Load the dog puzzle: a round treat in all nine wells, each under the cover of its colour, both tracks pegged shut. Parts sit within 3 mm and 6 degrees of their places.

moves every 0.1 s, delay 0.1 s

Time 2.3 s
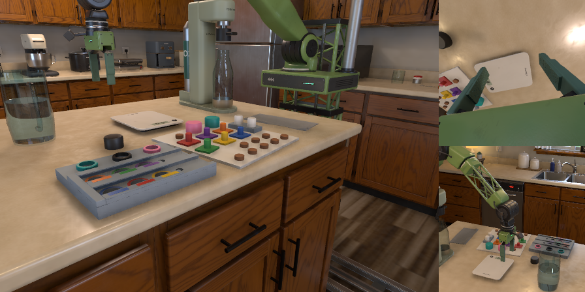C519 R410527493500600500431500572104e486396548

hold
B500503500
B500510500
B500521500
B500532500
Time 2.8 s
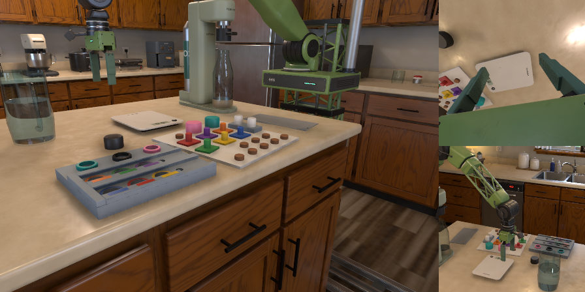C519 R412527491500600500431500572104e487396547

B500541500
B499548500
B499554500
B500559499
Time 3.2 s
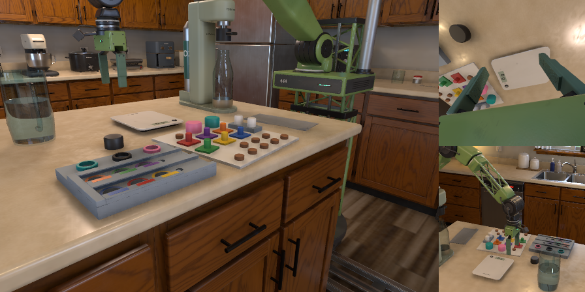C519 R425527478500600500431500572104e499396535

B500562499
B500562500
B499561500
B499558500
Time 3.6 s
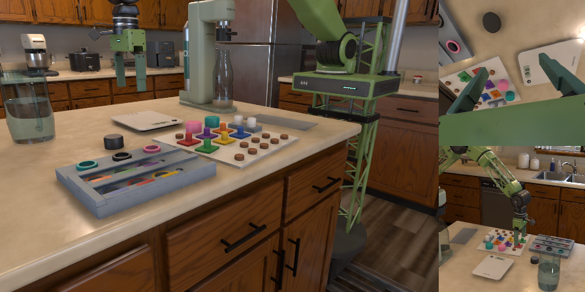C519 R444527458500600500431500572104e517396516

B500554500
B500548500
B500541500
B500532500
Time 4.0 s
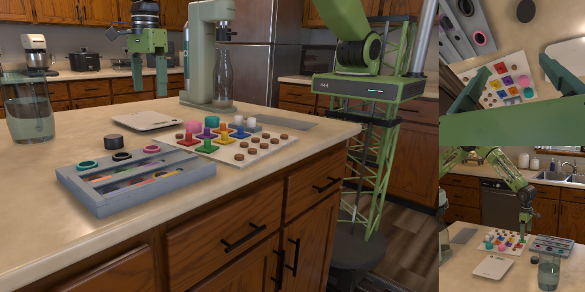C519 R460527441500600500431500572104e534396498

B499521500
B499511499
hold
hold
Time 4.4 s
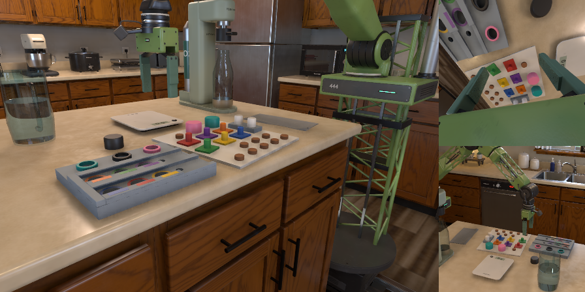C519 R465526436500600500431500573104e541396491

hold
hold
hold
hold
hold
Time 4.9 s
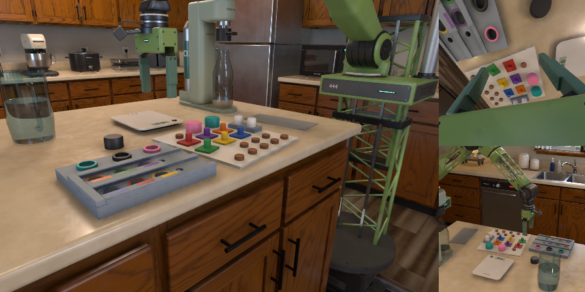C519 R465527436500600500431500573104e541396491

R503501499500503500460
R507503497500506500460
R512504494500510500460
R516506491500514500460
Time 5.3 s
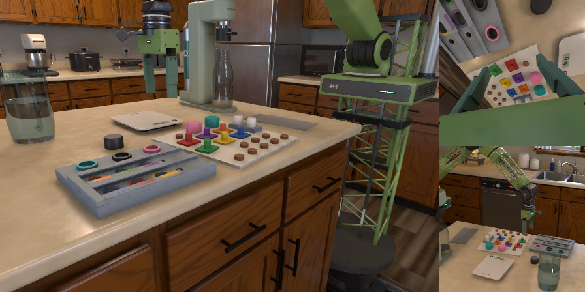C519 R467527435500600500436500577087e542396491

R519507490500517500460
R520507490500518500467
R521507491500518500500
R520508490500518500500
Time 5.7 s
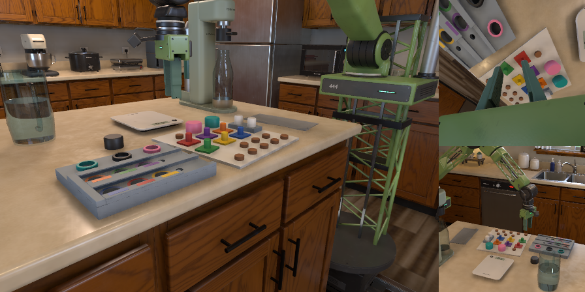C519 R476531432500600500458500591032e545394488

R520508490500518500500
R520509490500518500500
R521508490500518500500
R520509490500518500500
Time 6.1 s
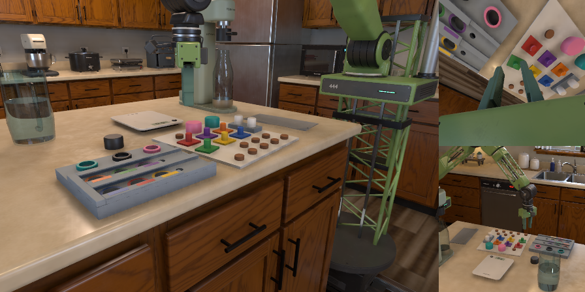C519 R485534428500600500484500599032e549393484

R519509491500518500500
R520510491500517499500
R519510490500517500500
R519510490500518500500
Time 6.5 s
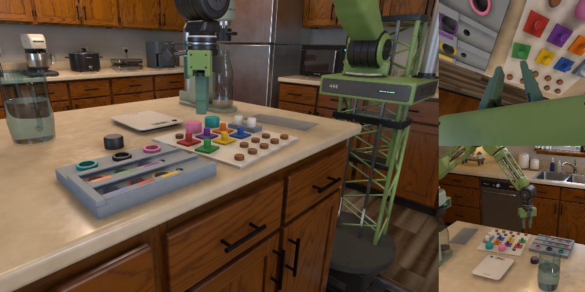C519 R494538424500600500511500599032e553393480

R520510490500518500500
R519511491500518500500
R518512492500518500500
R518512491499518500500
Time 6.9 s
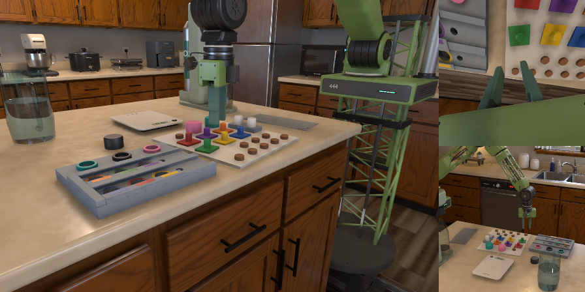C519 R502543420500600501538500592032e556394475

R518513491499518500500
R517515492500518500500
R515517492500518500500
R514517493500517499500
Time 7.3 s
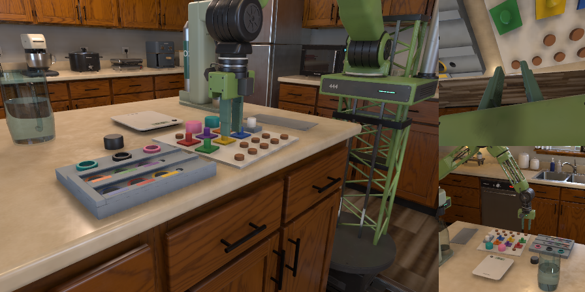C519 R510549416500600500562500578032e559396471

R511517495500515499500
R507516497500513500500
R504512498
R502507499500502500500
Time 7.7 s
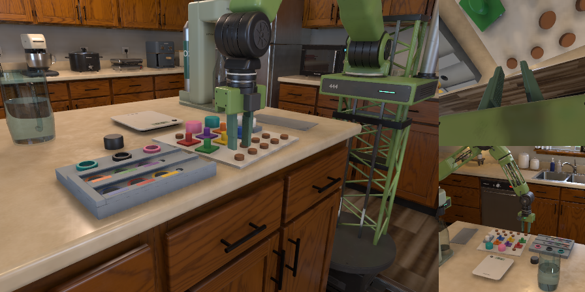C519 R514557415500600500578500563032e560400467

hold
R500501500
hold
hold
hold
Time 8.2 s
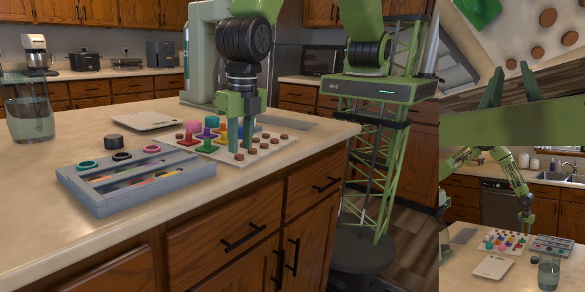C519 R514558415500600500578500563032e559401466

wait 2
R500505499
R500510499
R499510500
R499506500
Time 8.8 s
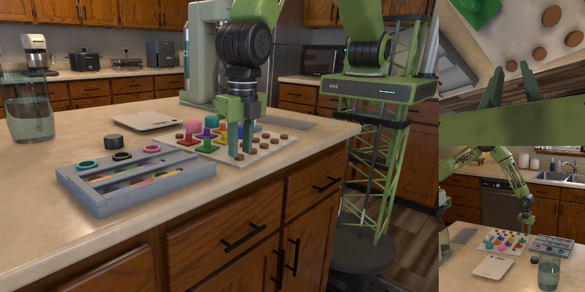C519 R514561414500600500578500563032e559403465

R500502500
hold
R500500500500500500489
hold
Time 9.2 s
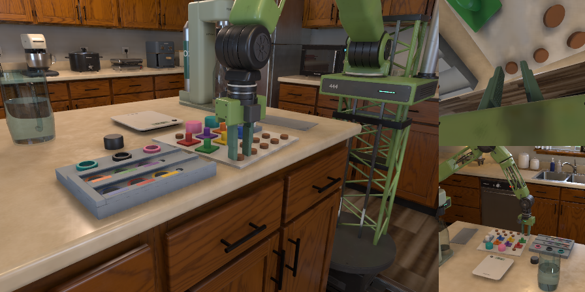C519 R514562414500600500578500563032e558404464

hold
hold
hold
hold
R500493500
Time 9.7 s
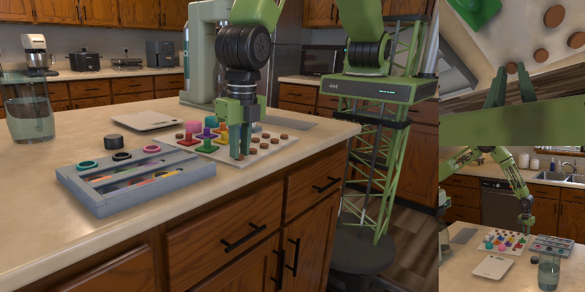C519 R514562414500600500578500563022e558404464

R498485498
R488477491
R476476482500499500500
R467483474500498500500
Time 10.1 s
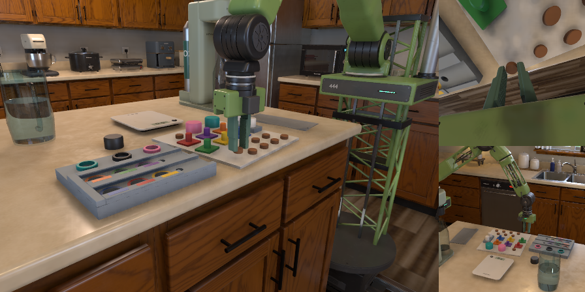C519 R512556413500600500578500563022e559401466

R462490470500498500500
R459496468500498500500
R459499468
R458500467499498501500
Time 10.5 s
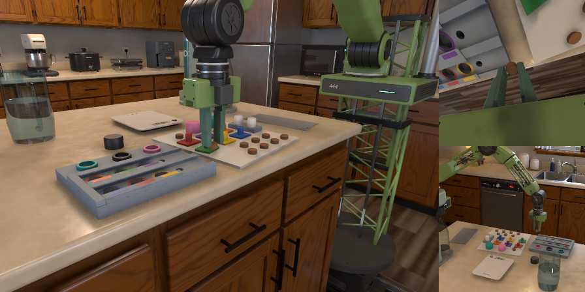C519 R497550399501600501576499565022e554410463

R458501468
R459501468500498500500
R459502468500498500500
R462503470
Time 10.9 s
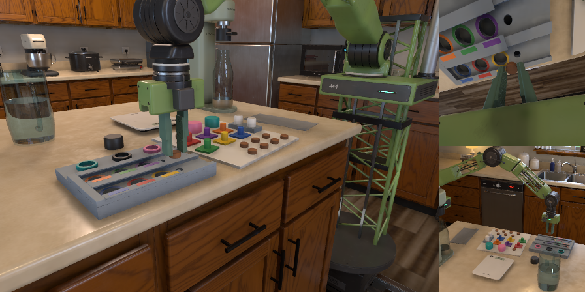C519 R479550385501600501574499567022e546427457

R466504473499499501500
R469506475499498501500
R472511478
R477513482500499501500
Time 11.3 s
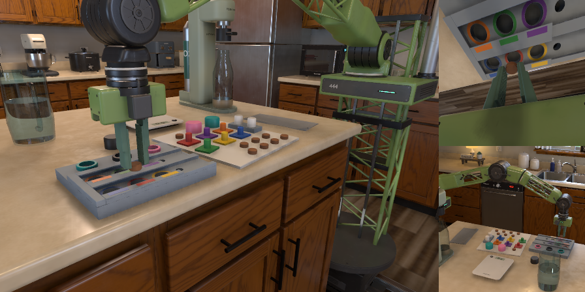C519 R465551372500600500573499569022e539451451

R486513489
R494511494
R497506498
hold
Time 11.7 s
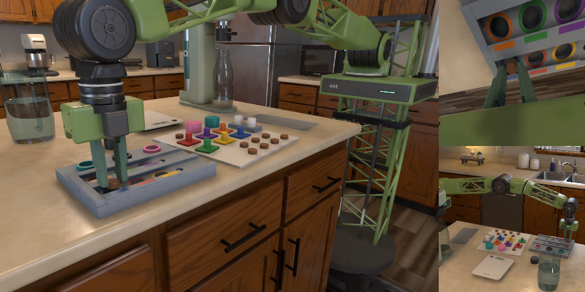C519 R458556366500600500572500569022e536471448

hold
hold
hold
hold
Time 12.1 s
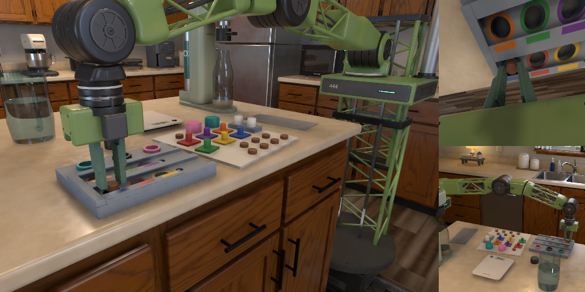C519 R458557366500600500572500569022e536471448

hold
R500504500
R500509500
R500509500
R500505500
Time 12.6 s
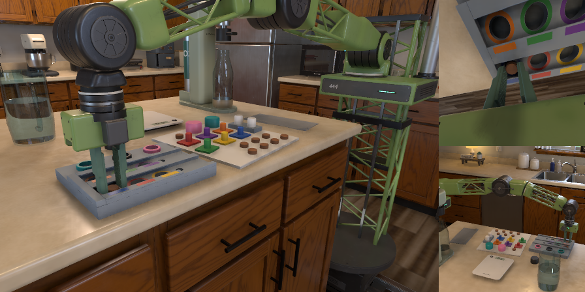C519 R458559366500600500572500569022e536472448

hold
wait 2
R500500500
R500500500500500500503
hold
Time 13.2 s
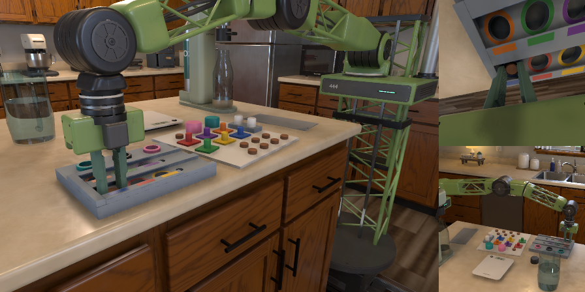C519 R458560366500600500572500569022e536473448

hold
hold
hold
hold
R502494501
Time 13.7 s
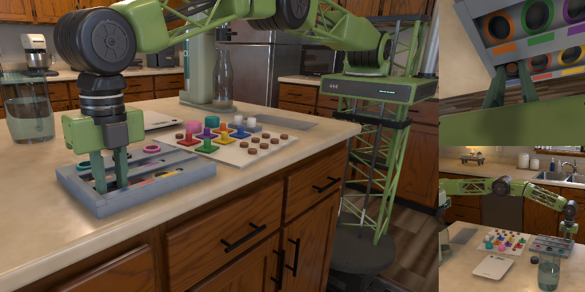C519 R458560366500600500572500569025e536473448

R505487504
R512484511
R519488516500501500500
R525489520500501500507
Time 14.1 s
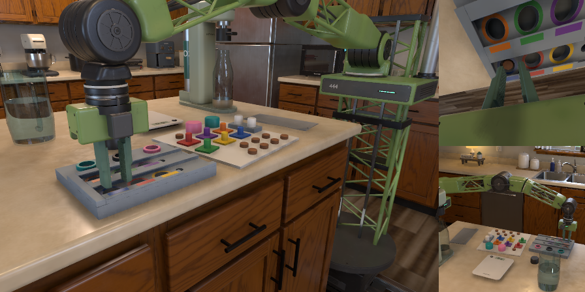C519 R460556368500600500572500569025e537463450

R530491524500501499500
R534493528500502499500
R537496531
R540498532500501500500
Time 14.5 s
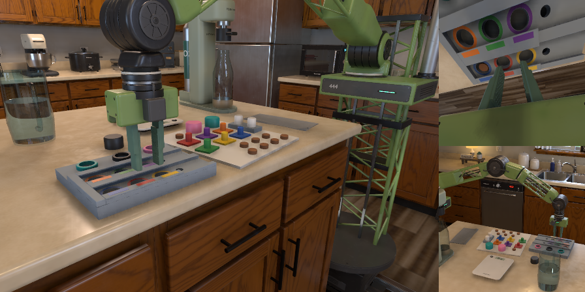C519 R472552379500600500574500568032e543437455

R540500533501501500500
R540499533501502499500
R539500533
R539500533500501500500
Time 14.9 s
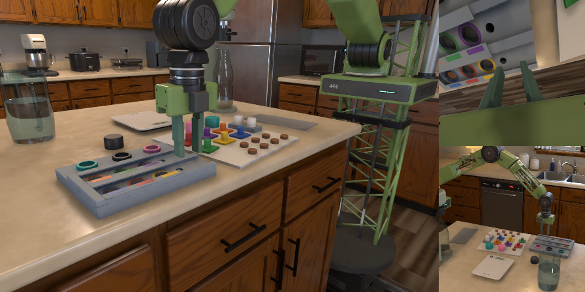C519 R489552394500600500575500566032e551416461

R540500532500502500500
R540500532
R539502533501501499500
R538504532501502499500
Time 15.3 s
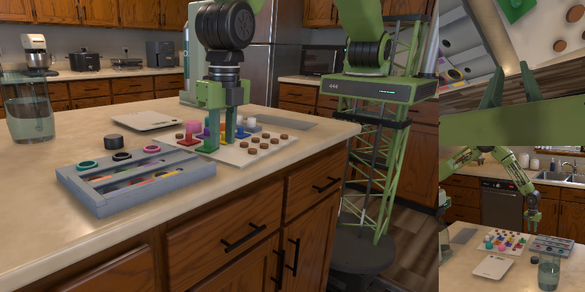C519 R506552409499600499576501565032e558402466

R534508528
R529512524
R519514515
R509511507
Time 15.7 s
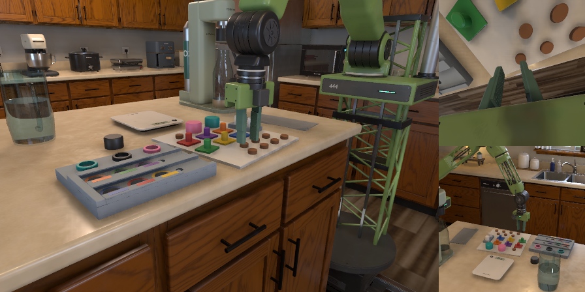C519 R521556423500600500578500563032e562395470

R503507502500501500500
hold
R500500500
hold
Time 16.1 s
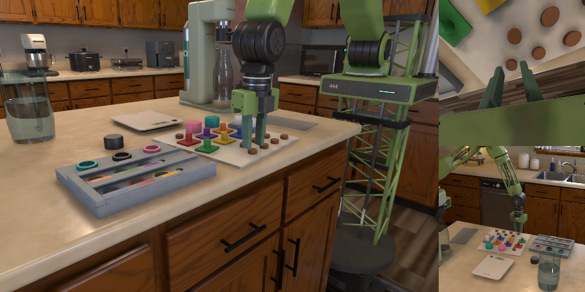C519 R523559425500600500578500563032e562396469

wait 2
R500504500
R500508500
R500508500
R500505500
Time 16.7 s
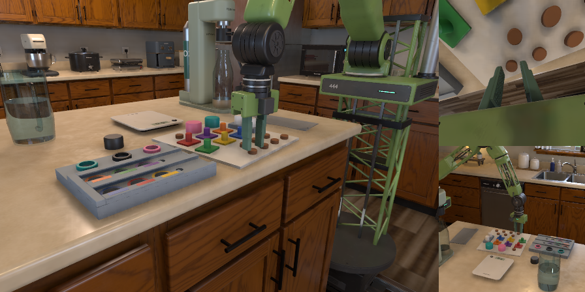C519 R523560425500600500578500562032e561397468

R500502500
hold
R500500500500500500490
hold
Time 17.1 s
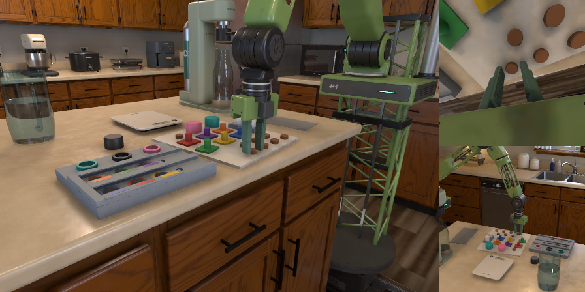C519 R523562425500600500578500562032e561398468

hold
hold
hold
hold
R499493499
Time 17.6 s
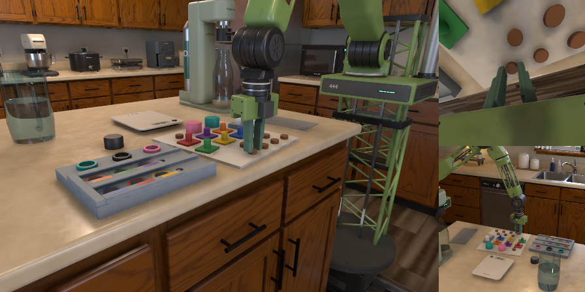C519 R523562425500600500578500562022e561398468

R496485497
R488476490500499500500
R478473482
R469478475500498500500
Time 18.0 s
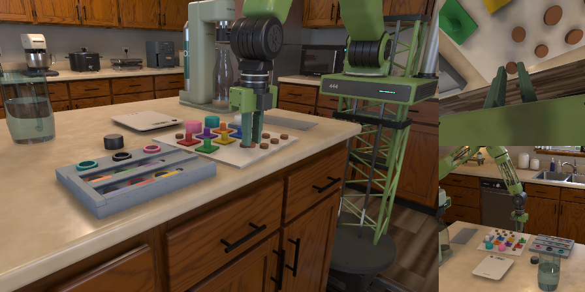C519 R520556423500600500578500563022e562395469

R464486471500498500500
R461494469500498500500
R461498468
R460499468500499500500
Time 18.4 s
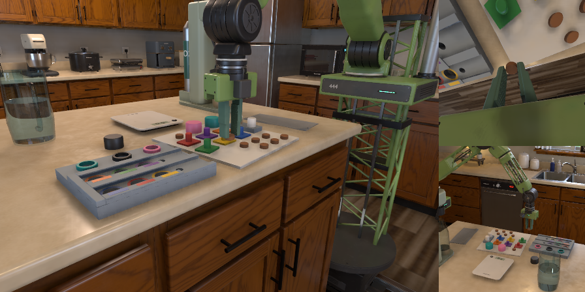C519 R506549410500600500576500565022e558400468

R460501468500498500500
R460501468
R461501468499499501500
R461503468499498501500
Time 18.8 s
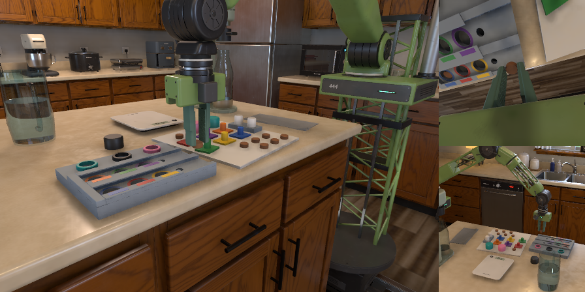C519 R489548395501600501575499567022e551414462

R461505468
R463510470500498500500
R468515473
R478521481499499501500
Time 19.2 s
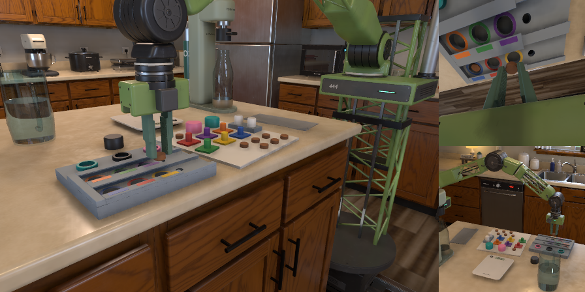C519 R473550381501600501573499569022e543435456

R488523489
R495517495
R498512498
R500505500
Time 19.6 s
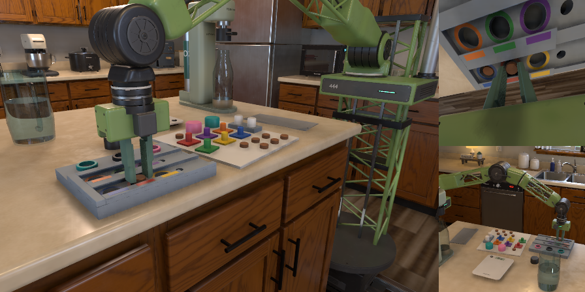C519 R467559375500600500572500569022e539450452

hold
hold
R500500500500500500504
hold
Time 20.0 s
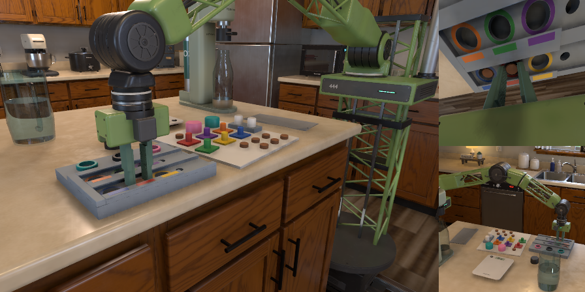C519 R467560375500600500572500569022e539450452

hold
hold
hold
hold
R501493501
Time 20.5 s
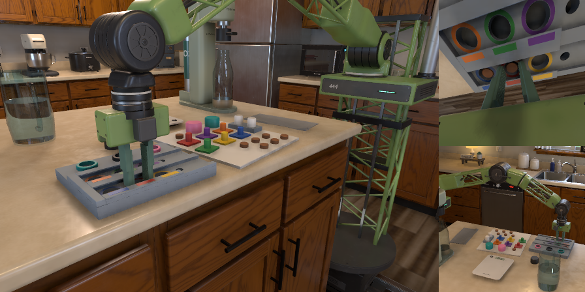C519 R467560375500600500572500569026e539450452

R504486505
R515481517
R526483529500501500507
R534487537500502500500
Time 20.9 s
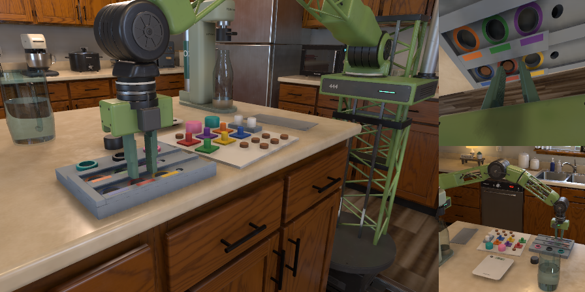C519 R469556378500600500572500569026e541442454

R536493540
R537497540501502499500
R537498541501502499500
R537500541501502500500
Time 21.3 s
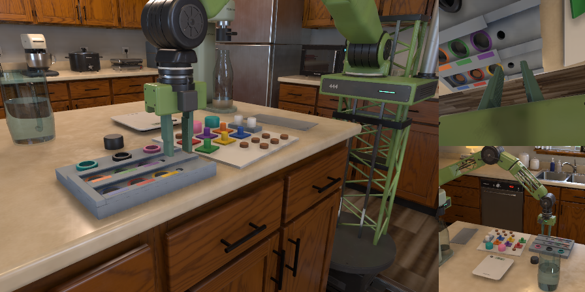C519 R484552396500600500574501567033e548418462

R537500541500502500500
R537500541500502499500
R537501541
R537503541501502499500
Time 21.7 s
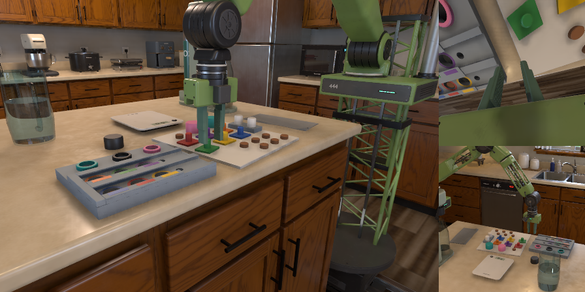C519 R501552417500600499576501565033e555399472

R536504540
R531508535501501500500
R526513528500501500500
R517514518500501499500
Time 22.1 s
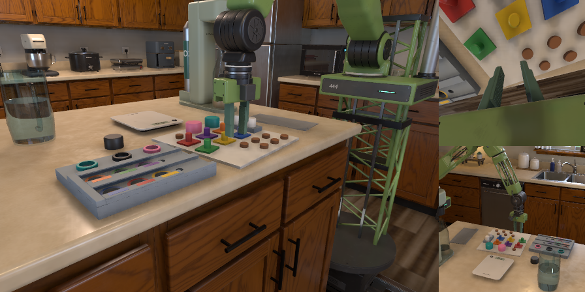C519 R514554432499600500577501563033e558393476

R508512509
R502507502
hold
R500500500
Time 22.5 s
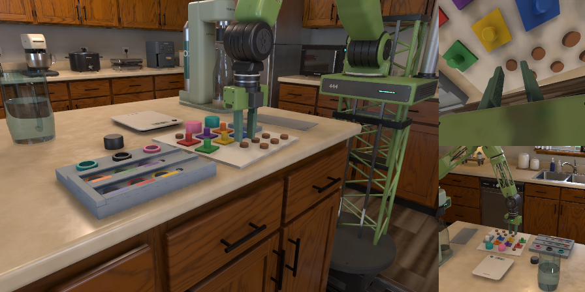C519 R519559437500600500578500563033e557393476

hold
hold
R500504500
R500507500
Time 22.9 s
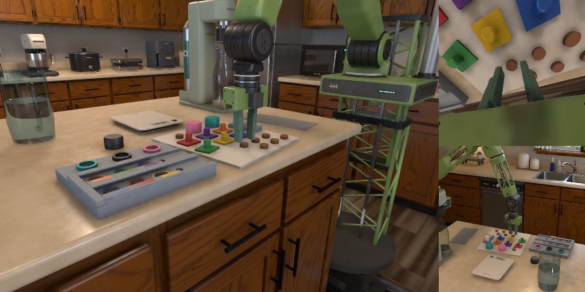C519 R519559437500600500578500563033e557393476

R500508499
R500505500
hold
hold
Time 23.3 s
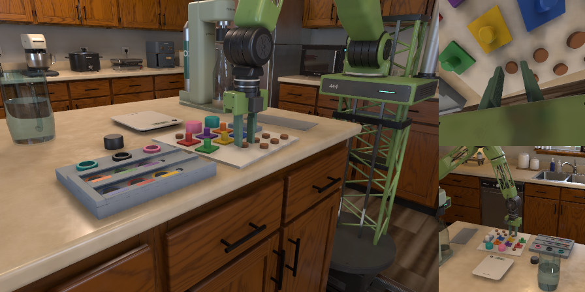C519 R519562437500600500578500563033e556395475

R500500500500500500489
hold
hold
hold
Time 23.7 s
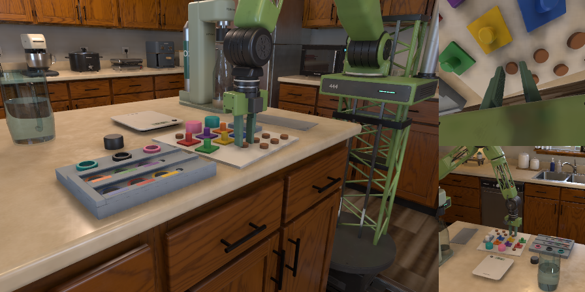C519 R519562437500600500578500563023e556395475

hold
hold
R499493499
R497484496
R489475487500499500500
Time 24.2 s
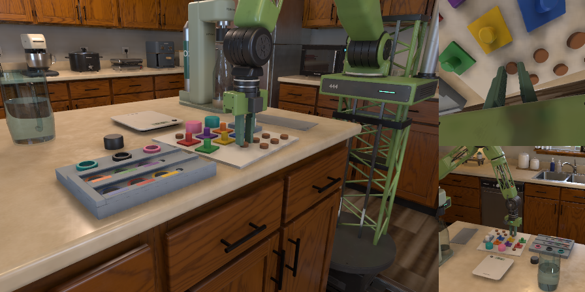C519 R518561437500600500578500563022e556395475

R479472477
R472479468500498500500
R467487463
R465495460500498500500
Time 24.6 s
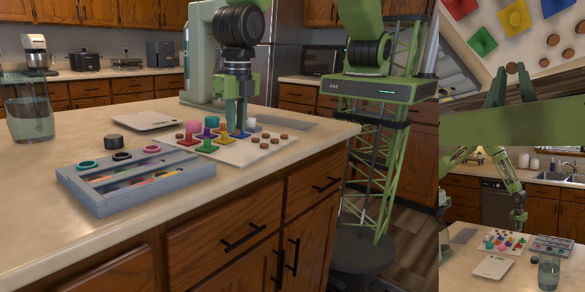C519 R511550427500600500577500564022e558393475

R464498459
R464499459500498501500
R464501460500498501500
R465502460
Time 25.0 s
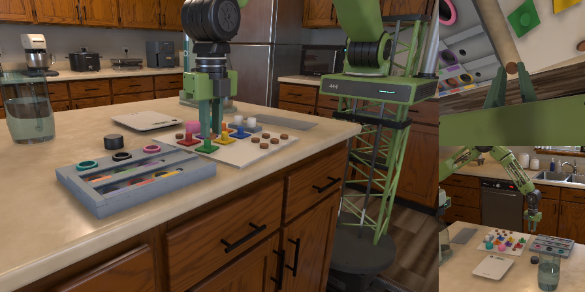C519 R496548409500600501575499566022e553404468

R465505460499498500500
R467510462
R470515466499498501500
R479520476
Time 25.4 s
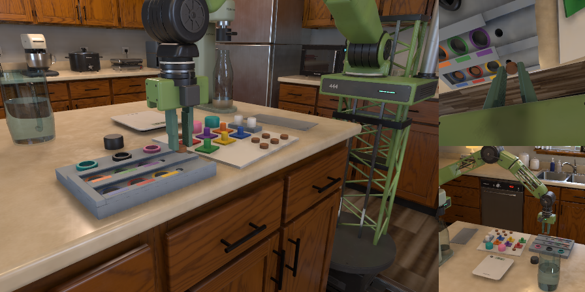C519 R482550391501600500573499568022e547422460

R488522486500499501500
R495519494
R499513498
hold
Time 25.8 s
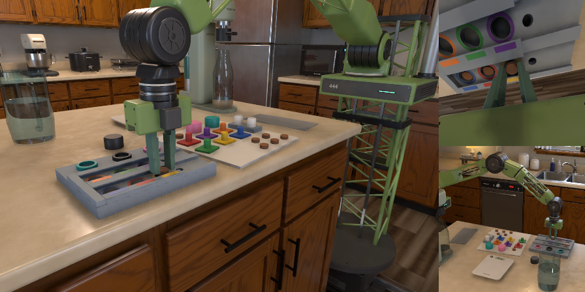C519 R476559384500600501572500569022e543435455

R500501500
hold
hold
R500500500500500500504
hold
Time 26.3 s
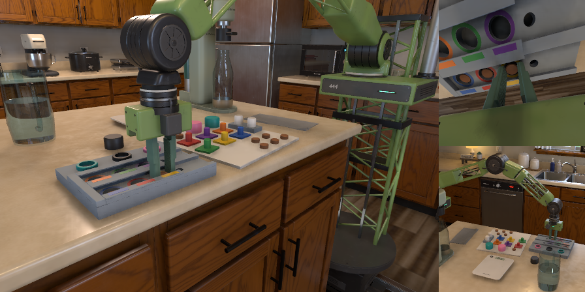C519 R476560384500600500572500569022e543436455

hold
hold
R500493501
R500487505
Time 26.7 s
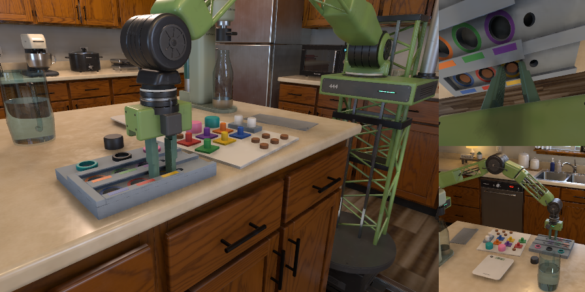C519 R476560384500600500572500569026e543436455

R500483519500501500500
R501484534500501500507
R501487543500502500500
R501492547
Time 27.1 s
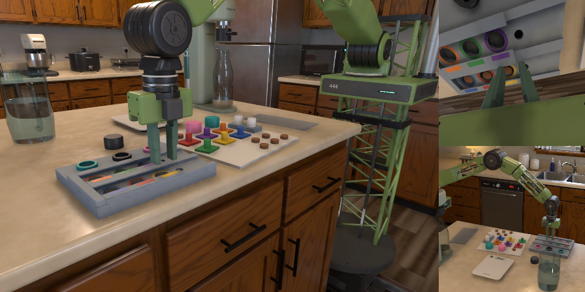C519 R475554391499600500573500569028e543427460

R501497548500502499500
R501498549
R501499549500501500500
R501500549501502500500
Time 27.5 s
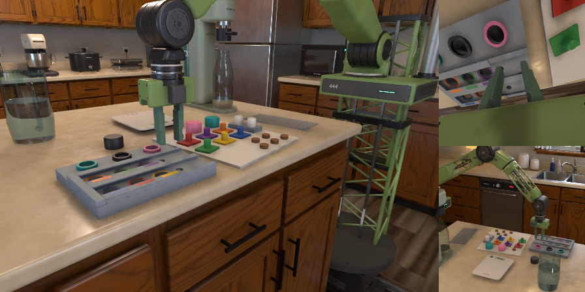C519 R475552412500600500574500567033e541414472

R501500549
R501501549500502499500
R501503548500502500500
R501505547500502500500
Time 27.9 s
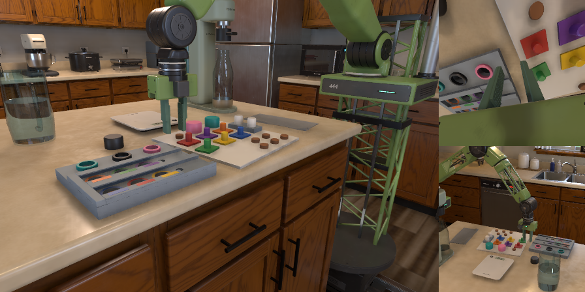C519 R475552434500600500576500565033e538406484

R501509541
R500513533501501499500
R501513521501501500500
R500511509
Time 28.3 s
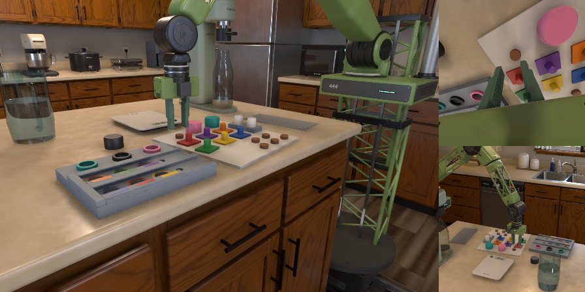C519 R474556452500600500578500563033e534402493

R500506503
hold
hold
hold
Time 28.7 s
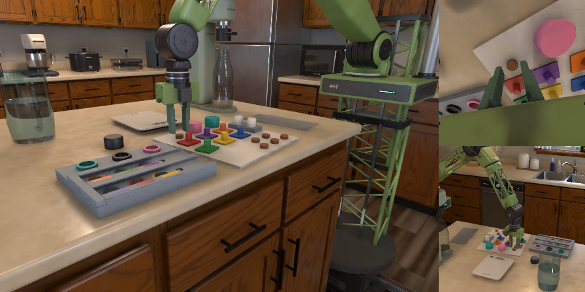C519 R474559455500600500578500563033e533404493

R500504500
R500507501
R500508501
R500505500
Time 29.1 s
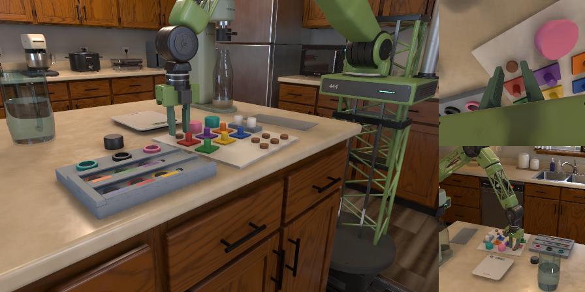C519 R474561455500600500578500563033e532405493

R500503500
R500501500500500500489
hold
hold
hold
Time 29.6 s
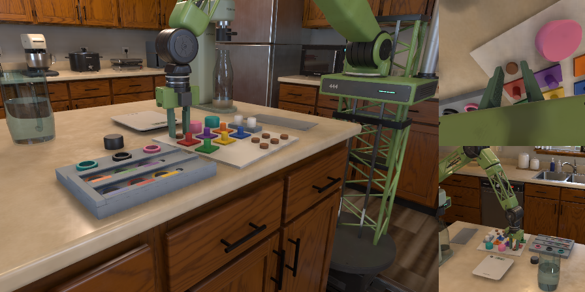C519 R474562455500600500578500563033e532406493

hold
hold
hold
hold
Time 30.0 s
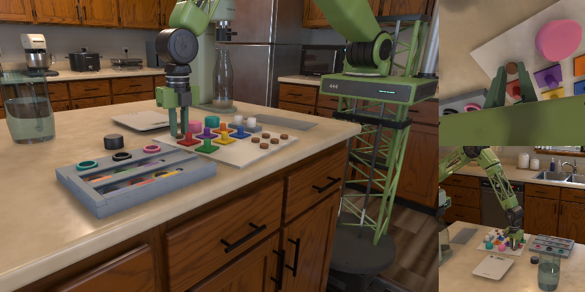C519 R474562455500600500578500563022e532406493

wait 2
R500492499
R498484495
R494475484500499500500
R488473471
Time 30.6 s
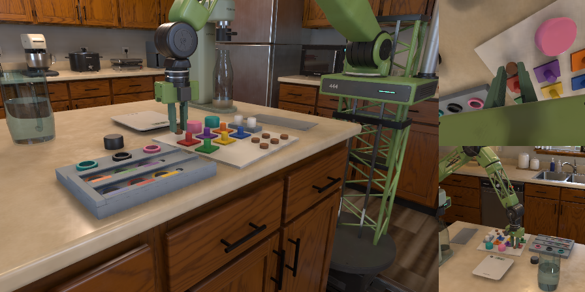C519 R473557453500600500578500563022e533404493

R483478459500499500500
R481486452500498500500
R479494450500498500500
R479498450
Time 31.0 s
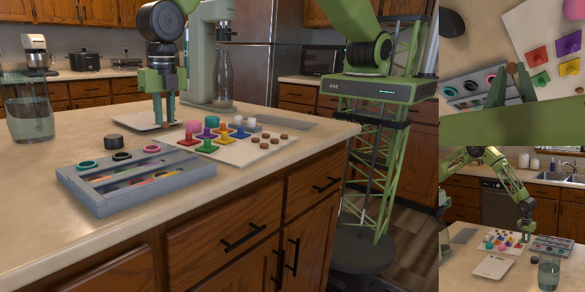C519 R467548434500600500576500565022e536406487

R479500449499498500500
R479501449
R480501449500498501500
R479501450
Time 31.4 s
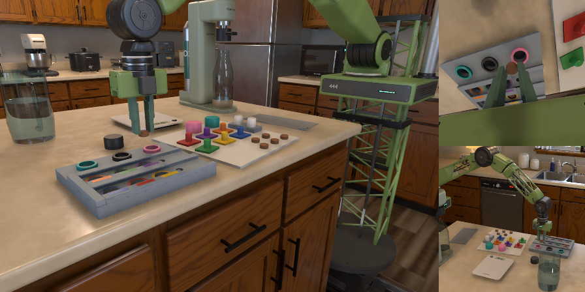C519 R459548412500600500575499567022e534421475

R480503450499499500500
R480505453499498500500
R482508458
R485510463
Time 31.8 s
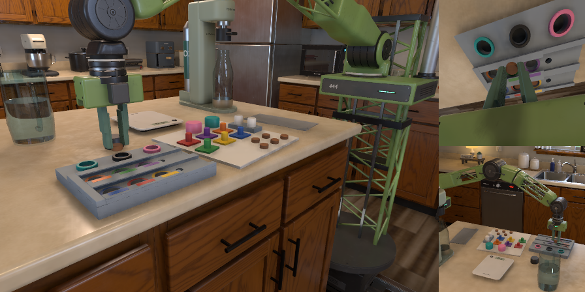C519 R451549390501600500573499568022e531442464

R487514470500499501500
R490520479
R494523487
R497518495
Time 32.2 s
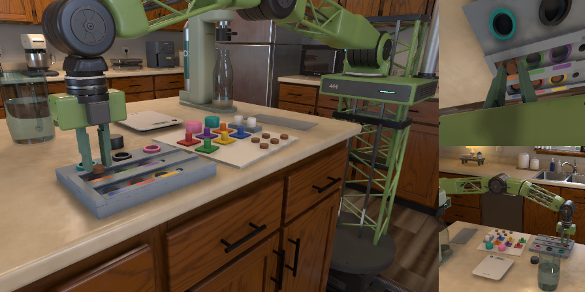C519 R447556379500600501572499569022e529467456

R499510498
R500504500
R500501500
hold
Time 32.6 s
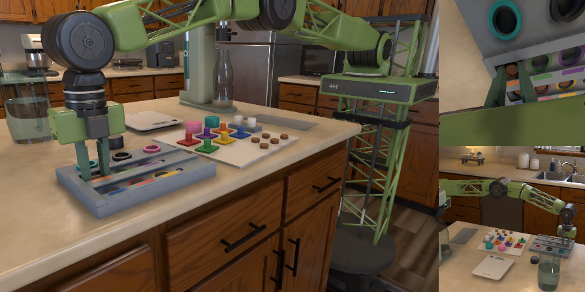C519 R446560378500600500572500569022e529473455

hold
R500500500500499500503
hold
hold
hold
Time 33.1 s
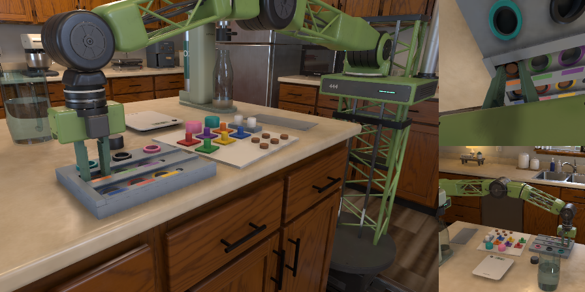C519 R446560378500600500572500570025e529473455

hold
R501493501
R504486502
R512484507500501500500
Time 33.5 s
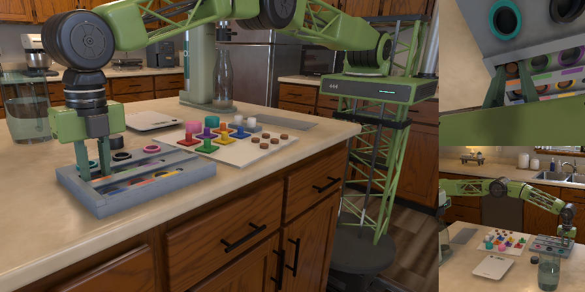C519 R446559378500600500572500570025e529472455

R521488513
R526488516500501500507
R531490519
R536495522500501499500
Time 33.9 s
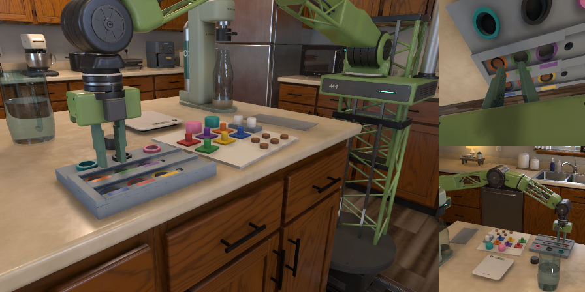C519 R454553383499600500573500569027e533451458

R541496526
R544498528500501500500
R546499528500502500500
R546499528
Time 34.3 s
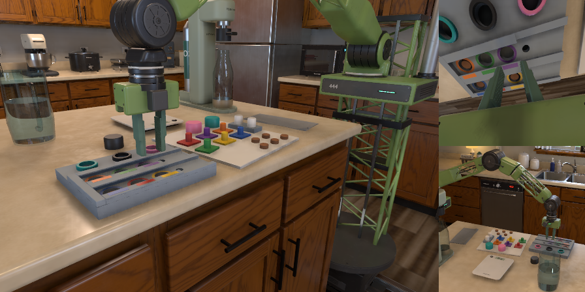C519 R471552395499600500573501568032e541426463

R545500528501501499500
R546500528501502499500
R546500528
R546499528
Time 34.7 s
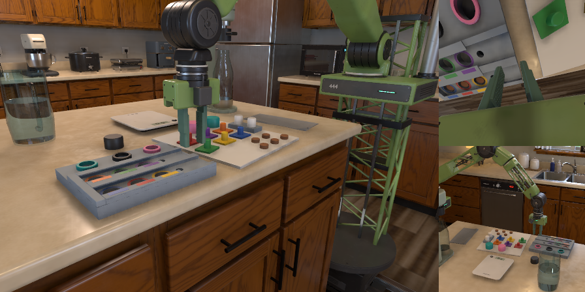C519 R491552408499600500575501566032e550409468

R545500528500501499500
R545500528500502499500
R545502528501502500500
R546504527
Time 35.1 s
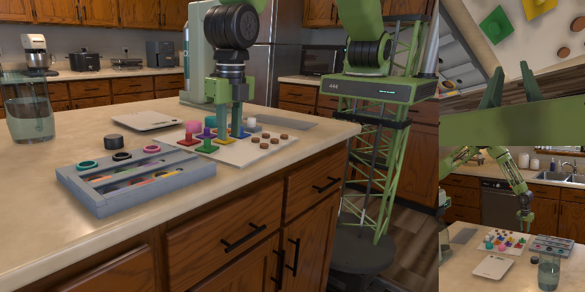C519 R510552421500600499576501564032e558396472

R542507525500501499500
R535511522
R524513515501501499500
R513513507
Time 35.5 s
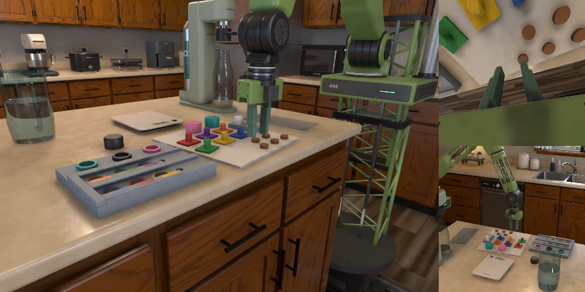C519 R528555433500600499577501563032e564389474

R505509503
R501504501
hold
hold
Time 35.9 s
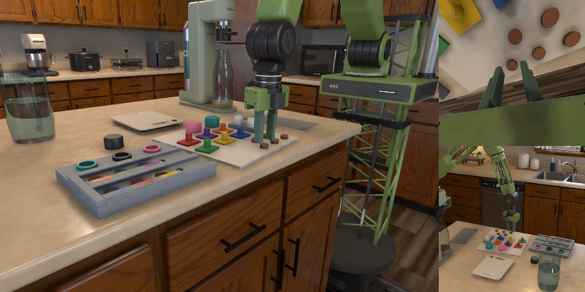C519 R531559435500600500578500563032e564391472

R500501500
R500504500
R500507500
R500508500
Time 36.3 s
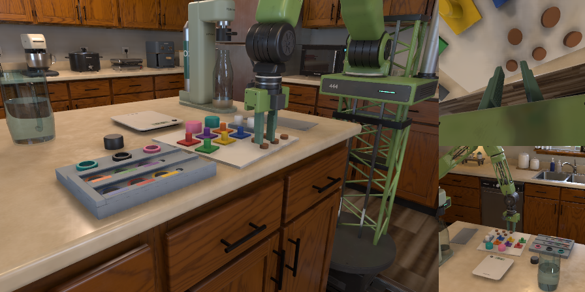C519 R531560435500600500578500563032e564391472

R500505500
R500503500
R500501500
R500500500500500500489
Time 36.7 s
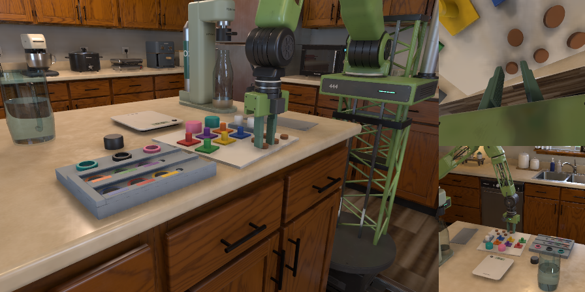C519 R531562435500600500578500563032e563393471

hold
hold
hold
hold
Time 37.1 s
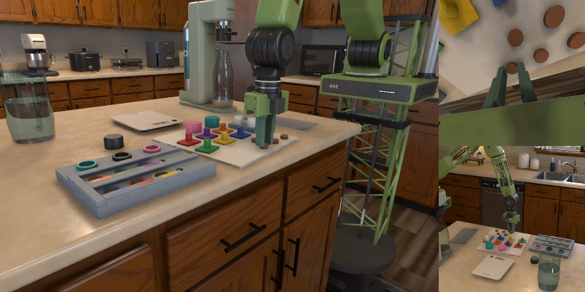C519 R531562435500600500578500563022e563393471

hold
R499493499
R496484498
R486476492
R474473485499499500500
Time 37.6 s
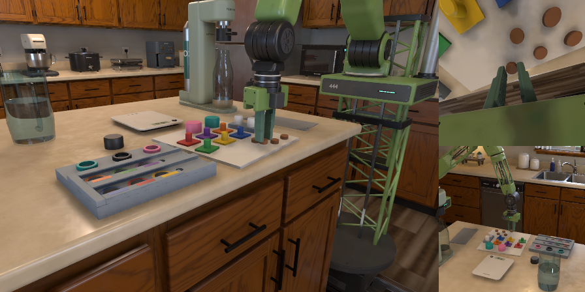C519 R530557435500600501578499563022e564391472

R464478479500498500500
R458486476
R454494473500499500500
R454498473499498500500
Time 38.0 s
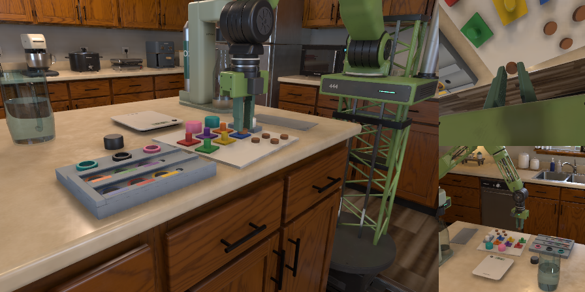C519 R514549424500600501577499564022e561391474

R455499474
R454501474500499501500
R454501474500498501500
R454501473
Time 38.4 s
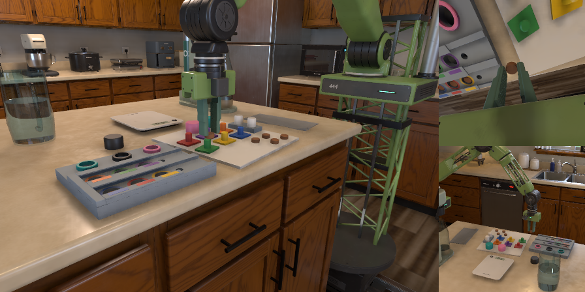C519 R494548412500600500575499566022e553402471

R454501473
R455501473500498501500
R455502473
R455505474499498500500
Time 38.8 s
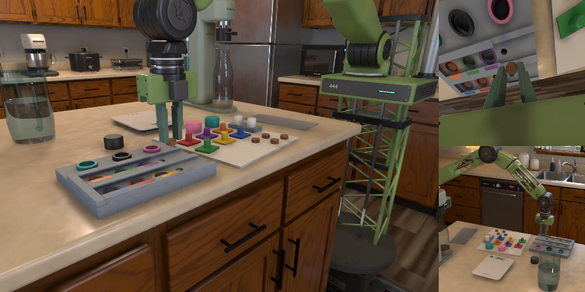C519 R475548399500600501573499568022e544418466

R457510475
R461515478499499501500
R473520484500499501500
R485523491
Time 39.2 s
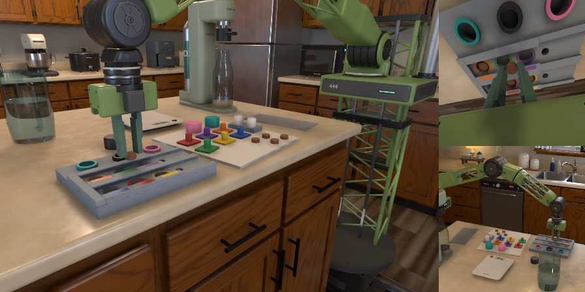C519 R458553388501600500572499569022e535440461

R494519496
R499512498
R500505499
hold
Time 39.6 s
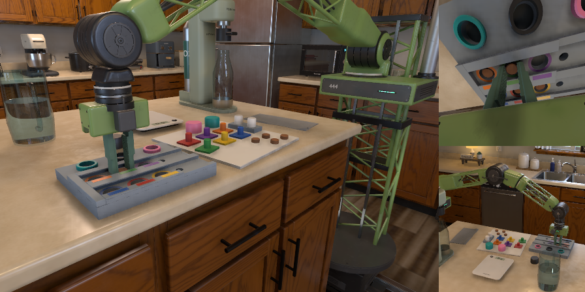C519 R455560386500600500572500570022e532450459

hold
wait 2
R500500500500500500504
hold
hold
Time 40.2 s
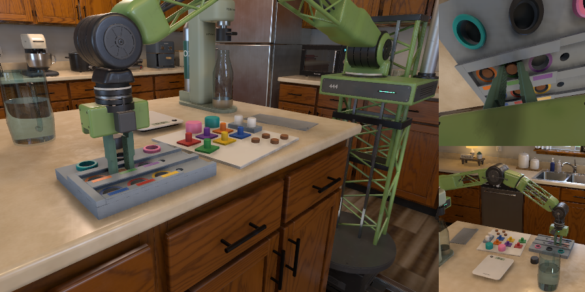C519 R455560386500600500572500570022e532450459

hold
hold
hold
R503493502
R508486506
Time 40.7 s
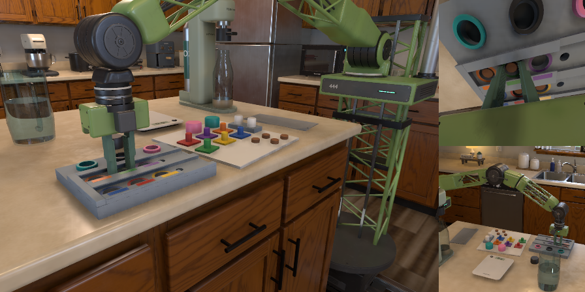C519 R455560386500600500572500570026e532450459

R520482515
R531484524500501500507
R539488531500502500500
R542493533500502500500
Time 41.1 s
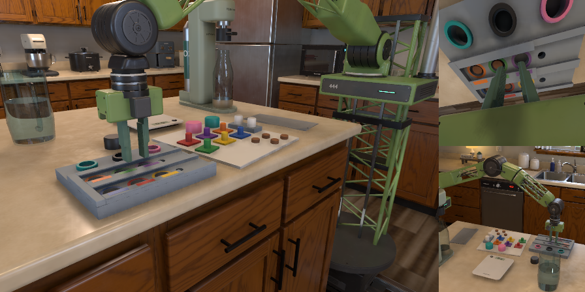C519 R463554393500600500572500569027e537434462

R544497534
R544499534500501499500
R544499534500502499500
R543500534501502499500
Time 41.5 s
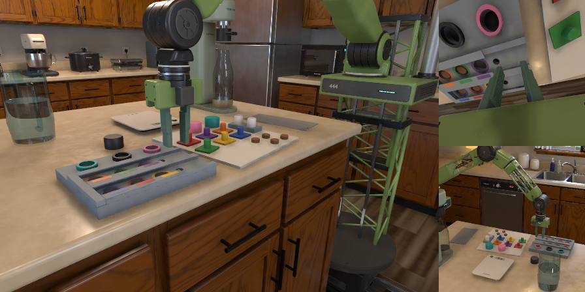C519 R481552408500600499574501568033e545413469

R544500534501502500500
R543500533
R543500534500502499500
R543501534
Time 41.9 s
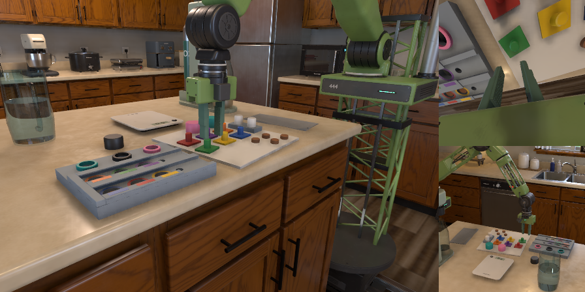C519 R500552424499600500575501566033e553398475

R543502534501501499500
R542504533501501499500
R538509529501502500500
R531512524
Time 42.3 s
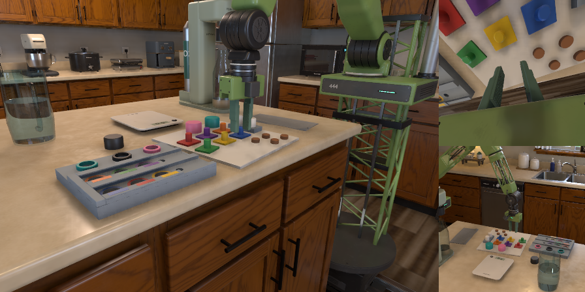C519 R518553440500600500577500564033e559389480

R519513515500501499500
R508511507
R503507502
hold
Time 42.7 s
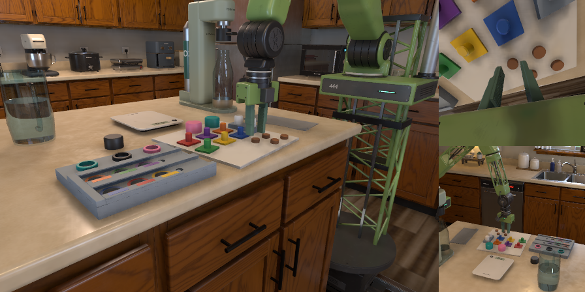C519 R527558447500600500578500562033e559388480

R500500500
hold
hold
hold
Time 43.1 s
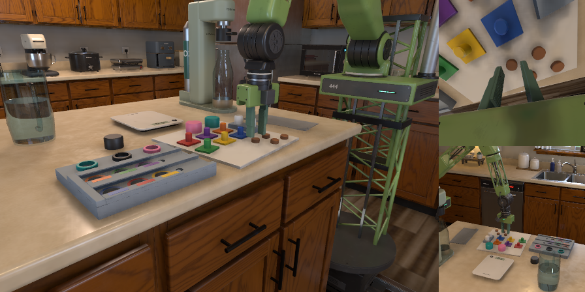C519 R527559447500600500578500562033e559389479

R500504500
R500508500
R500508500
R500505500
R500502500
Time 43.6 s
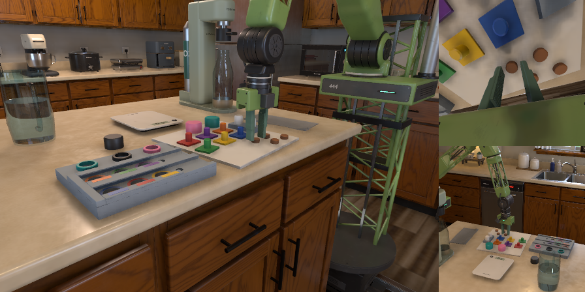C519 R527561447500600500578500562033e558390478

hold
R500500500500500500489
hold
hold
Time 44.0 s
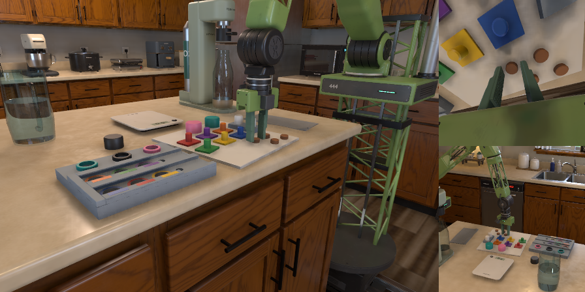C519 R527562447500600500578500562030e558391478

hold
hold
hold
R499492499
R496484497
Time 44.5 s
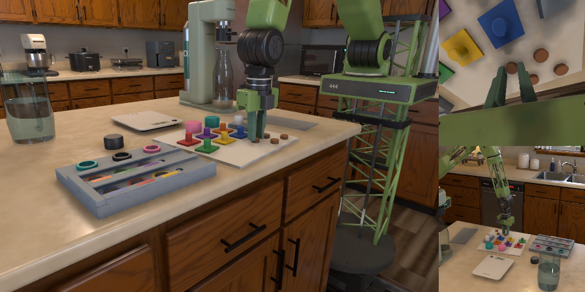C519 R527561447500600500578500562022e558390478

R486475490500499500500
R475473481500498500500
R466479474
R460487469500499500500
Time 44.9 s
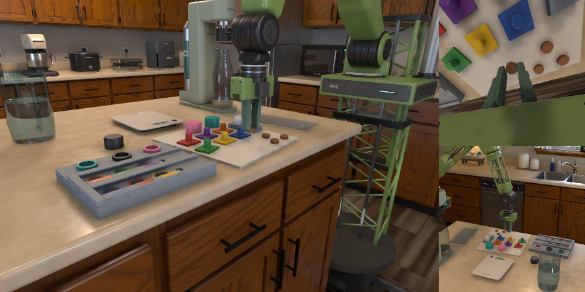C519 R521552443500600500577500564022e560387481

R456494467500498500500
R456498467
R456499467500498501500
R457501467
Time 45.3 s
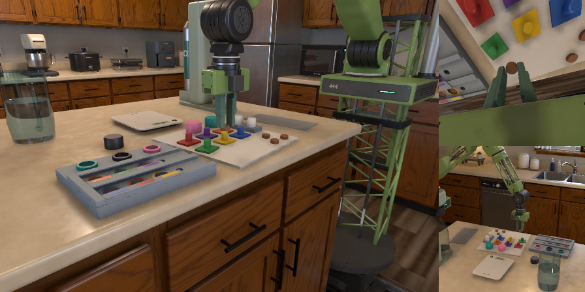C519 R504548428501600500576499565022e555394477

R457501467499499500500
R456501467499498500500
R456502467
R457505467500498501500
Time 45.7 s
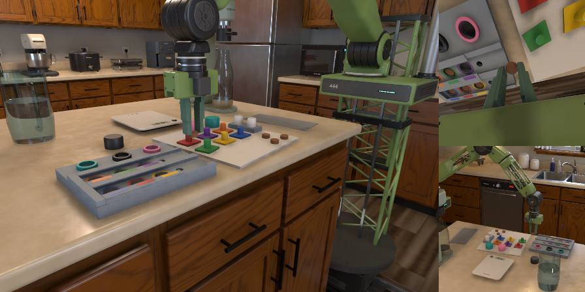C519 R485548413501600500574499567022e547407472

R460509469
R464515472499499501500
R475520480499499501500
R485523488
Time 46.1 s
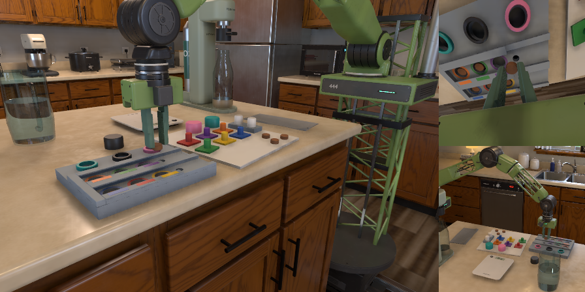C519 R468552399500600500572499569022e539426465

R494519494
R498513498
hold
hold
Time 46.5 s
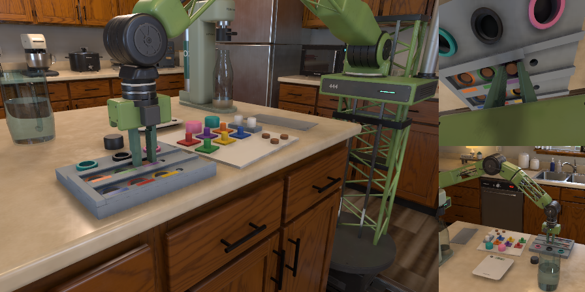C519 R464560395500600500572500569022e536435462

hold
R501500500500499500504
hold
hold
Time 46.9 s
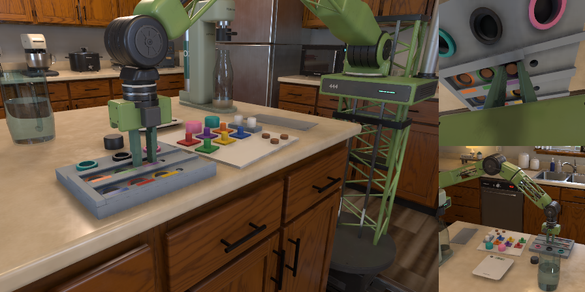C519 R464560395500600500572500570023e536435462

hold
hold
hold
R501493501
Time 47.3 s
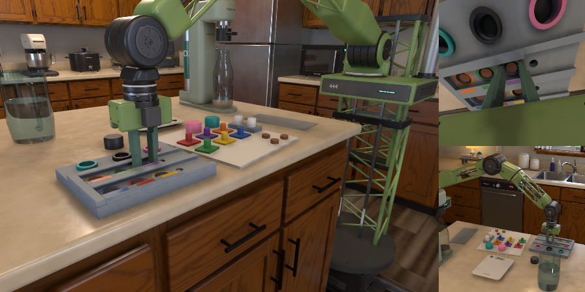C519 R465560395500600500572500570026e536435462

R505486503
R518482511500501500500
R532483520500502500507
R541487525
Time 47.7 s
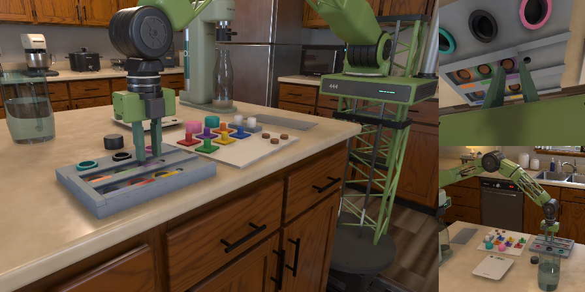C519 R468555397500600500572500569026e539429464

R545493527500501500500
R546498528501502499500
R546498529
R545499528500502499500
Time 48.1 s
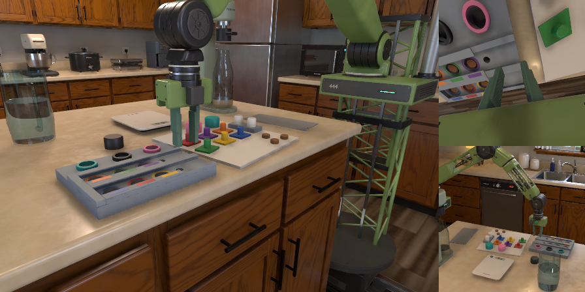C519 R487552410499600500574501568033e547410469

R546500528
R546500528501501500500
R546500528501502500500
R546500527
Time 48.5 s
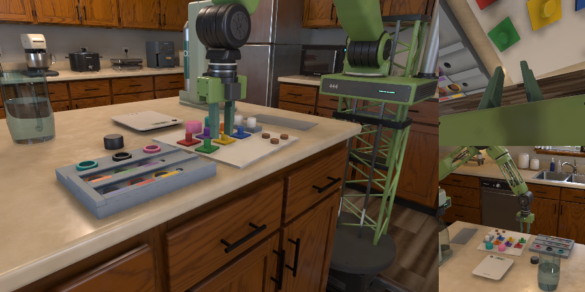C519 R506551423499600500575501566033e556396473

R546501528500501499500
R546503528500502499500
R544505527
R539509524501501499500
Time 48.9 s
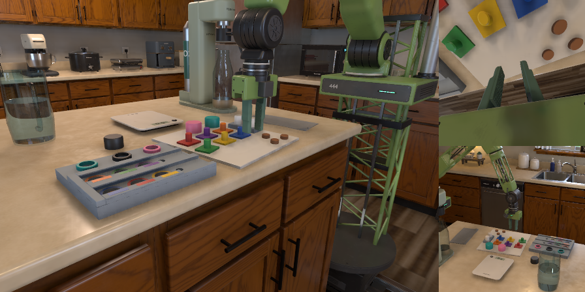C519 R526552436500600499577501564033e564387477

R532512519501501499500
R520513512
R509512506
R503507502500500500500
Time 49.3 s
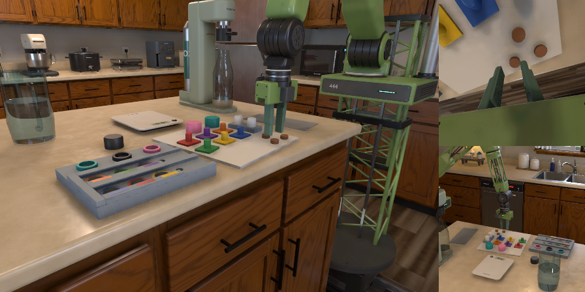C519 R539557445500600500578500563033e567385476

hold
hold
hold
hold
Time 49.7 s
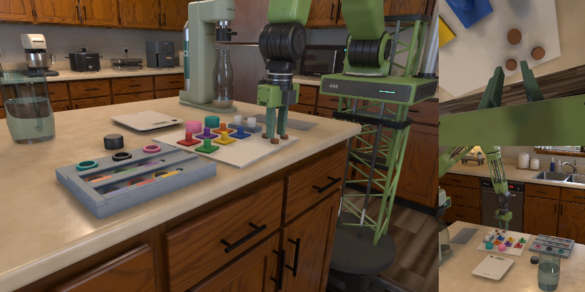C519 R540558446500600500578500563033e566386475

R500500500
R500503500
R500506500
R500507500
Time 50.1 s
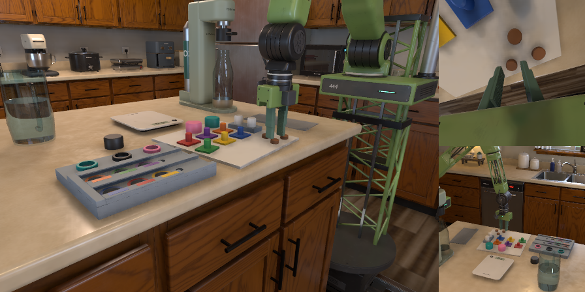C519 R540559446500600500578500563033e566387475

R500506500
R500504499
hold
R500501500
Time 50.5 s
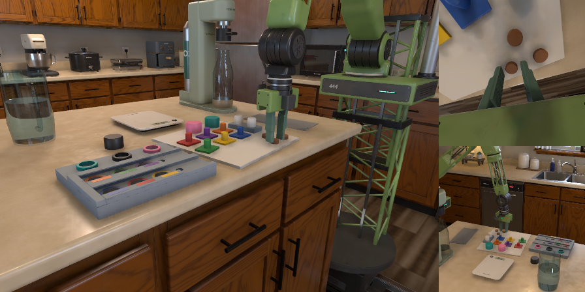C519 R540561446500600500578500563033e565389473

R500500501500500500489
hold
hold
hold
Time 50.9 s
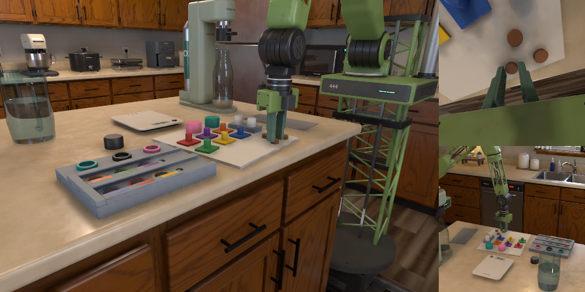C519 R540561446500600500578500563022e565389473

hold
hold
R498493499
R495484498
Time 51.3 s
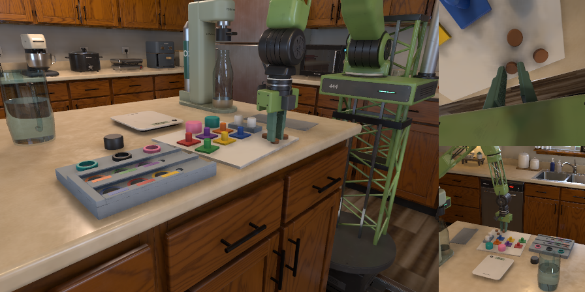C519 R540561446500600500578500563022e565389473

R484476495
R470473491500499500500
R458479488500498500500
R452487485500498500500
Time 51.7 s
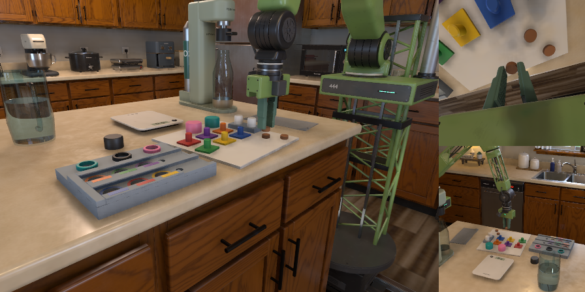C519 R531551442500600500577500564022e566384478

R449495484
R448498484500499500500
R449499484500498501500
R449500484500498501500
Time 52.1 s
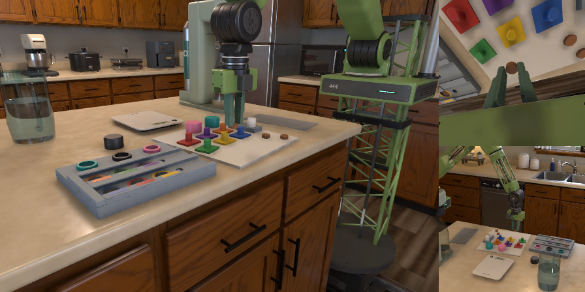C519 R509548435501600500576499565022e557389480

R449500484
R448501484499498500500
R448502484
R449503484500498501500
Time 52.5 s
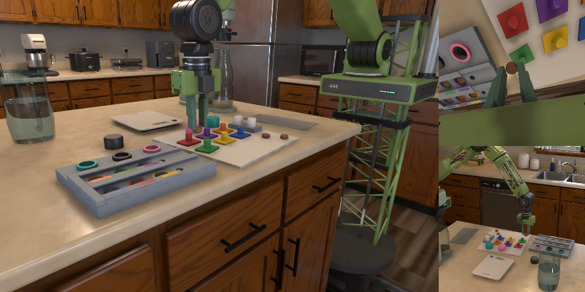C519 R486548427501600500574499568022e547400479

R452506485
R456510487500499501500
R467515490
R480519493499499500500
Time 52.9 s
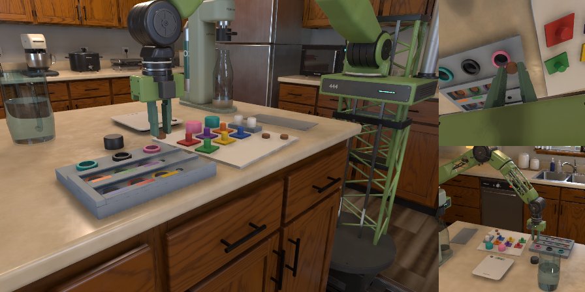C519 R466552420500600501572499569022e537414477

R491516496
R497512499
R500505500500500501500
hold
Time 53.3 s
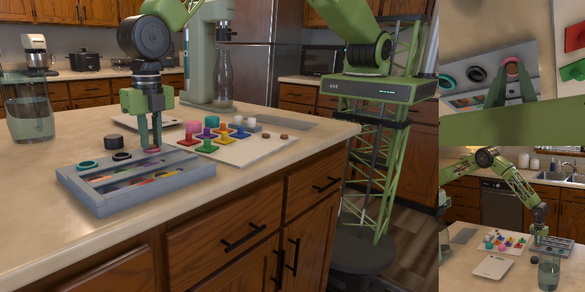C519 R463558418501600500572500569022e533422475

hold
hold
R500500500500500500504
hold
hold
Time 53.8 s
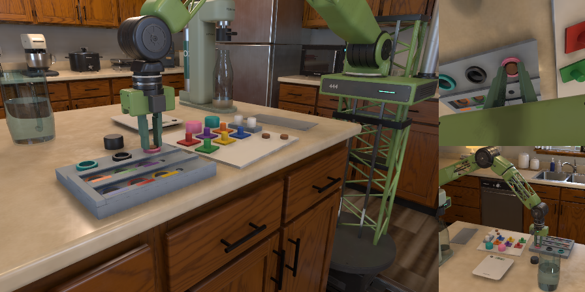C519 R463558418500600500572500569024e533422475

hold
hold
R503494502
R509487504
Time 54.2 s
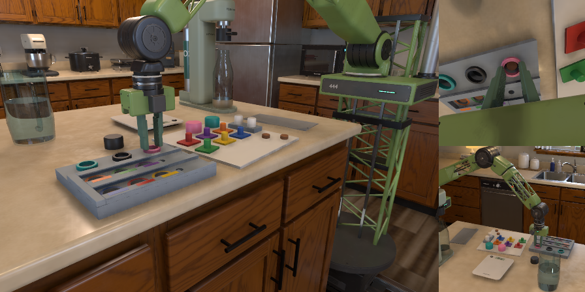C519 R463558418500600500572500569026e533422475

R524484511500501500500
R538487518500502500507
R546490523
R549494524500501500500
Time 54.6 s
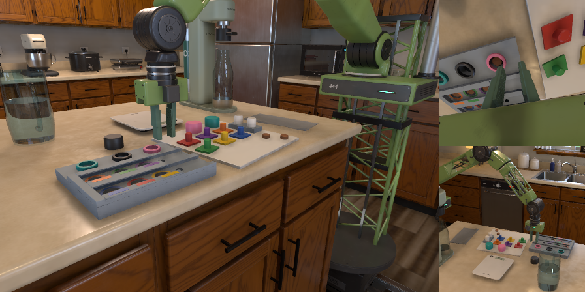C519 R472553423500600500573500568027e538411478

R550498524500502499500
R550500524501502499500
R550500525501502500500
R550500525
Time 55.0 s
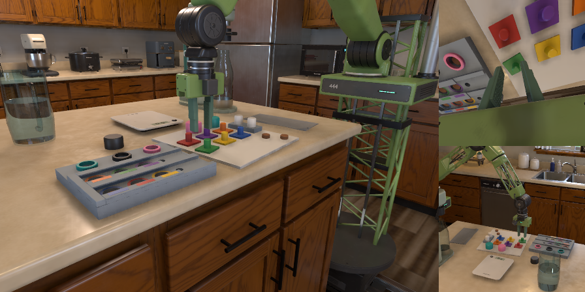C519 R494551435500600500575500567033e548397482

R550500525500502499500
R550501524
R550502524500502499500
R549505524
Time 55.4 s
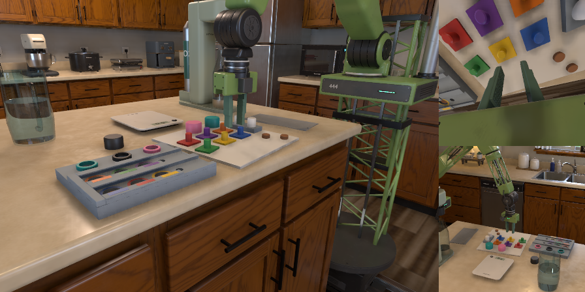C519 R515551447500600500576501565033e557387484

R542510521501501499500
R535514516501501499500
R522515510
R510512505500501500500
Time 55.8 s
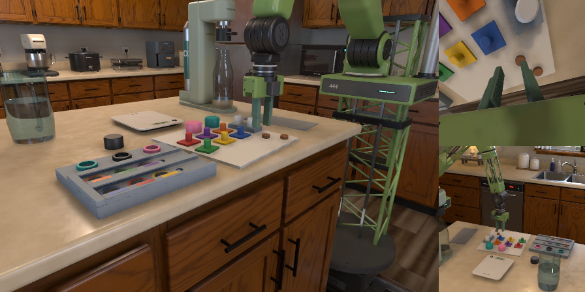C519 R533555456500600500577500563033e562383484

R502508502
hold
hold
hold
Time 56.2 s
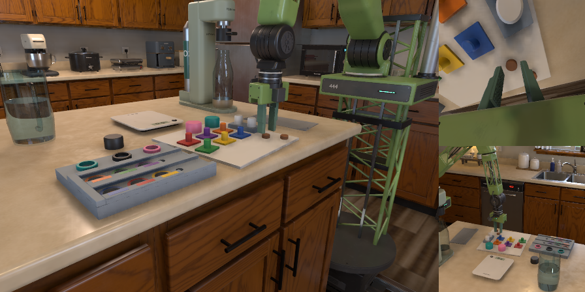C519 R536559458500600500578500563033e561385482

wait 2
R500504499
R500507499
R500507500
R500504500
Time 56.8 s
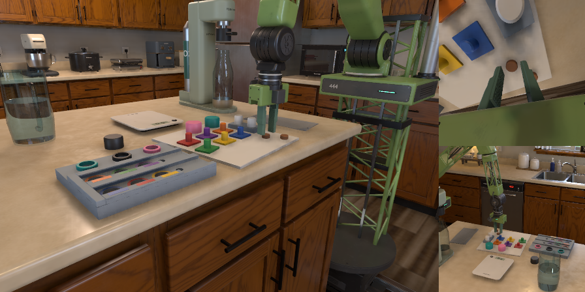C519 R536560458500600500578500563033e560386481

R500502500
hold
R500501501500500500489
hold
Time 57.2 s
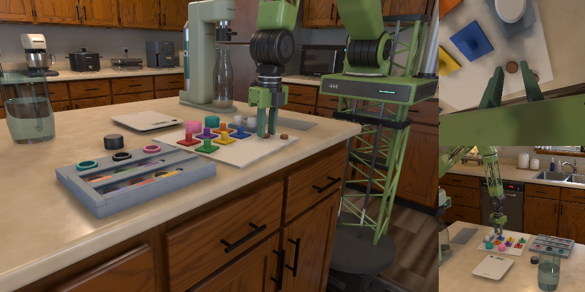C519 R536561458500600500578500563033e559387481

R500500500
hold
hold
hold
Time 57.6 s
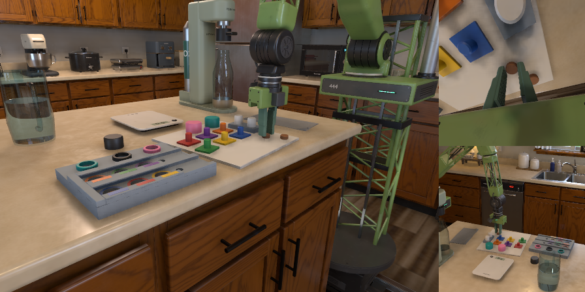C519 R536561458500600500578500563022e559387481

R500493500
R498484499
R488476493
R475473486500499500500
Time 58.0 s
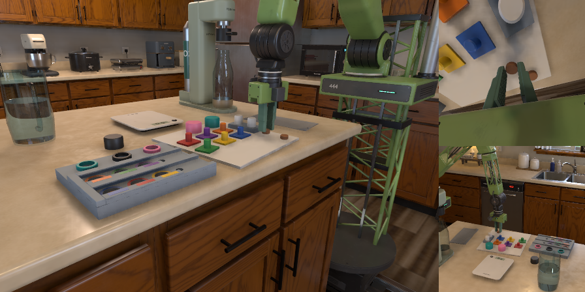C519 R535557457500600500578500563022e561385482

R464479481
R458487477500499500500
R455494474500498500500
R455498474
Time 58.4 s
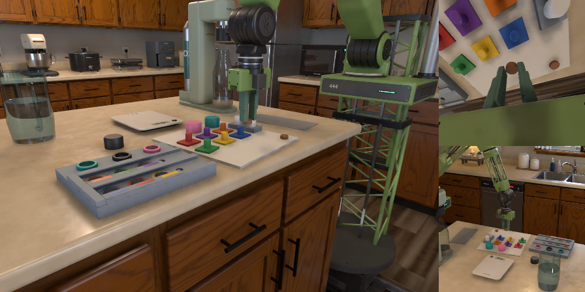C519 R519549448500600500577500564022e560383485

R454500475500499500500
R453500475
R454501475500498501500
R455500475
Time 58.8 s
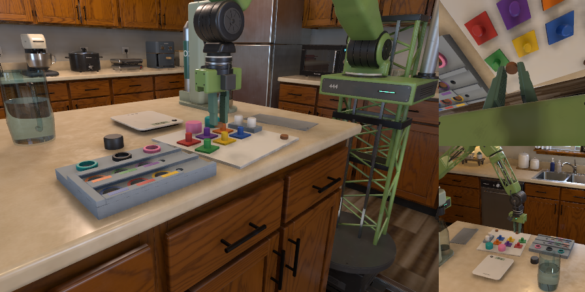C519 R499548436501600501576499565022e552392482

R455501474499499501500
R454501474499499500500
R454500475500498500500
R454501475
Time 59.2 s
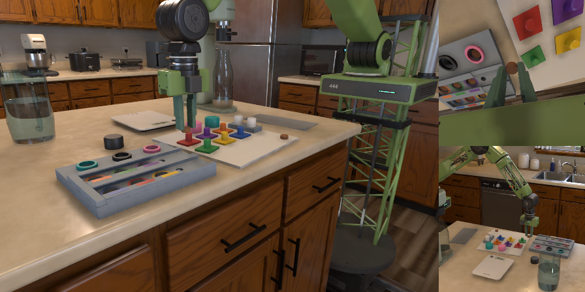C519 R480548424501600500574499567022e544404478

R455502475499499501500
R455503475499499501500
R456506476
R460511478500499501500
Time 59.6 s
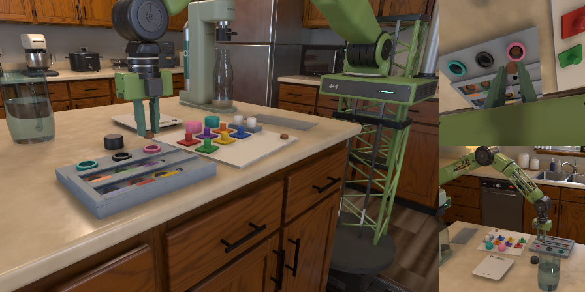C519 R460549412501600500573499568022e535420474

R471516483
R483519489499499501500
R492516495
R497511499
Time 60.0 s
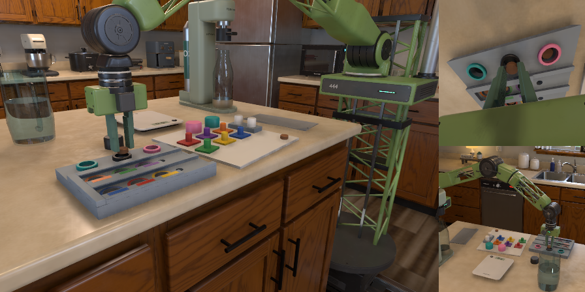C519 R450556405500600500572500569022e529437470

R500505500500500500500
hold
hold
hold
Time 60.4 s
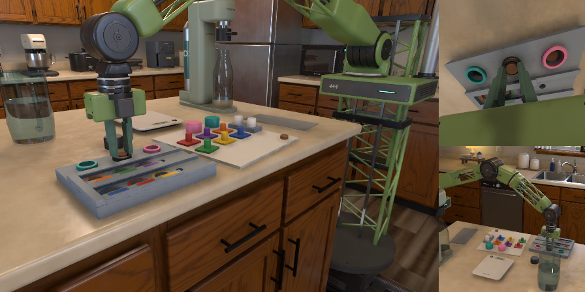C519 R449558405500600500572500569022e528439469

R500500500500500500504
hold
hold
hold
hold
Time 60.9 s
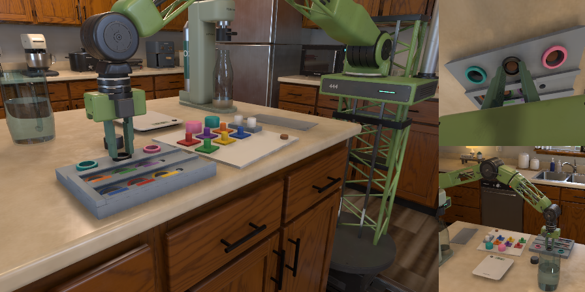C519 R449558405500600500572500569026e528439469

hold
R503494501
R509488504
R522484510
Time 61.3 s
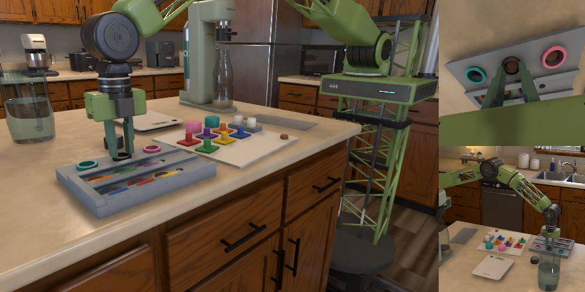C519 R450557405500600500572500569026e528438470

R535486516500501500505
R544490520
R546494521500501500500
R547497522500502500500
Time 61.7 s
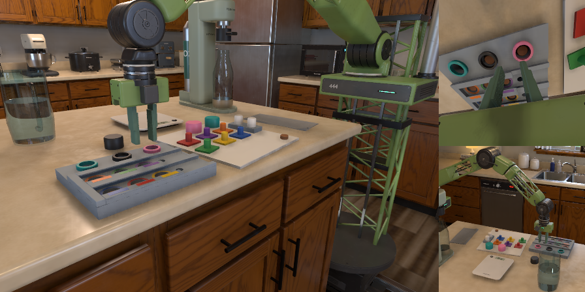C519 R463552412500600500573500569031e535421473

R547499522
R547500522501501499500
R547500522501501499500
R547499522
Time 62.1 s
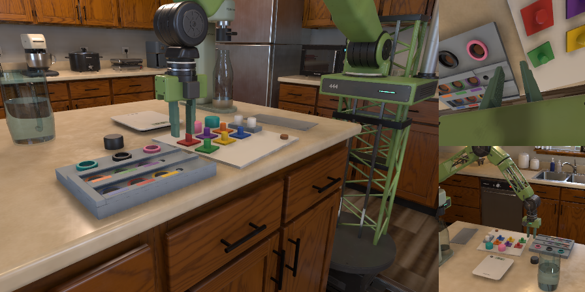C519 R483551422499600500574501567031e545405476

R547499521500501499500
R547501521500502499500
R547500522
R547499522
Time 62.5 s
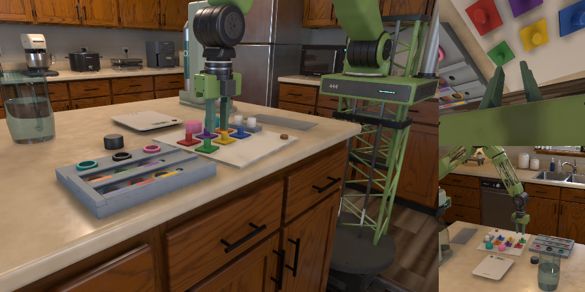C519 R504551433500600499575501566031e553394479

R547500521501501500500
R546501521501502500500
R547501522
R547502522500501499500
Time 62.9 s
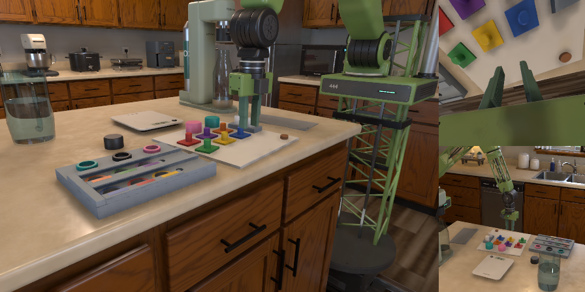C519 R524551443499600500577501564031e562385481

R546506521
R540510518500501499500
R532514515
R520514510
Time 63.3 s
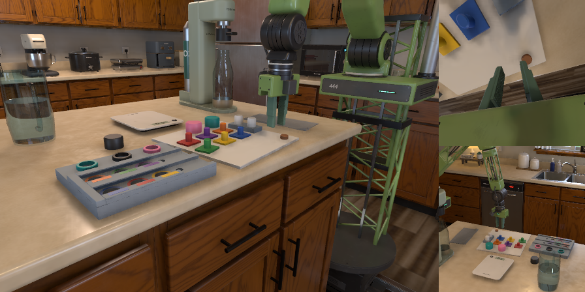C519 R543554453500600499577501563031e568381480

R509512504
R502507501
R500502500501501500500
hold
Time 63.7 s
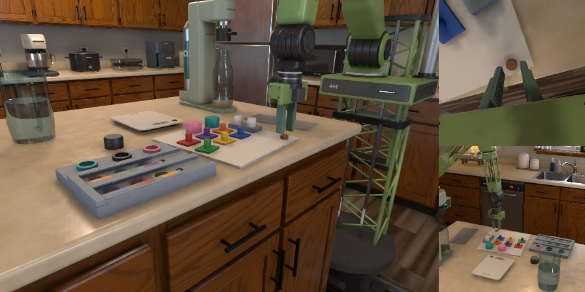C519 R549559456500600500578500563031e568383477

R500500500500500500500
hold
hold
R500504500
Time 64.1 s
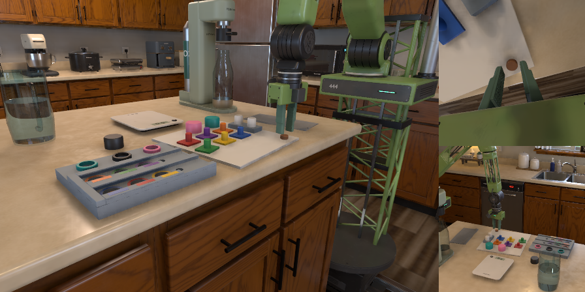C519 R549559456500600500578500563031e568383477

R500507500
R500507500
R500505500
hold
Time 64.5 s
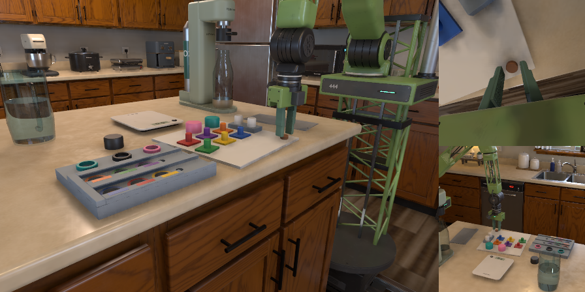C519 R549561456500600500578500563031e567385476

hold
R500500500500500500490
hold
hold
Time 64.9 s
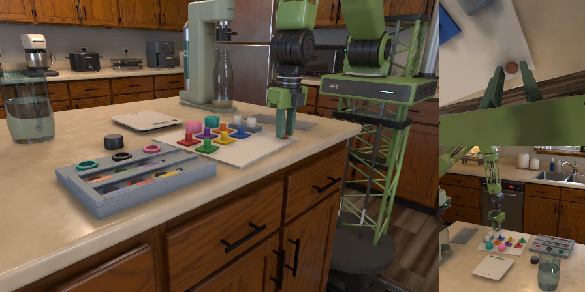C519 R549561456500600500578500563030e566386476

hold
hold
hold
R499492499
R496484497
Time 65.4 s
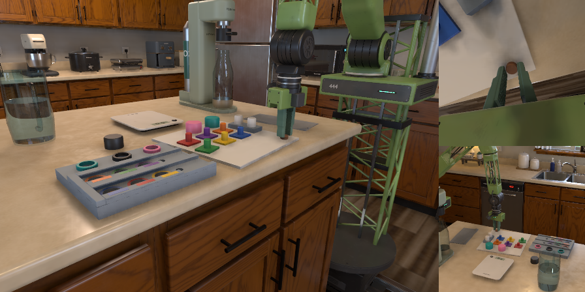C519 R549562456500600500578500563022e566386476

R485476492
R472474486500499500500
R461479481
R455487478500499500500
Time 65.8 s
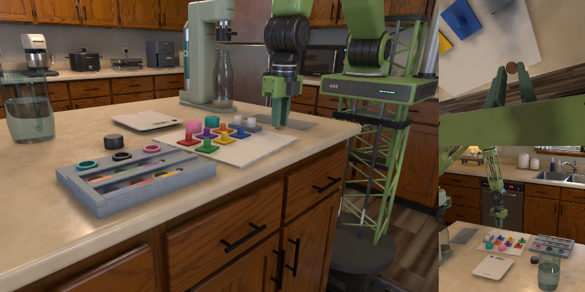C519 R542552452500600500578500563022e569380481

R452495475
R452498475500499500500
R453499476
R452501475499499501500
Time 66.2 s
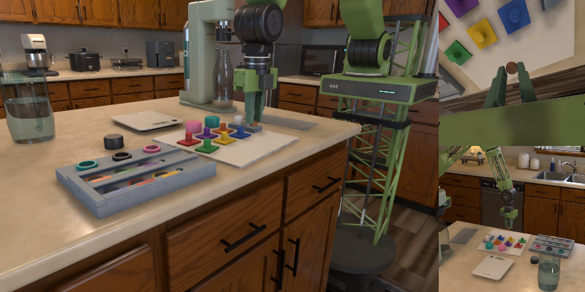C519 R522548441500600501577499564022e562384481

R452500475499498501500
R452500476
R452500475500499500500
R452501475
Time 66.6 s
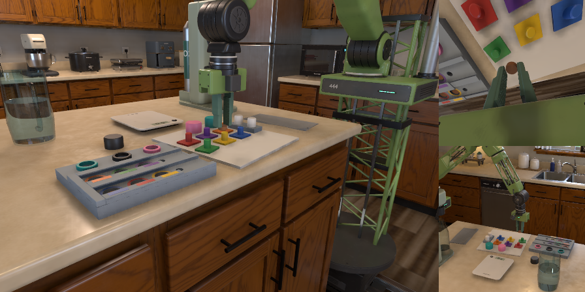C519 R502548429500600500575500566022e553394478

R452501475500499501500
R452500476
R452501476499499501500
R452501476
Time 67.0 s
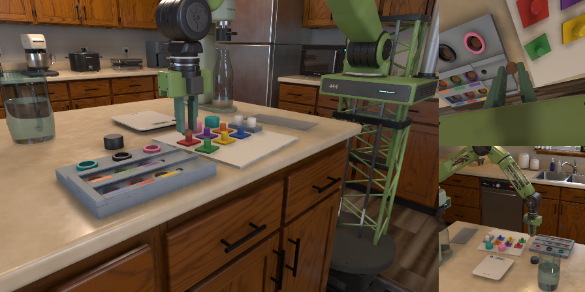C519 R481548418500600501575499567022e545407475

R452501475500499500500
R452501474
R453503475499499501500
R455503477499499501500
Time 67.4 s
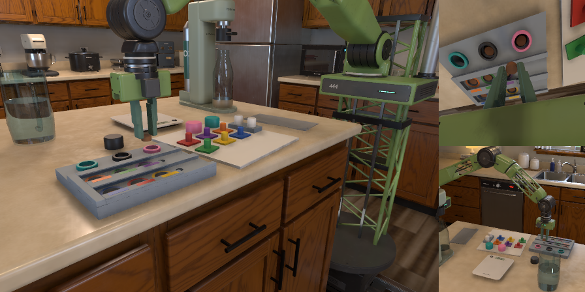C519 R460548406501600501574499568022e535426470

R459505480500499501500
R463508481500499501500
R469511484
R477517488
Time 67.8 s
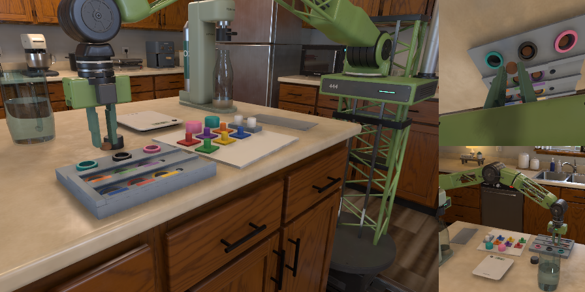C519 R443550396500600501573499569022e526450466

R486520492
R494515496500499500500
R499509499
hold
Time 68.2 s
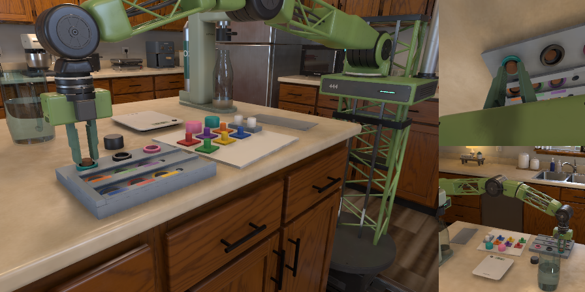C519 R436557392500600501572499569022e522468464

hold
hold
R500500500499500500504
hold
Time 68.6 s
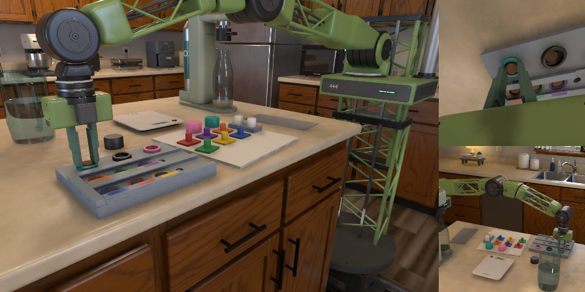C519 R436558392500600500572499570022e522468464

hold
hold
hold
R501493502
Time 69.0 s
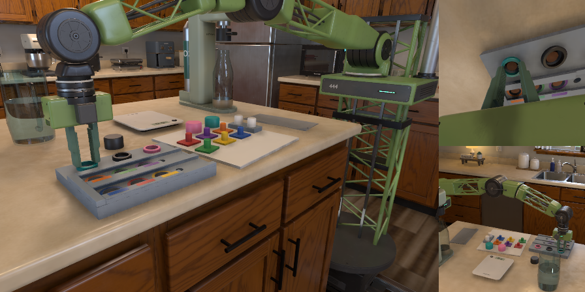C519 R436558392500600500572500570026e522467464

R503485505
R510481515
R516482524
R520483531500500500535
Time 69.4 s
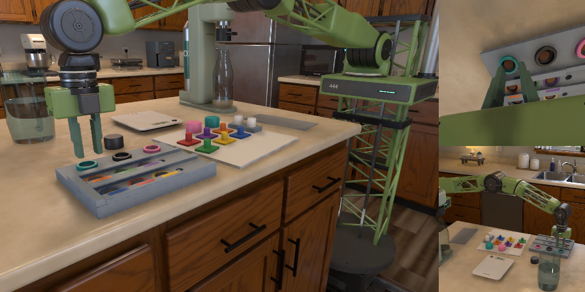C519 R438553395500600500572500570026e524458466

R524489537
R526494541
R528496544
R529498544
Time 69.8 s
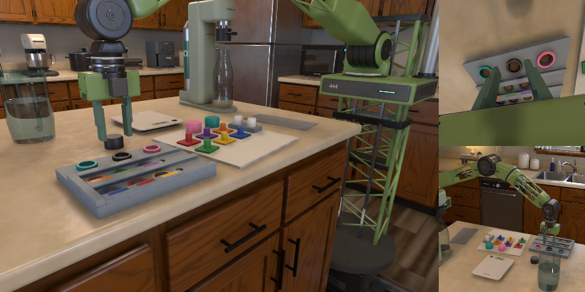C519 R447548411500600499572501570054e528431475

R529499545
R529500545
R529500545
R529500545
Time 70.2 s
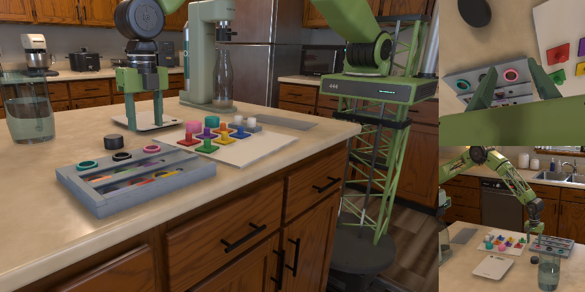C519 R459548431500600499572501570061e532412485

R529500545
R529500545
R529501544
R528503543
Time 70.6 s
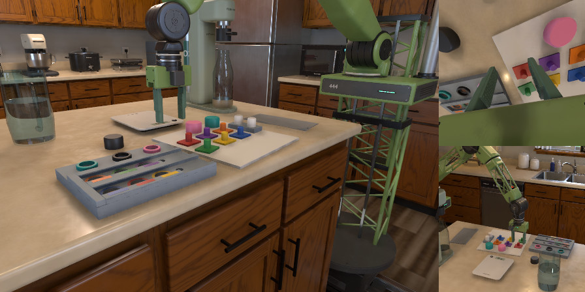C519 R471548452500600499572501570061e536399495

R525506539
R520508530
R512510518
R505509509
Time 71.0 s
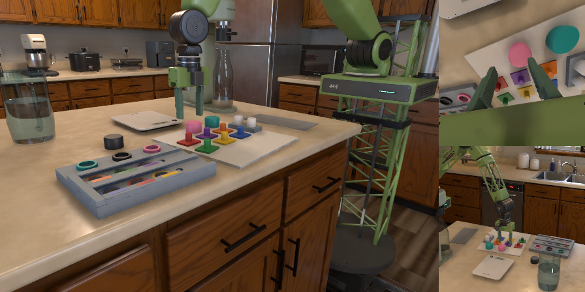C519 R481550469500600499572501570061e537392503

R502505503501500500500
hold
hold
hold
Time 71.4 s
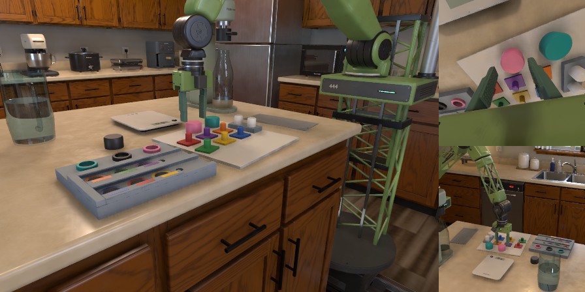C519 R483552471500600500572500570061e537392503

hold
R500510500
R500519500
R499520500
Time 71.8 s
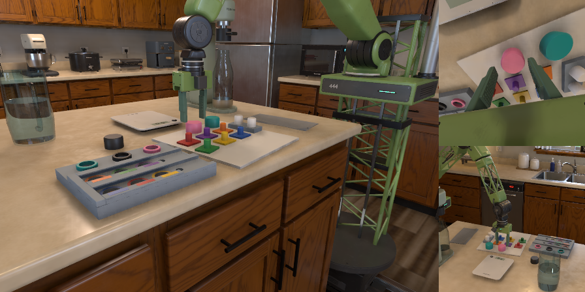C519 R483554471500600500572500570061e536393503

R499512500
R500506501
hold
hold
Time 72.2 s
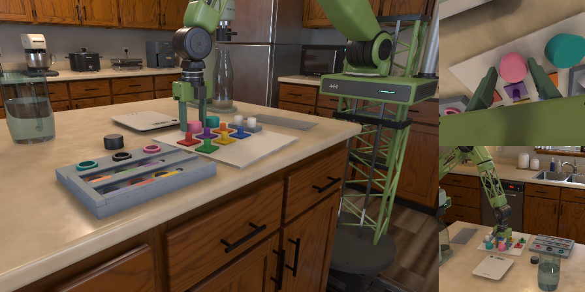C519 R482560471500600500572500570061e533397501

R500499500500500500460
R500500499500500500460
R500500500500500500460
R500500500500500500460
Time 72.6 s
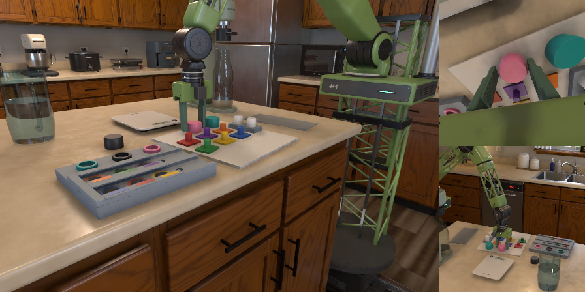C519 R483560471500600500572500570052e533397501

R500500500500500500490
R500500500500500500490
R500500500500500500490
hold
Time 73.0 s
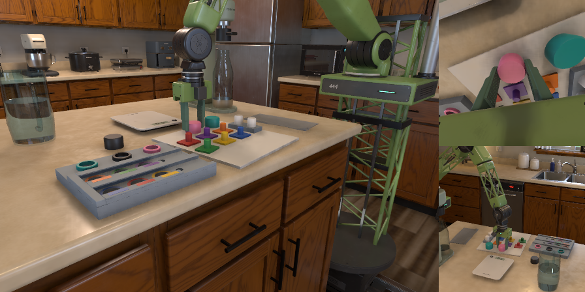C519 R483560471500600500572500570047e533397501

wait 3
R500493499
R499485496
R495477487
R490474476
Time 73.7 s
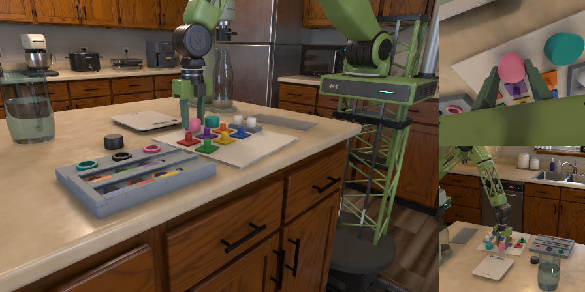C519 R482557471500600500572500570047e535395502

R486478466
R483485461
R482493457
R481497456
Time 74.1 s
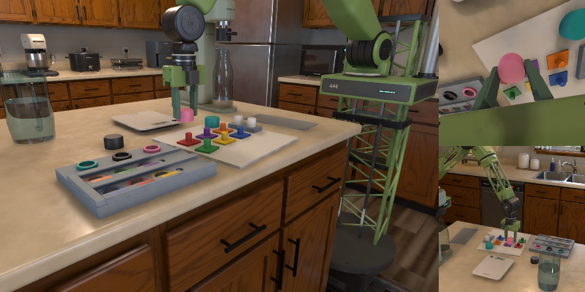C519 R477548457500600500572500570047e538395497

R482499456
R481501456
R482503456
R482506457
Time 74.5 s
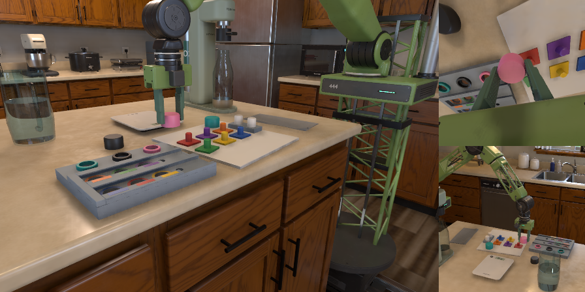C519 R470547437500600501572499570047e537404487

R484510462
R487512469
R492512481
R496511492
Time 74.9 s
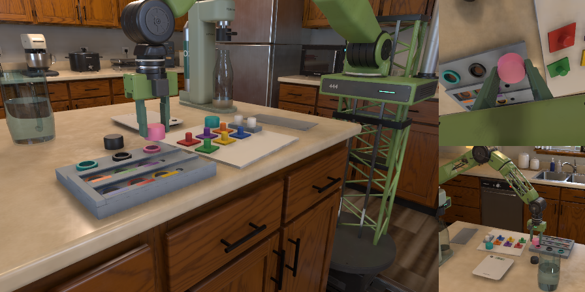C519 R464551420500600500572500570047e535417477

R499505498
R500502499
hold
hold
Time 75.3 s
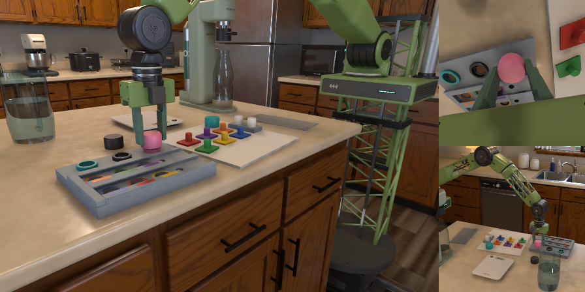C519 R463554418500600500572500570047e534420476

R500504501
R500507501
R500508500
R500506500
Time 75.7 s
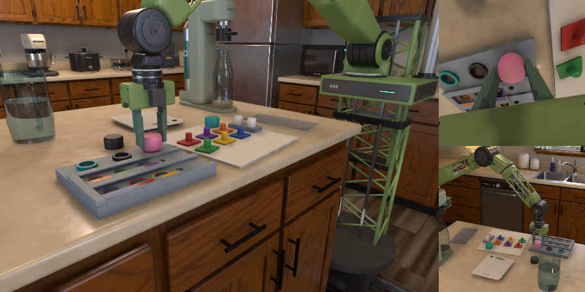C519 R463555418500600500572500570047e534421475

R500503500
hold
hold
R500501500500500500510
R500501500500500500508
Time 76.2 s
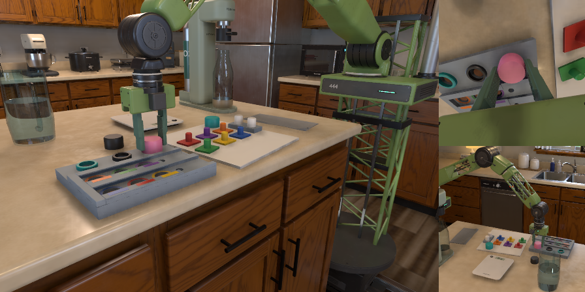C519 R463557418500600500572500570047e533422475

hold
hold
hold
hold
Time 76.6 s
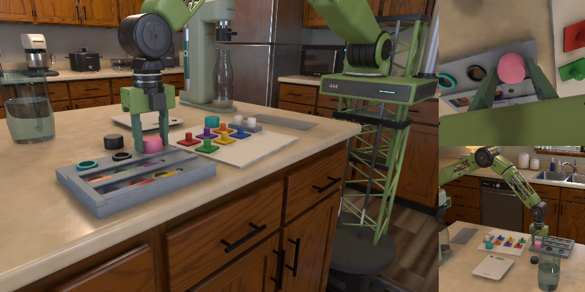C519 R463557418500600500572500570055e533422475

R500492500
R498483501
R490475508
R480474516500500500506
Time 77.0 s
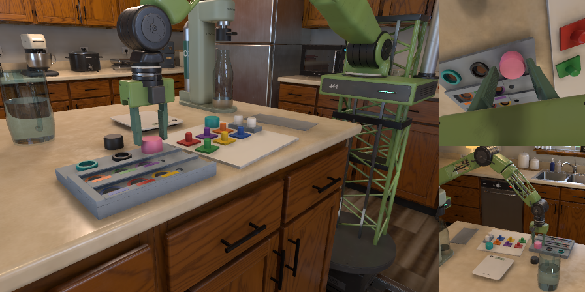C519 R462552418500600500572500570055e534420476

R468482525
R461492530
R458501532
R460506531
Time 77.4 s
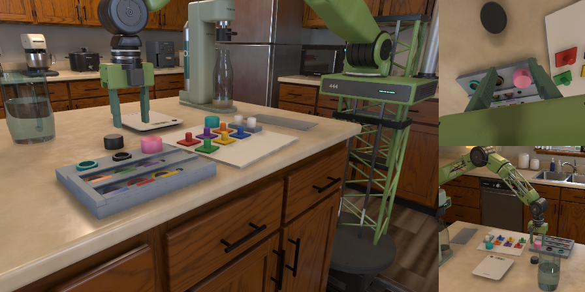C519 R447545429500600500572500570061e529419484

R466513527
R473520521
R485520511
R494514505
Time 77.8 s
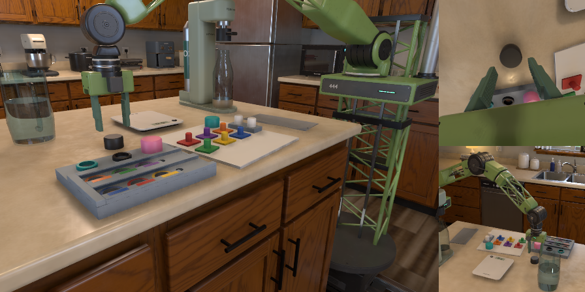C519 R433552439500600500572500570061e519428490

R499507501
hold
hold
hold
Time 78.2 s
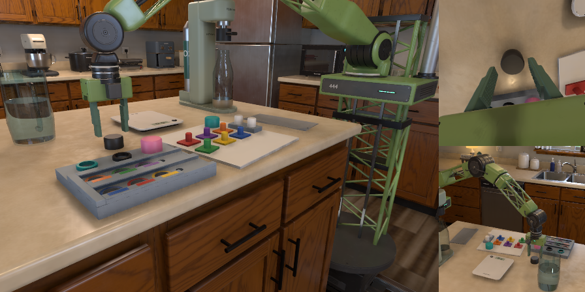C519 R433555440500600500572500570061e517431490

hold
R500510500
R500519500
R500520500
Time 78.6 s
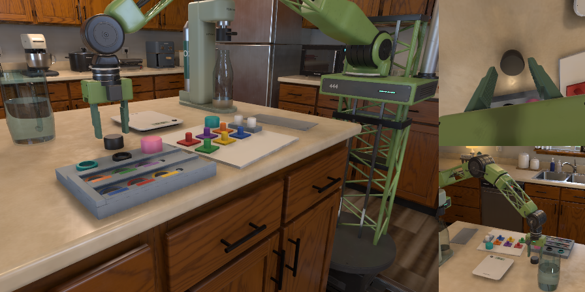C519 R433557440500600500572500570061e517432490

R501513500
hold
hold
R500500500500500500460
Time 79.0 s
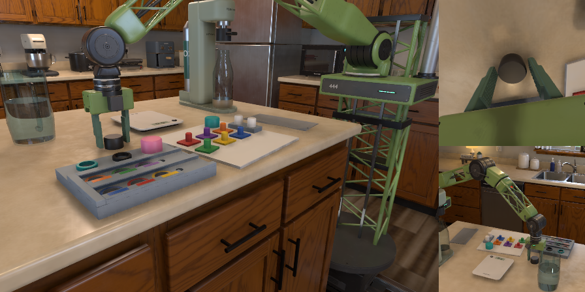C519 R433562440500600500572500570061e516435489

R500500500500500500460
R500501500500500500460
R500500500500500500460
R500500500500500500490
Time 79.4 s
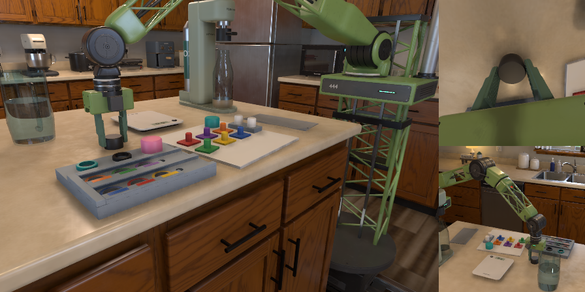C519 R433562440500600500572500570048e516435489

R500500500500500500490
R500500500500500500490
hold
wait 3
R500492500
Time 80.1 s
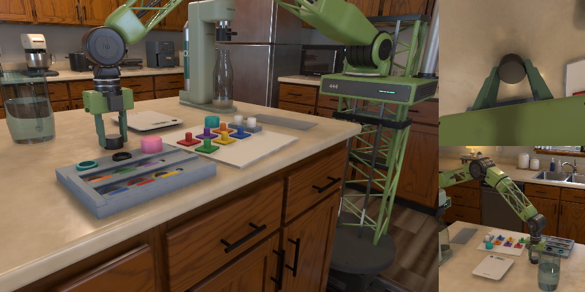C519 R433562440500600500572500570047e516436489

R501484498
R505474488
R510471477
R515477465
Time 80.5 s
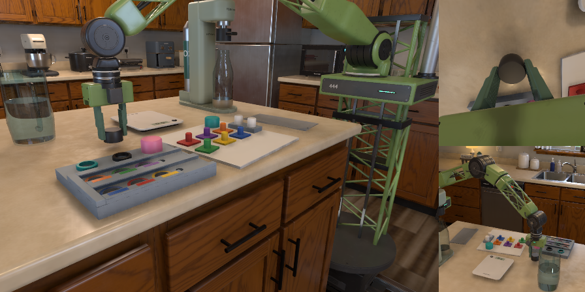C519 R434556438500600500572500569047e518432489

R518486457
R520497453
R520501454
R518505460
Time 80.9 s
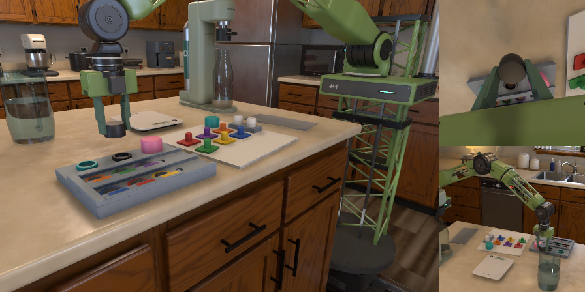C519 R442549420500600500572500570047e525431480

R515508466
R510510478
R505510489
R501506496
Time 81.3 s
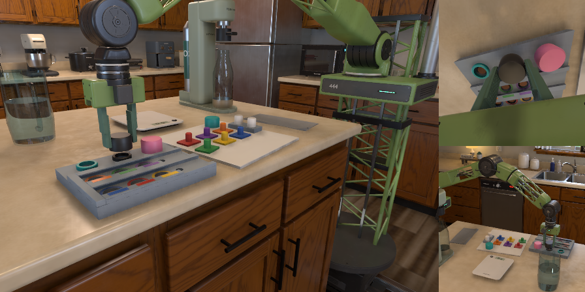C519 R449553406500600500572500570047e529436470

hold
hold
hold
R500503500
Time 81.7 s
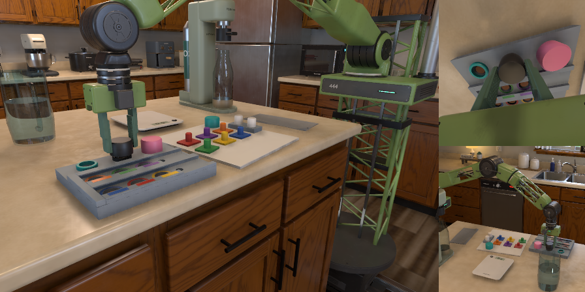C519 R450554405500600500572500570047e529437470

R500507500
R500508500
R500507500
hold
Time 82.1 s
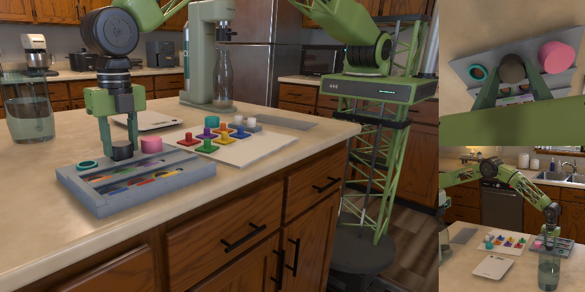C519 R449556405500600500572500570047e528438470

hold
hold
R500500500500500500510
R500500500500500500509
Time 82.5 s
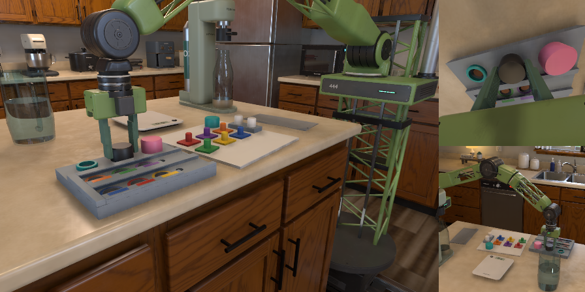C519 R450557405500600500572500570047e528439470

hold
hold
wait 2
R500493500
R500483502
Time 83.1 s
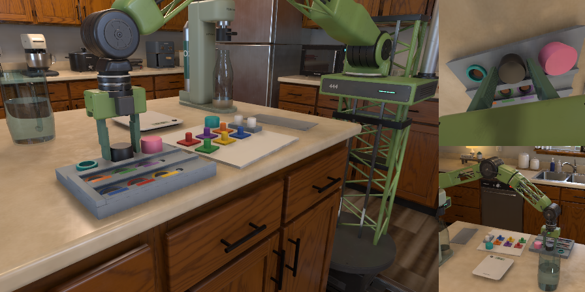C519 R450557405500600500572500570056e528439470

R504471508
R510465516500500500505
R519475529
R525491540
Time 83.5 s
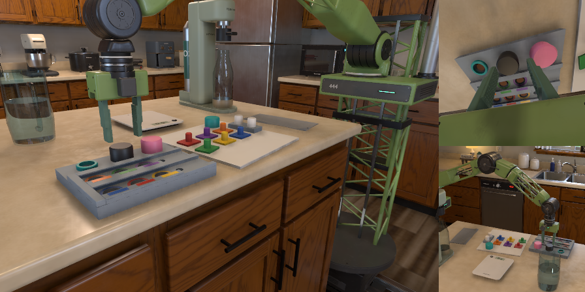C519 R451546409500600500572500570059e531428473

R527499545
R528499546
R529499546
R529500546
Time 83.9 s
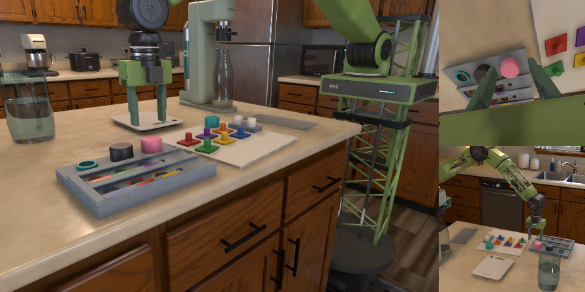C519 R462543428499600500572501570061e535410483

R528500546
R528500545
R529500545
R529500546
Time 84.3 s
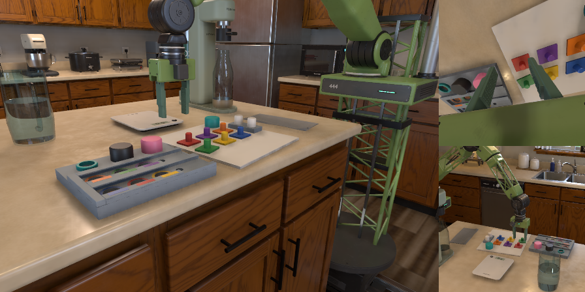C519 R474544448499600500572501570061e539396494

R528500545
R528501545
R528503545
R527507544
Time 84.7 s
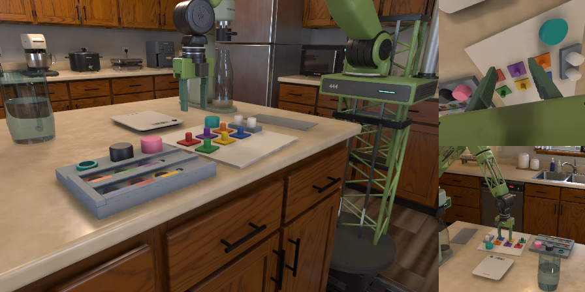C519 R485544469499600500572501570061e542386504

R523513538
R519517530
R511516518
R505513508
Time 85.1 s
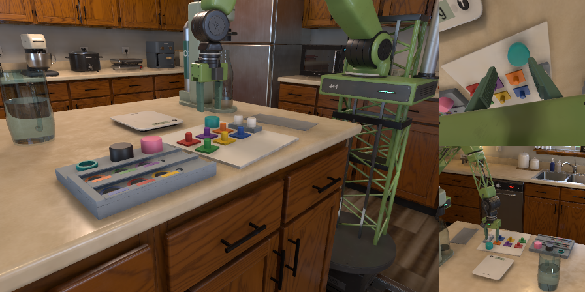C519 R495549486500600500572500570061e541383511

R501508502
hold
hold
hold
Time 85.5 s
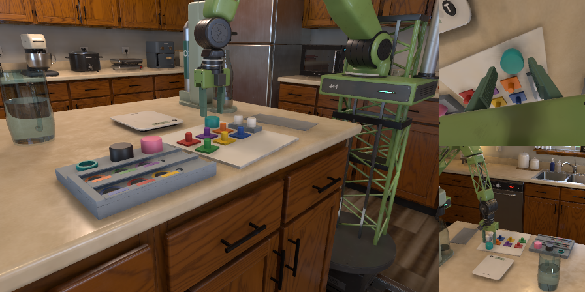C519 R496552488500600500572500570061e540384511

hold
hold
R500510500
R500520500
R500520499
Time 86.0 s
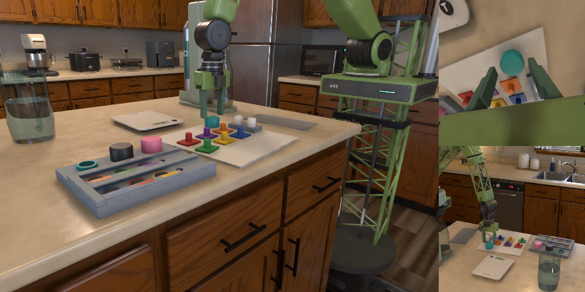C519 R496555488500600500572500570061e539386511

R500512500
R500505500
R500502500
R500500500
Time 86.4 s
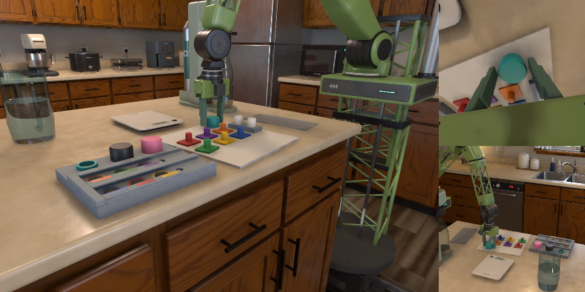C519 R496560488500600500572500570061e535390509

R500500500500500500460
R500500500500500500460
R500500500500500500460
R500499500500500500460
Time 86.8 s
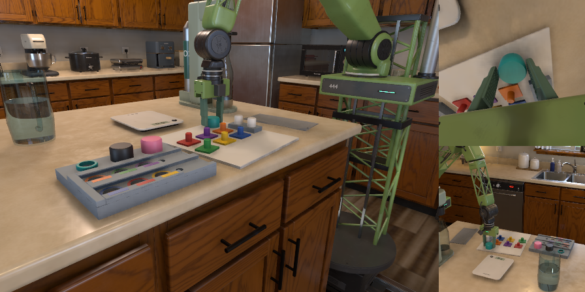C519 R496560488500600500572500570049e535390509

R500500500500500500490
R500500500500500500490
R500500500500500500490
hold
hold
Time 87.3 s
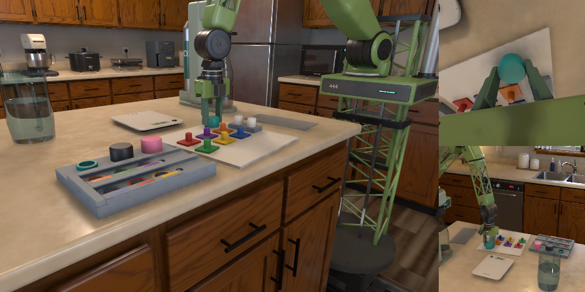C519 R496560488500600500572500570047e535390509

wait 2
R499493499
R498484497
R493474490
R487469480
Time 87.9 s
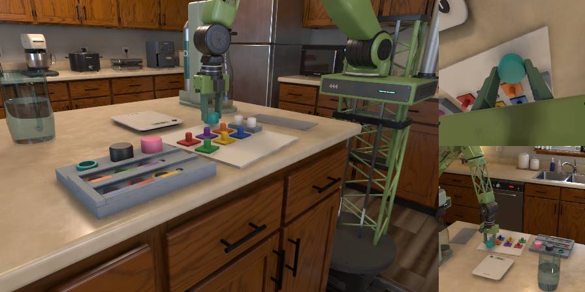C519 R496555487500600500572500570047e537388510

R480474470
R475482463
R471491459
R471495458
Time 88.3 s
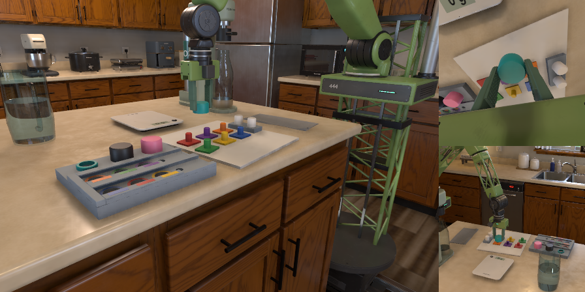C519 R487545473500600501572499570047e542385506

R471498458
R471501458
R471501458
R471500458
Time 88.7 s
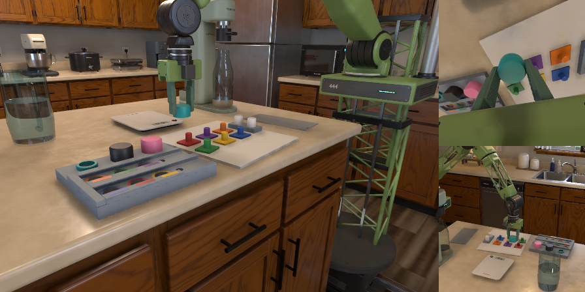C519 R475545454500600501572499570047e539394497

R471500458
R471501458
R471501458
R471500458
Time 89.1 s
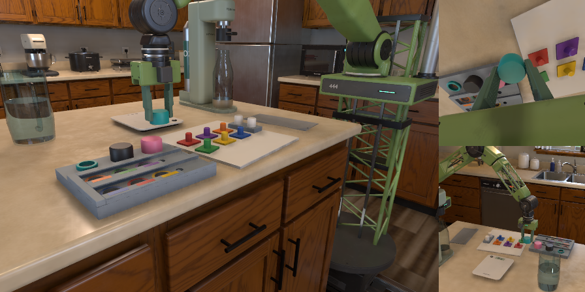C519 R463544435500600501572499570047e535406488

R471500458
R471500458
R471501458
R472502459
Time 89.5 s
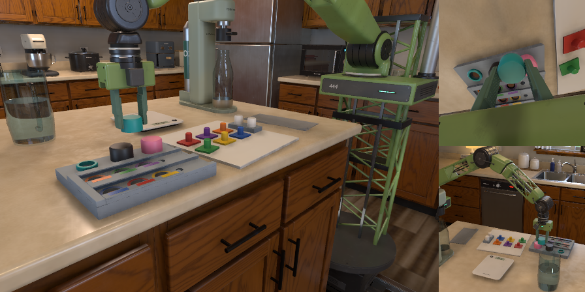C519 R451544416500600501572499570047e531422478

R474502462
R475503465
R478509469
R481518473
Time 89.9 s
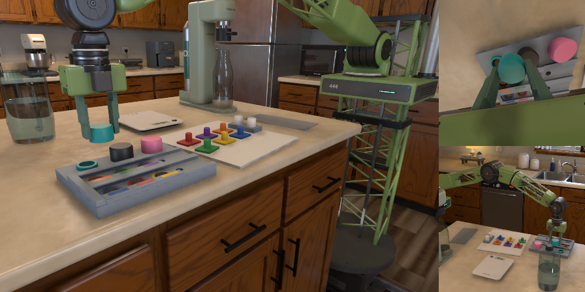C519 R440545399500600501572499570047e526444469

R487521481
R494518491
R498511498
hold
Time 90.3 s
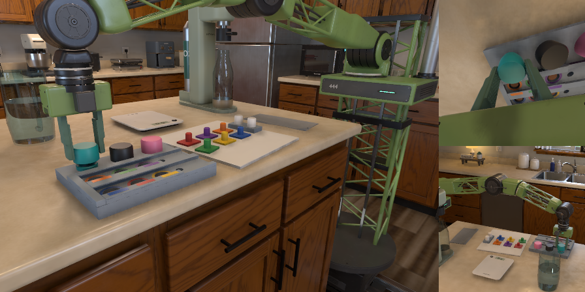C519 R436553392500600500572500570047e523464464

hold
hold
hold
R500504500
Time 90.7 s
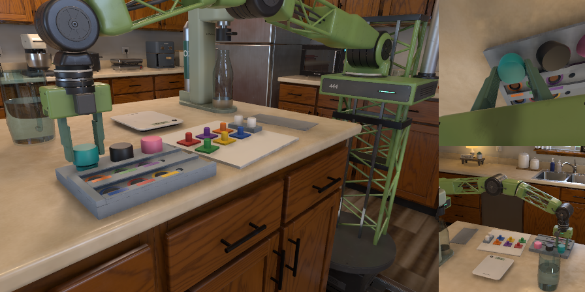C519 R436553392500600500572500570047e523465464

R501507500
R500508500
R500506500
R500504500
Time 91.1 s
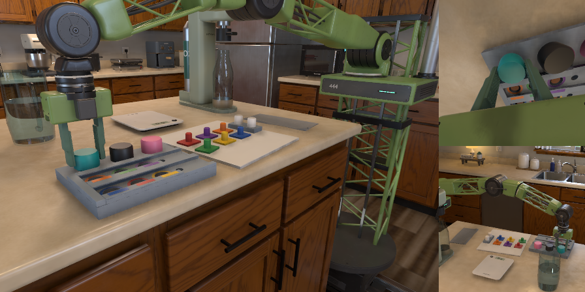C519 R436556392500600500572500570047e523466464

hold
hold
R500500500500500500510
R500500500500500500508
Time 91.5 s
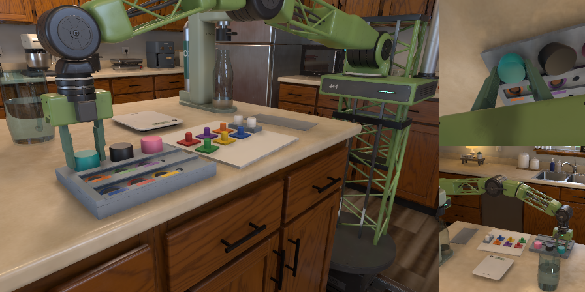C519 R436557392500600500572500570047e523467464

hold
hold
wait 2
R500492500
R501483501
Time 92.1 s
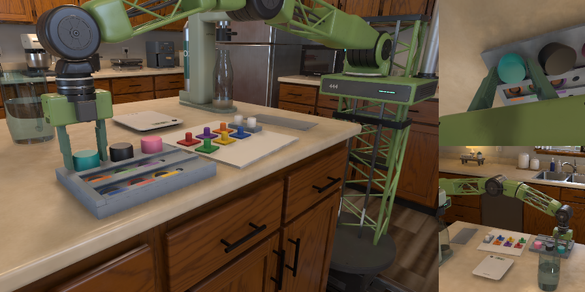C519 R436557392500600500572500570055e523467464

R506471505
R513466510500501500475
R521474516
R527491521
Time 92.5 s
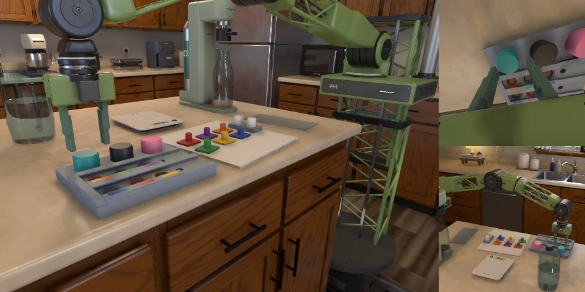C519 R439546394500600500572500569055e525454466

R531500524500501499500
R536499528
R541498532500501500500
R543499533
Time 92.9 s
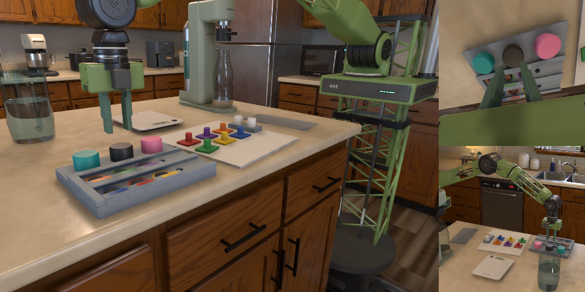C519 R452544405500600500573500568030e532429472

R543499533501501500500
R543500533501502499500
R543500533
R542500533500501499500
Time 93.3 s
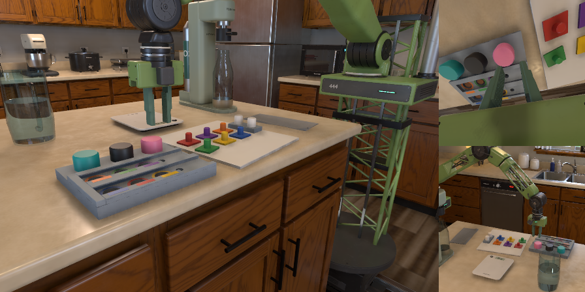C519 R472544423500600500575500567030e542404480

R542499533
R543500533501501500500
R543500533501502500500
R543500533
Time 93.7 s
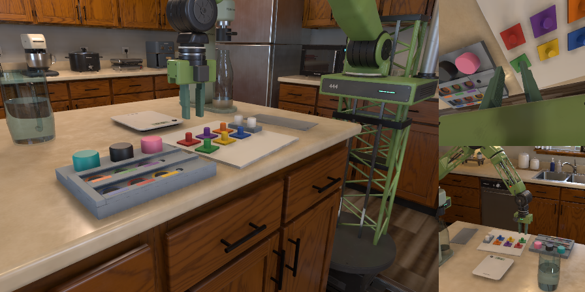C519 R488544436499600500575501566030e548394485

R542502533500501499500
R541505532500501499500
R540510531
R534517526501501499500
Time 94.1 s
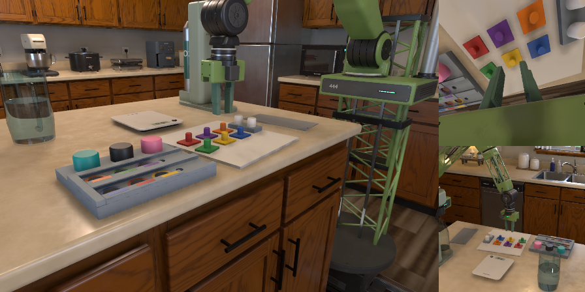C519 R506545451499600499577501564030e554383491

R525521519
R513519511500501500500
R505513505
R502507501
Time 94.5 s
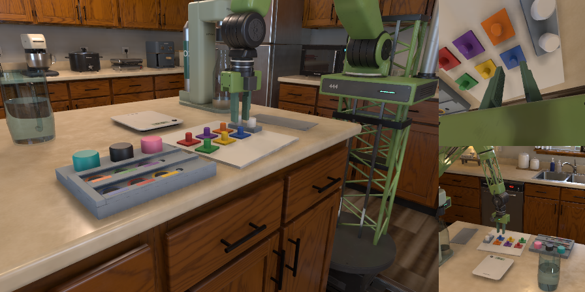C519 R517552461500600500577501563030e554384491

hold
hold
hold
hold
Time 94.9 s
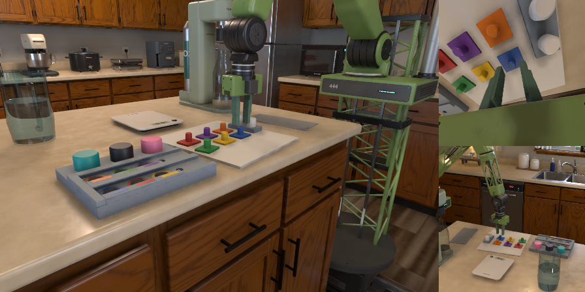C519 R518554461500600500578500563030e553385490

R499501500
R499509500
R500517500
R500516500
R500510500
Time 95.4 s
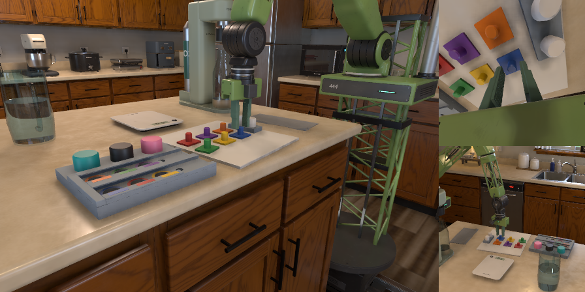C519 R517558461500600500578500563030e551388489

R500505500
hold
R500500500
R500500500500500500469
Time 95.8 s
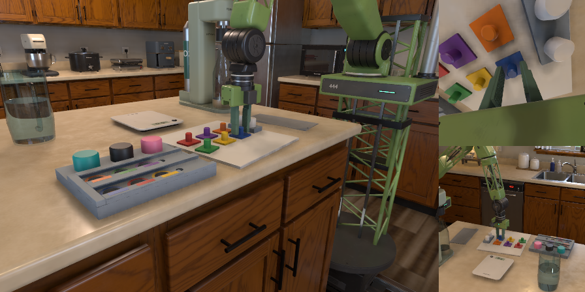C519 R517561461500600500578500563030e550390488

hold
hold
hold
hold
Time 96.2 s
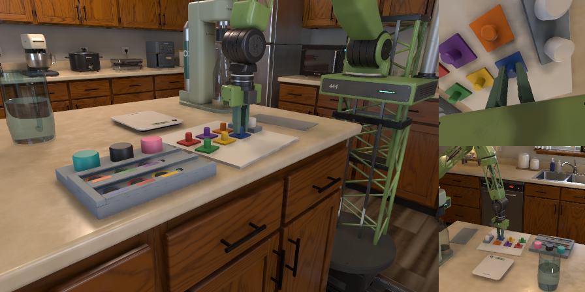C519 R517561461500600500578500563017e550390488

hold
hold
hold
R500492499
R498484496
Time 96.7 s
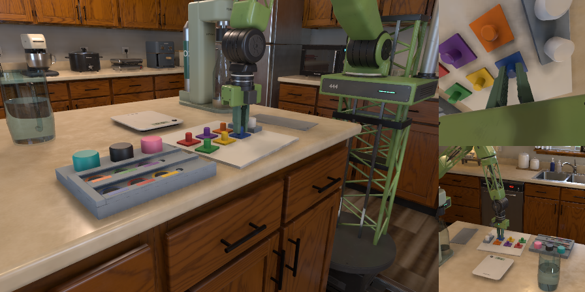C519 R517561461500600500578500563016e550390488

R493476486500501500500
R486474474500502499500
R481479463500502500500
R477486457500502500500
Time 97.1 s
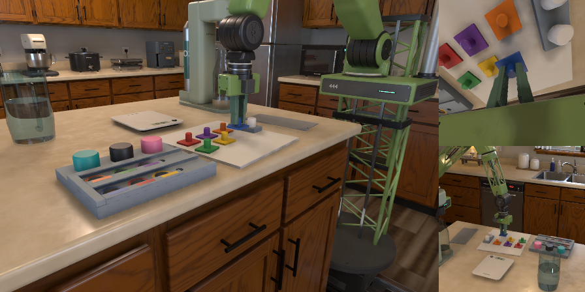C519 R515552455500600500579500562016e554385488

R476494454500502500500
R476498454500502500500
R476500454500502501500
R475500454499502501500
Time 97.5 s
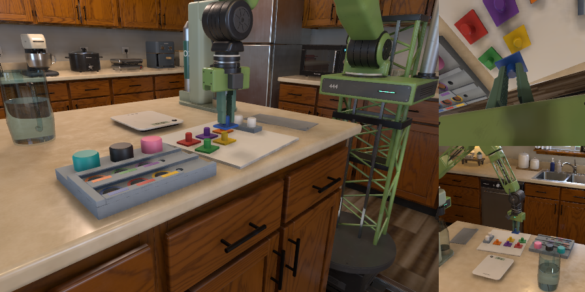C519 R505548435501600501580499559016e555391481

R476501454499502500500
R476501454499503500500
R476503454
R477505455500502501500
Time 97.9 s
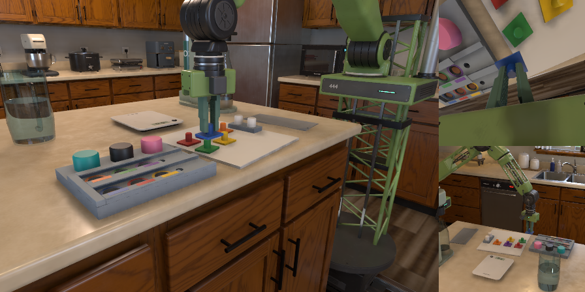C519 R495548414501600500583499556016e552402471

R479509460500502501500
R482513467
R489513480499501500500
R495512491
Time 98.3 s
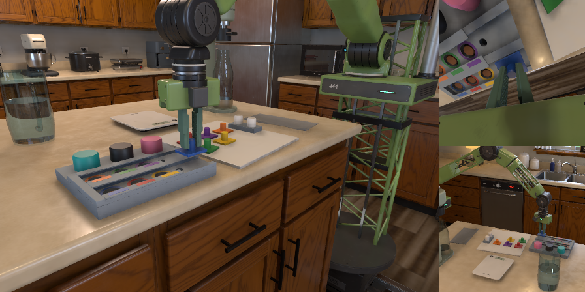C519 R487551396500600501584500555016e549416462

hold
R500502499
hold
hold
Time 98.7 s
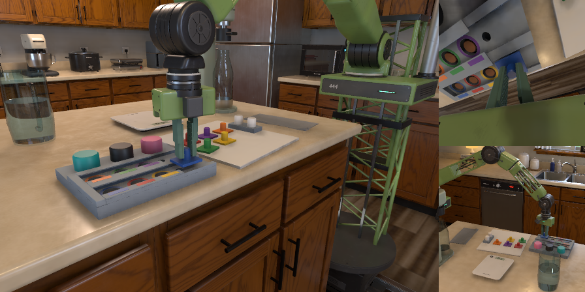C519 R486554394500600500584500554016e548420460

R500504501
R500506501
R500507500
R500506500
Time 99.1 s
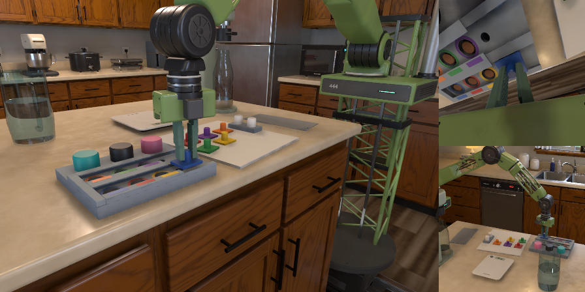C519 R486556394500600500584500554016e548421460

hold
R500501500
hold
hold
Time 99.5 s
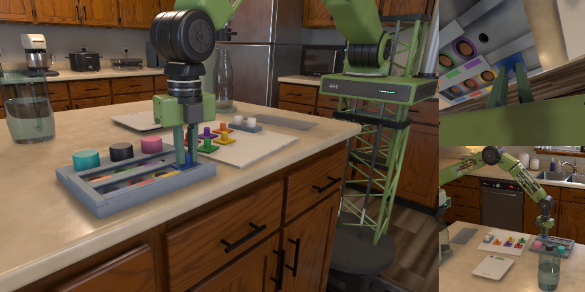C519 R486557394500600500584500554016e547422460

R494500495500500500510
R488500489500500500508
R479501481
R472501475
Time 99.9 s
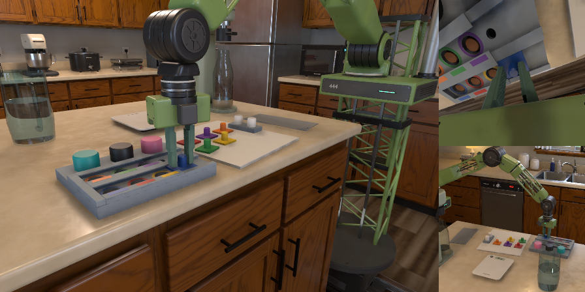C519 R482557390500600500584500554024e547425459

R468501472
R468500472
R469500472
R470501473
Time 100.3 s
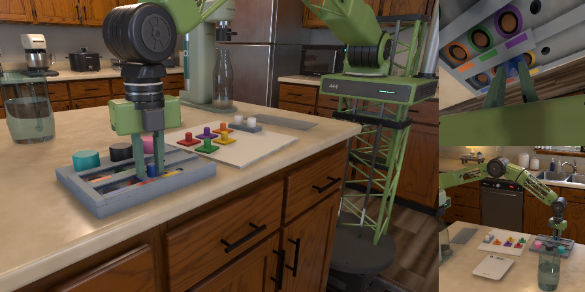C519 R469557378501600500584499554024e541441454

R473501476
R477501480
R483501485
R489501491
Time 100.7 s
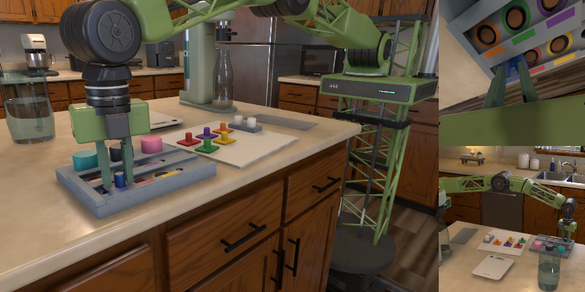C519 R459557367501600500584499554024e536465449

R495500496
hold
hold
hold
R500493500
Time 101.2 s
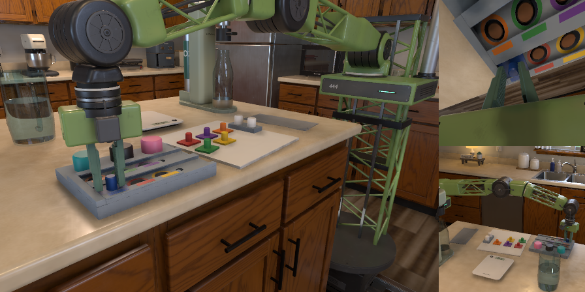C519 R457557366500600500584500554024e535474448

R501485502
R504482511
R507483521
R510484528500499500507
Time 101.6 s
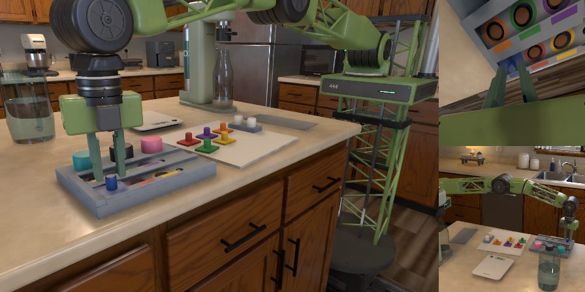C519 R458553367500600500584500554024e536466450

R513489535500498500500
R515493541500498500500
R516496544500498500500
R517498545
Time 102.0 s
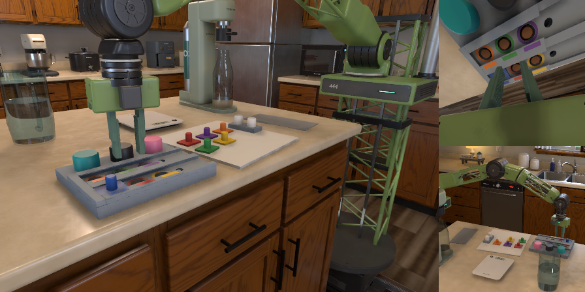C519 R462548383500600499583501556031e538440458

R517499546501498499500
R517499547501498499500
R517499546500498500500
R517499546500498500500
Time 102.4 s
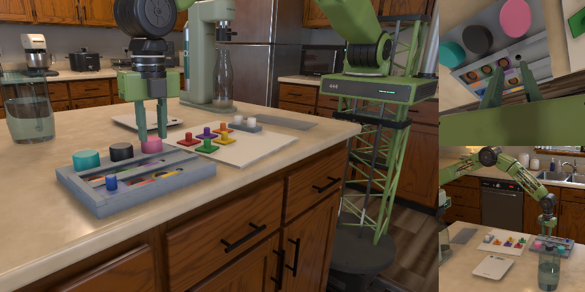C519 R469547403500600500581500558031e540420469

R517500546501498499500
R517502546501498499500
R517503546501498500500
R516504545500498500500
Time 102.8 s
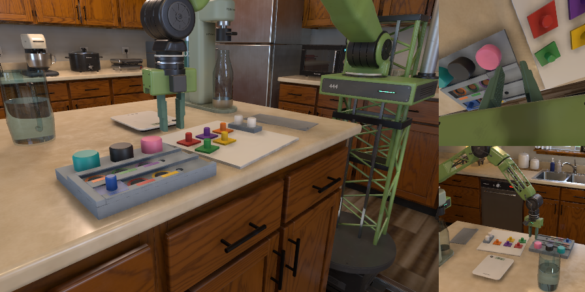C519 R476548424500600500579500561031e541407479

R514509538
R511513531501499499500
R508513519
R503511508
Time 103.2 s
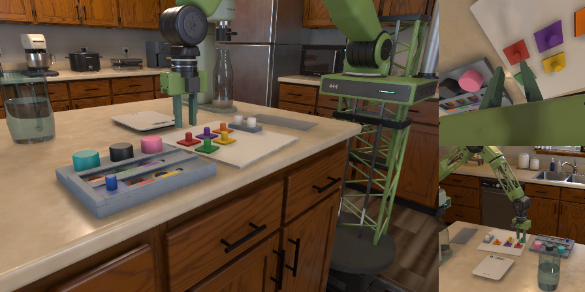C519 R481551441500600500578500562031e541400487

R501506502500500500500
R500502501
hold
hold
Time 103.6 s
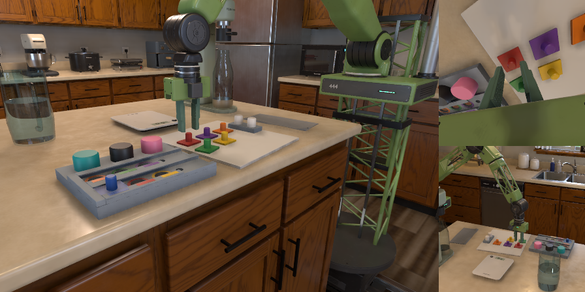C519 R482554443500600500578500563031e540401487

R500509500
R500517500
R500517499
R500511500
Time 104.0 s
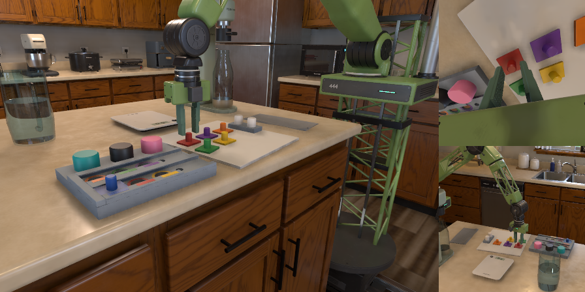C519 R482558443500600500578500563031e538403486

hold
hold
R500500500500500500469
hold
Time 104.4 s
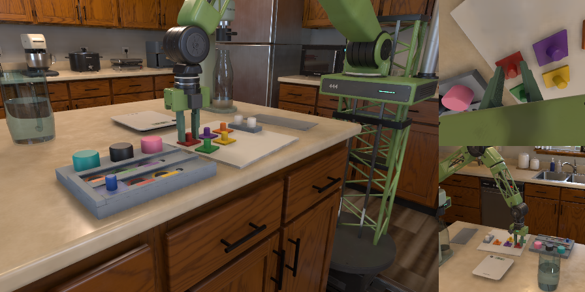C519 R482561443500600500578500563031e537405485

hold
hold
hold
hold
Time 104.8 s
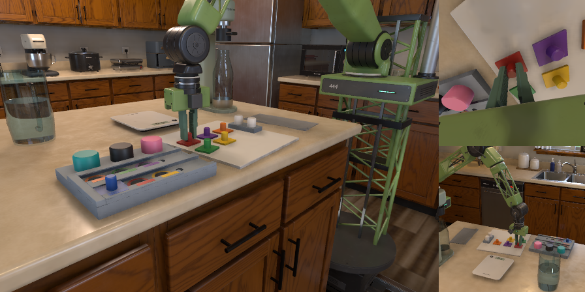C519 R482561443500600500578500563016e537405485

hold
hold
R500493499
R500485496
R501476485500501500500
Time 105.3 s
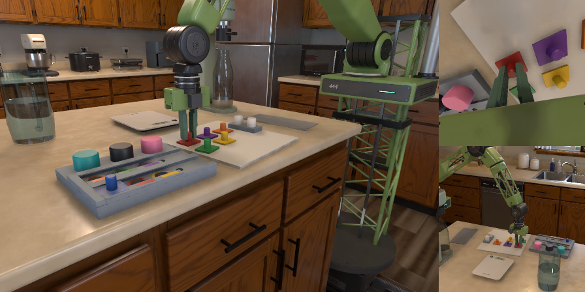C519 R482560443500600500578500563016e538405486

R501472472500502500500
R501477459500503500500
R502486453500503500500
R502495450500503500500
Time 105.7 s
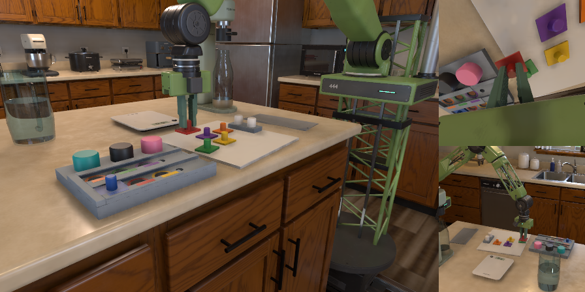C519 R483549432500600500580500560016e543401482

R502498449500503500500
R502501448500503500500
R501506450499503501500
R501509456499503501500
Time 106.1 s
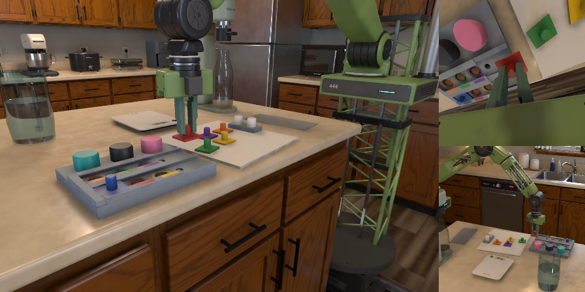C519 R485548410501600501582499557016e547409470

R501512465
R501513477500501500500
R501512490500501500500
R500506497
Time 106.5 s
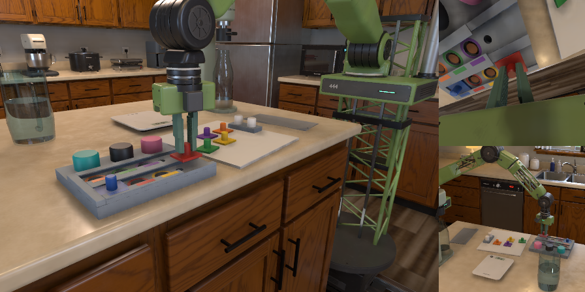C519 R486553394500600501584499554016e548419461

hold
hold
hold
hold
R500503500
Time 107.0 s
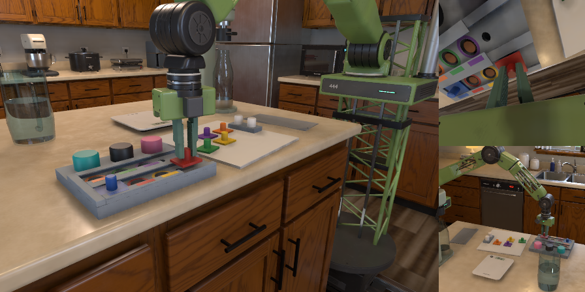C519 R486554394500600500584500554016e548420460

R500506500
R500508500
R500506500
hold
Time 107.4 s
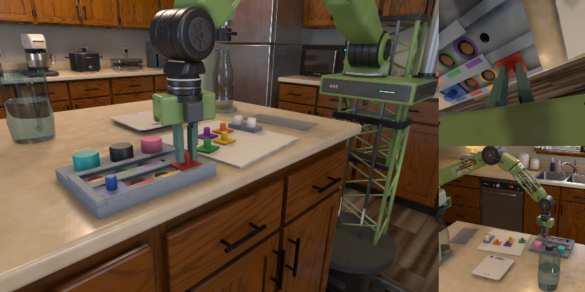C519 R486557394500600500584500554016e548422460

R500501500
hold
hold
R495500496500501500510
R489500490500501500508
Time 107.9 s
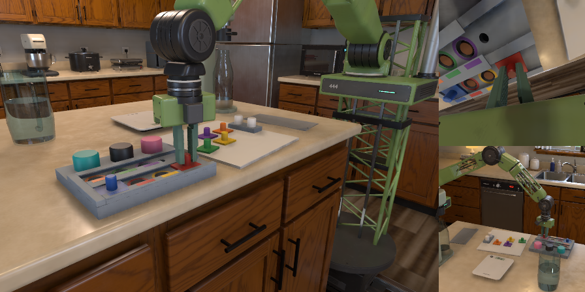C519 R486557394500600500585500553016e548422460

R481501483500500500500
R475501478
R472501475
R472500475
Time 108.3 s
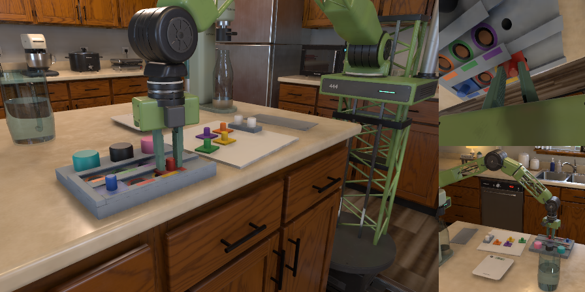C519 R477557385500600500585500553024e545431457

R475500478
R480500483
R486500488
R492500492
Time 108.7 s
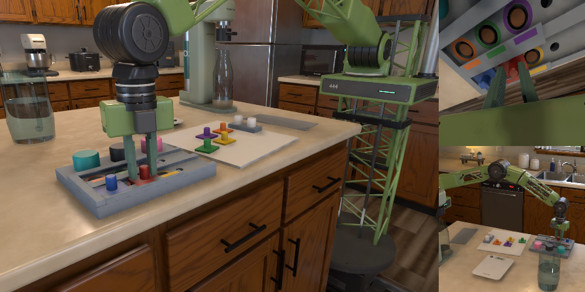C519 R467557376500600500585500553024e540446453

hold
R499500499
hold
hold
hold
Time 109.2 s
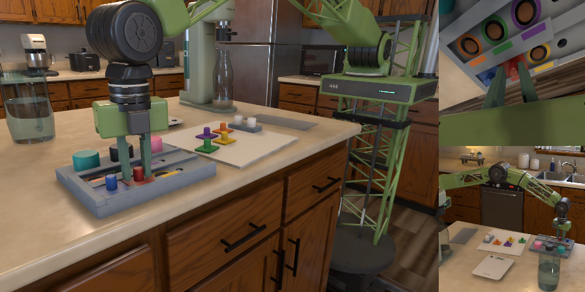C519 R466557374500600500585500553024e539450452

R500493500
R502486503
R508479514500499500500
R515477526500498500507
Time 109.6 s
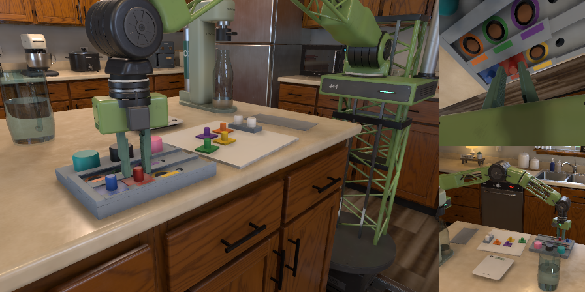C519 R466554375500600500585500553024e540447453

R521482535
R525492540500499500500
R526499543500498499500
R526499544500498499500
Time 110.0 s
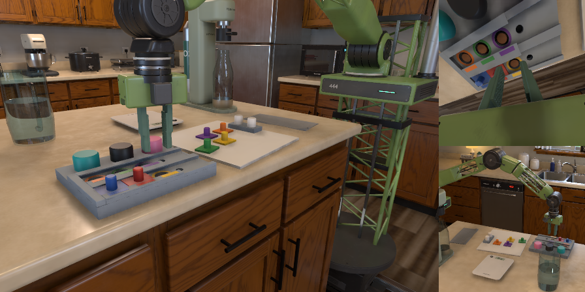C519 R474548389499600500584501555031e544425461

R526499543501498500500
R527500542501498500500
R526500542
R525500543500498499500
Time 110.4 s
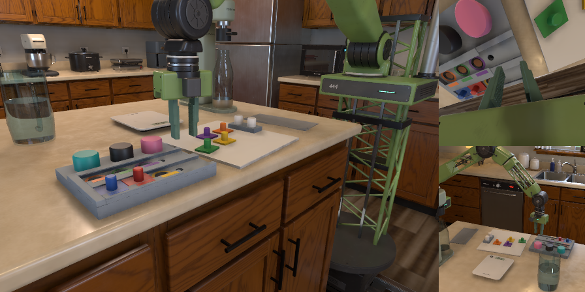C519 R485547409499600500582501558031e548408470

R526500543
R526500543501498500500
R526502543
R525505542501498499500
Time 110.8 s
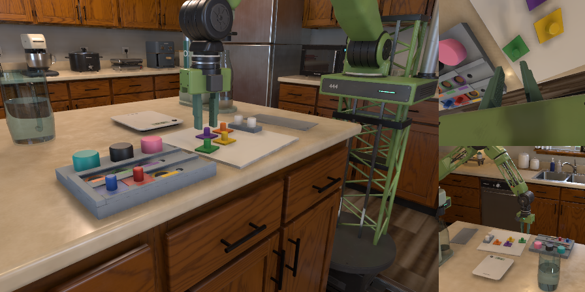C519 R495548428499600500580501560031e551396479

R522509537
R519512529500499499500
R512512518
R505510509
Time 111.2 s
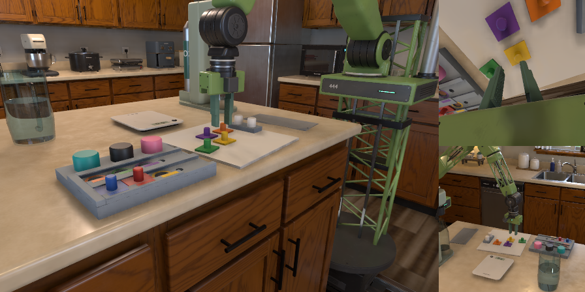C519 R505551445500600500579500562031e552390485

R501507503
hold
hold
hold
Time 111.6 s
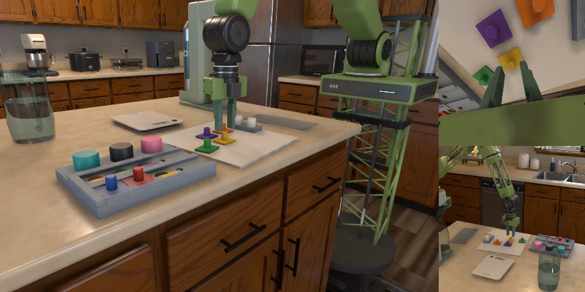C519 R506554447500600500579500562031e550391485

R500509500500499500500
R500517500
R499517500500499500500
R500511500
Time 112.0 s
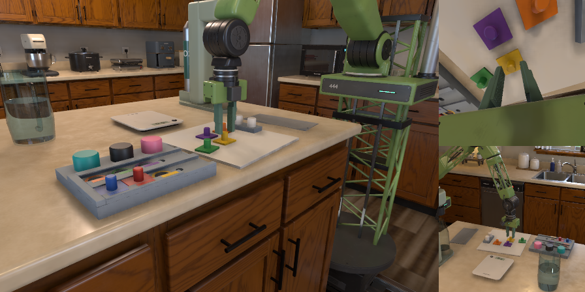C519 R506558447500600500578500562031e549394484

R501505500
hold
hold
R500499501500500500469
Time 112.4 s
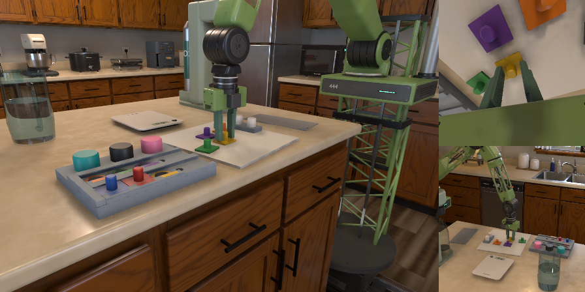C519 R506561447500600500578500563031e548396483

hold
R500500500
hold
hold
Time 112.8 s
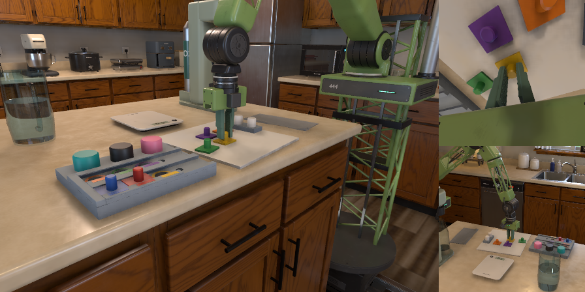C519 R506561447500600500578500563017e548396483

hold
hold
hold
R499494499
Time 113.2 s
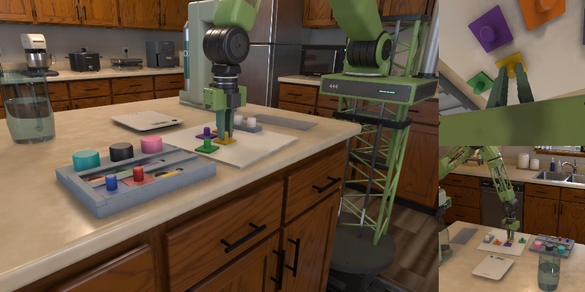C519 R506561447500600500578500563016e548396483

R498486496
R495477487500501500500
R490473476500502500500
R485478466501503500500
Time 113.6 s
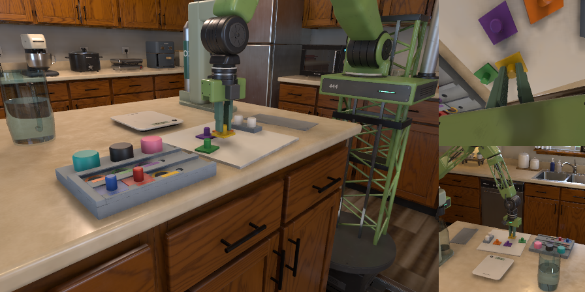C519 R504554443500600500579500562016e550393484

R482486460500503500500
R482493457500502500500
R481496457500502501500
R481499456499503501500
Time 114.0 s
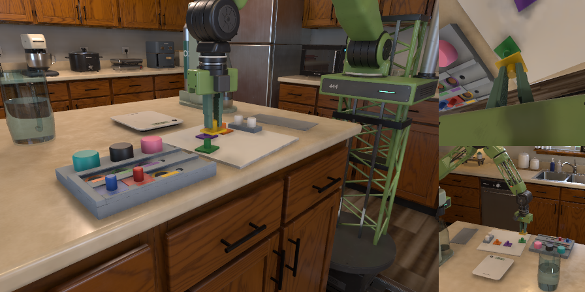C519 R498548425501600501581499559016e552396478

R481502455499503500500
R481503456500502500500
R482505457500502500500
R484510462499502501500
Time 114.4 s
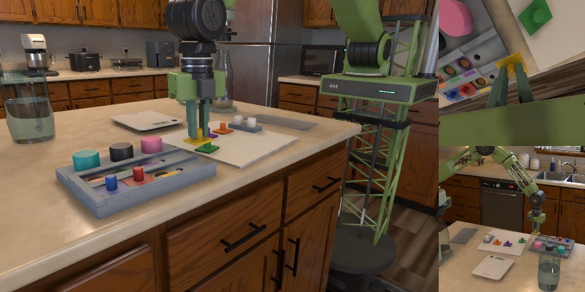C519 R490548406501600501583499556016e551407468

R486513470499502501500
R492512481
R497511491
R499505498
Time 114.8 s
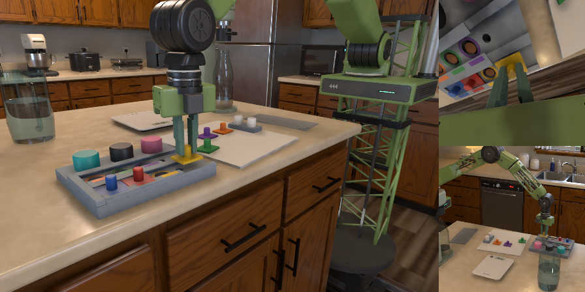C519 R486554394500600500584500554016e548419461

hold
R500500500
hold
R500501500
R500503500500501500500
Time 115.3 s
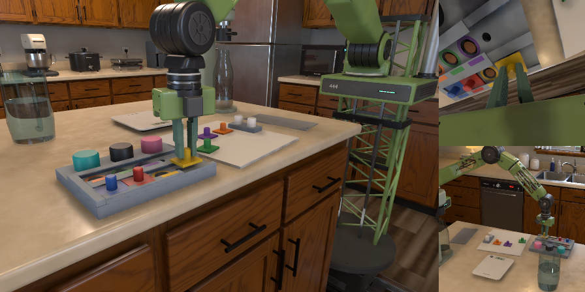C519 R486554394500600500584500554016e548420460

R500506500
R500507500
R500506500
R500503500
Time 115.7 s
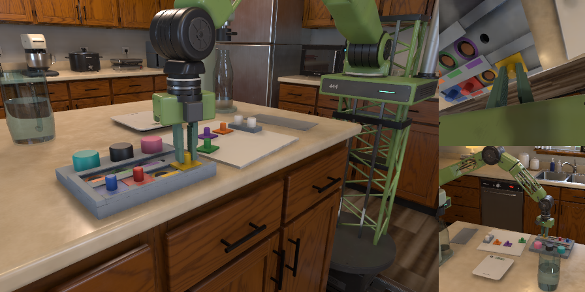C519 R486557394500600500585500553016e548422460

hold
hold
R496500496500500500510
R491500492500500500508
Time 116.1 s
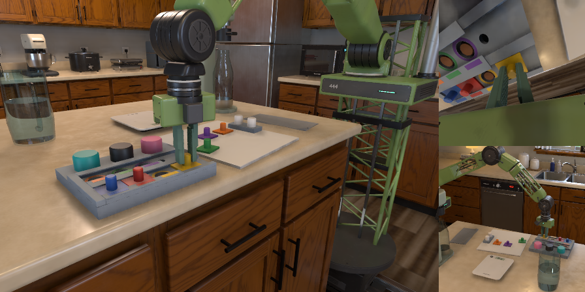C519 R486557394500600500585500553016e547422460

R485501487
R481501483
R481501483
R484500486
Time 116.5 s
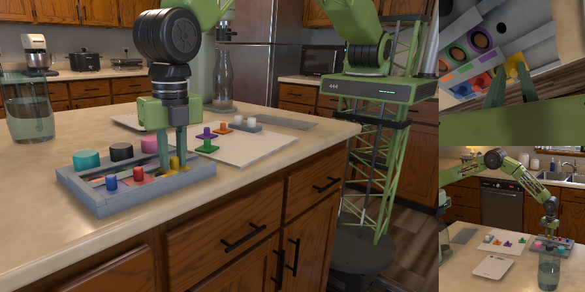C519 R479557387500600500585500553024e545429458

R489500491
R494500494
R498500497
R499500499
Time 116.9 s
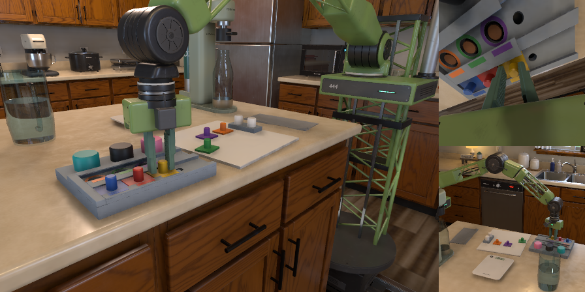C519 R475557383500600500585500553024e543435456

hold
hold
hold
R500492500
R501484503
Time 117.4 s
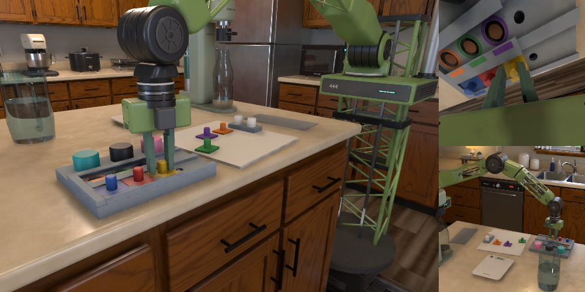C519 R475557383500600500585500553024e543435456

R507479518500499500500
R513480534500498500507
R518484545500498500500
R520491550500498500500
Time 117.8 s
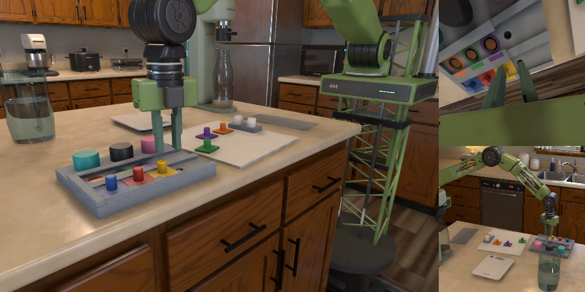C519 R478549393500600500584500555028e545424461

R520497551
R520498552501498499500
R520500552501498499500
R520500552500498500500
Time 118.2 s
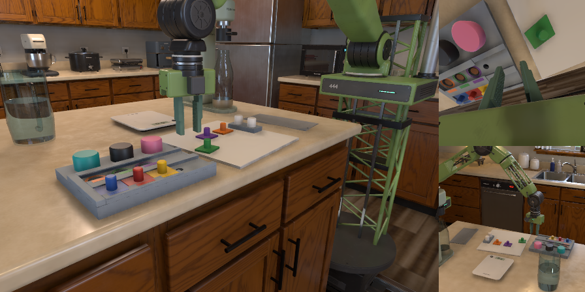C519 R486547416500600500582500557031e547406472

R521499552500498500500
R520500552501498499500
R520501551501498499500
R520501552500498500500
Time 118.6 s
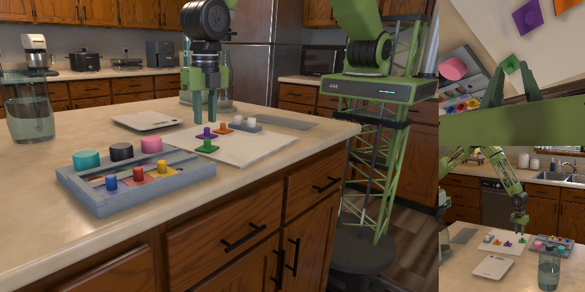C519 R495548442500600500580500560031e549392487

R520501552500498500500
R519504550501498499500
R518509544501498499500
R515512537
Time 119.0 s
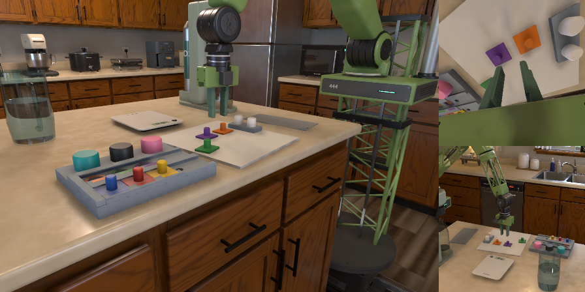C519 R502549462500600500578500562031e549386495

R509513523501499500500
R504512511
R501507503
hold
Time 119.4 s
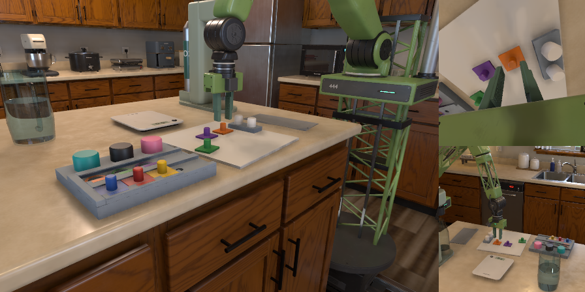C519 R505554471500600500578500563031e546386499

hold
hold
R500509500
R500517500
R500517500
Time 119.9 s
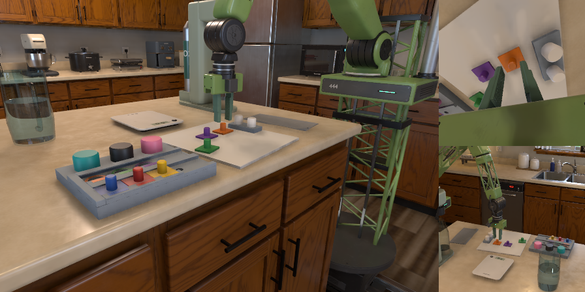C519 R505555471500600500578500563031e545387498

R501511500
R501505500
hold
hold
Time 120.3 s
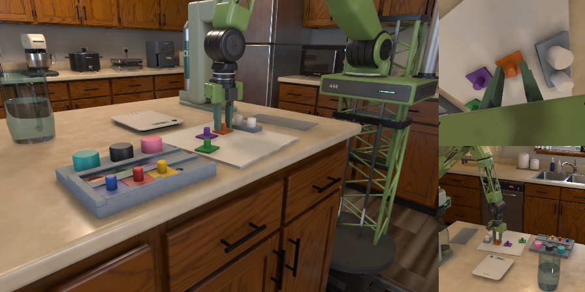C519 R505561471500600500578500563031e542391496

R500500500499500500469
hold
R499500500500500500500
hold
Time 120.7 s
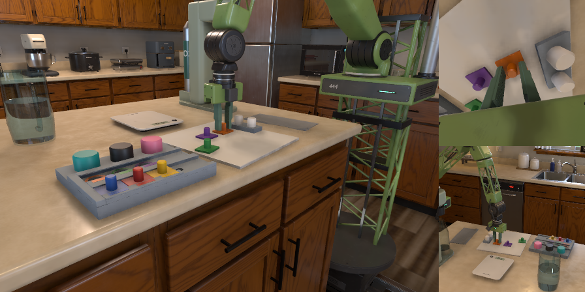C519 R505561471500600500578500563022e542391496

R500500500
hold
hold
hold
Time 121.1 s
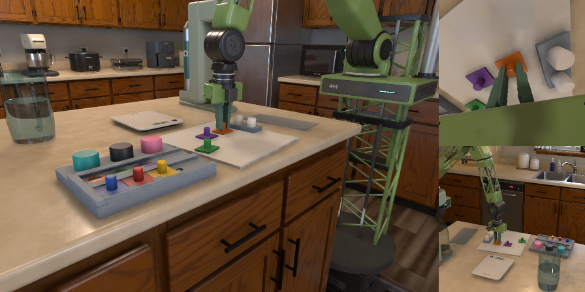C519 R505561471500600500578500563016e542391496

R500493499
R498485496
R493476486500501500500
R487473474500502500500
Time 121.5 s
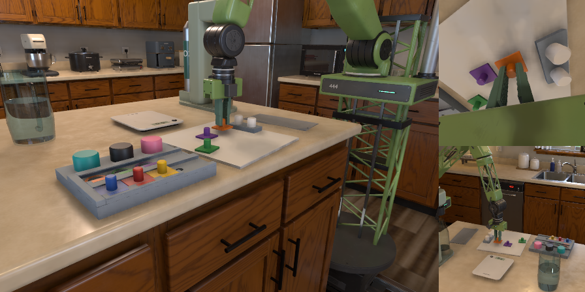C519 R504556470500600500578500563016e544389497

R482478464500502500500
R478486458500502500500
R477494455500502500500
R477498455500502500500
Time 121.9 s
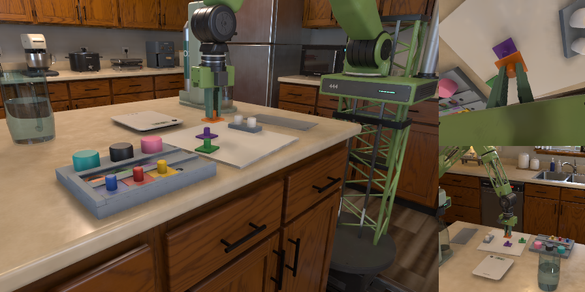C519 R497548453500600500580500560016e548388493

R477499455500502500500
R476500454499502501500
R476501454499502501500
R477501455499502500500
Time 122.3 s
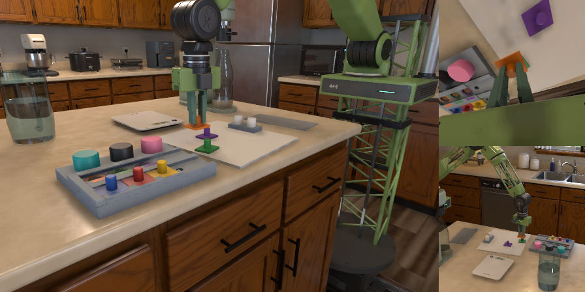C519 R487548433500600500582500558016e546397483

R477503455500502500500
R478506456500502501500
R480510460499502501500
R483512468499502500500
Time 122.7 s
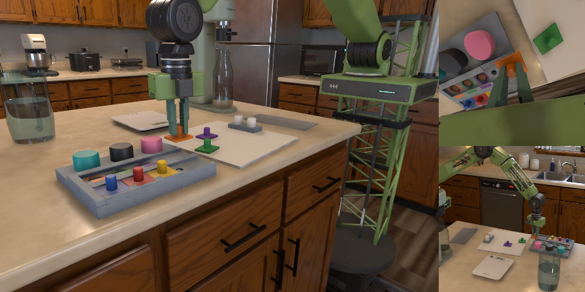C519 R479549413500600501583499555016e544410473

R489512481
R496511491
R499506497
hold
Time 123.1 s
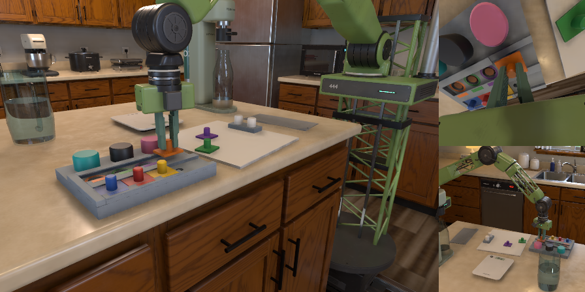C519 R475554405501600500584500554016e541420468

hold
hold
R500503500
R500506500
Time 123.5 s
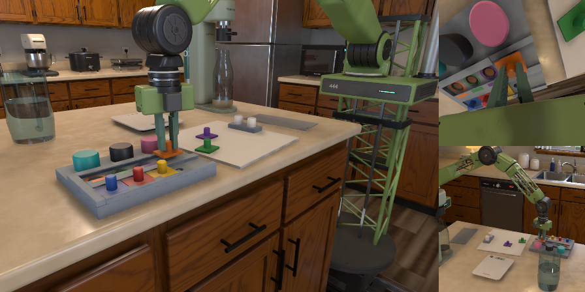C519 R475555405500600500584500554016e541420467

R500507500
R501506500
hold
hold
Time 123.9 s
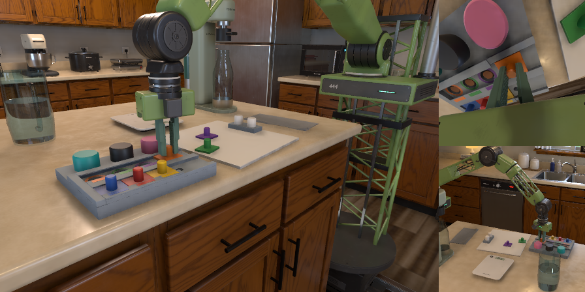C519 R475558405500600500584500554016e540422467

hold
hold
R494500495500500500510
R487500489500500500508
R479501482
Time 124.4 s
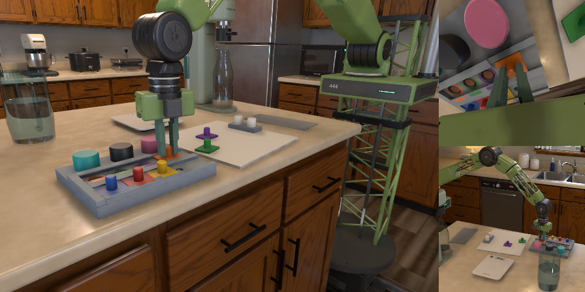C519 R474557404500600500584500554016e540423466

R472501476
R469500472
R468501471
R468500471
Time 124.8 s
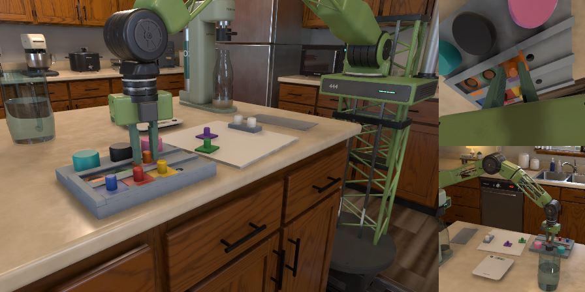C519 R463557394501600500584499554024e536436462

R469501473
R473501476
R477501480
R484501485
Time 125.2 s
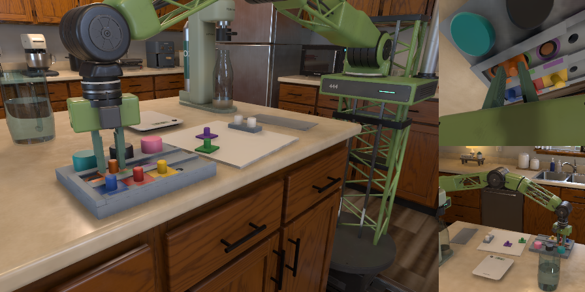C519 R451557382501600500584499554024e531459457

R490501491
hold
hold
hold
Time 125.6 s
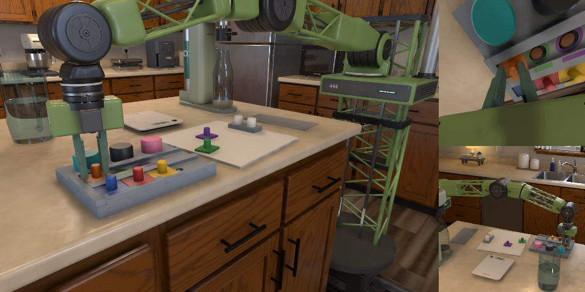C519 R446557377501600500584499554024e529474455

R499500499
R499500499
R500500500
hold
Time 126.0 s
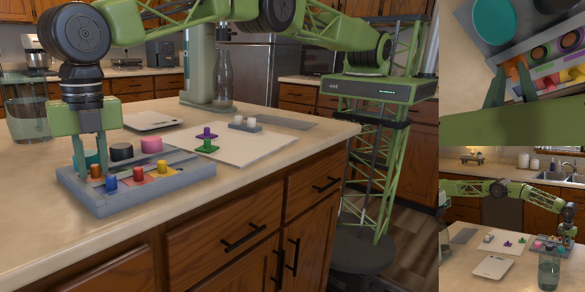C519 R446557377500600500584500554024e529475455

R500499500
R500494500
R501487501
R507483507500499501500
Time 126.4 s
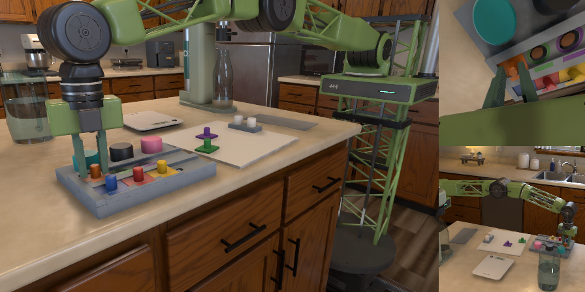C519 R446556377500600500584500554024e529473455

R514484514500498500500
R519483519500497500507
R522490523500497500500
R528495527500496500500
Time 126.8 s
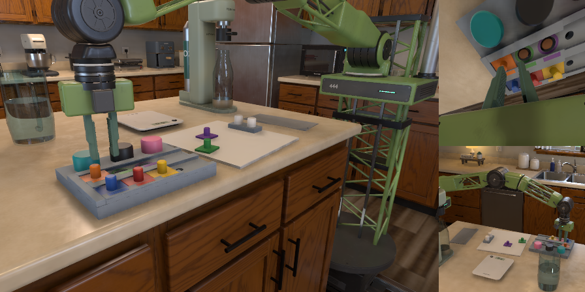C519 R451549382500600500583500557024e532453458

R531496531500495500500
R533498534501495499500
R535499536501495499500
R536499536500494500500
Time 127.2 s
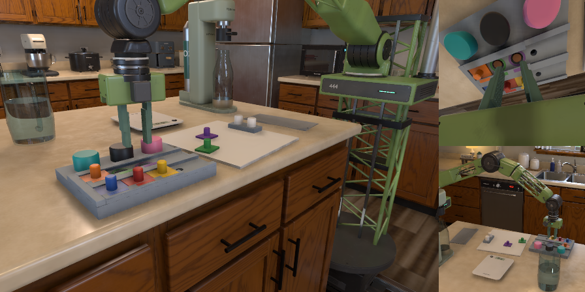C519 R463548396500600500578500562031e538429465

R536499536500494500500
R536500537501494499500
R535502537501494499500
R535503536500495499500
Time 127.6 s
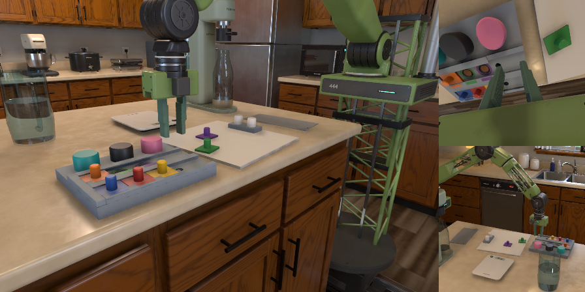C519 R479548413500600500572500569031e544410473

R532506533500495499500
R528510528501495500500
R520512520501497500500
R511512510
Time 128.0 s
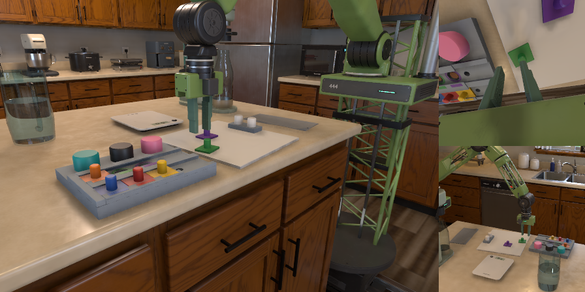C519 R492551428500600500567501574031e548399478

R503508504
hold
hold
R500500500
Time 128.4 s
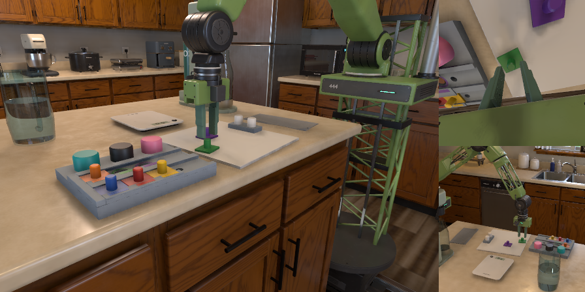C519 R495554431500600500566500575031e548400478

R500501500500499500500
R500506500
R500514499500500500500
R500517499500501500500
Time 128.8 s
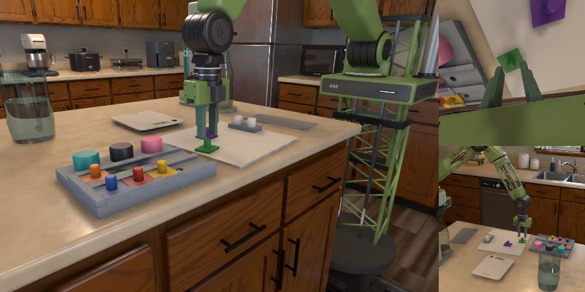C519 R495555431500600500566500575031e548400478

R500514500
R500507500
R500503500
hold
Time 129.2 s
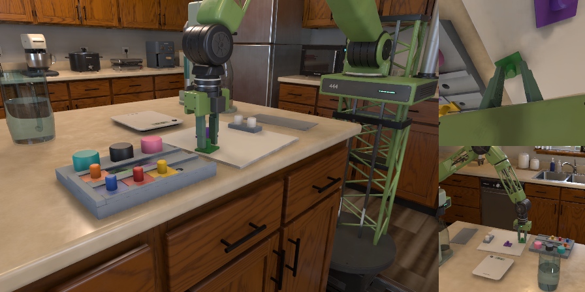C519 R495561431500600500566500575031e546404476

R500500500500500500469
hold
hold
hold
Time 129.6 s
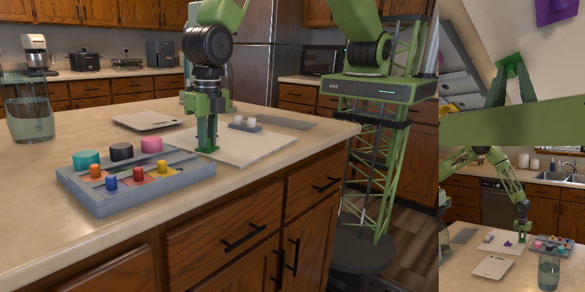C519 R495561431500600500566500575017e546404476

hold
hold
hold
hold
R500494500
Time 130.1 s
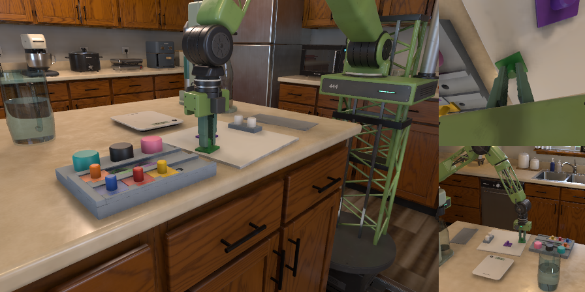C519 R495561431500600500566500575016e546404476

R498487498500501500500
R492478491500504500500
R485475483500508500500
R479481475500509500500
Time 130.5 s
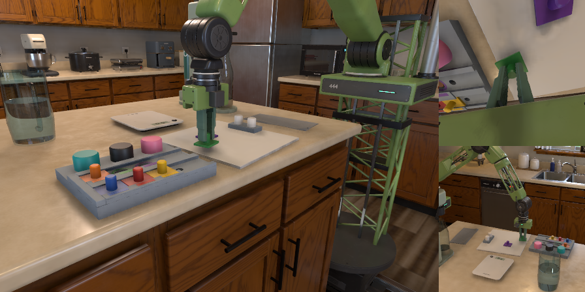C519 R493556429500600500568500573016e547402477

R474490470500509500500
R472498468500510500500
R472501468500510500500
R475505471499508500500
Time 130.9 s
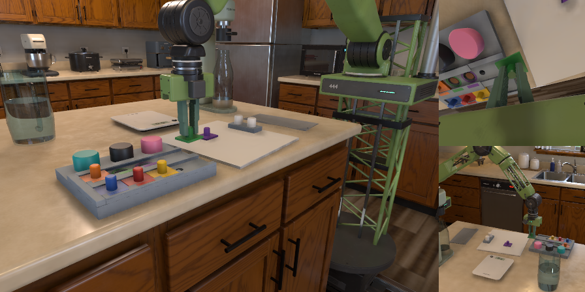C519 R483550416500600501578499562016e545408473

R480510476499507501500
R487510486500505501500
R494509493
hold
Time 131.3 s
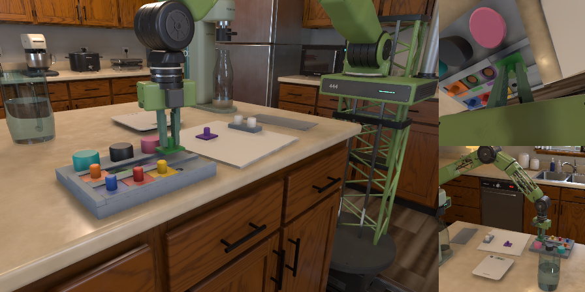C519 R475553406500600500584500554016e542419468

hold
R500500500
hold
hold
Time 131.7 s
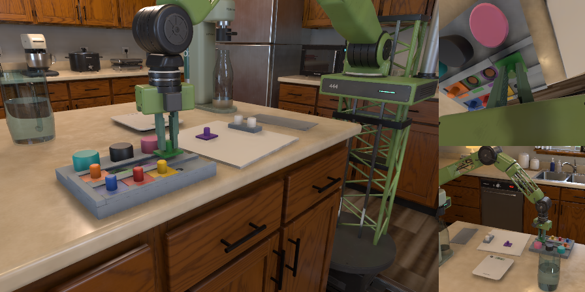C519 R475554405500600500585500553016e541420467

hold
R500503500
R500506500
R500507500
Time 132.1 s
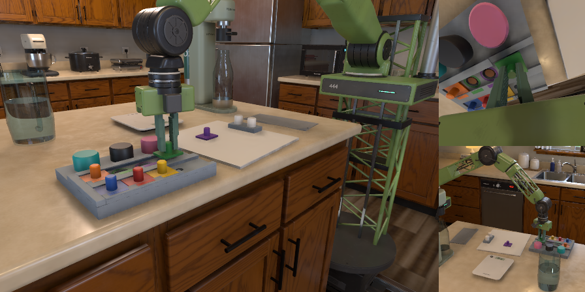C519 R475556405500600500584500554016e541420467

R500505500
R500503500
hold
hold
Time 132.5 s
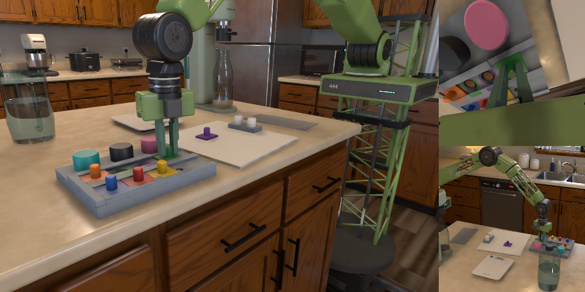C519 R475558405500600500584500554016e540422467

R495500495500500500510
R489500490500500500508
R481501483
R475501478
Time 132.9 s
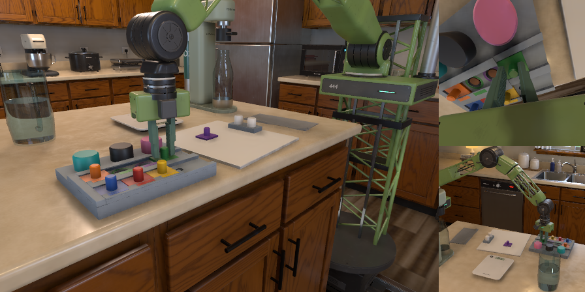C519 R471557402500600500584500554024e540424466

R472501475
R473500475
R476499478
R480500482
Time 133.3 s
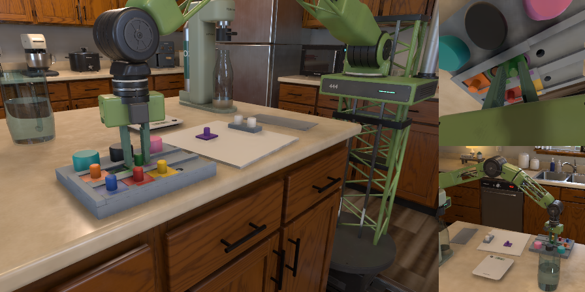C519 R460557391500600501584499554024e535439461

R486500488
R491501493
R496500497
hold
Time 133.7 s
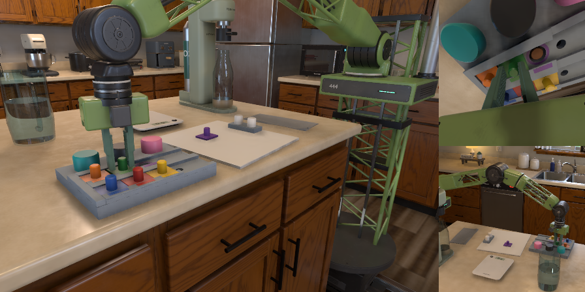C519 R455557386500600501584500554024e533449459

hold
R500493500
R501485503
R508477513
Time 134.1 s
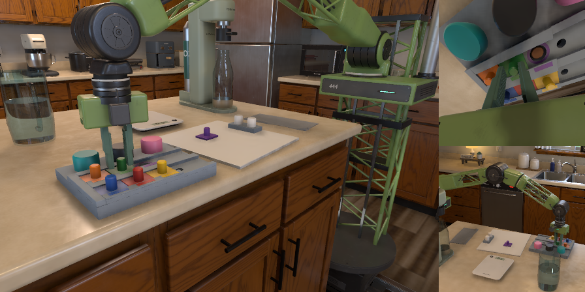C519 R455555386500600500584500554024e533449459

R515475525500499500507
R521479535500498500500
R524487540500498500500
R525494543500498499500
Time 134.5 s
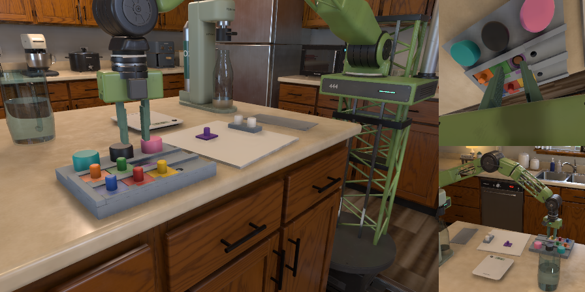C519 R462546398499600500583500555031e536431465

R526496543500498499500
R526499543500498500500
R526499542501498500500
R526499543501498499500
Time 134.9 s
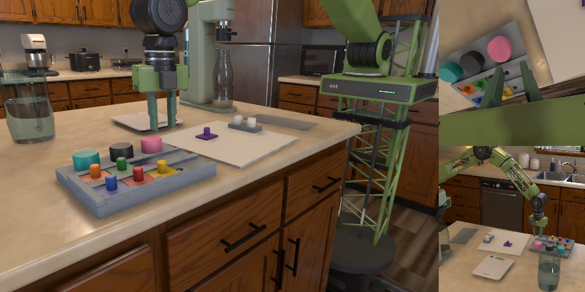C519 R472545418499600500582501558031e540411475

R525500543500498499500
R525501543500498500500
R526501543501498500500
R526504543501498499500
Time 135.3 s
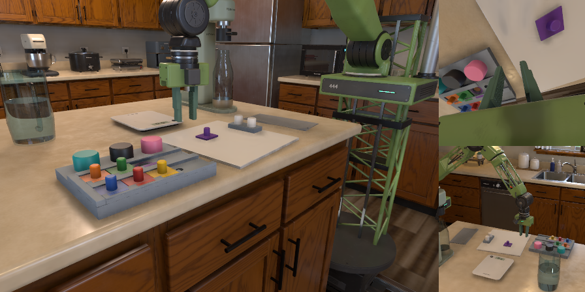C519 R483546437499600500580501560031e544398485

R524507542500498499500
R521513535
R517517527501499500500
R510517516
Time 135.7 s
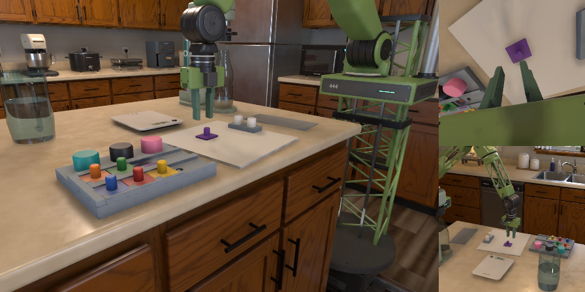C519 R492550454500600499578501562031e545391493

R504513507
R501507502500500499500
hold
hold
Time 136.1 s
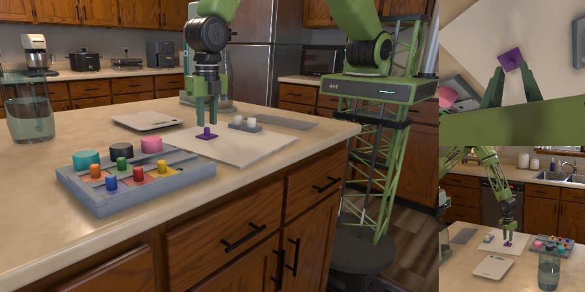C519 R494554457500600500578500563031e543393493

hold
R500509500
R500517500
R499517499
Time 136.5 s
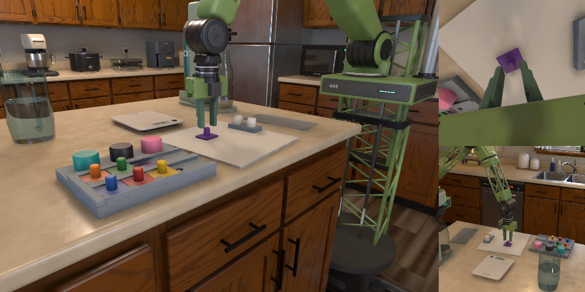C519 R494557457500600500578500563031e542394493

R500511500
hold
R500502500
R500500500500500500469
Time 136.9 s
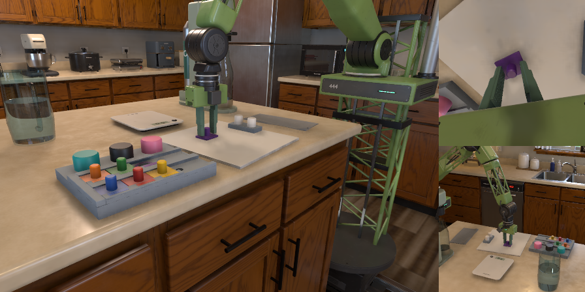C519 R493561457500600500578500563031e540397491

hold
hold
hold
hold
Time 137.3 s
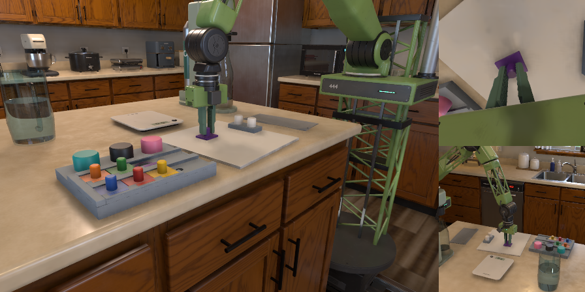C519 R494561457500600500578500563017e540397491

hold
hold
hold
R499492498
R498484495
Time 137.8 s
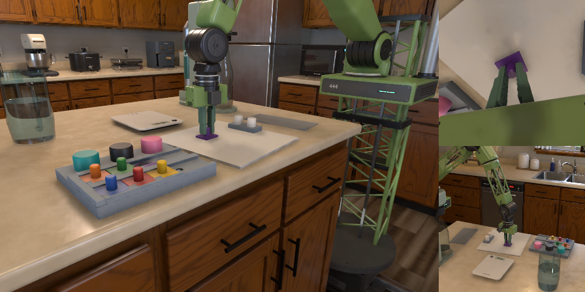C519 R493561457500600500578500563016e540397491

R494476484500501500500
R487473470500502500500
R483478458500503500500
R480486452500503500500
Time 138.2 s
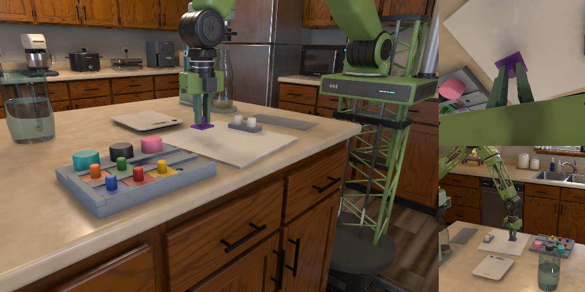C519 R490550448500600500579500561016e544394490

R479495449500503500500
R479499448500503501500
R479502448499503501500
R480505450499503500500
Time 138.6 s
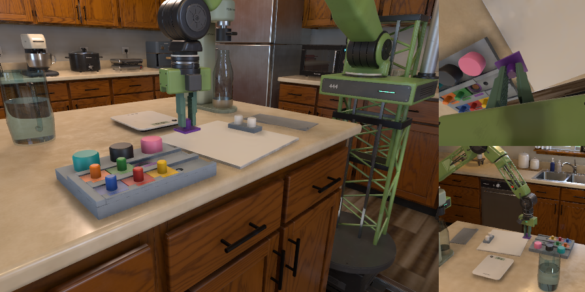C519 R482548425500600501582499557016e544402480

R481509456499503500500
R485512463500502501500
R491514477500502501500
R496513489
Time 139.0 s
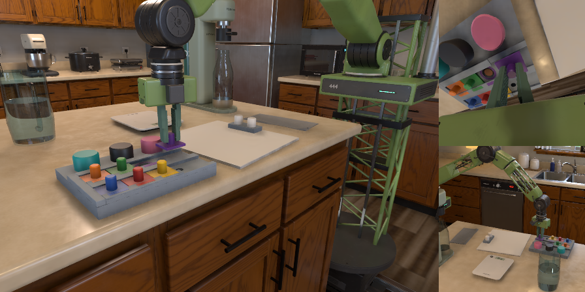C519 R475552407500600501584499554016e542416469

R498506497
hold
hold
hold
R500504500
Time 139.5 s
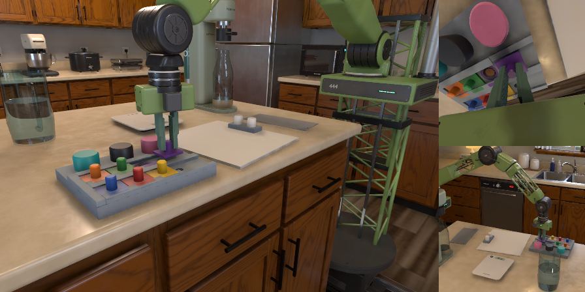C519 R475554405500600500585500553016e541420467

R500507500
R500508500
R500506500
hold
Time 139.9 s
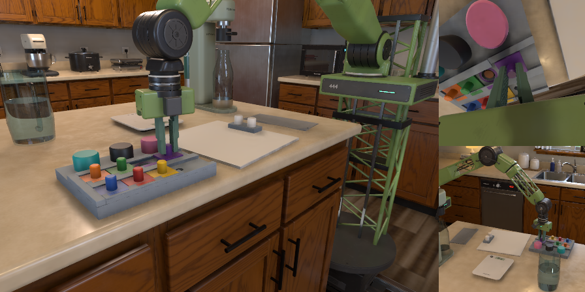C519 R475557405500600500585500553016e541421467

hold
hold
R496500497500500500510
R492500492500500500508
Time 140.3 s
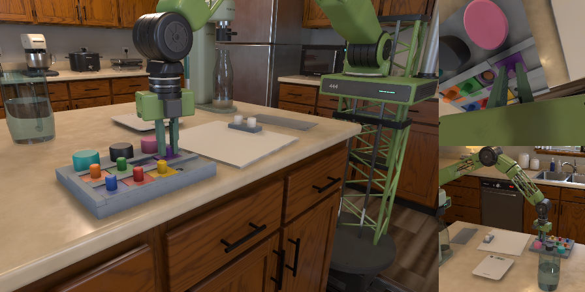C519 R475557405500600500585500553016e541422467

R485501487
R481501483
R481501483
R484500486
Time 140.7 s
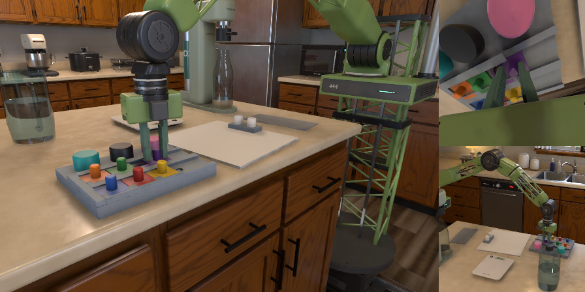C519 R468558399500600500585500553024e538429464

R489500491
R493500494
hold
hold
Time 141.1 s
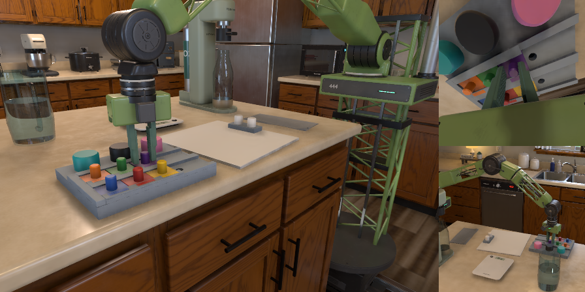C519 R464557395500600500585500553024e536435463

R500500500
hold
R500499500
R500492500
R502484502
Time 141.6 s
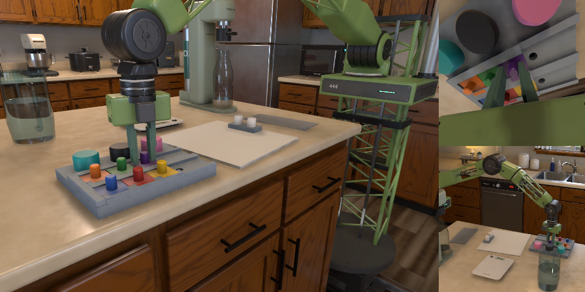C519 R464557395500600500585500553024e536435463

R510478512500499500500
R520476524500498500515
R529480534500497500500
R533490539500497500500
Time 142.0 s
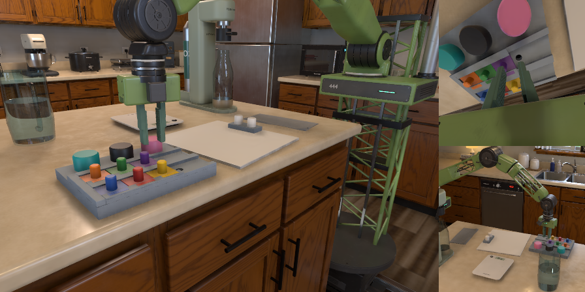C519 R470548402500600500583500555028e540424466

R535497542500497499500
R536498543500497499500
R536499543500497500500
R535500542501497500500
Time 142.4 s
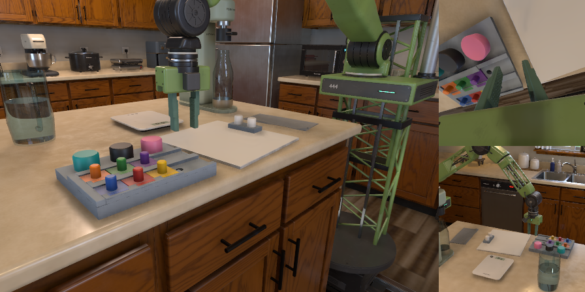C519 R484546421500600499581501559039e546405476

R535500542501497499500
R535500542500497499500
R536500542500497499500
R536500542501497499500
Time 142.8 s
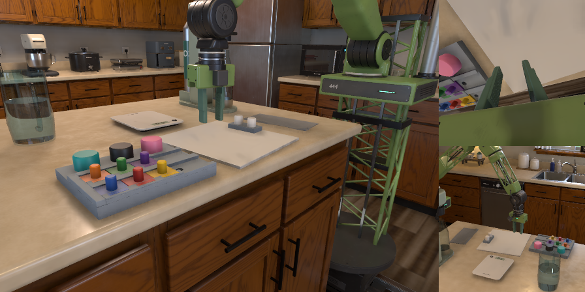C519 R499546440500600499578501563039e551391484

R535500542501497500500
R535500542501497500500
R536501542500497499500
R535503541500497499500
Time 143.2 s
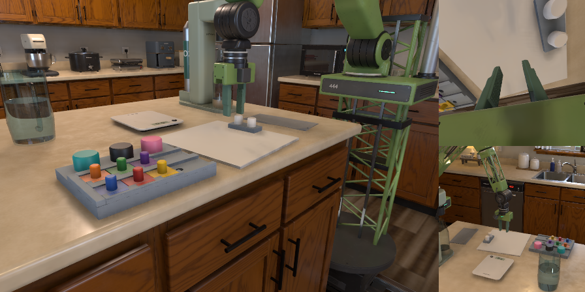C519 R514546459500600500575501566039e555382492

R531505538501497500500
R526507531501497500500
R517509520
R509510511
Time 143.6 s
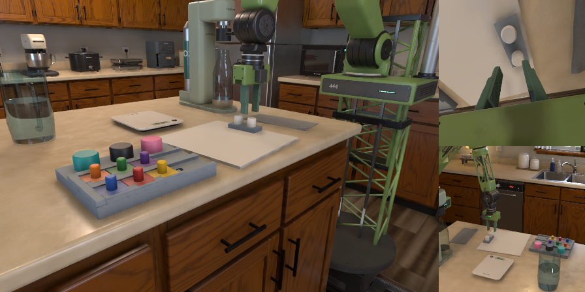C519 R526549475499600500572501569039e557376498

hold
R501502501
hold
hold
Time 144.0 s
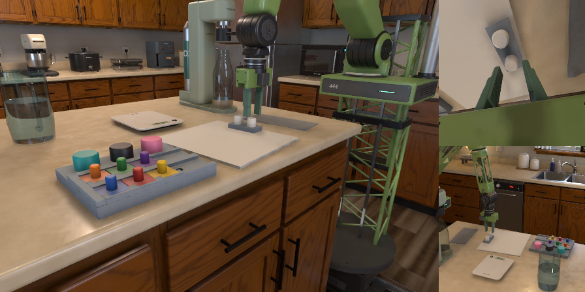C519 R527551477500600500572500569039e556378498

hold
hold
R500508500
R499516500
R499517499
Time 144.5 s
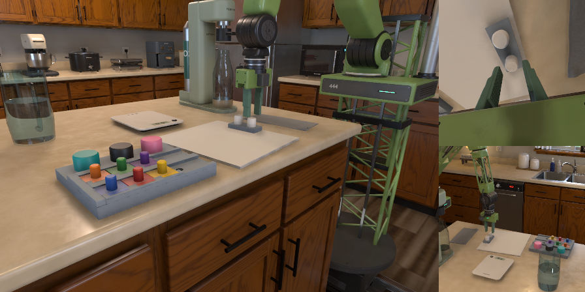C519 R527552477500600500572500569039e555379498

R500511500
R501505500
hold
hold
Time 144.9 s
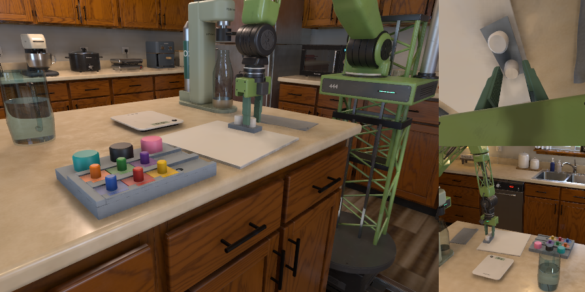C519 R527557477500600500572500569039e552383495

R500500500500500500461
hold
hold
hold
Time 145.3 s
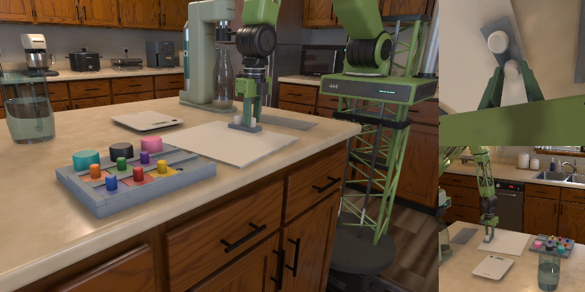C519 R527557476500600500572500569027e552383495

hold
hold
hold
hold
R500492500
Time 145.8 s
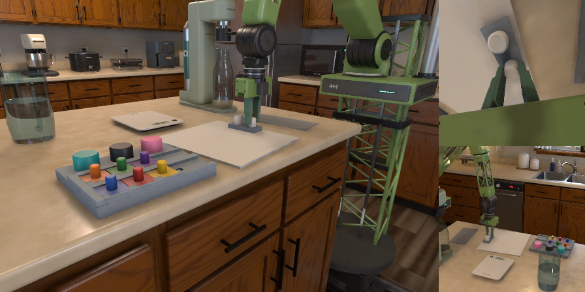C519 R527557476500600500572500569025e552383495

R498484499
R493475492
R486472483
R478478472
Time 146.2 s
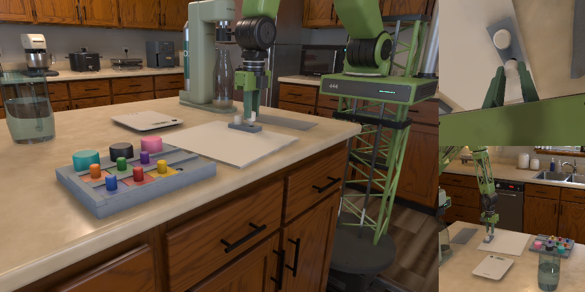C519 R526551475500600500572500569025e555378497

R471487464
R467496460
R467498460
R467499460
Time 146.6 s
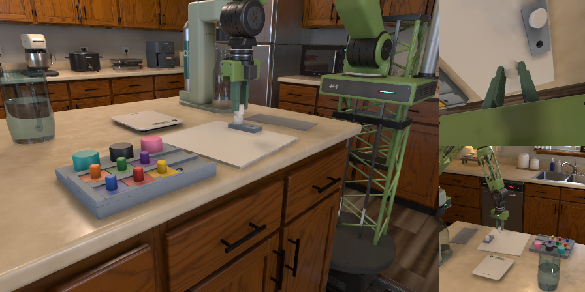C519 R515544460500600501572499569025e557379494

R467501459
R467500459
R468500460
R468500461
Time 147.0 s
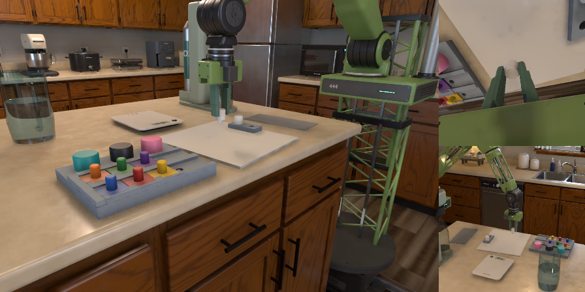C519 R501544442500600501572499569025e553388486

R467501460
R467501460
R467502460
R468504460
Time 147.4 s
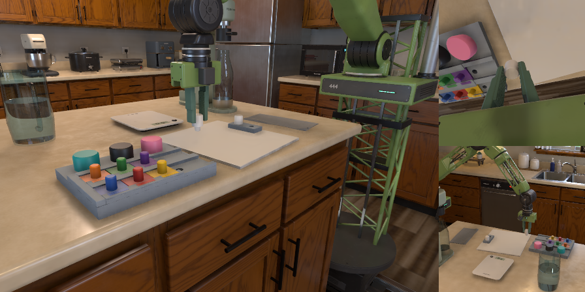C519 R488544424500600501572499569025e548399478

R469508461
R472514467
R478518474
R487516484
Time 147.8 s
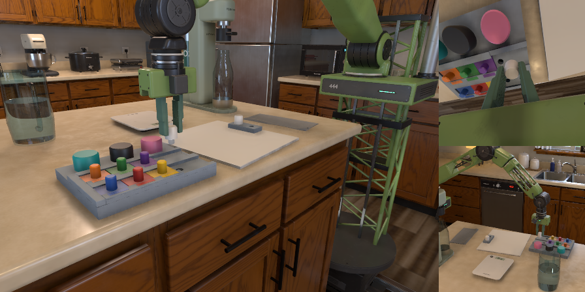C519 R475547406500600501572499569025e543415469

R495513493
R499507499
hold
hold
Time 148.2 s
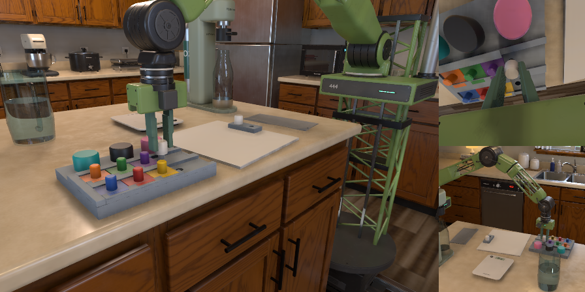C519 R472553402500600500572500569025e540423466

R500505500
R500510500
R500511500
R500509500
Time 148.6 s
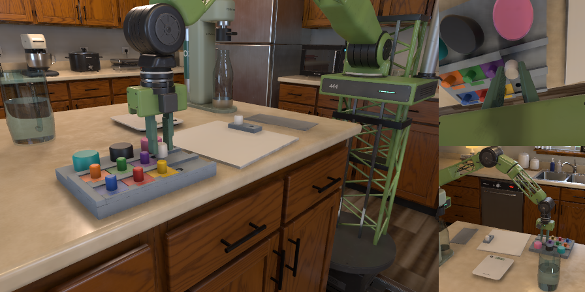C519 R472555402500600500572500569025e540424466

hold
hold
hold
hold
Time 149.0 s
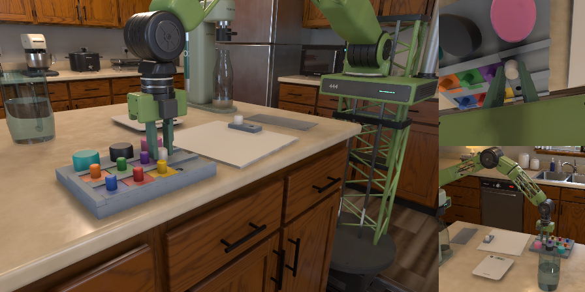C519 R472557402500600500572500569025e539425465

R500501500500500500510
R500500500500500500507
hold
hold
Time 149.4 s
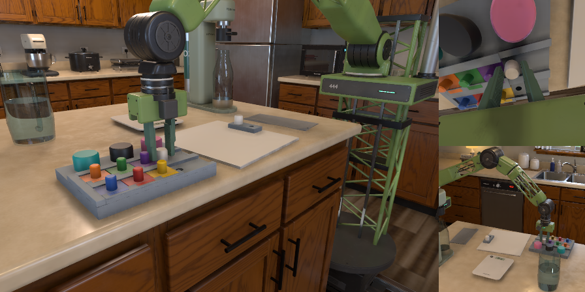C519 R472558402500600500572500569032e539425465

hold
hold
R500493500
R501484502
R506474509
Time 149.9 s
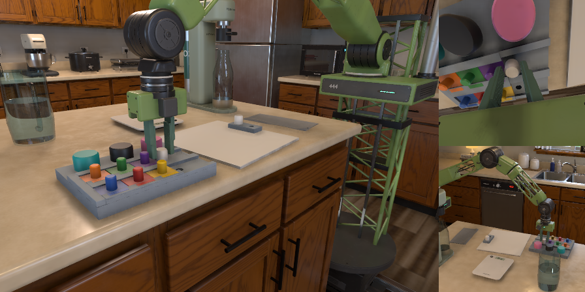C519 R471555402500600500572500569032e540425466

R512471519500500500507
R519476531
R524487540
R527495543
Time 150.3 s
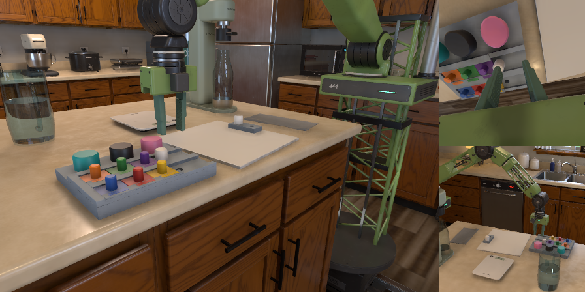C519 R479545415499600500572501569039e545407474

R527497544
R527498544
R527500544
R527500544
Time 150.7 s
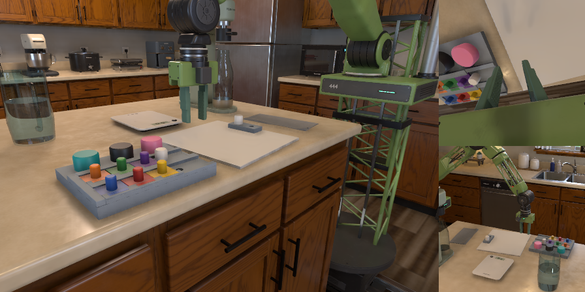C519 R489544432499600500572501569039e548397482

R527500545
R528500545
R527500544
R527500544
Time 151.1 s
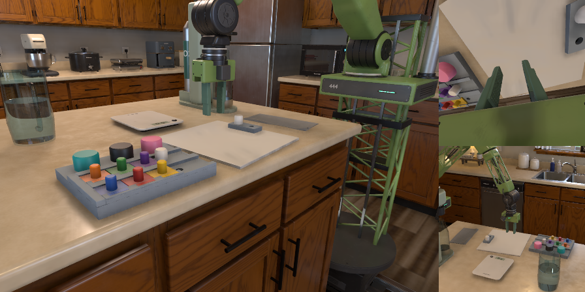C519 R500544452499600500572501569039e551386491

R527500544
R527502544
R526505543
R523509537
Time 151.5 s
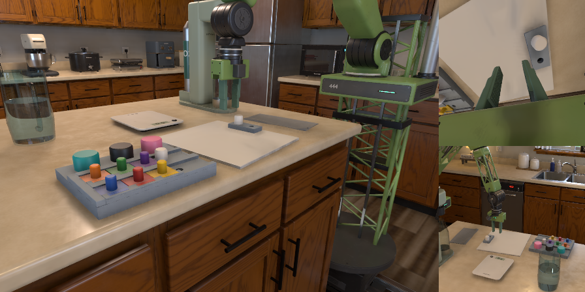C519 R511545472499600500572501569039e553378501

R519511531
R513513519
R506511509
R502507503
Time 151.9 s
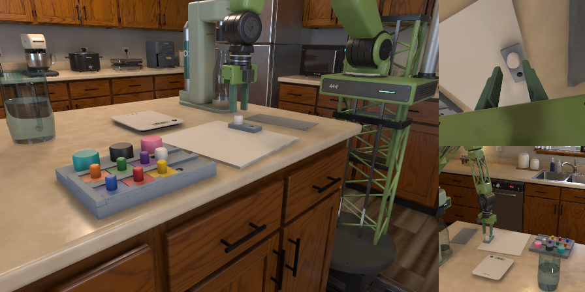C519 R517550484500600500572500569039e551377505

hold
hold
hold
R499508500
R499516500
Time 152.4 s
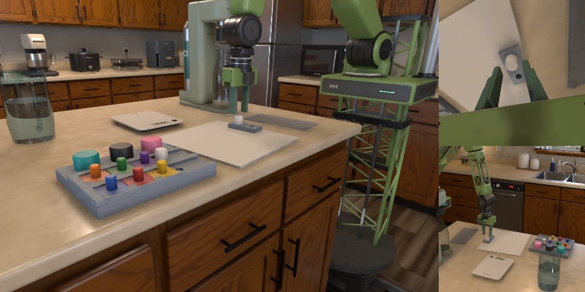C519 R518551484500600500572500569039e550378505

R499517500
R501511500
R501505500
hold
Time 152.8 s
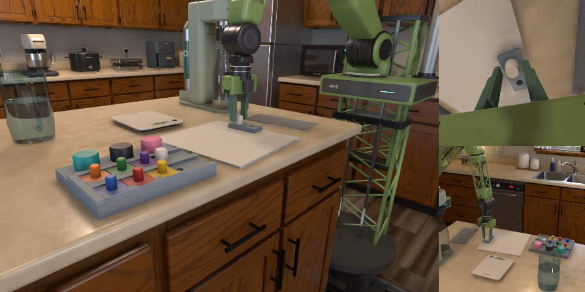C519 R518557484500600500572500569039e546383503

hold
R500500500500500500461
R500500500
hold
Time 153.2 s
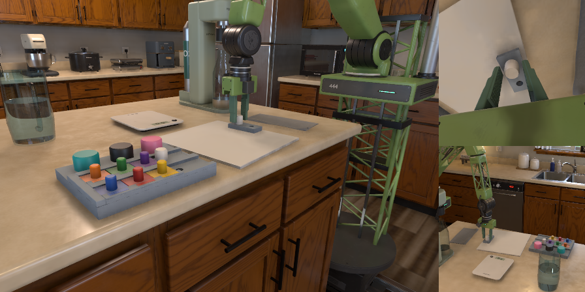C519 R518557484500600500572500569037e546383503

hold
hold
hold
hold
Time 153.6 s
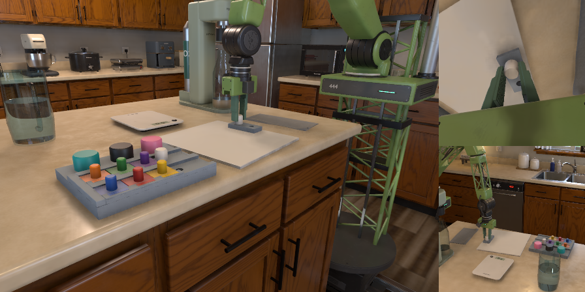C519 R518557484500600500572500569025e546383503

hold
R500492500
R499484498
R494477486
R488476472
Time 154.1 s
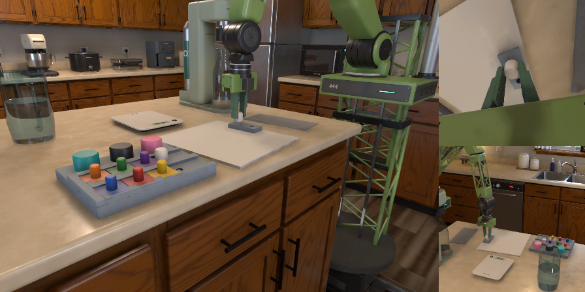C519 R517554484500600500572500569025e548381504

R484482460
R481490454
R479497451
R479499450
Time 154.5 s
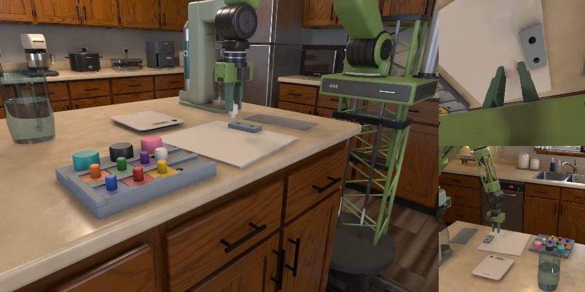C519 R511546468500600501572500569025e553380498

R479500450
R479500450
R479501450
R479500450
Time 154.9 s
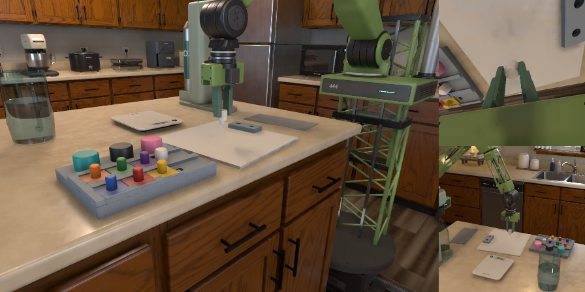C519 R503546446500600501572499569025e553387487

R479500451
R479500451
R479501451
R479502450
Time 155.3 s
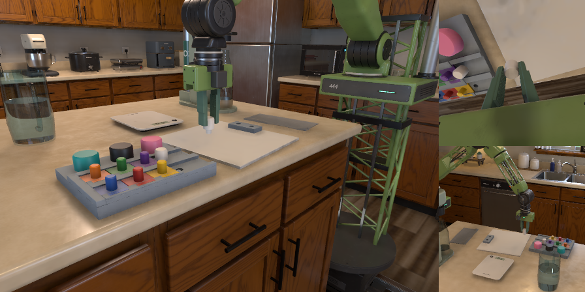C519 R495546423500600501572499569025e552397477

R479503450
R480505452
R482510457
R485513465
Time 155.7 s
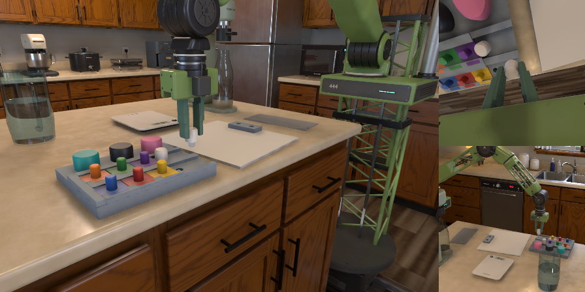C519 R487547401500600501572499569025e550411466

R490514478
R496512490
R499507497
hold
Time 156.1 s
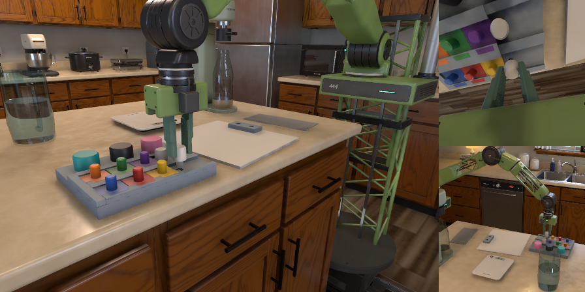C519 R483553391500600501572500569025e547423459

hold
R500504501
R500509500
R500511500
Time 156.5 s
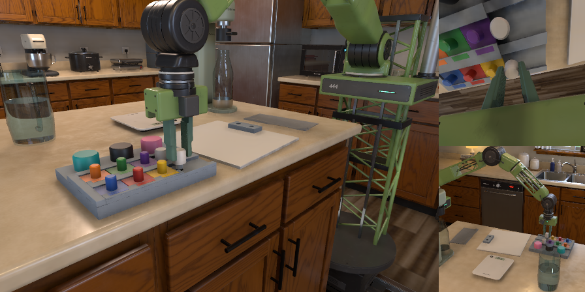C519 R483554391500600500572500569025e547423459

R500509500
R500505500
R500502500
hold
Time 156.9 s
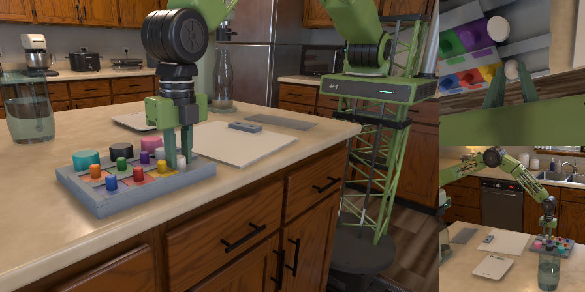C519 R483557390500600500572500569025e546426458

hold
R500500500500500500510
R500500500500500500507
hold
hold
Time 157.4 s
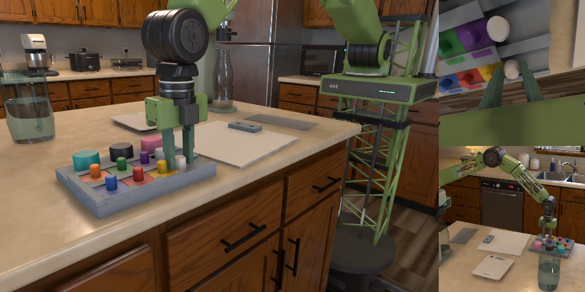C519 R483557390500600500572500569035e546426458

hold
hold
R500493500
R500485500
R501473500
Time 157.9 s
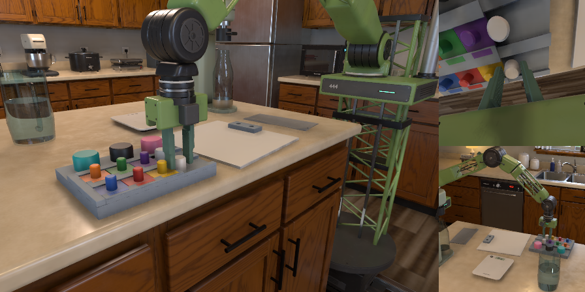C519 R483555390500600500572500569032e547424459

R502464498500500500540
R505456494500500500540
R508455492500500500540
R510460489500500500540
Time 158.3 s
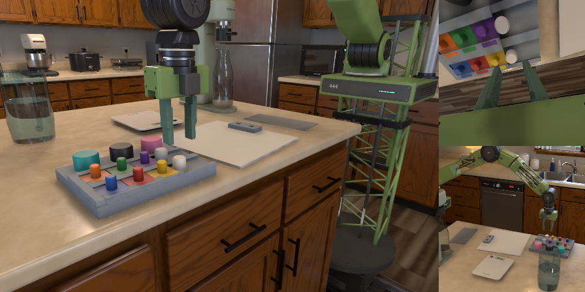C519 R484541389500600500572500569047e550416461

R510466489500500500540
R508476490500500499529
R506486493
R502495496500500500500
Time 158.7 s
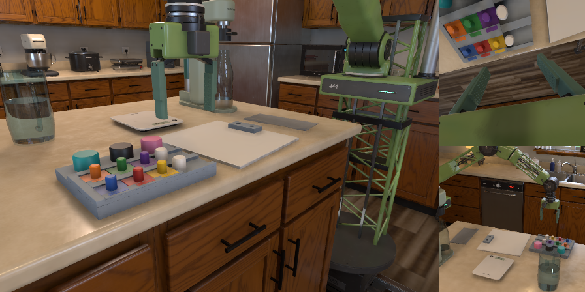C519 R488526385500600500572500569103e556409462

R501498499
hold
hold
hold
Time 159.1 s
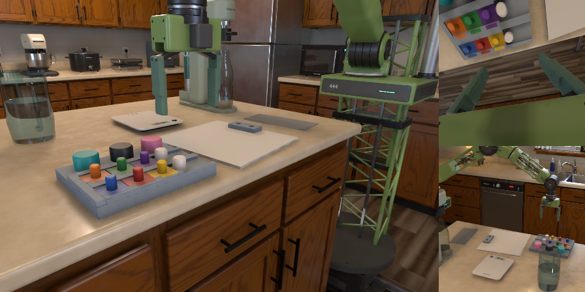C519 R489525384500600500572500569104e556409462

hold
hold
hold
hold
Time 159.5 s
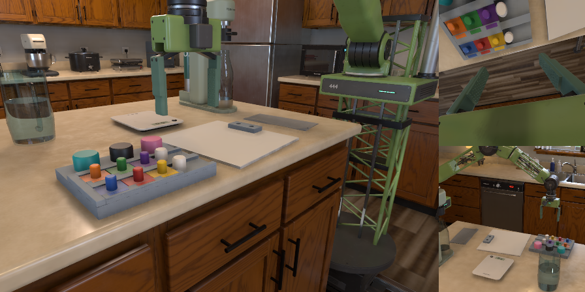C519 R489525384500600500572500569104e556409462

hold
hold
hold
hold
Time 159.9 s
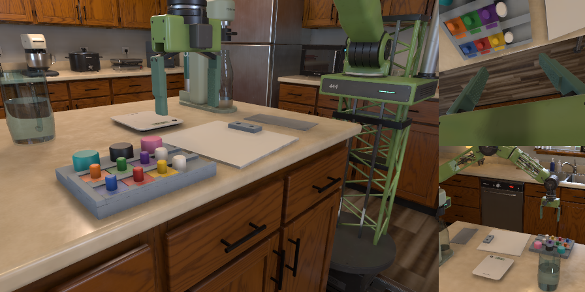C519 R489525384500600500572500569104e556409462

done
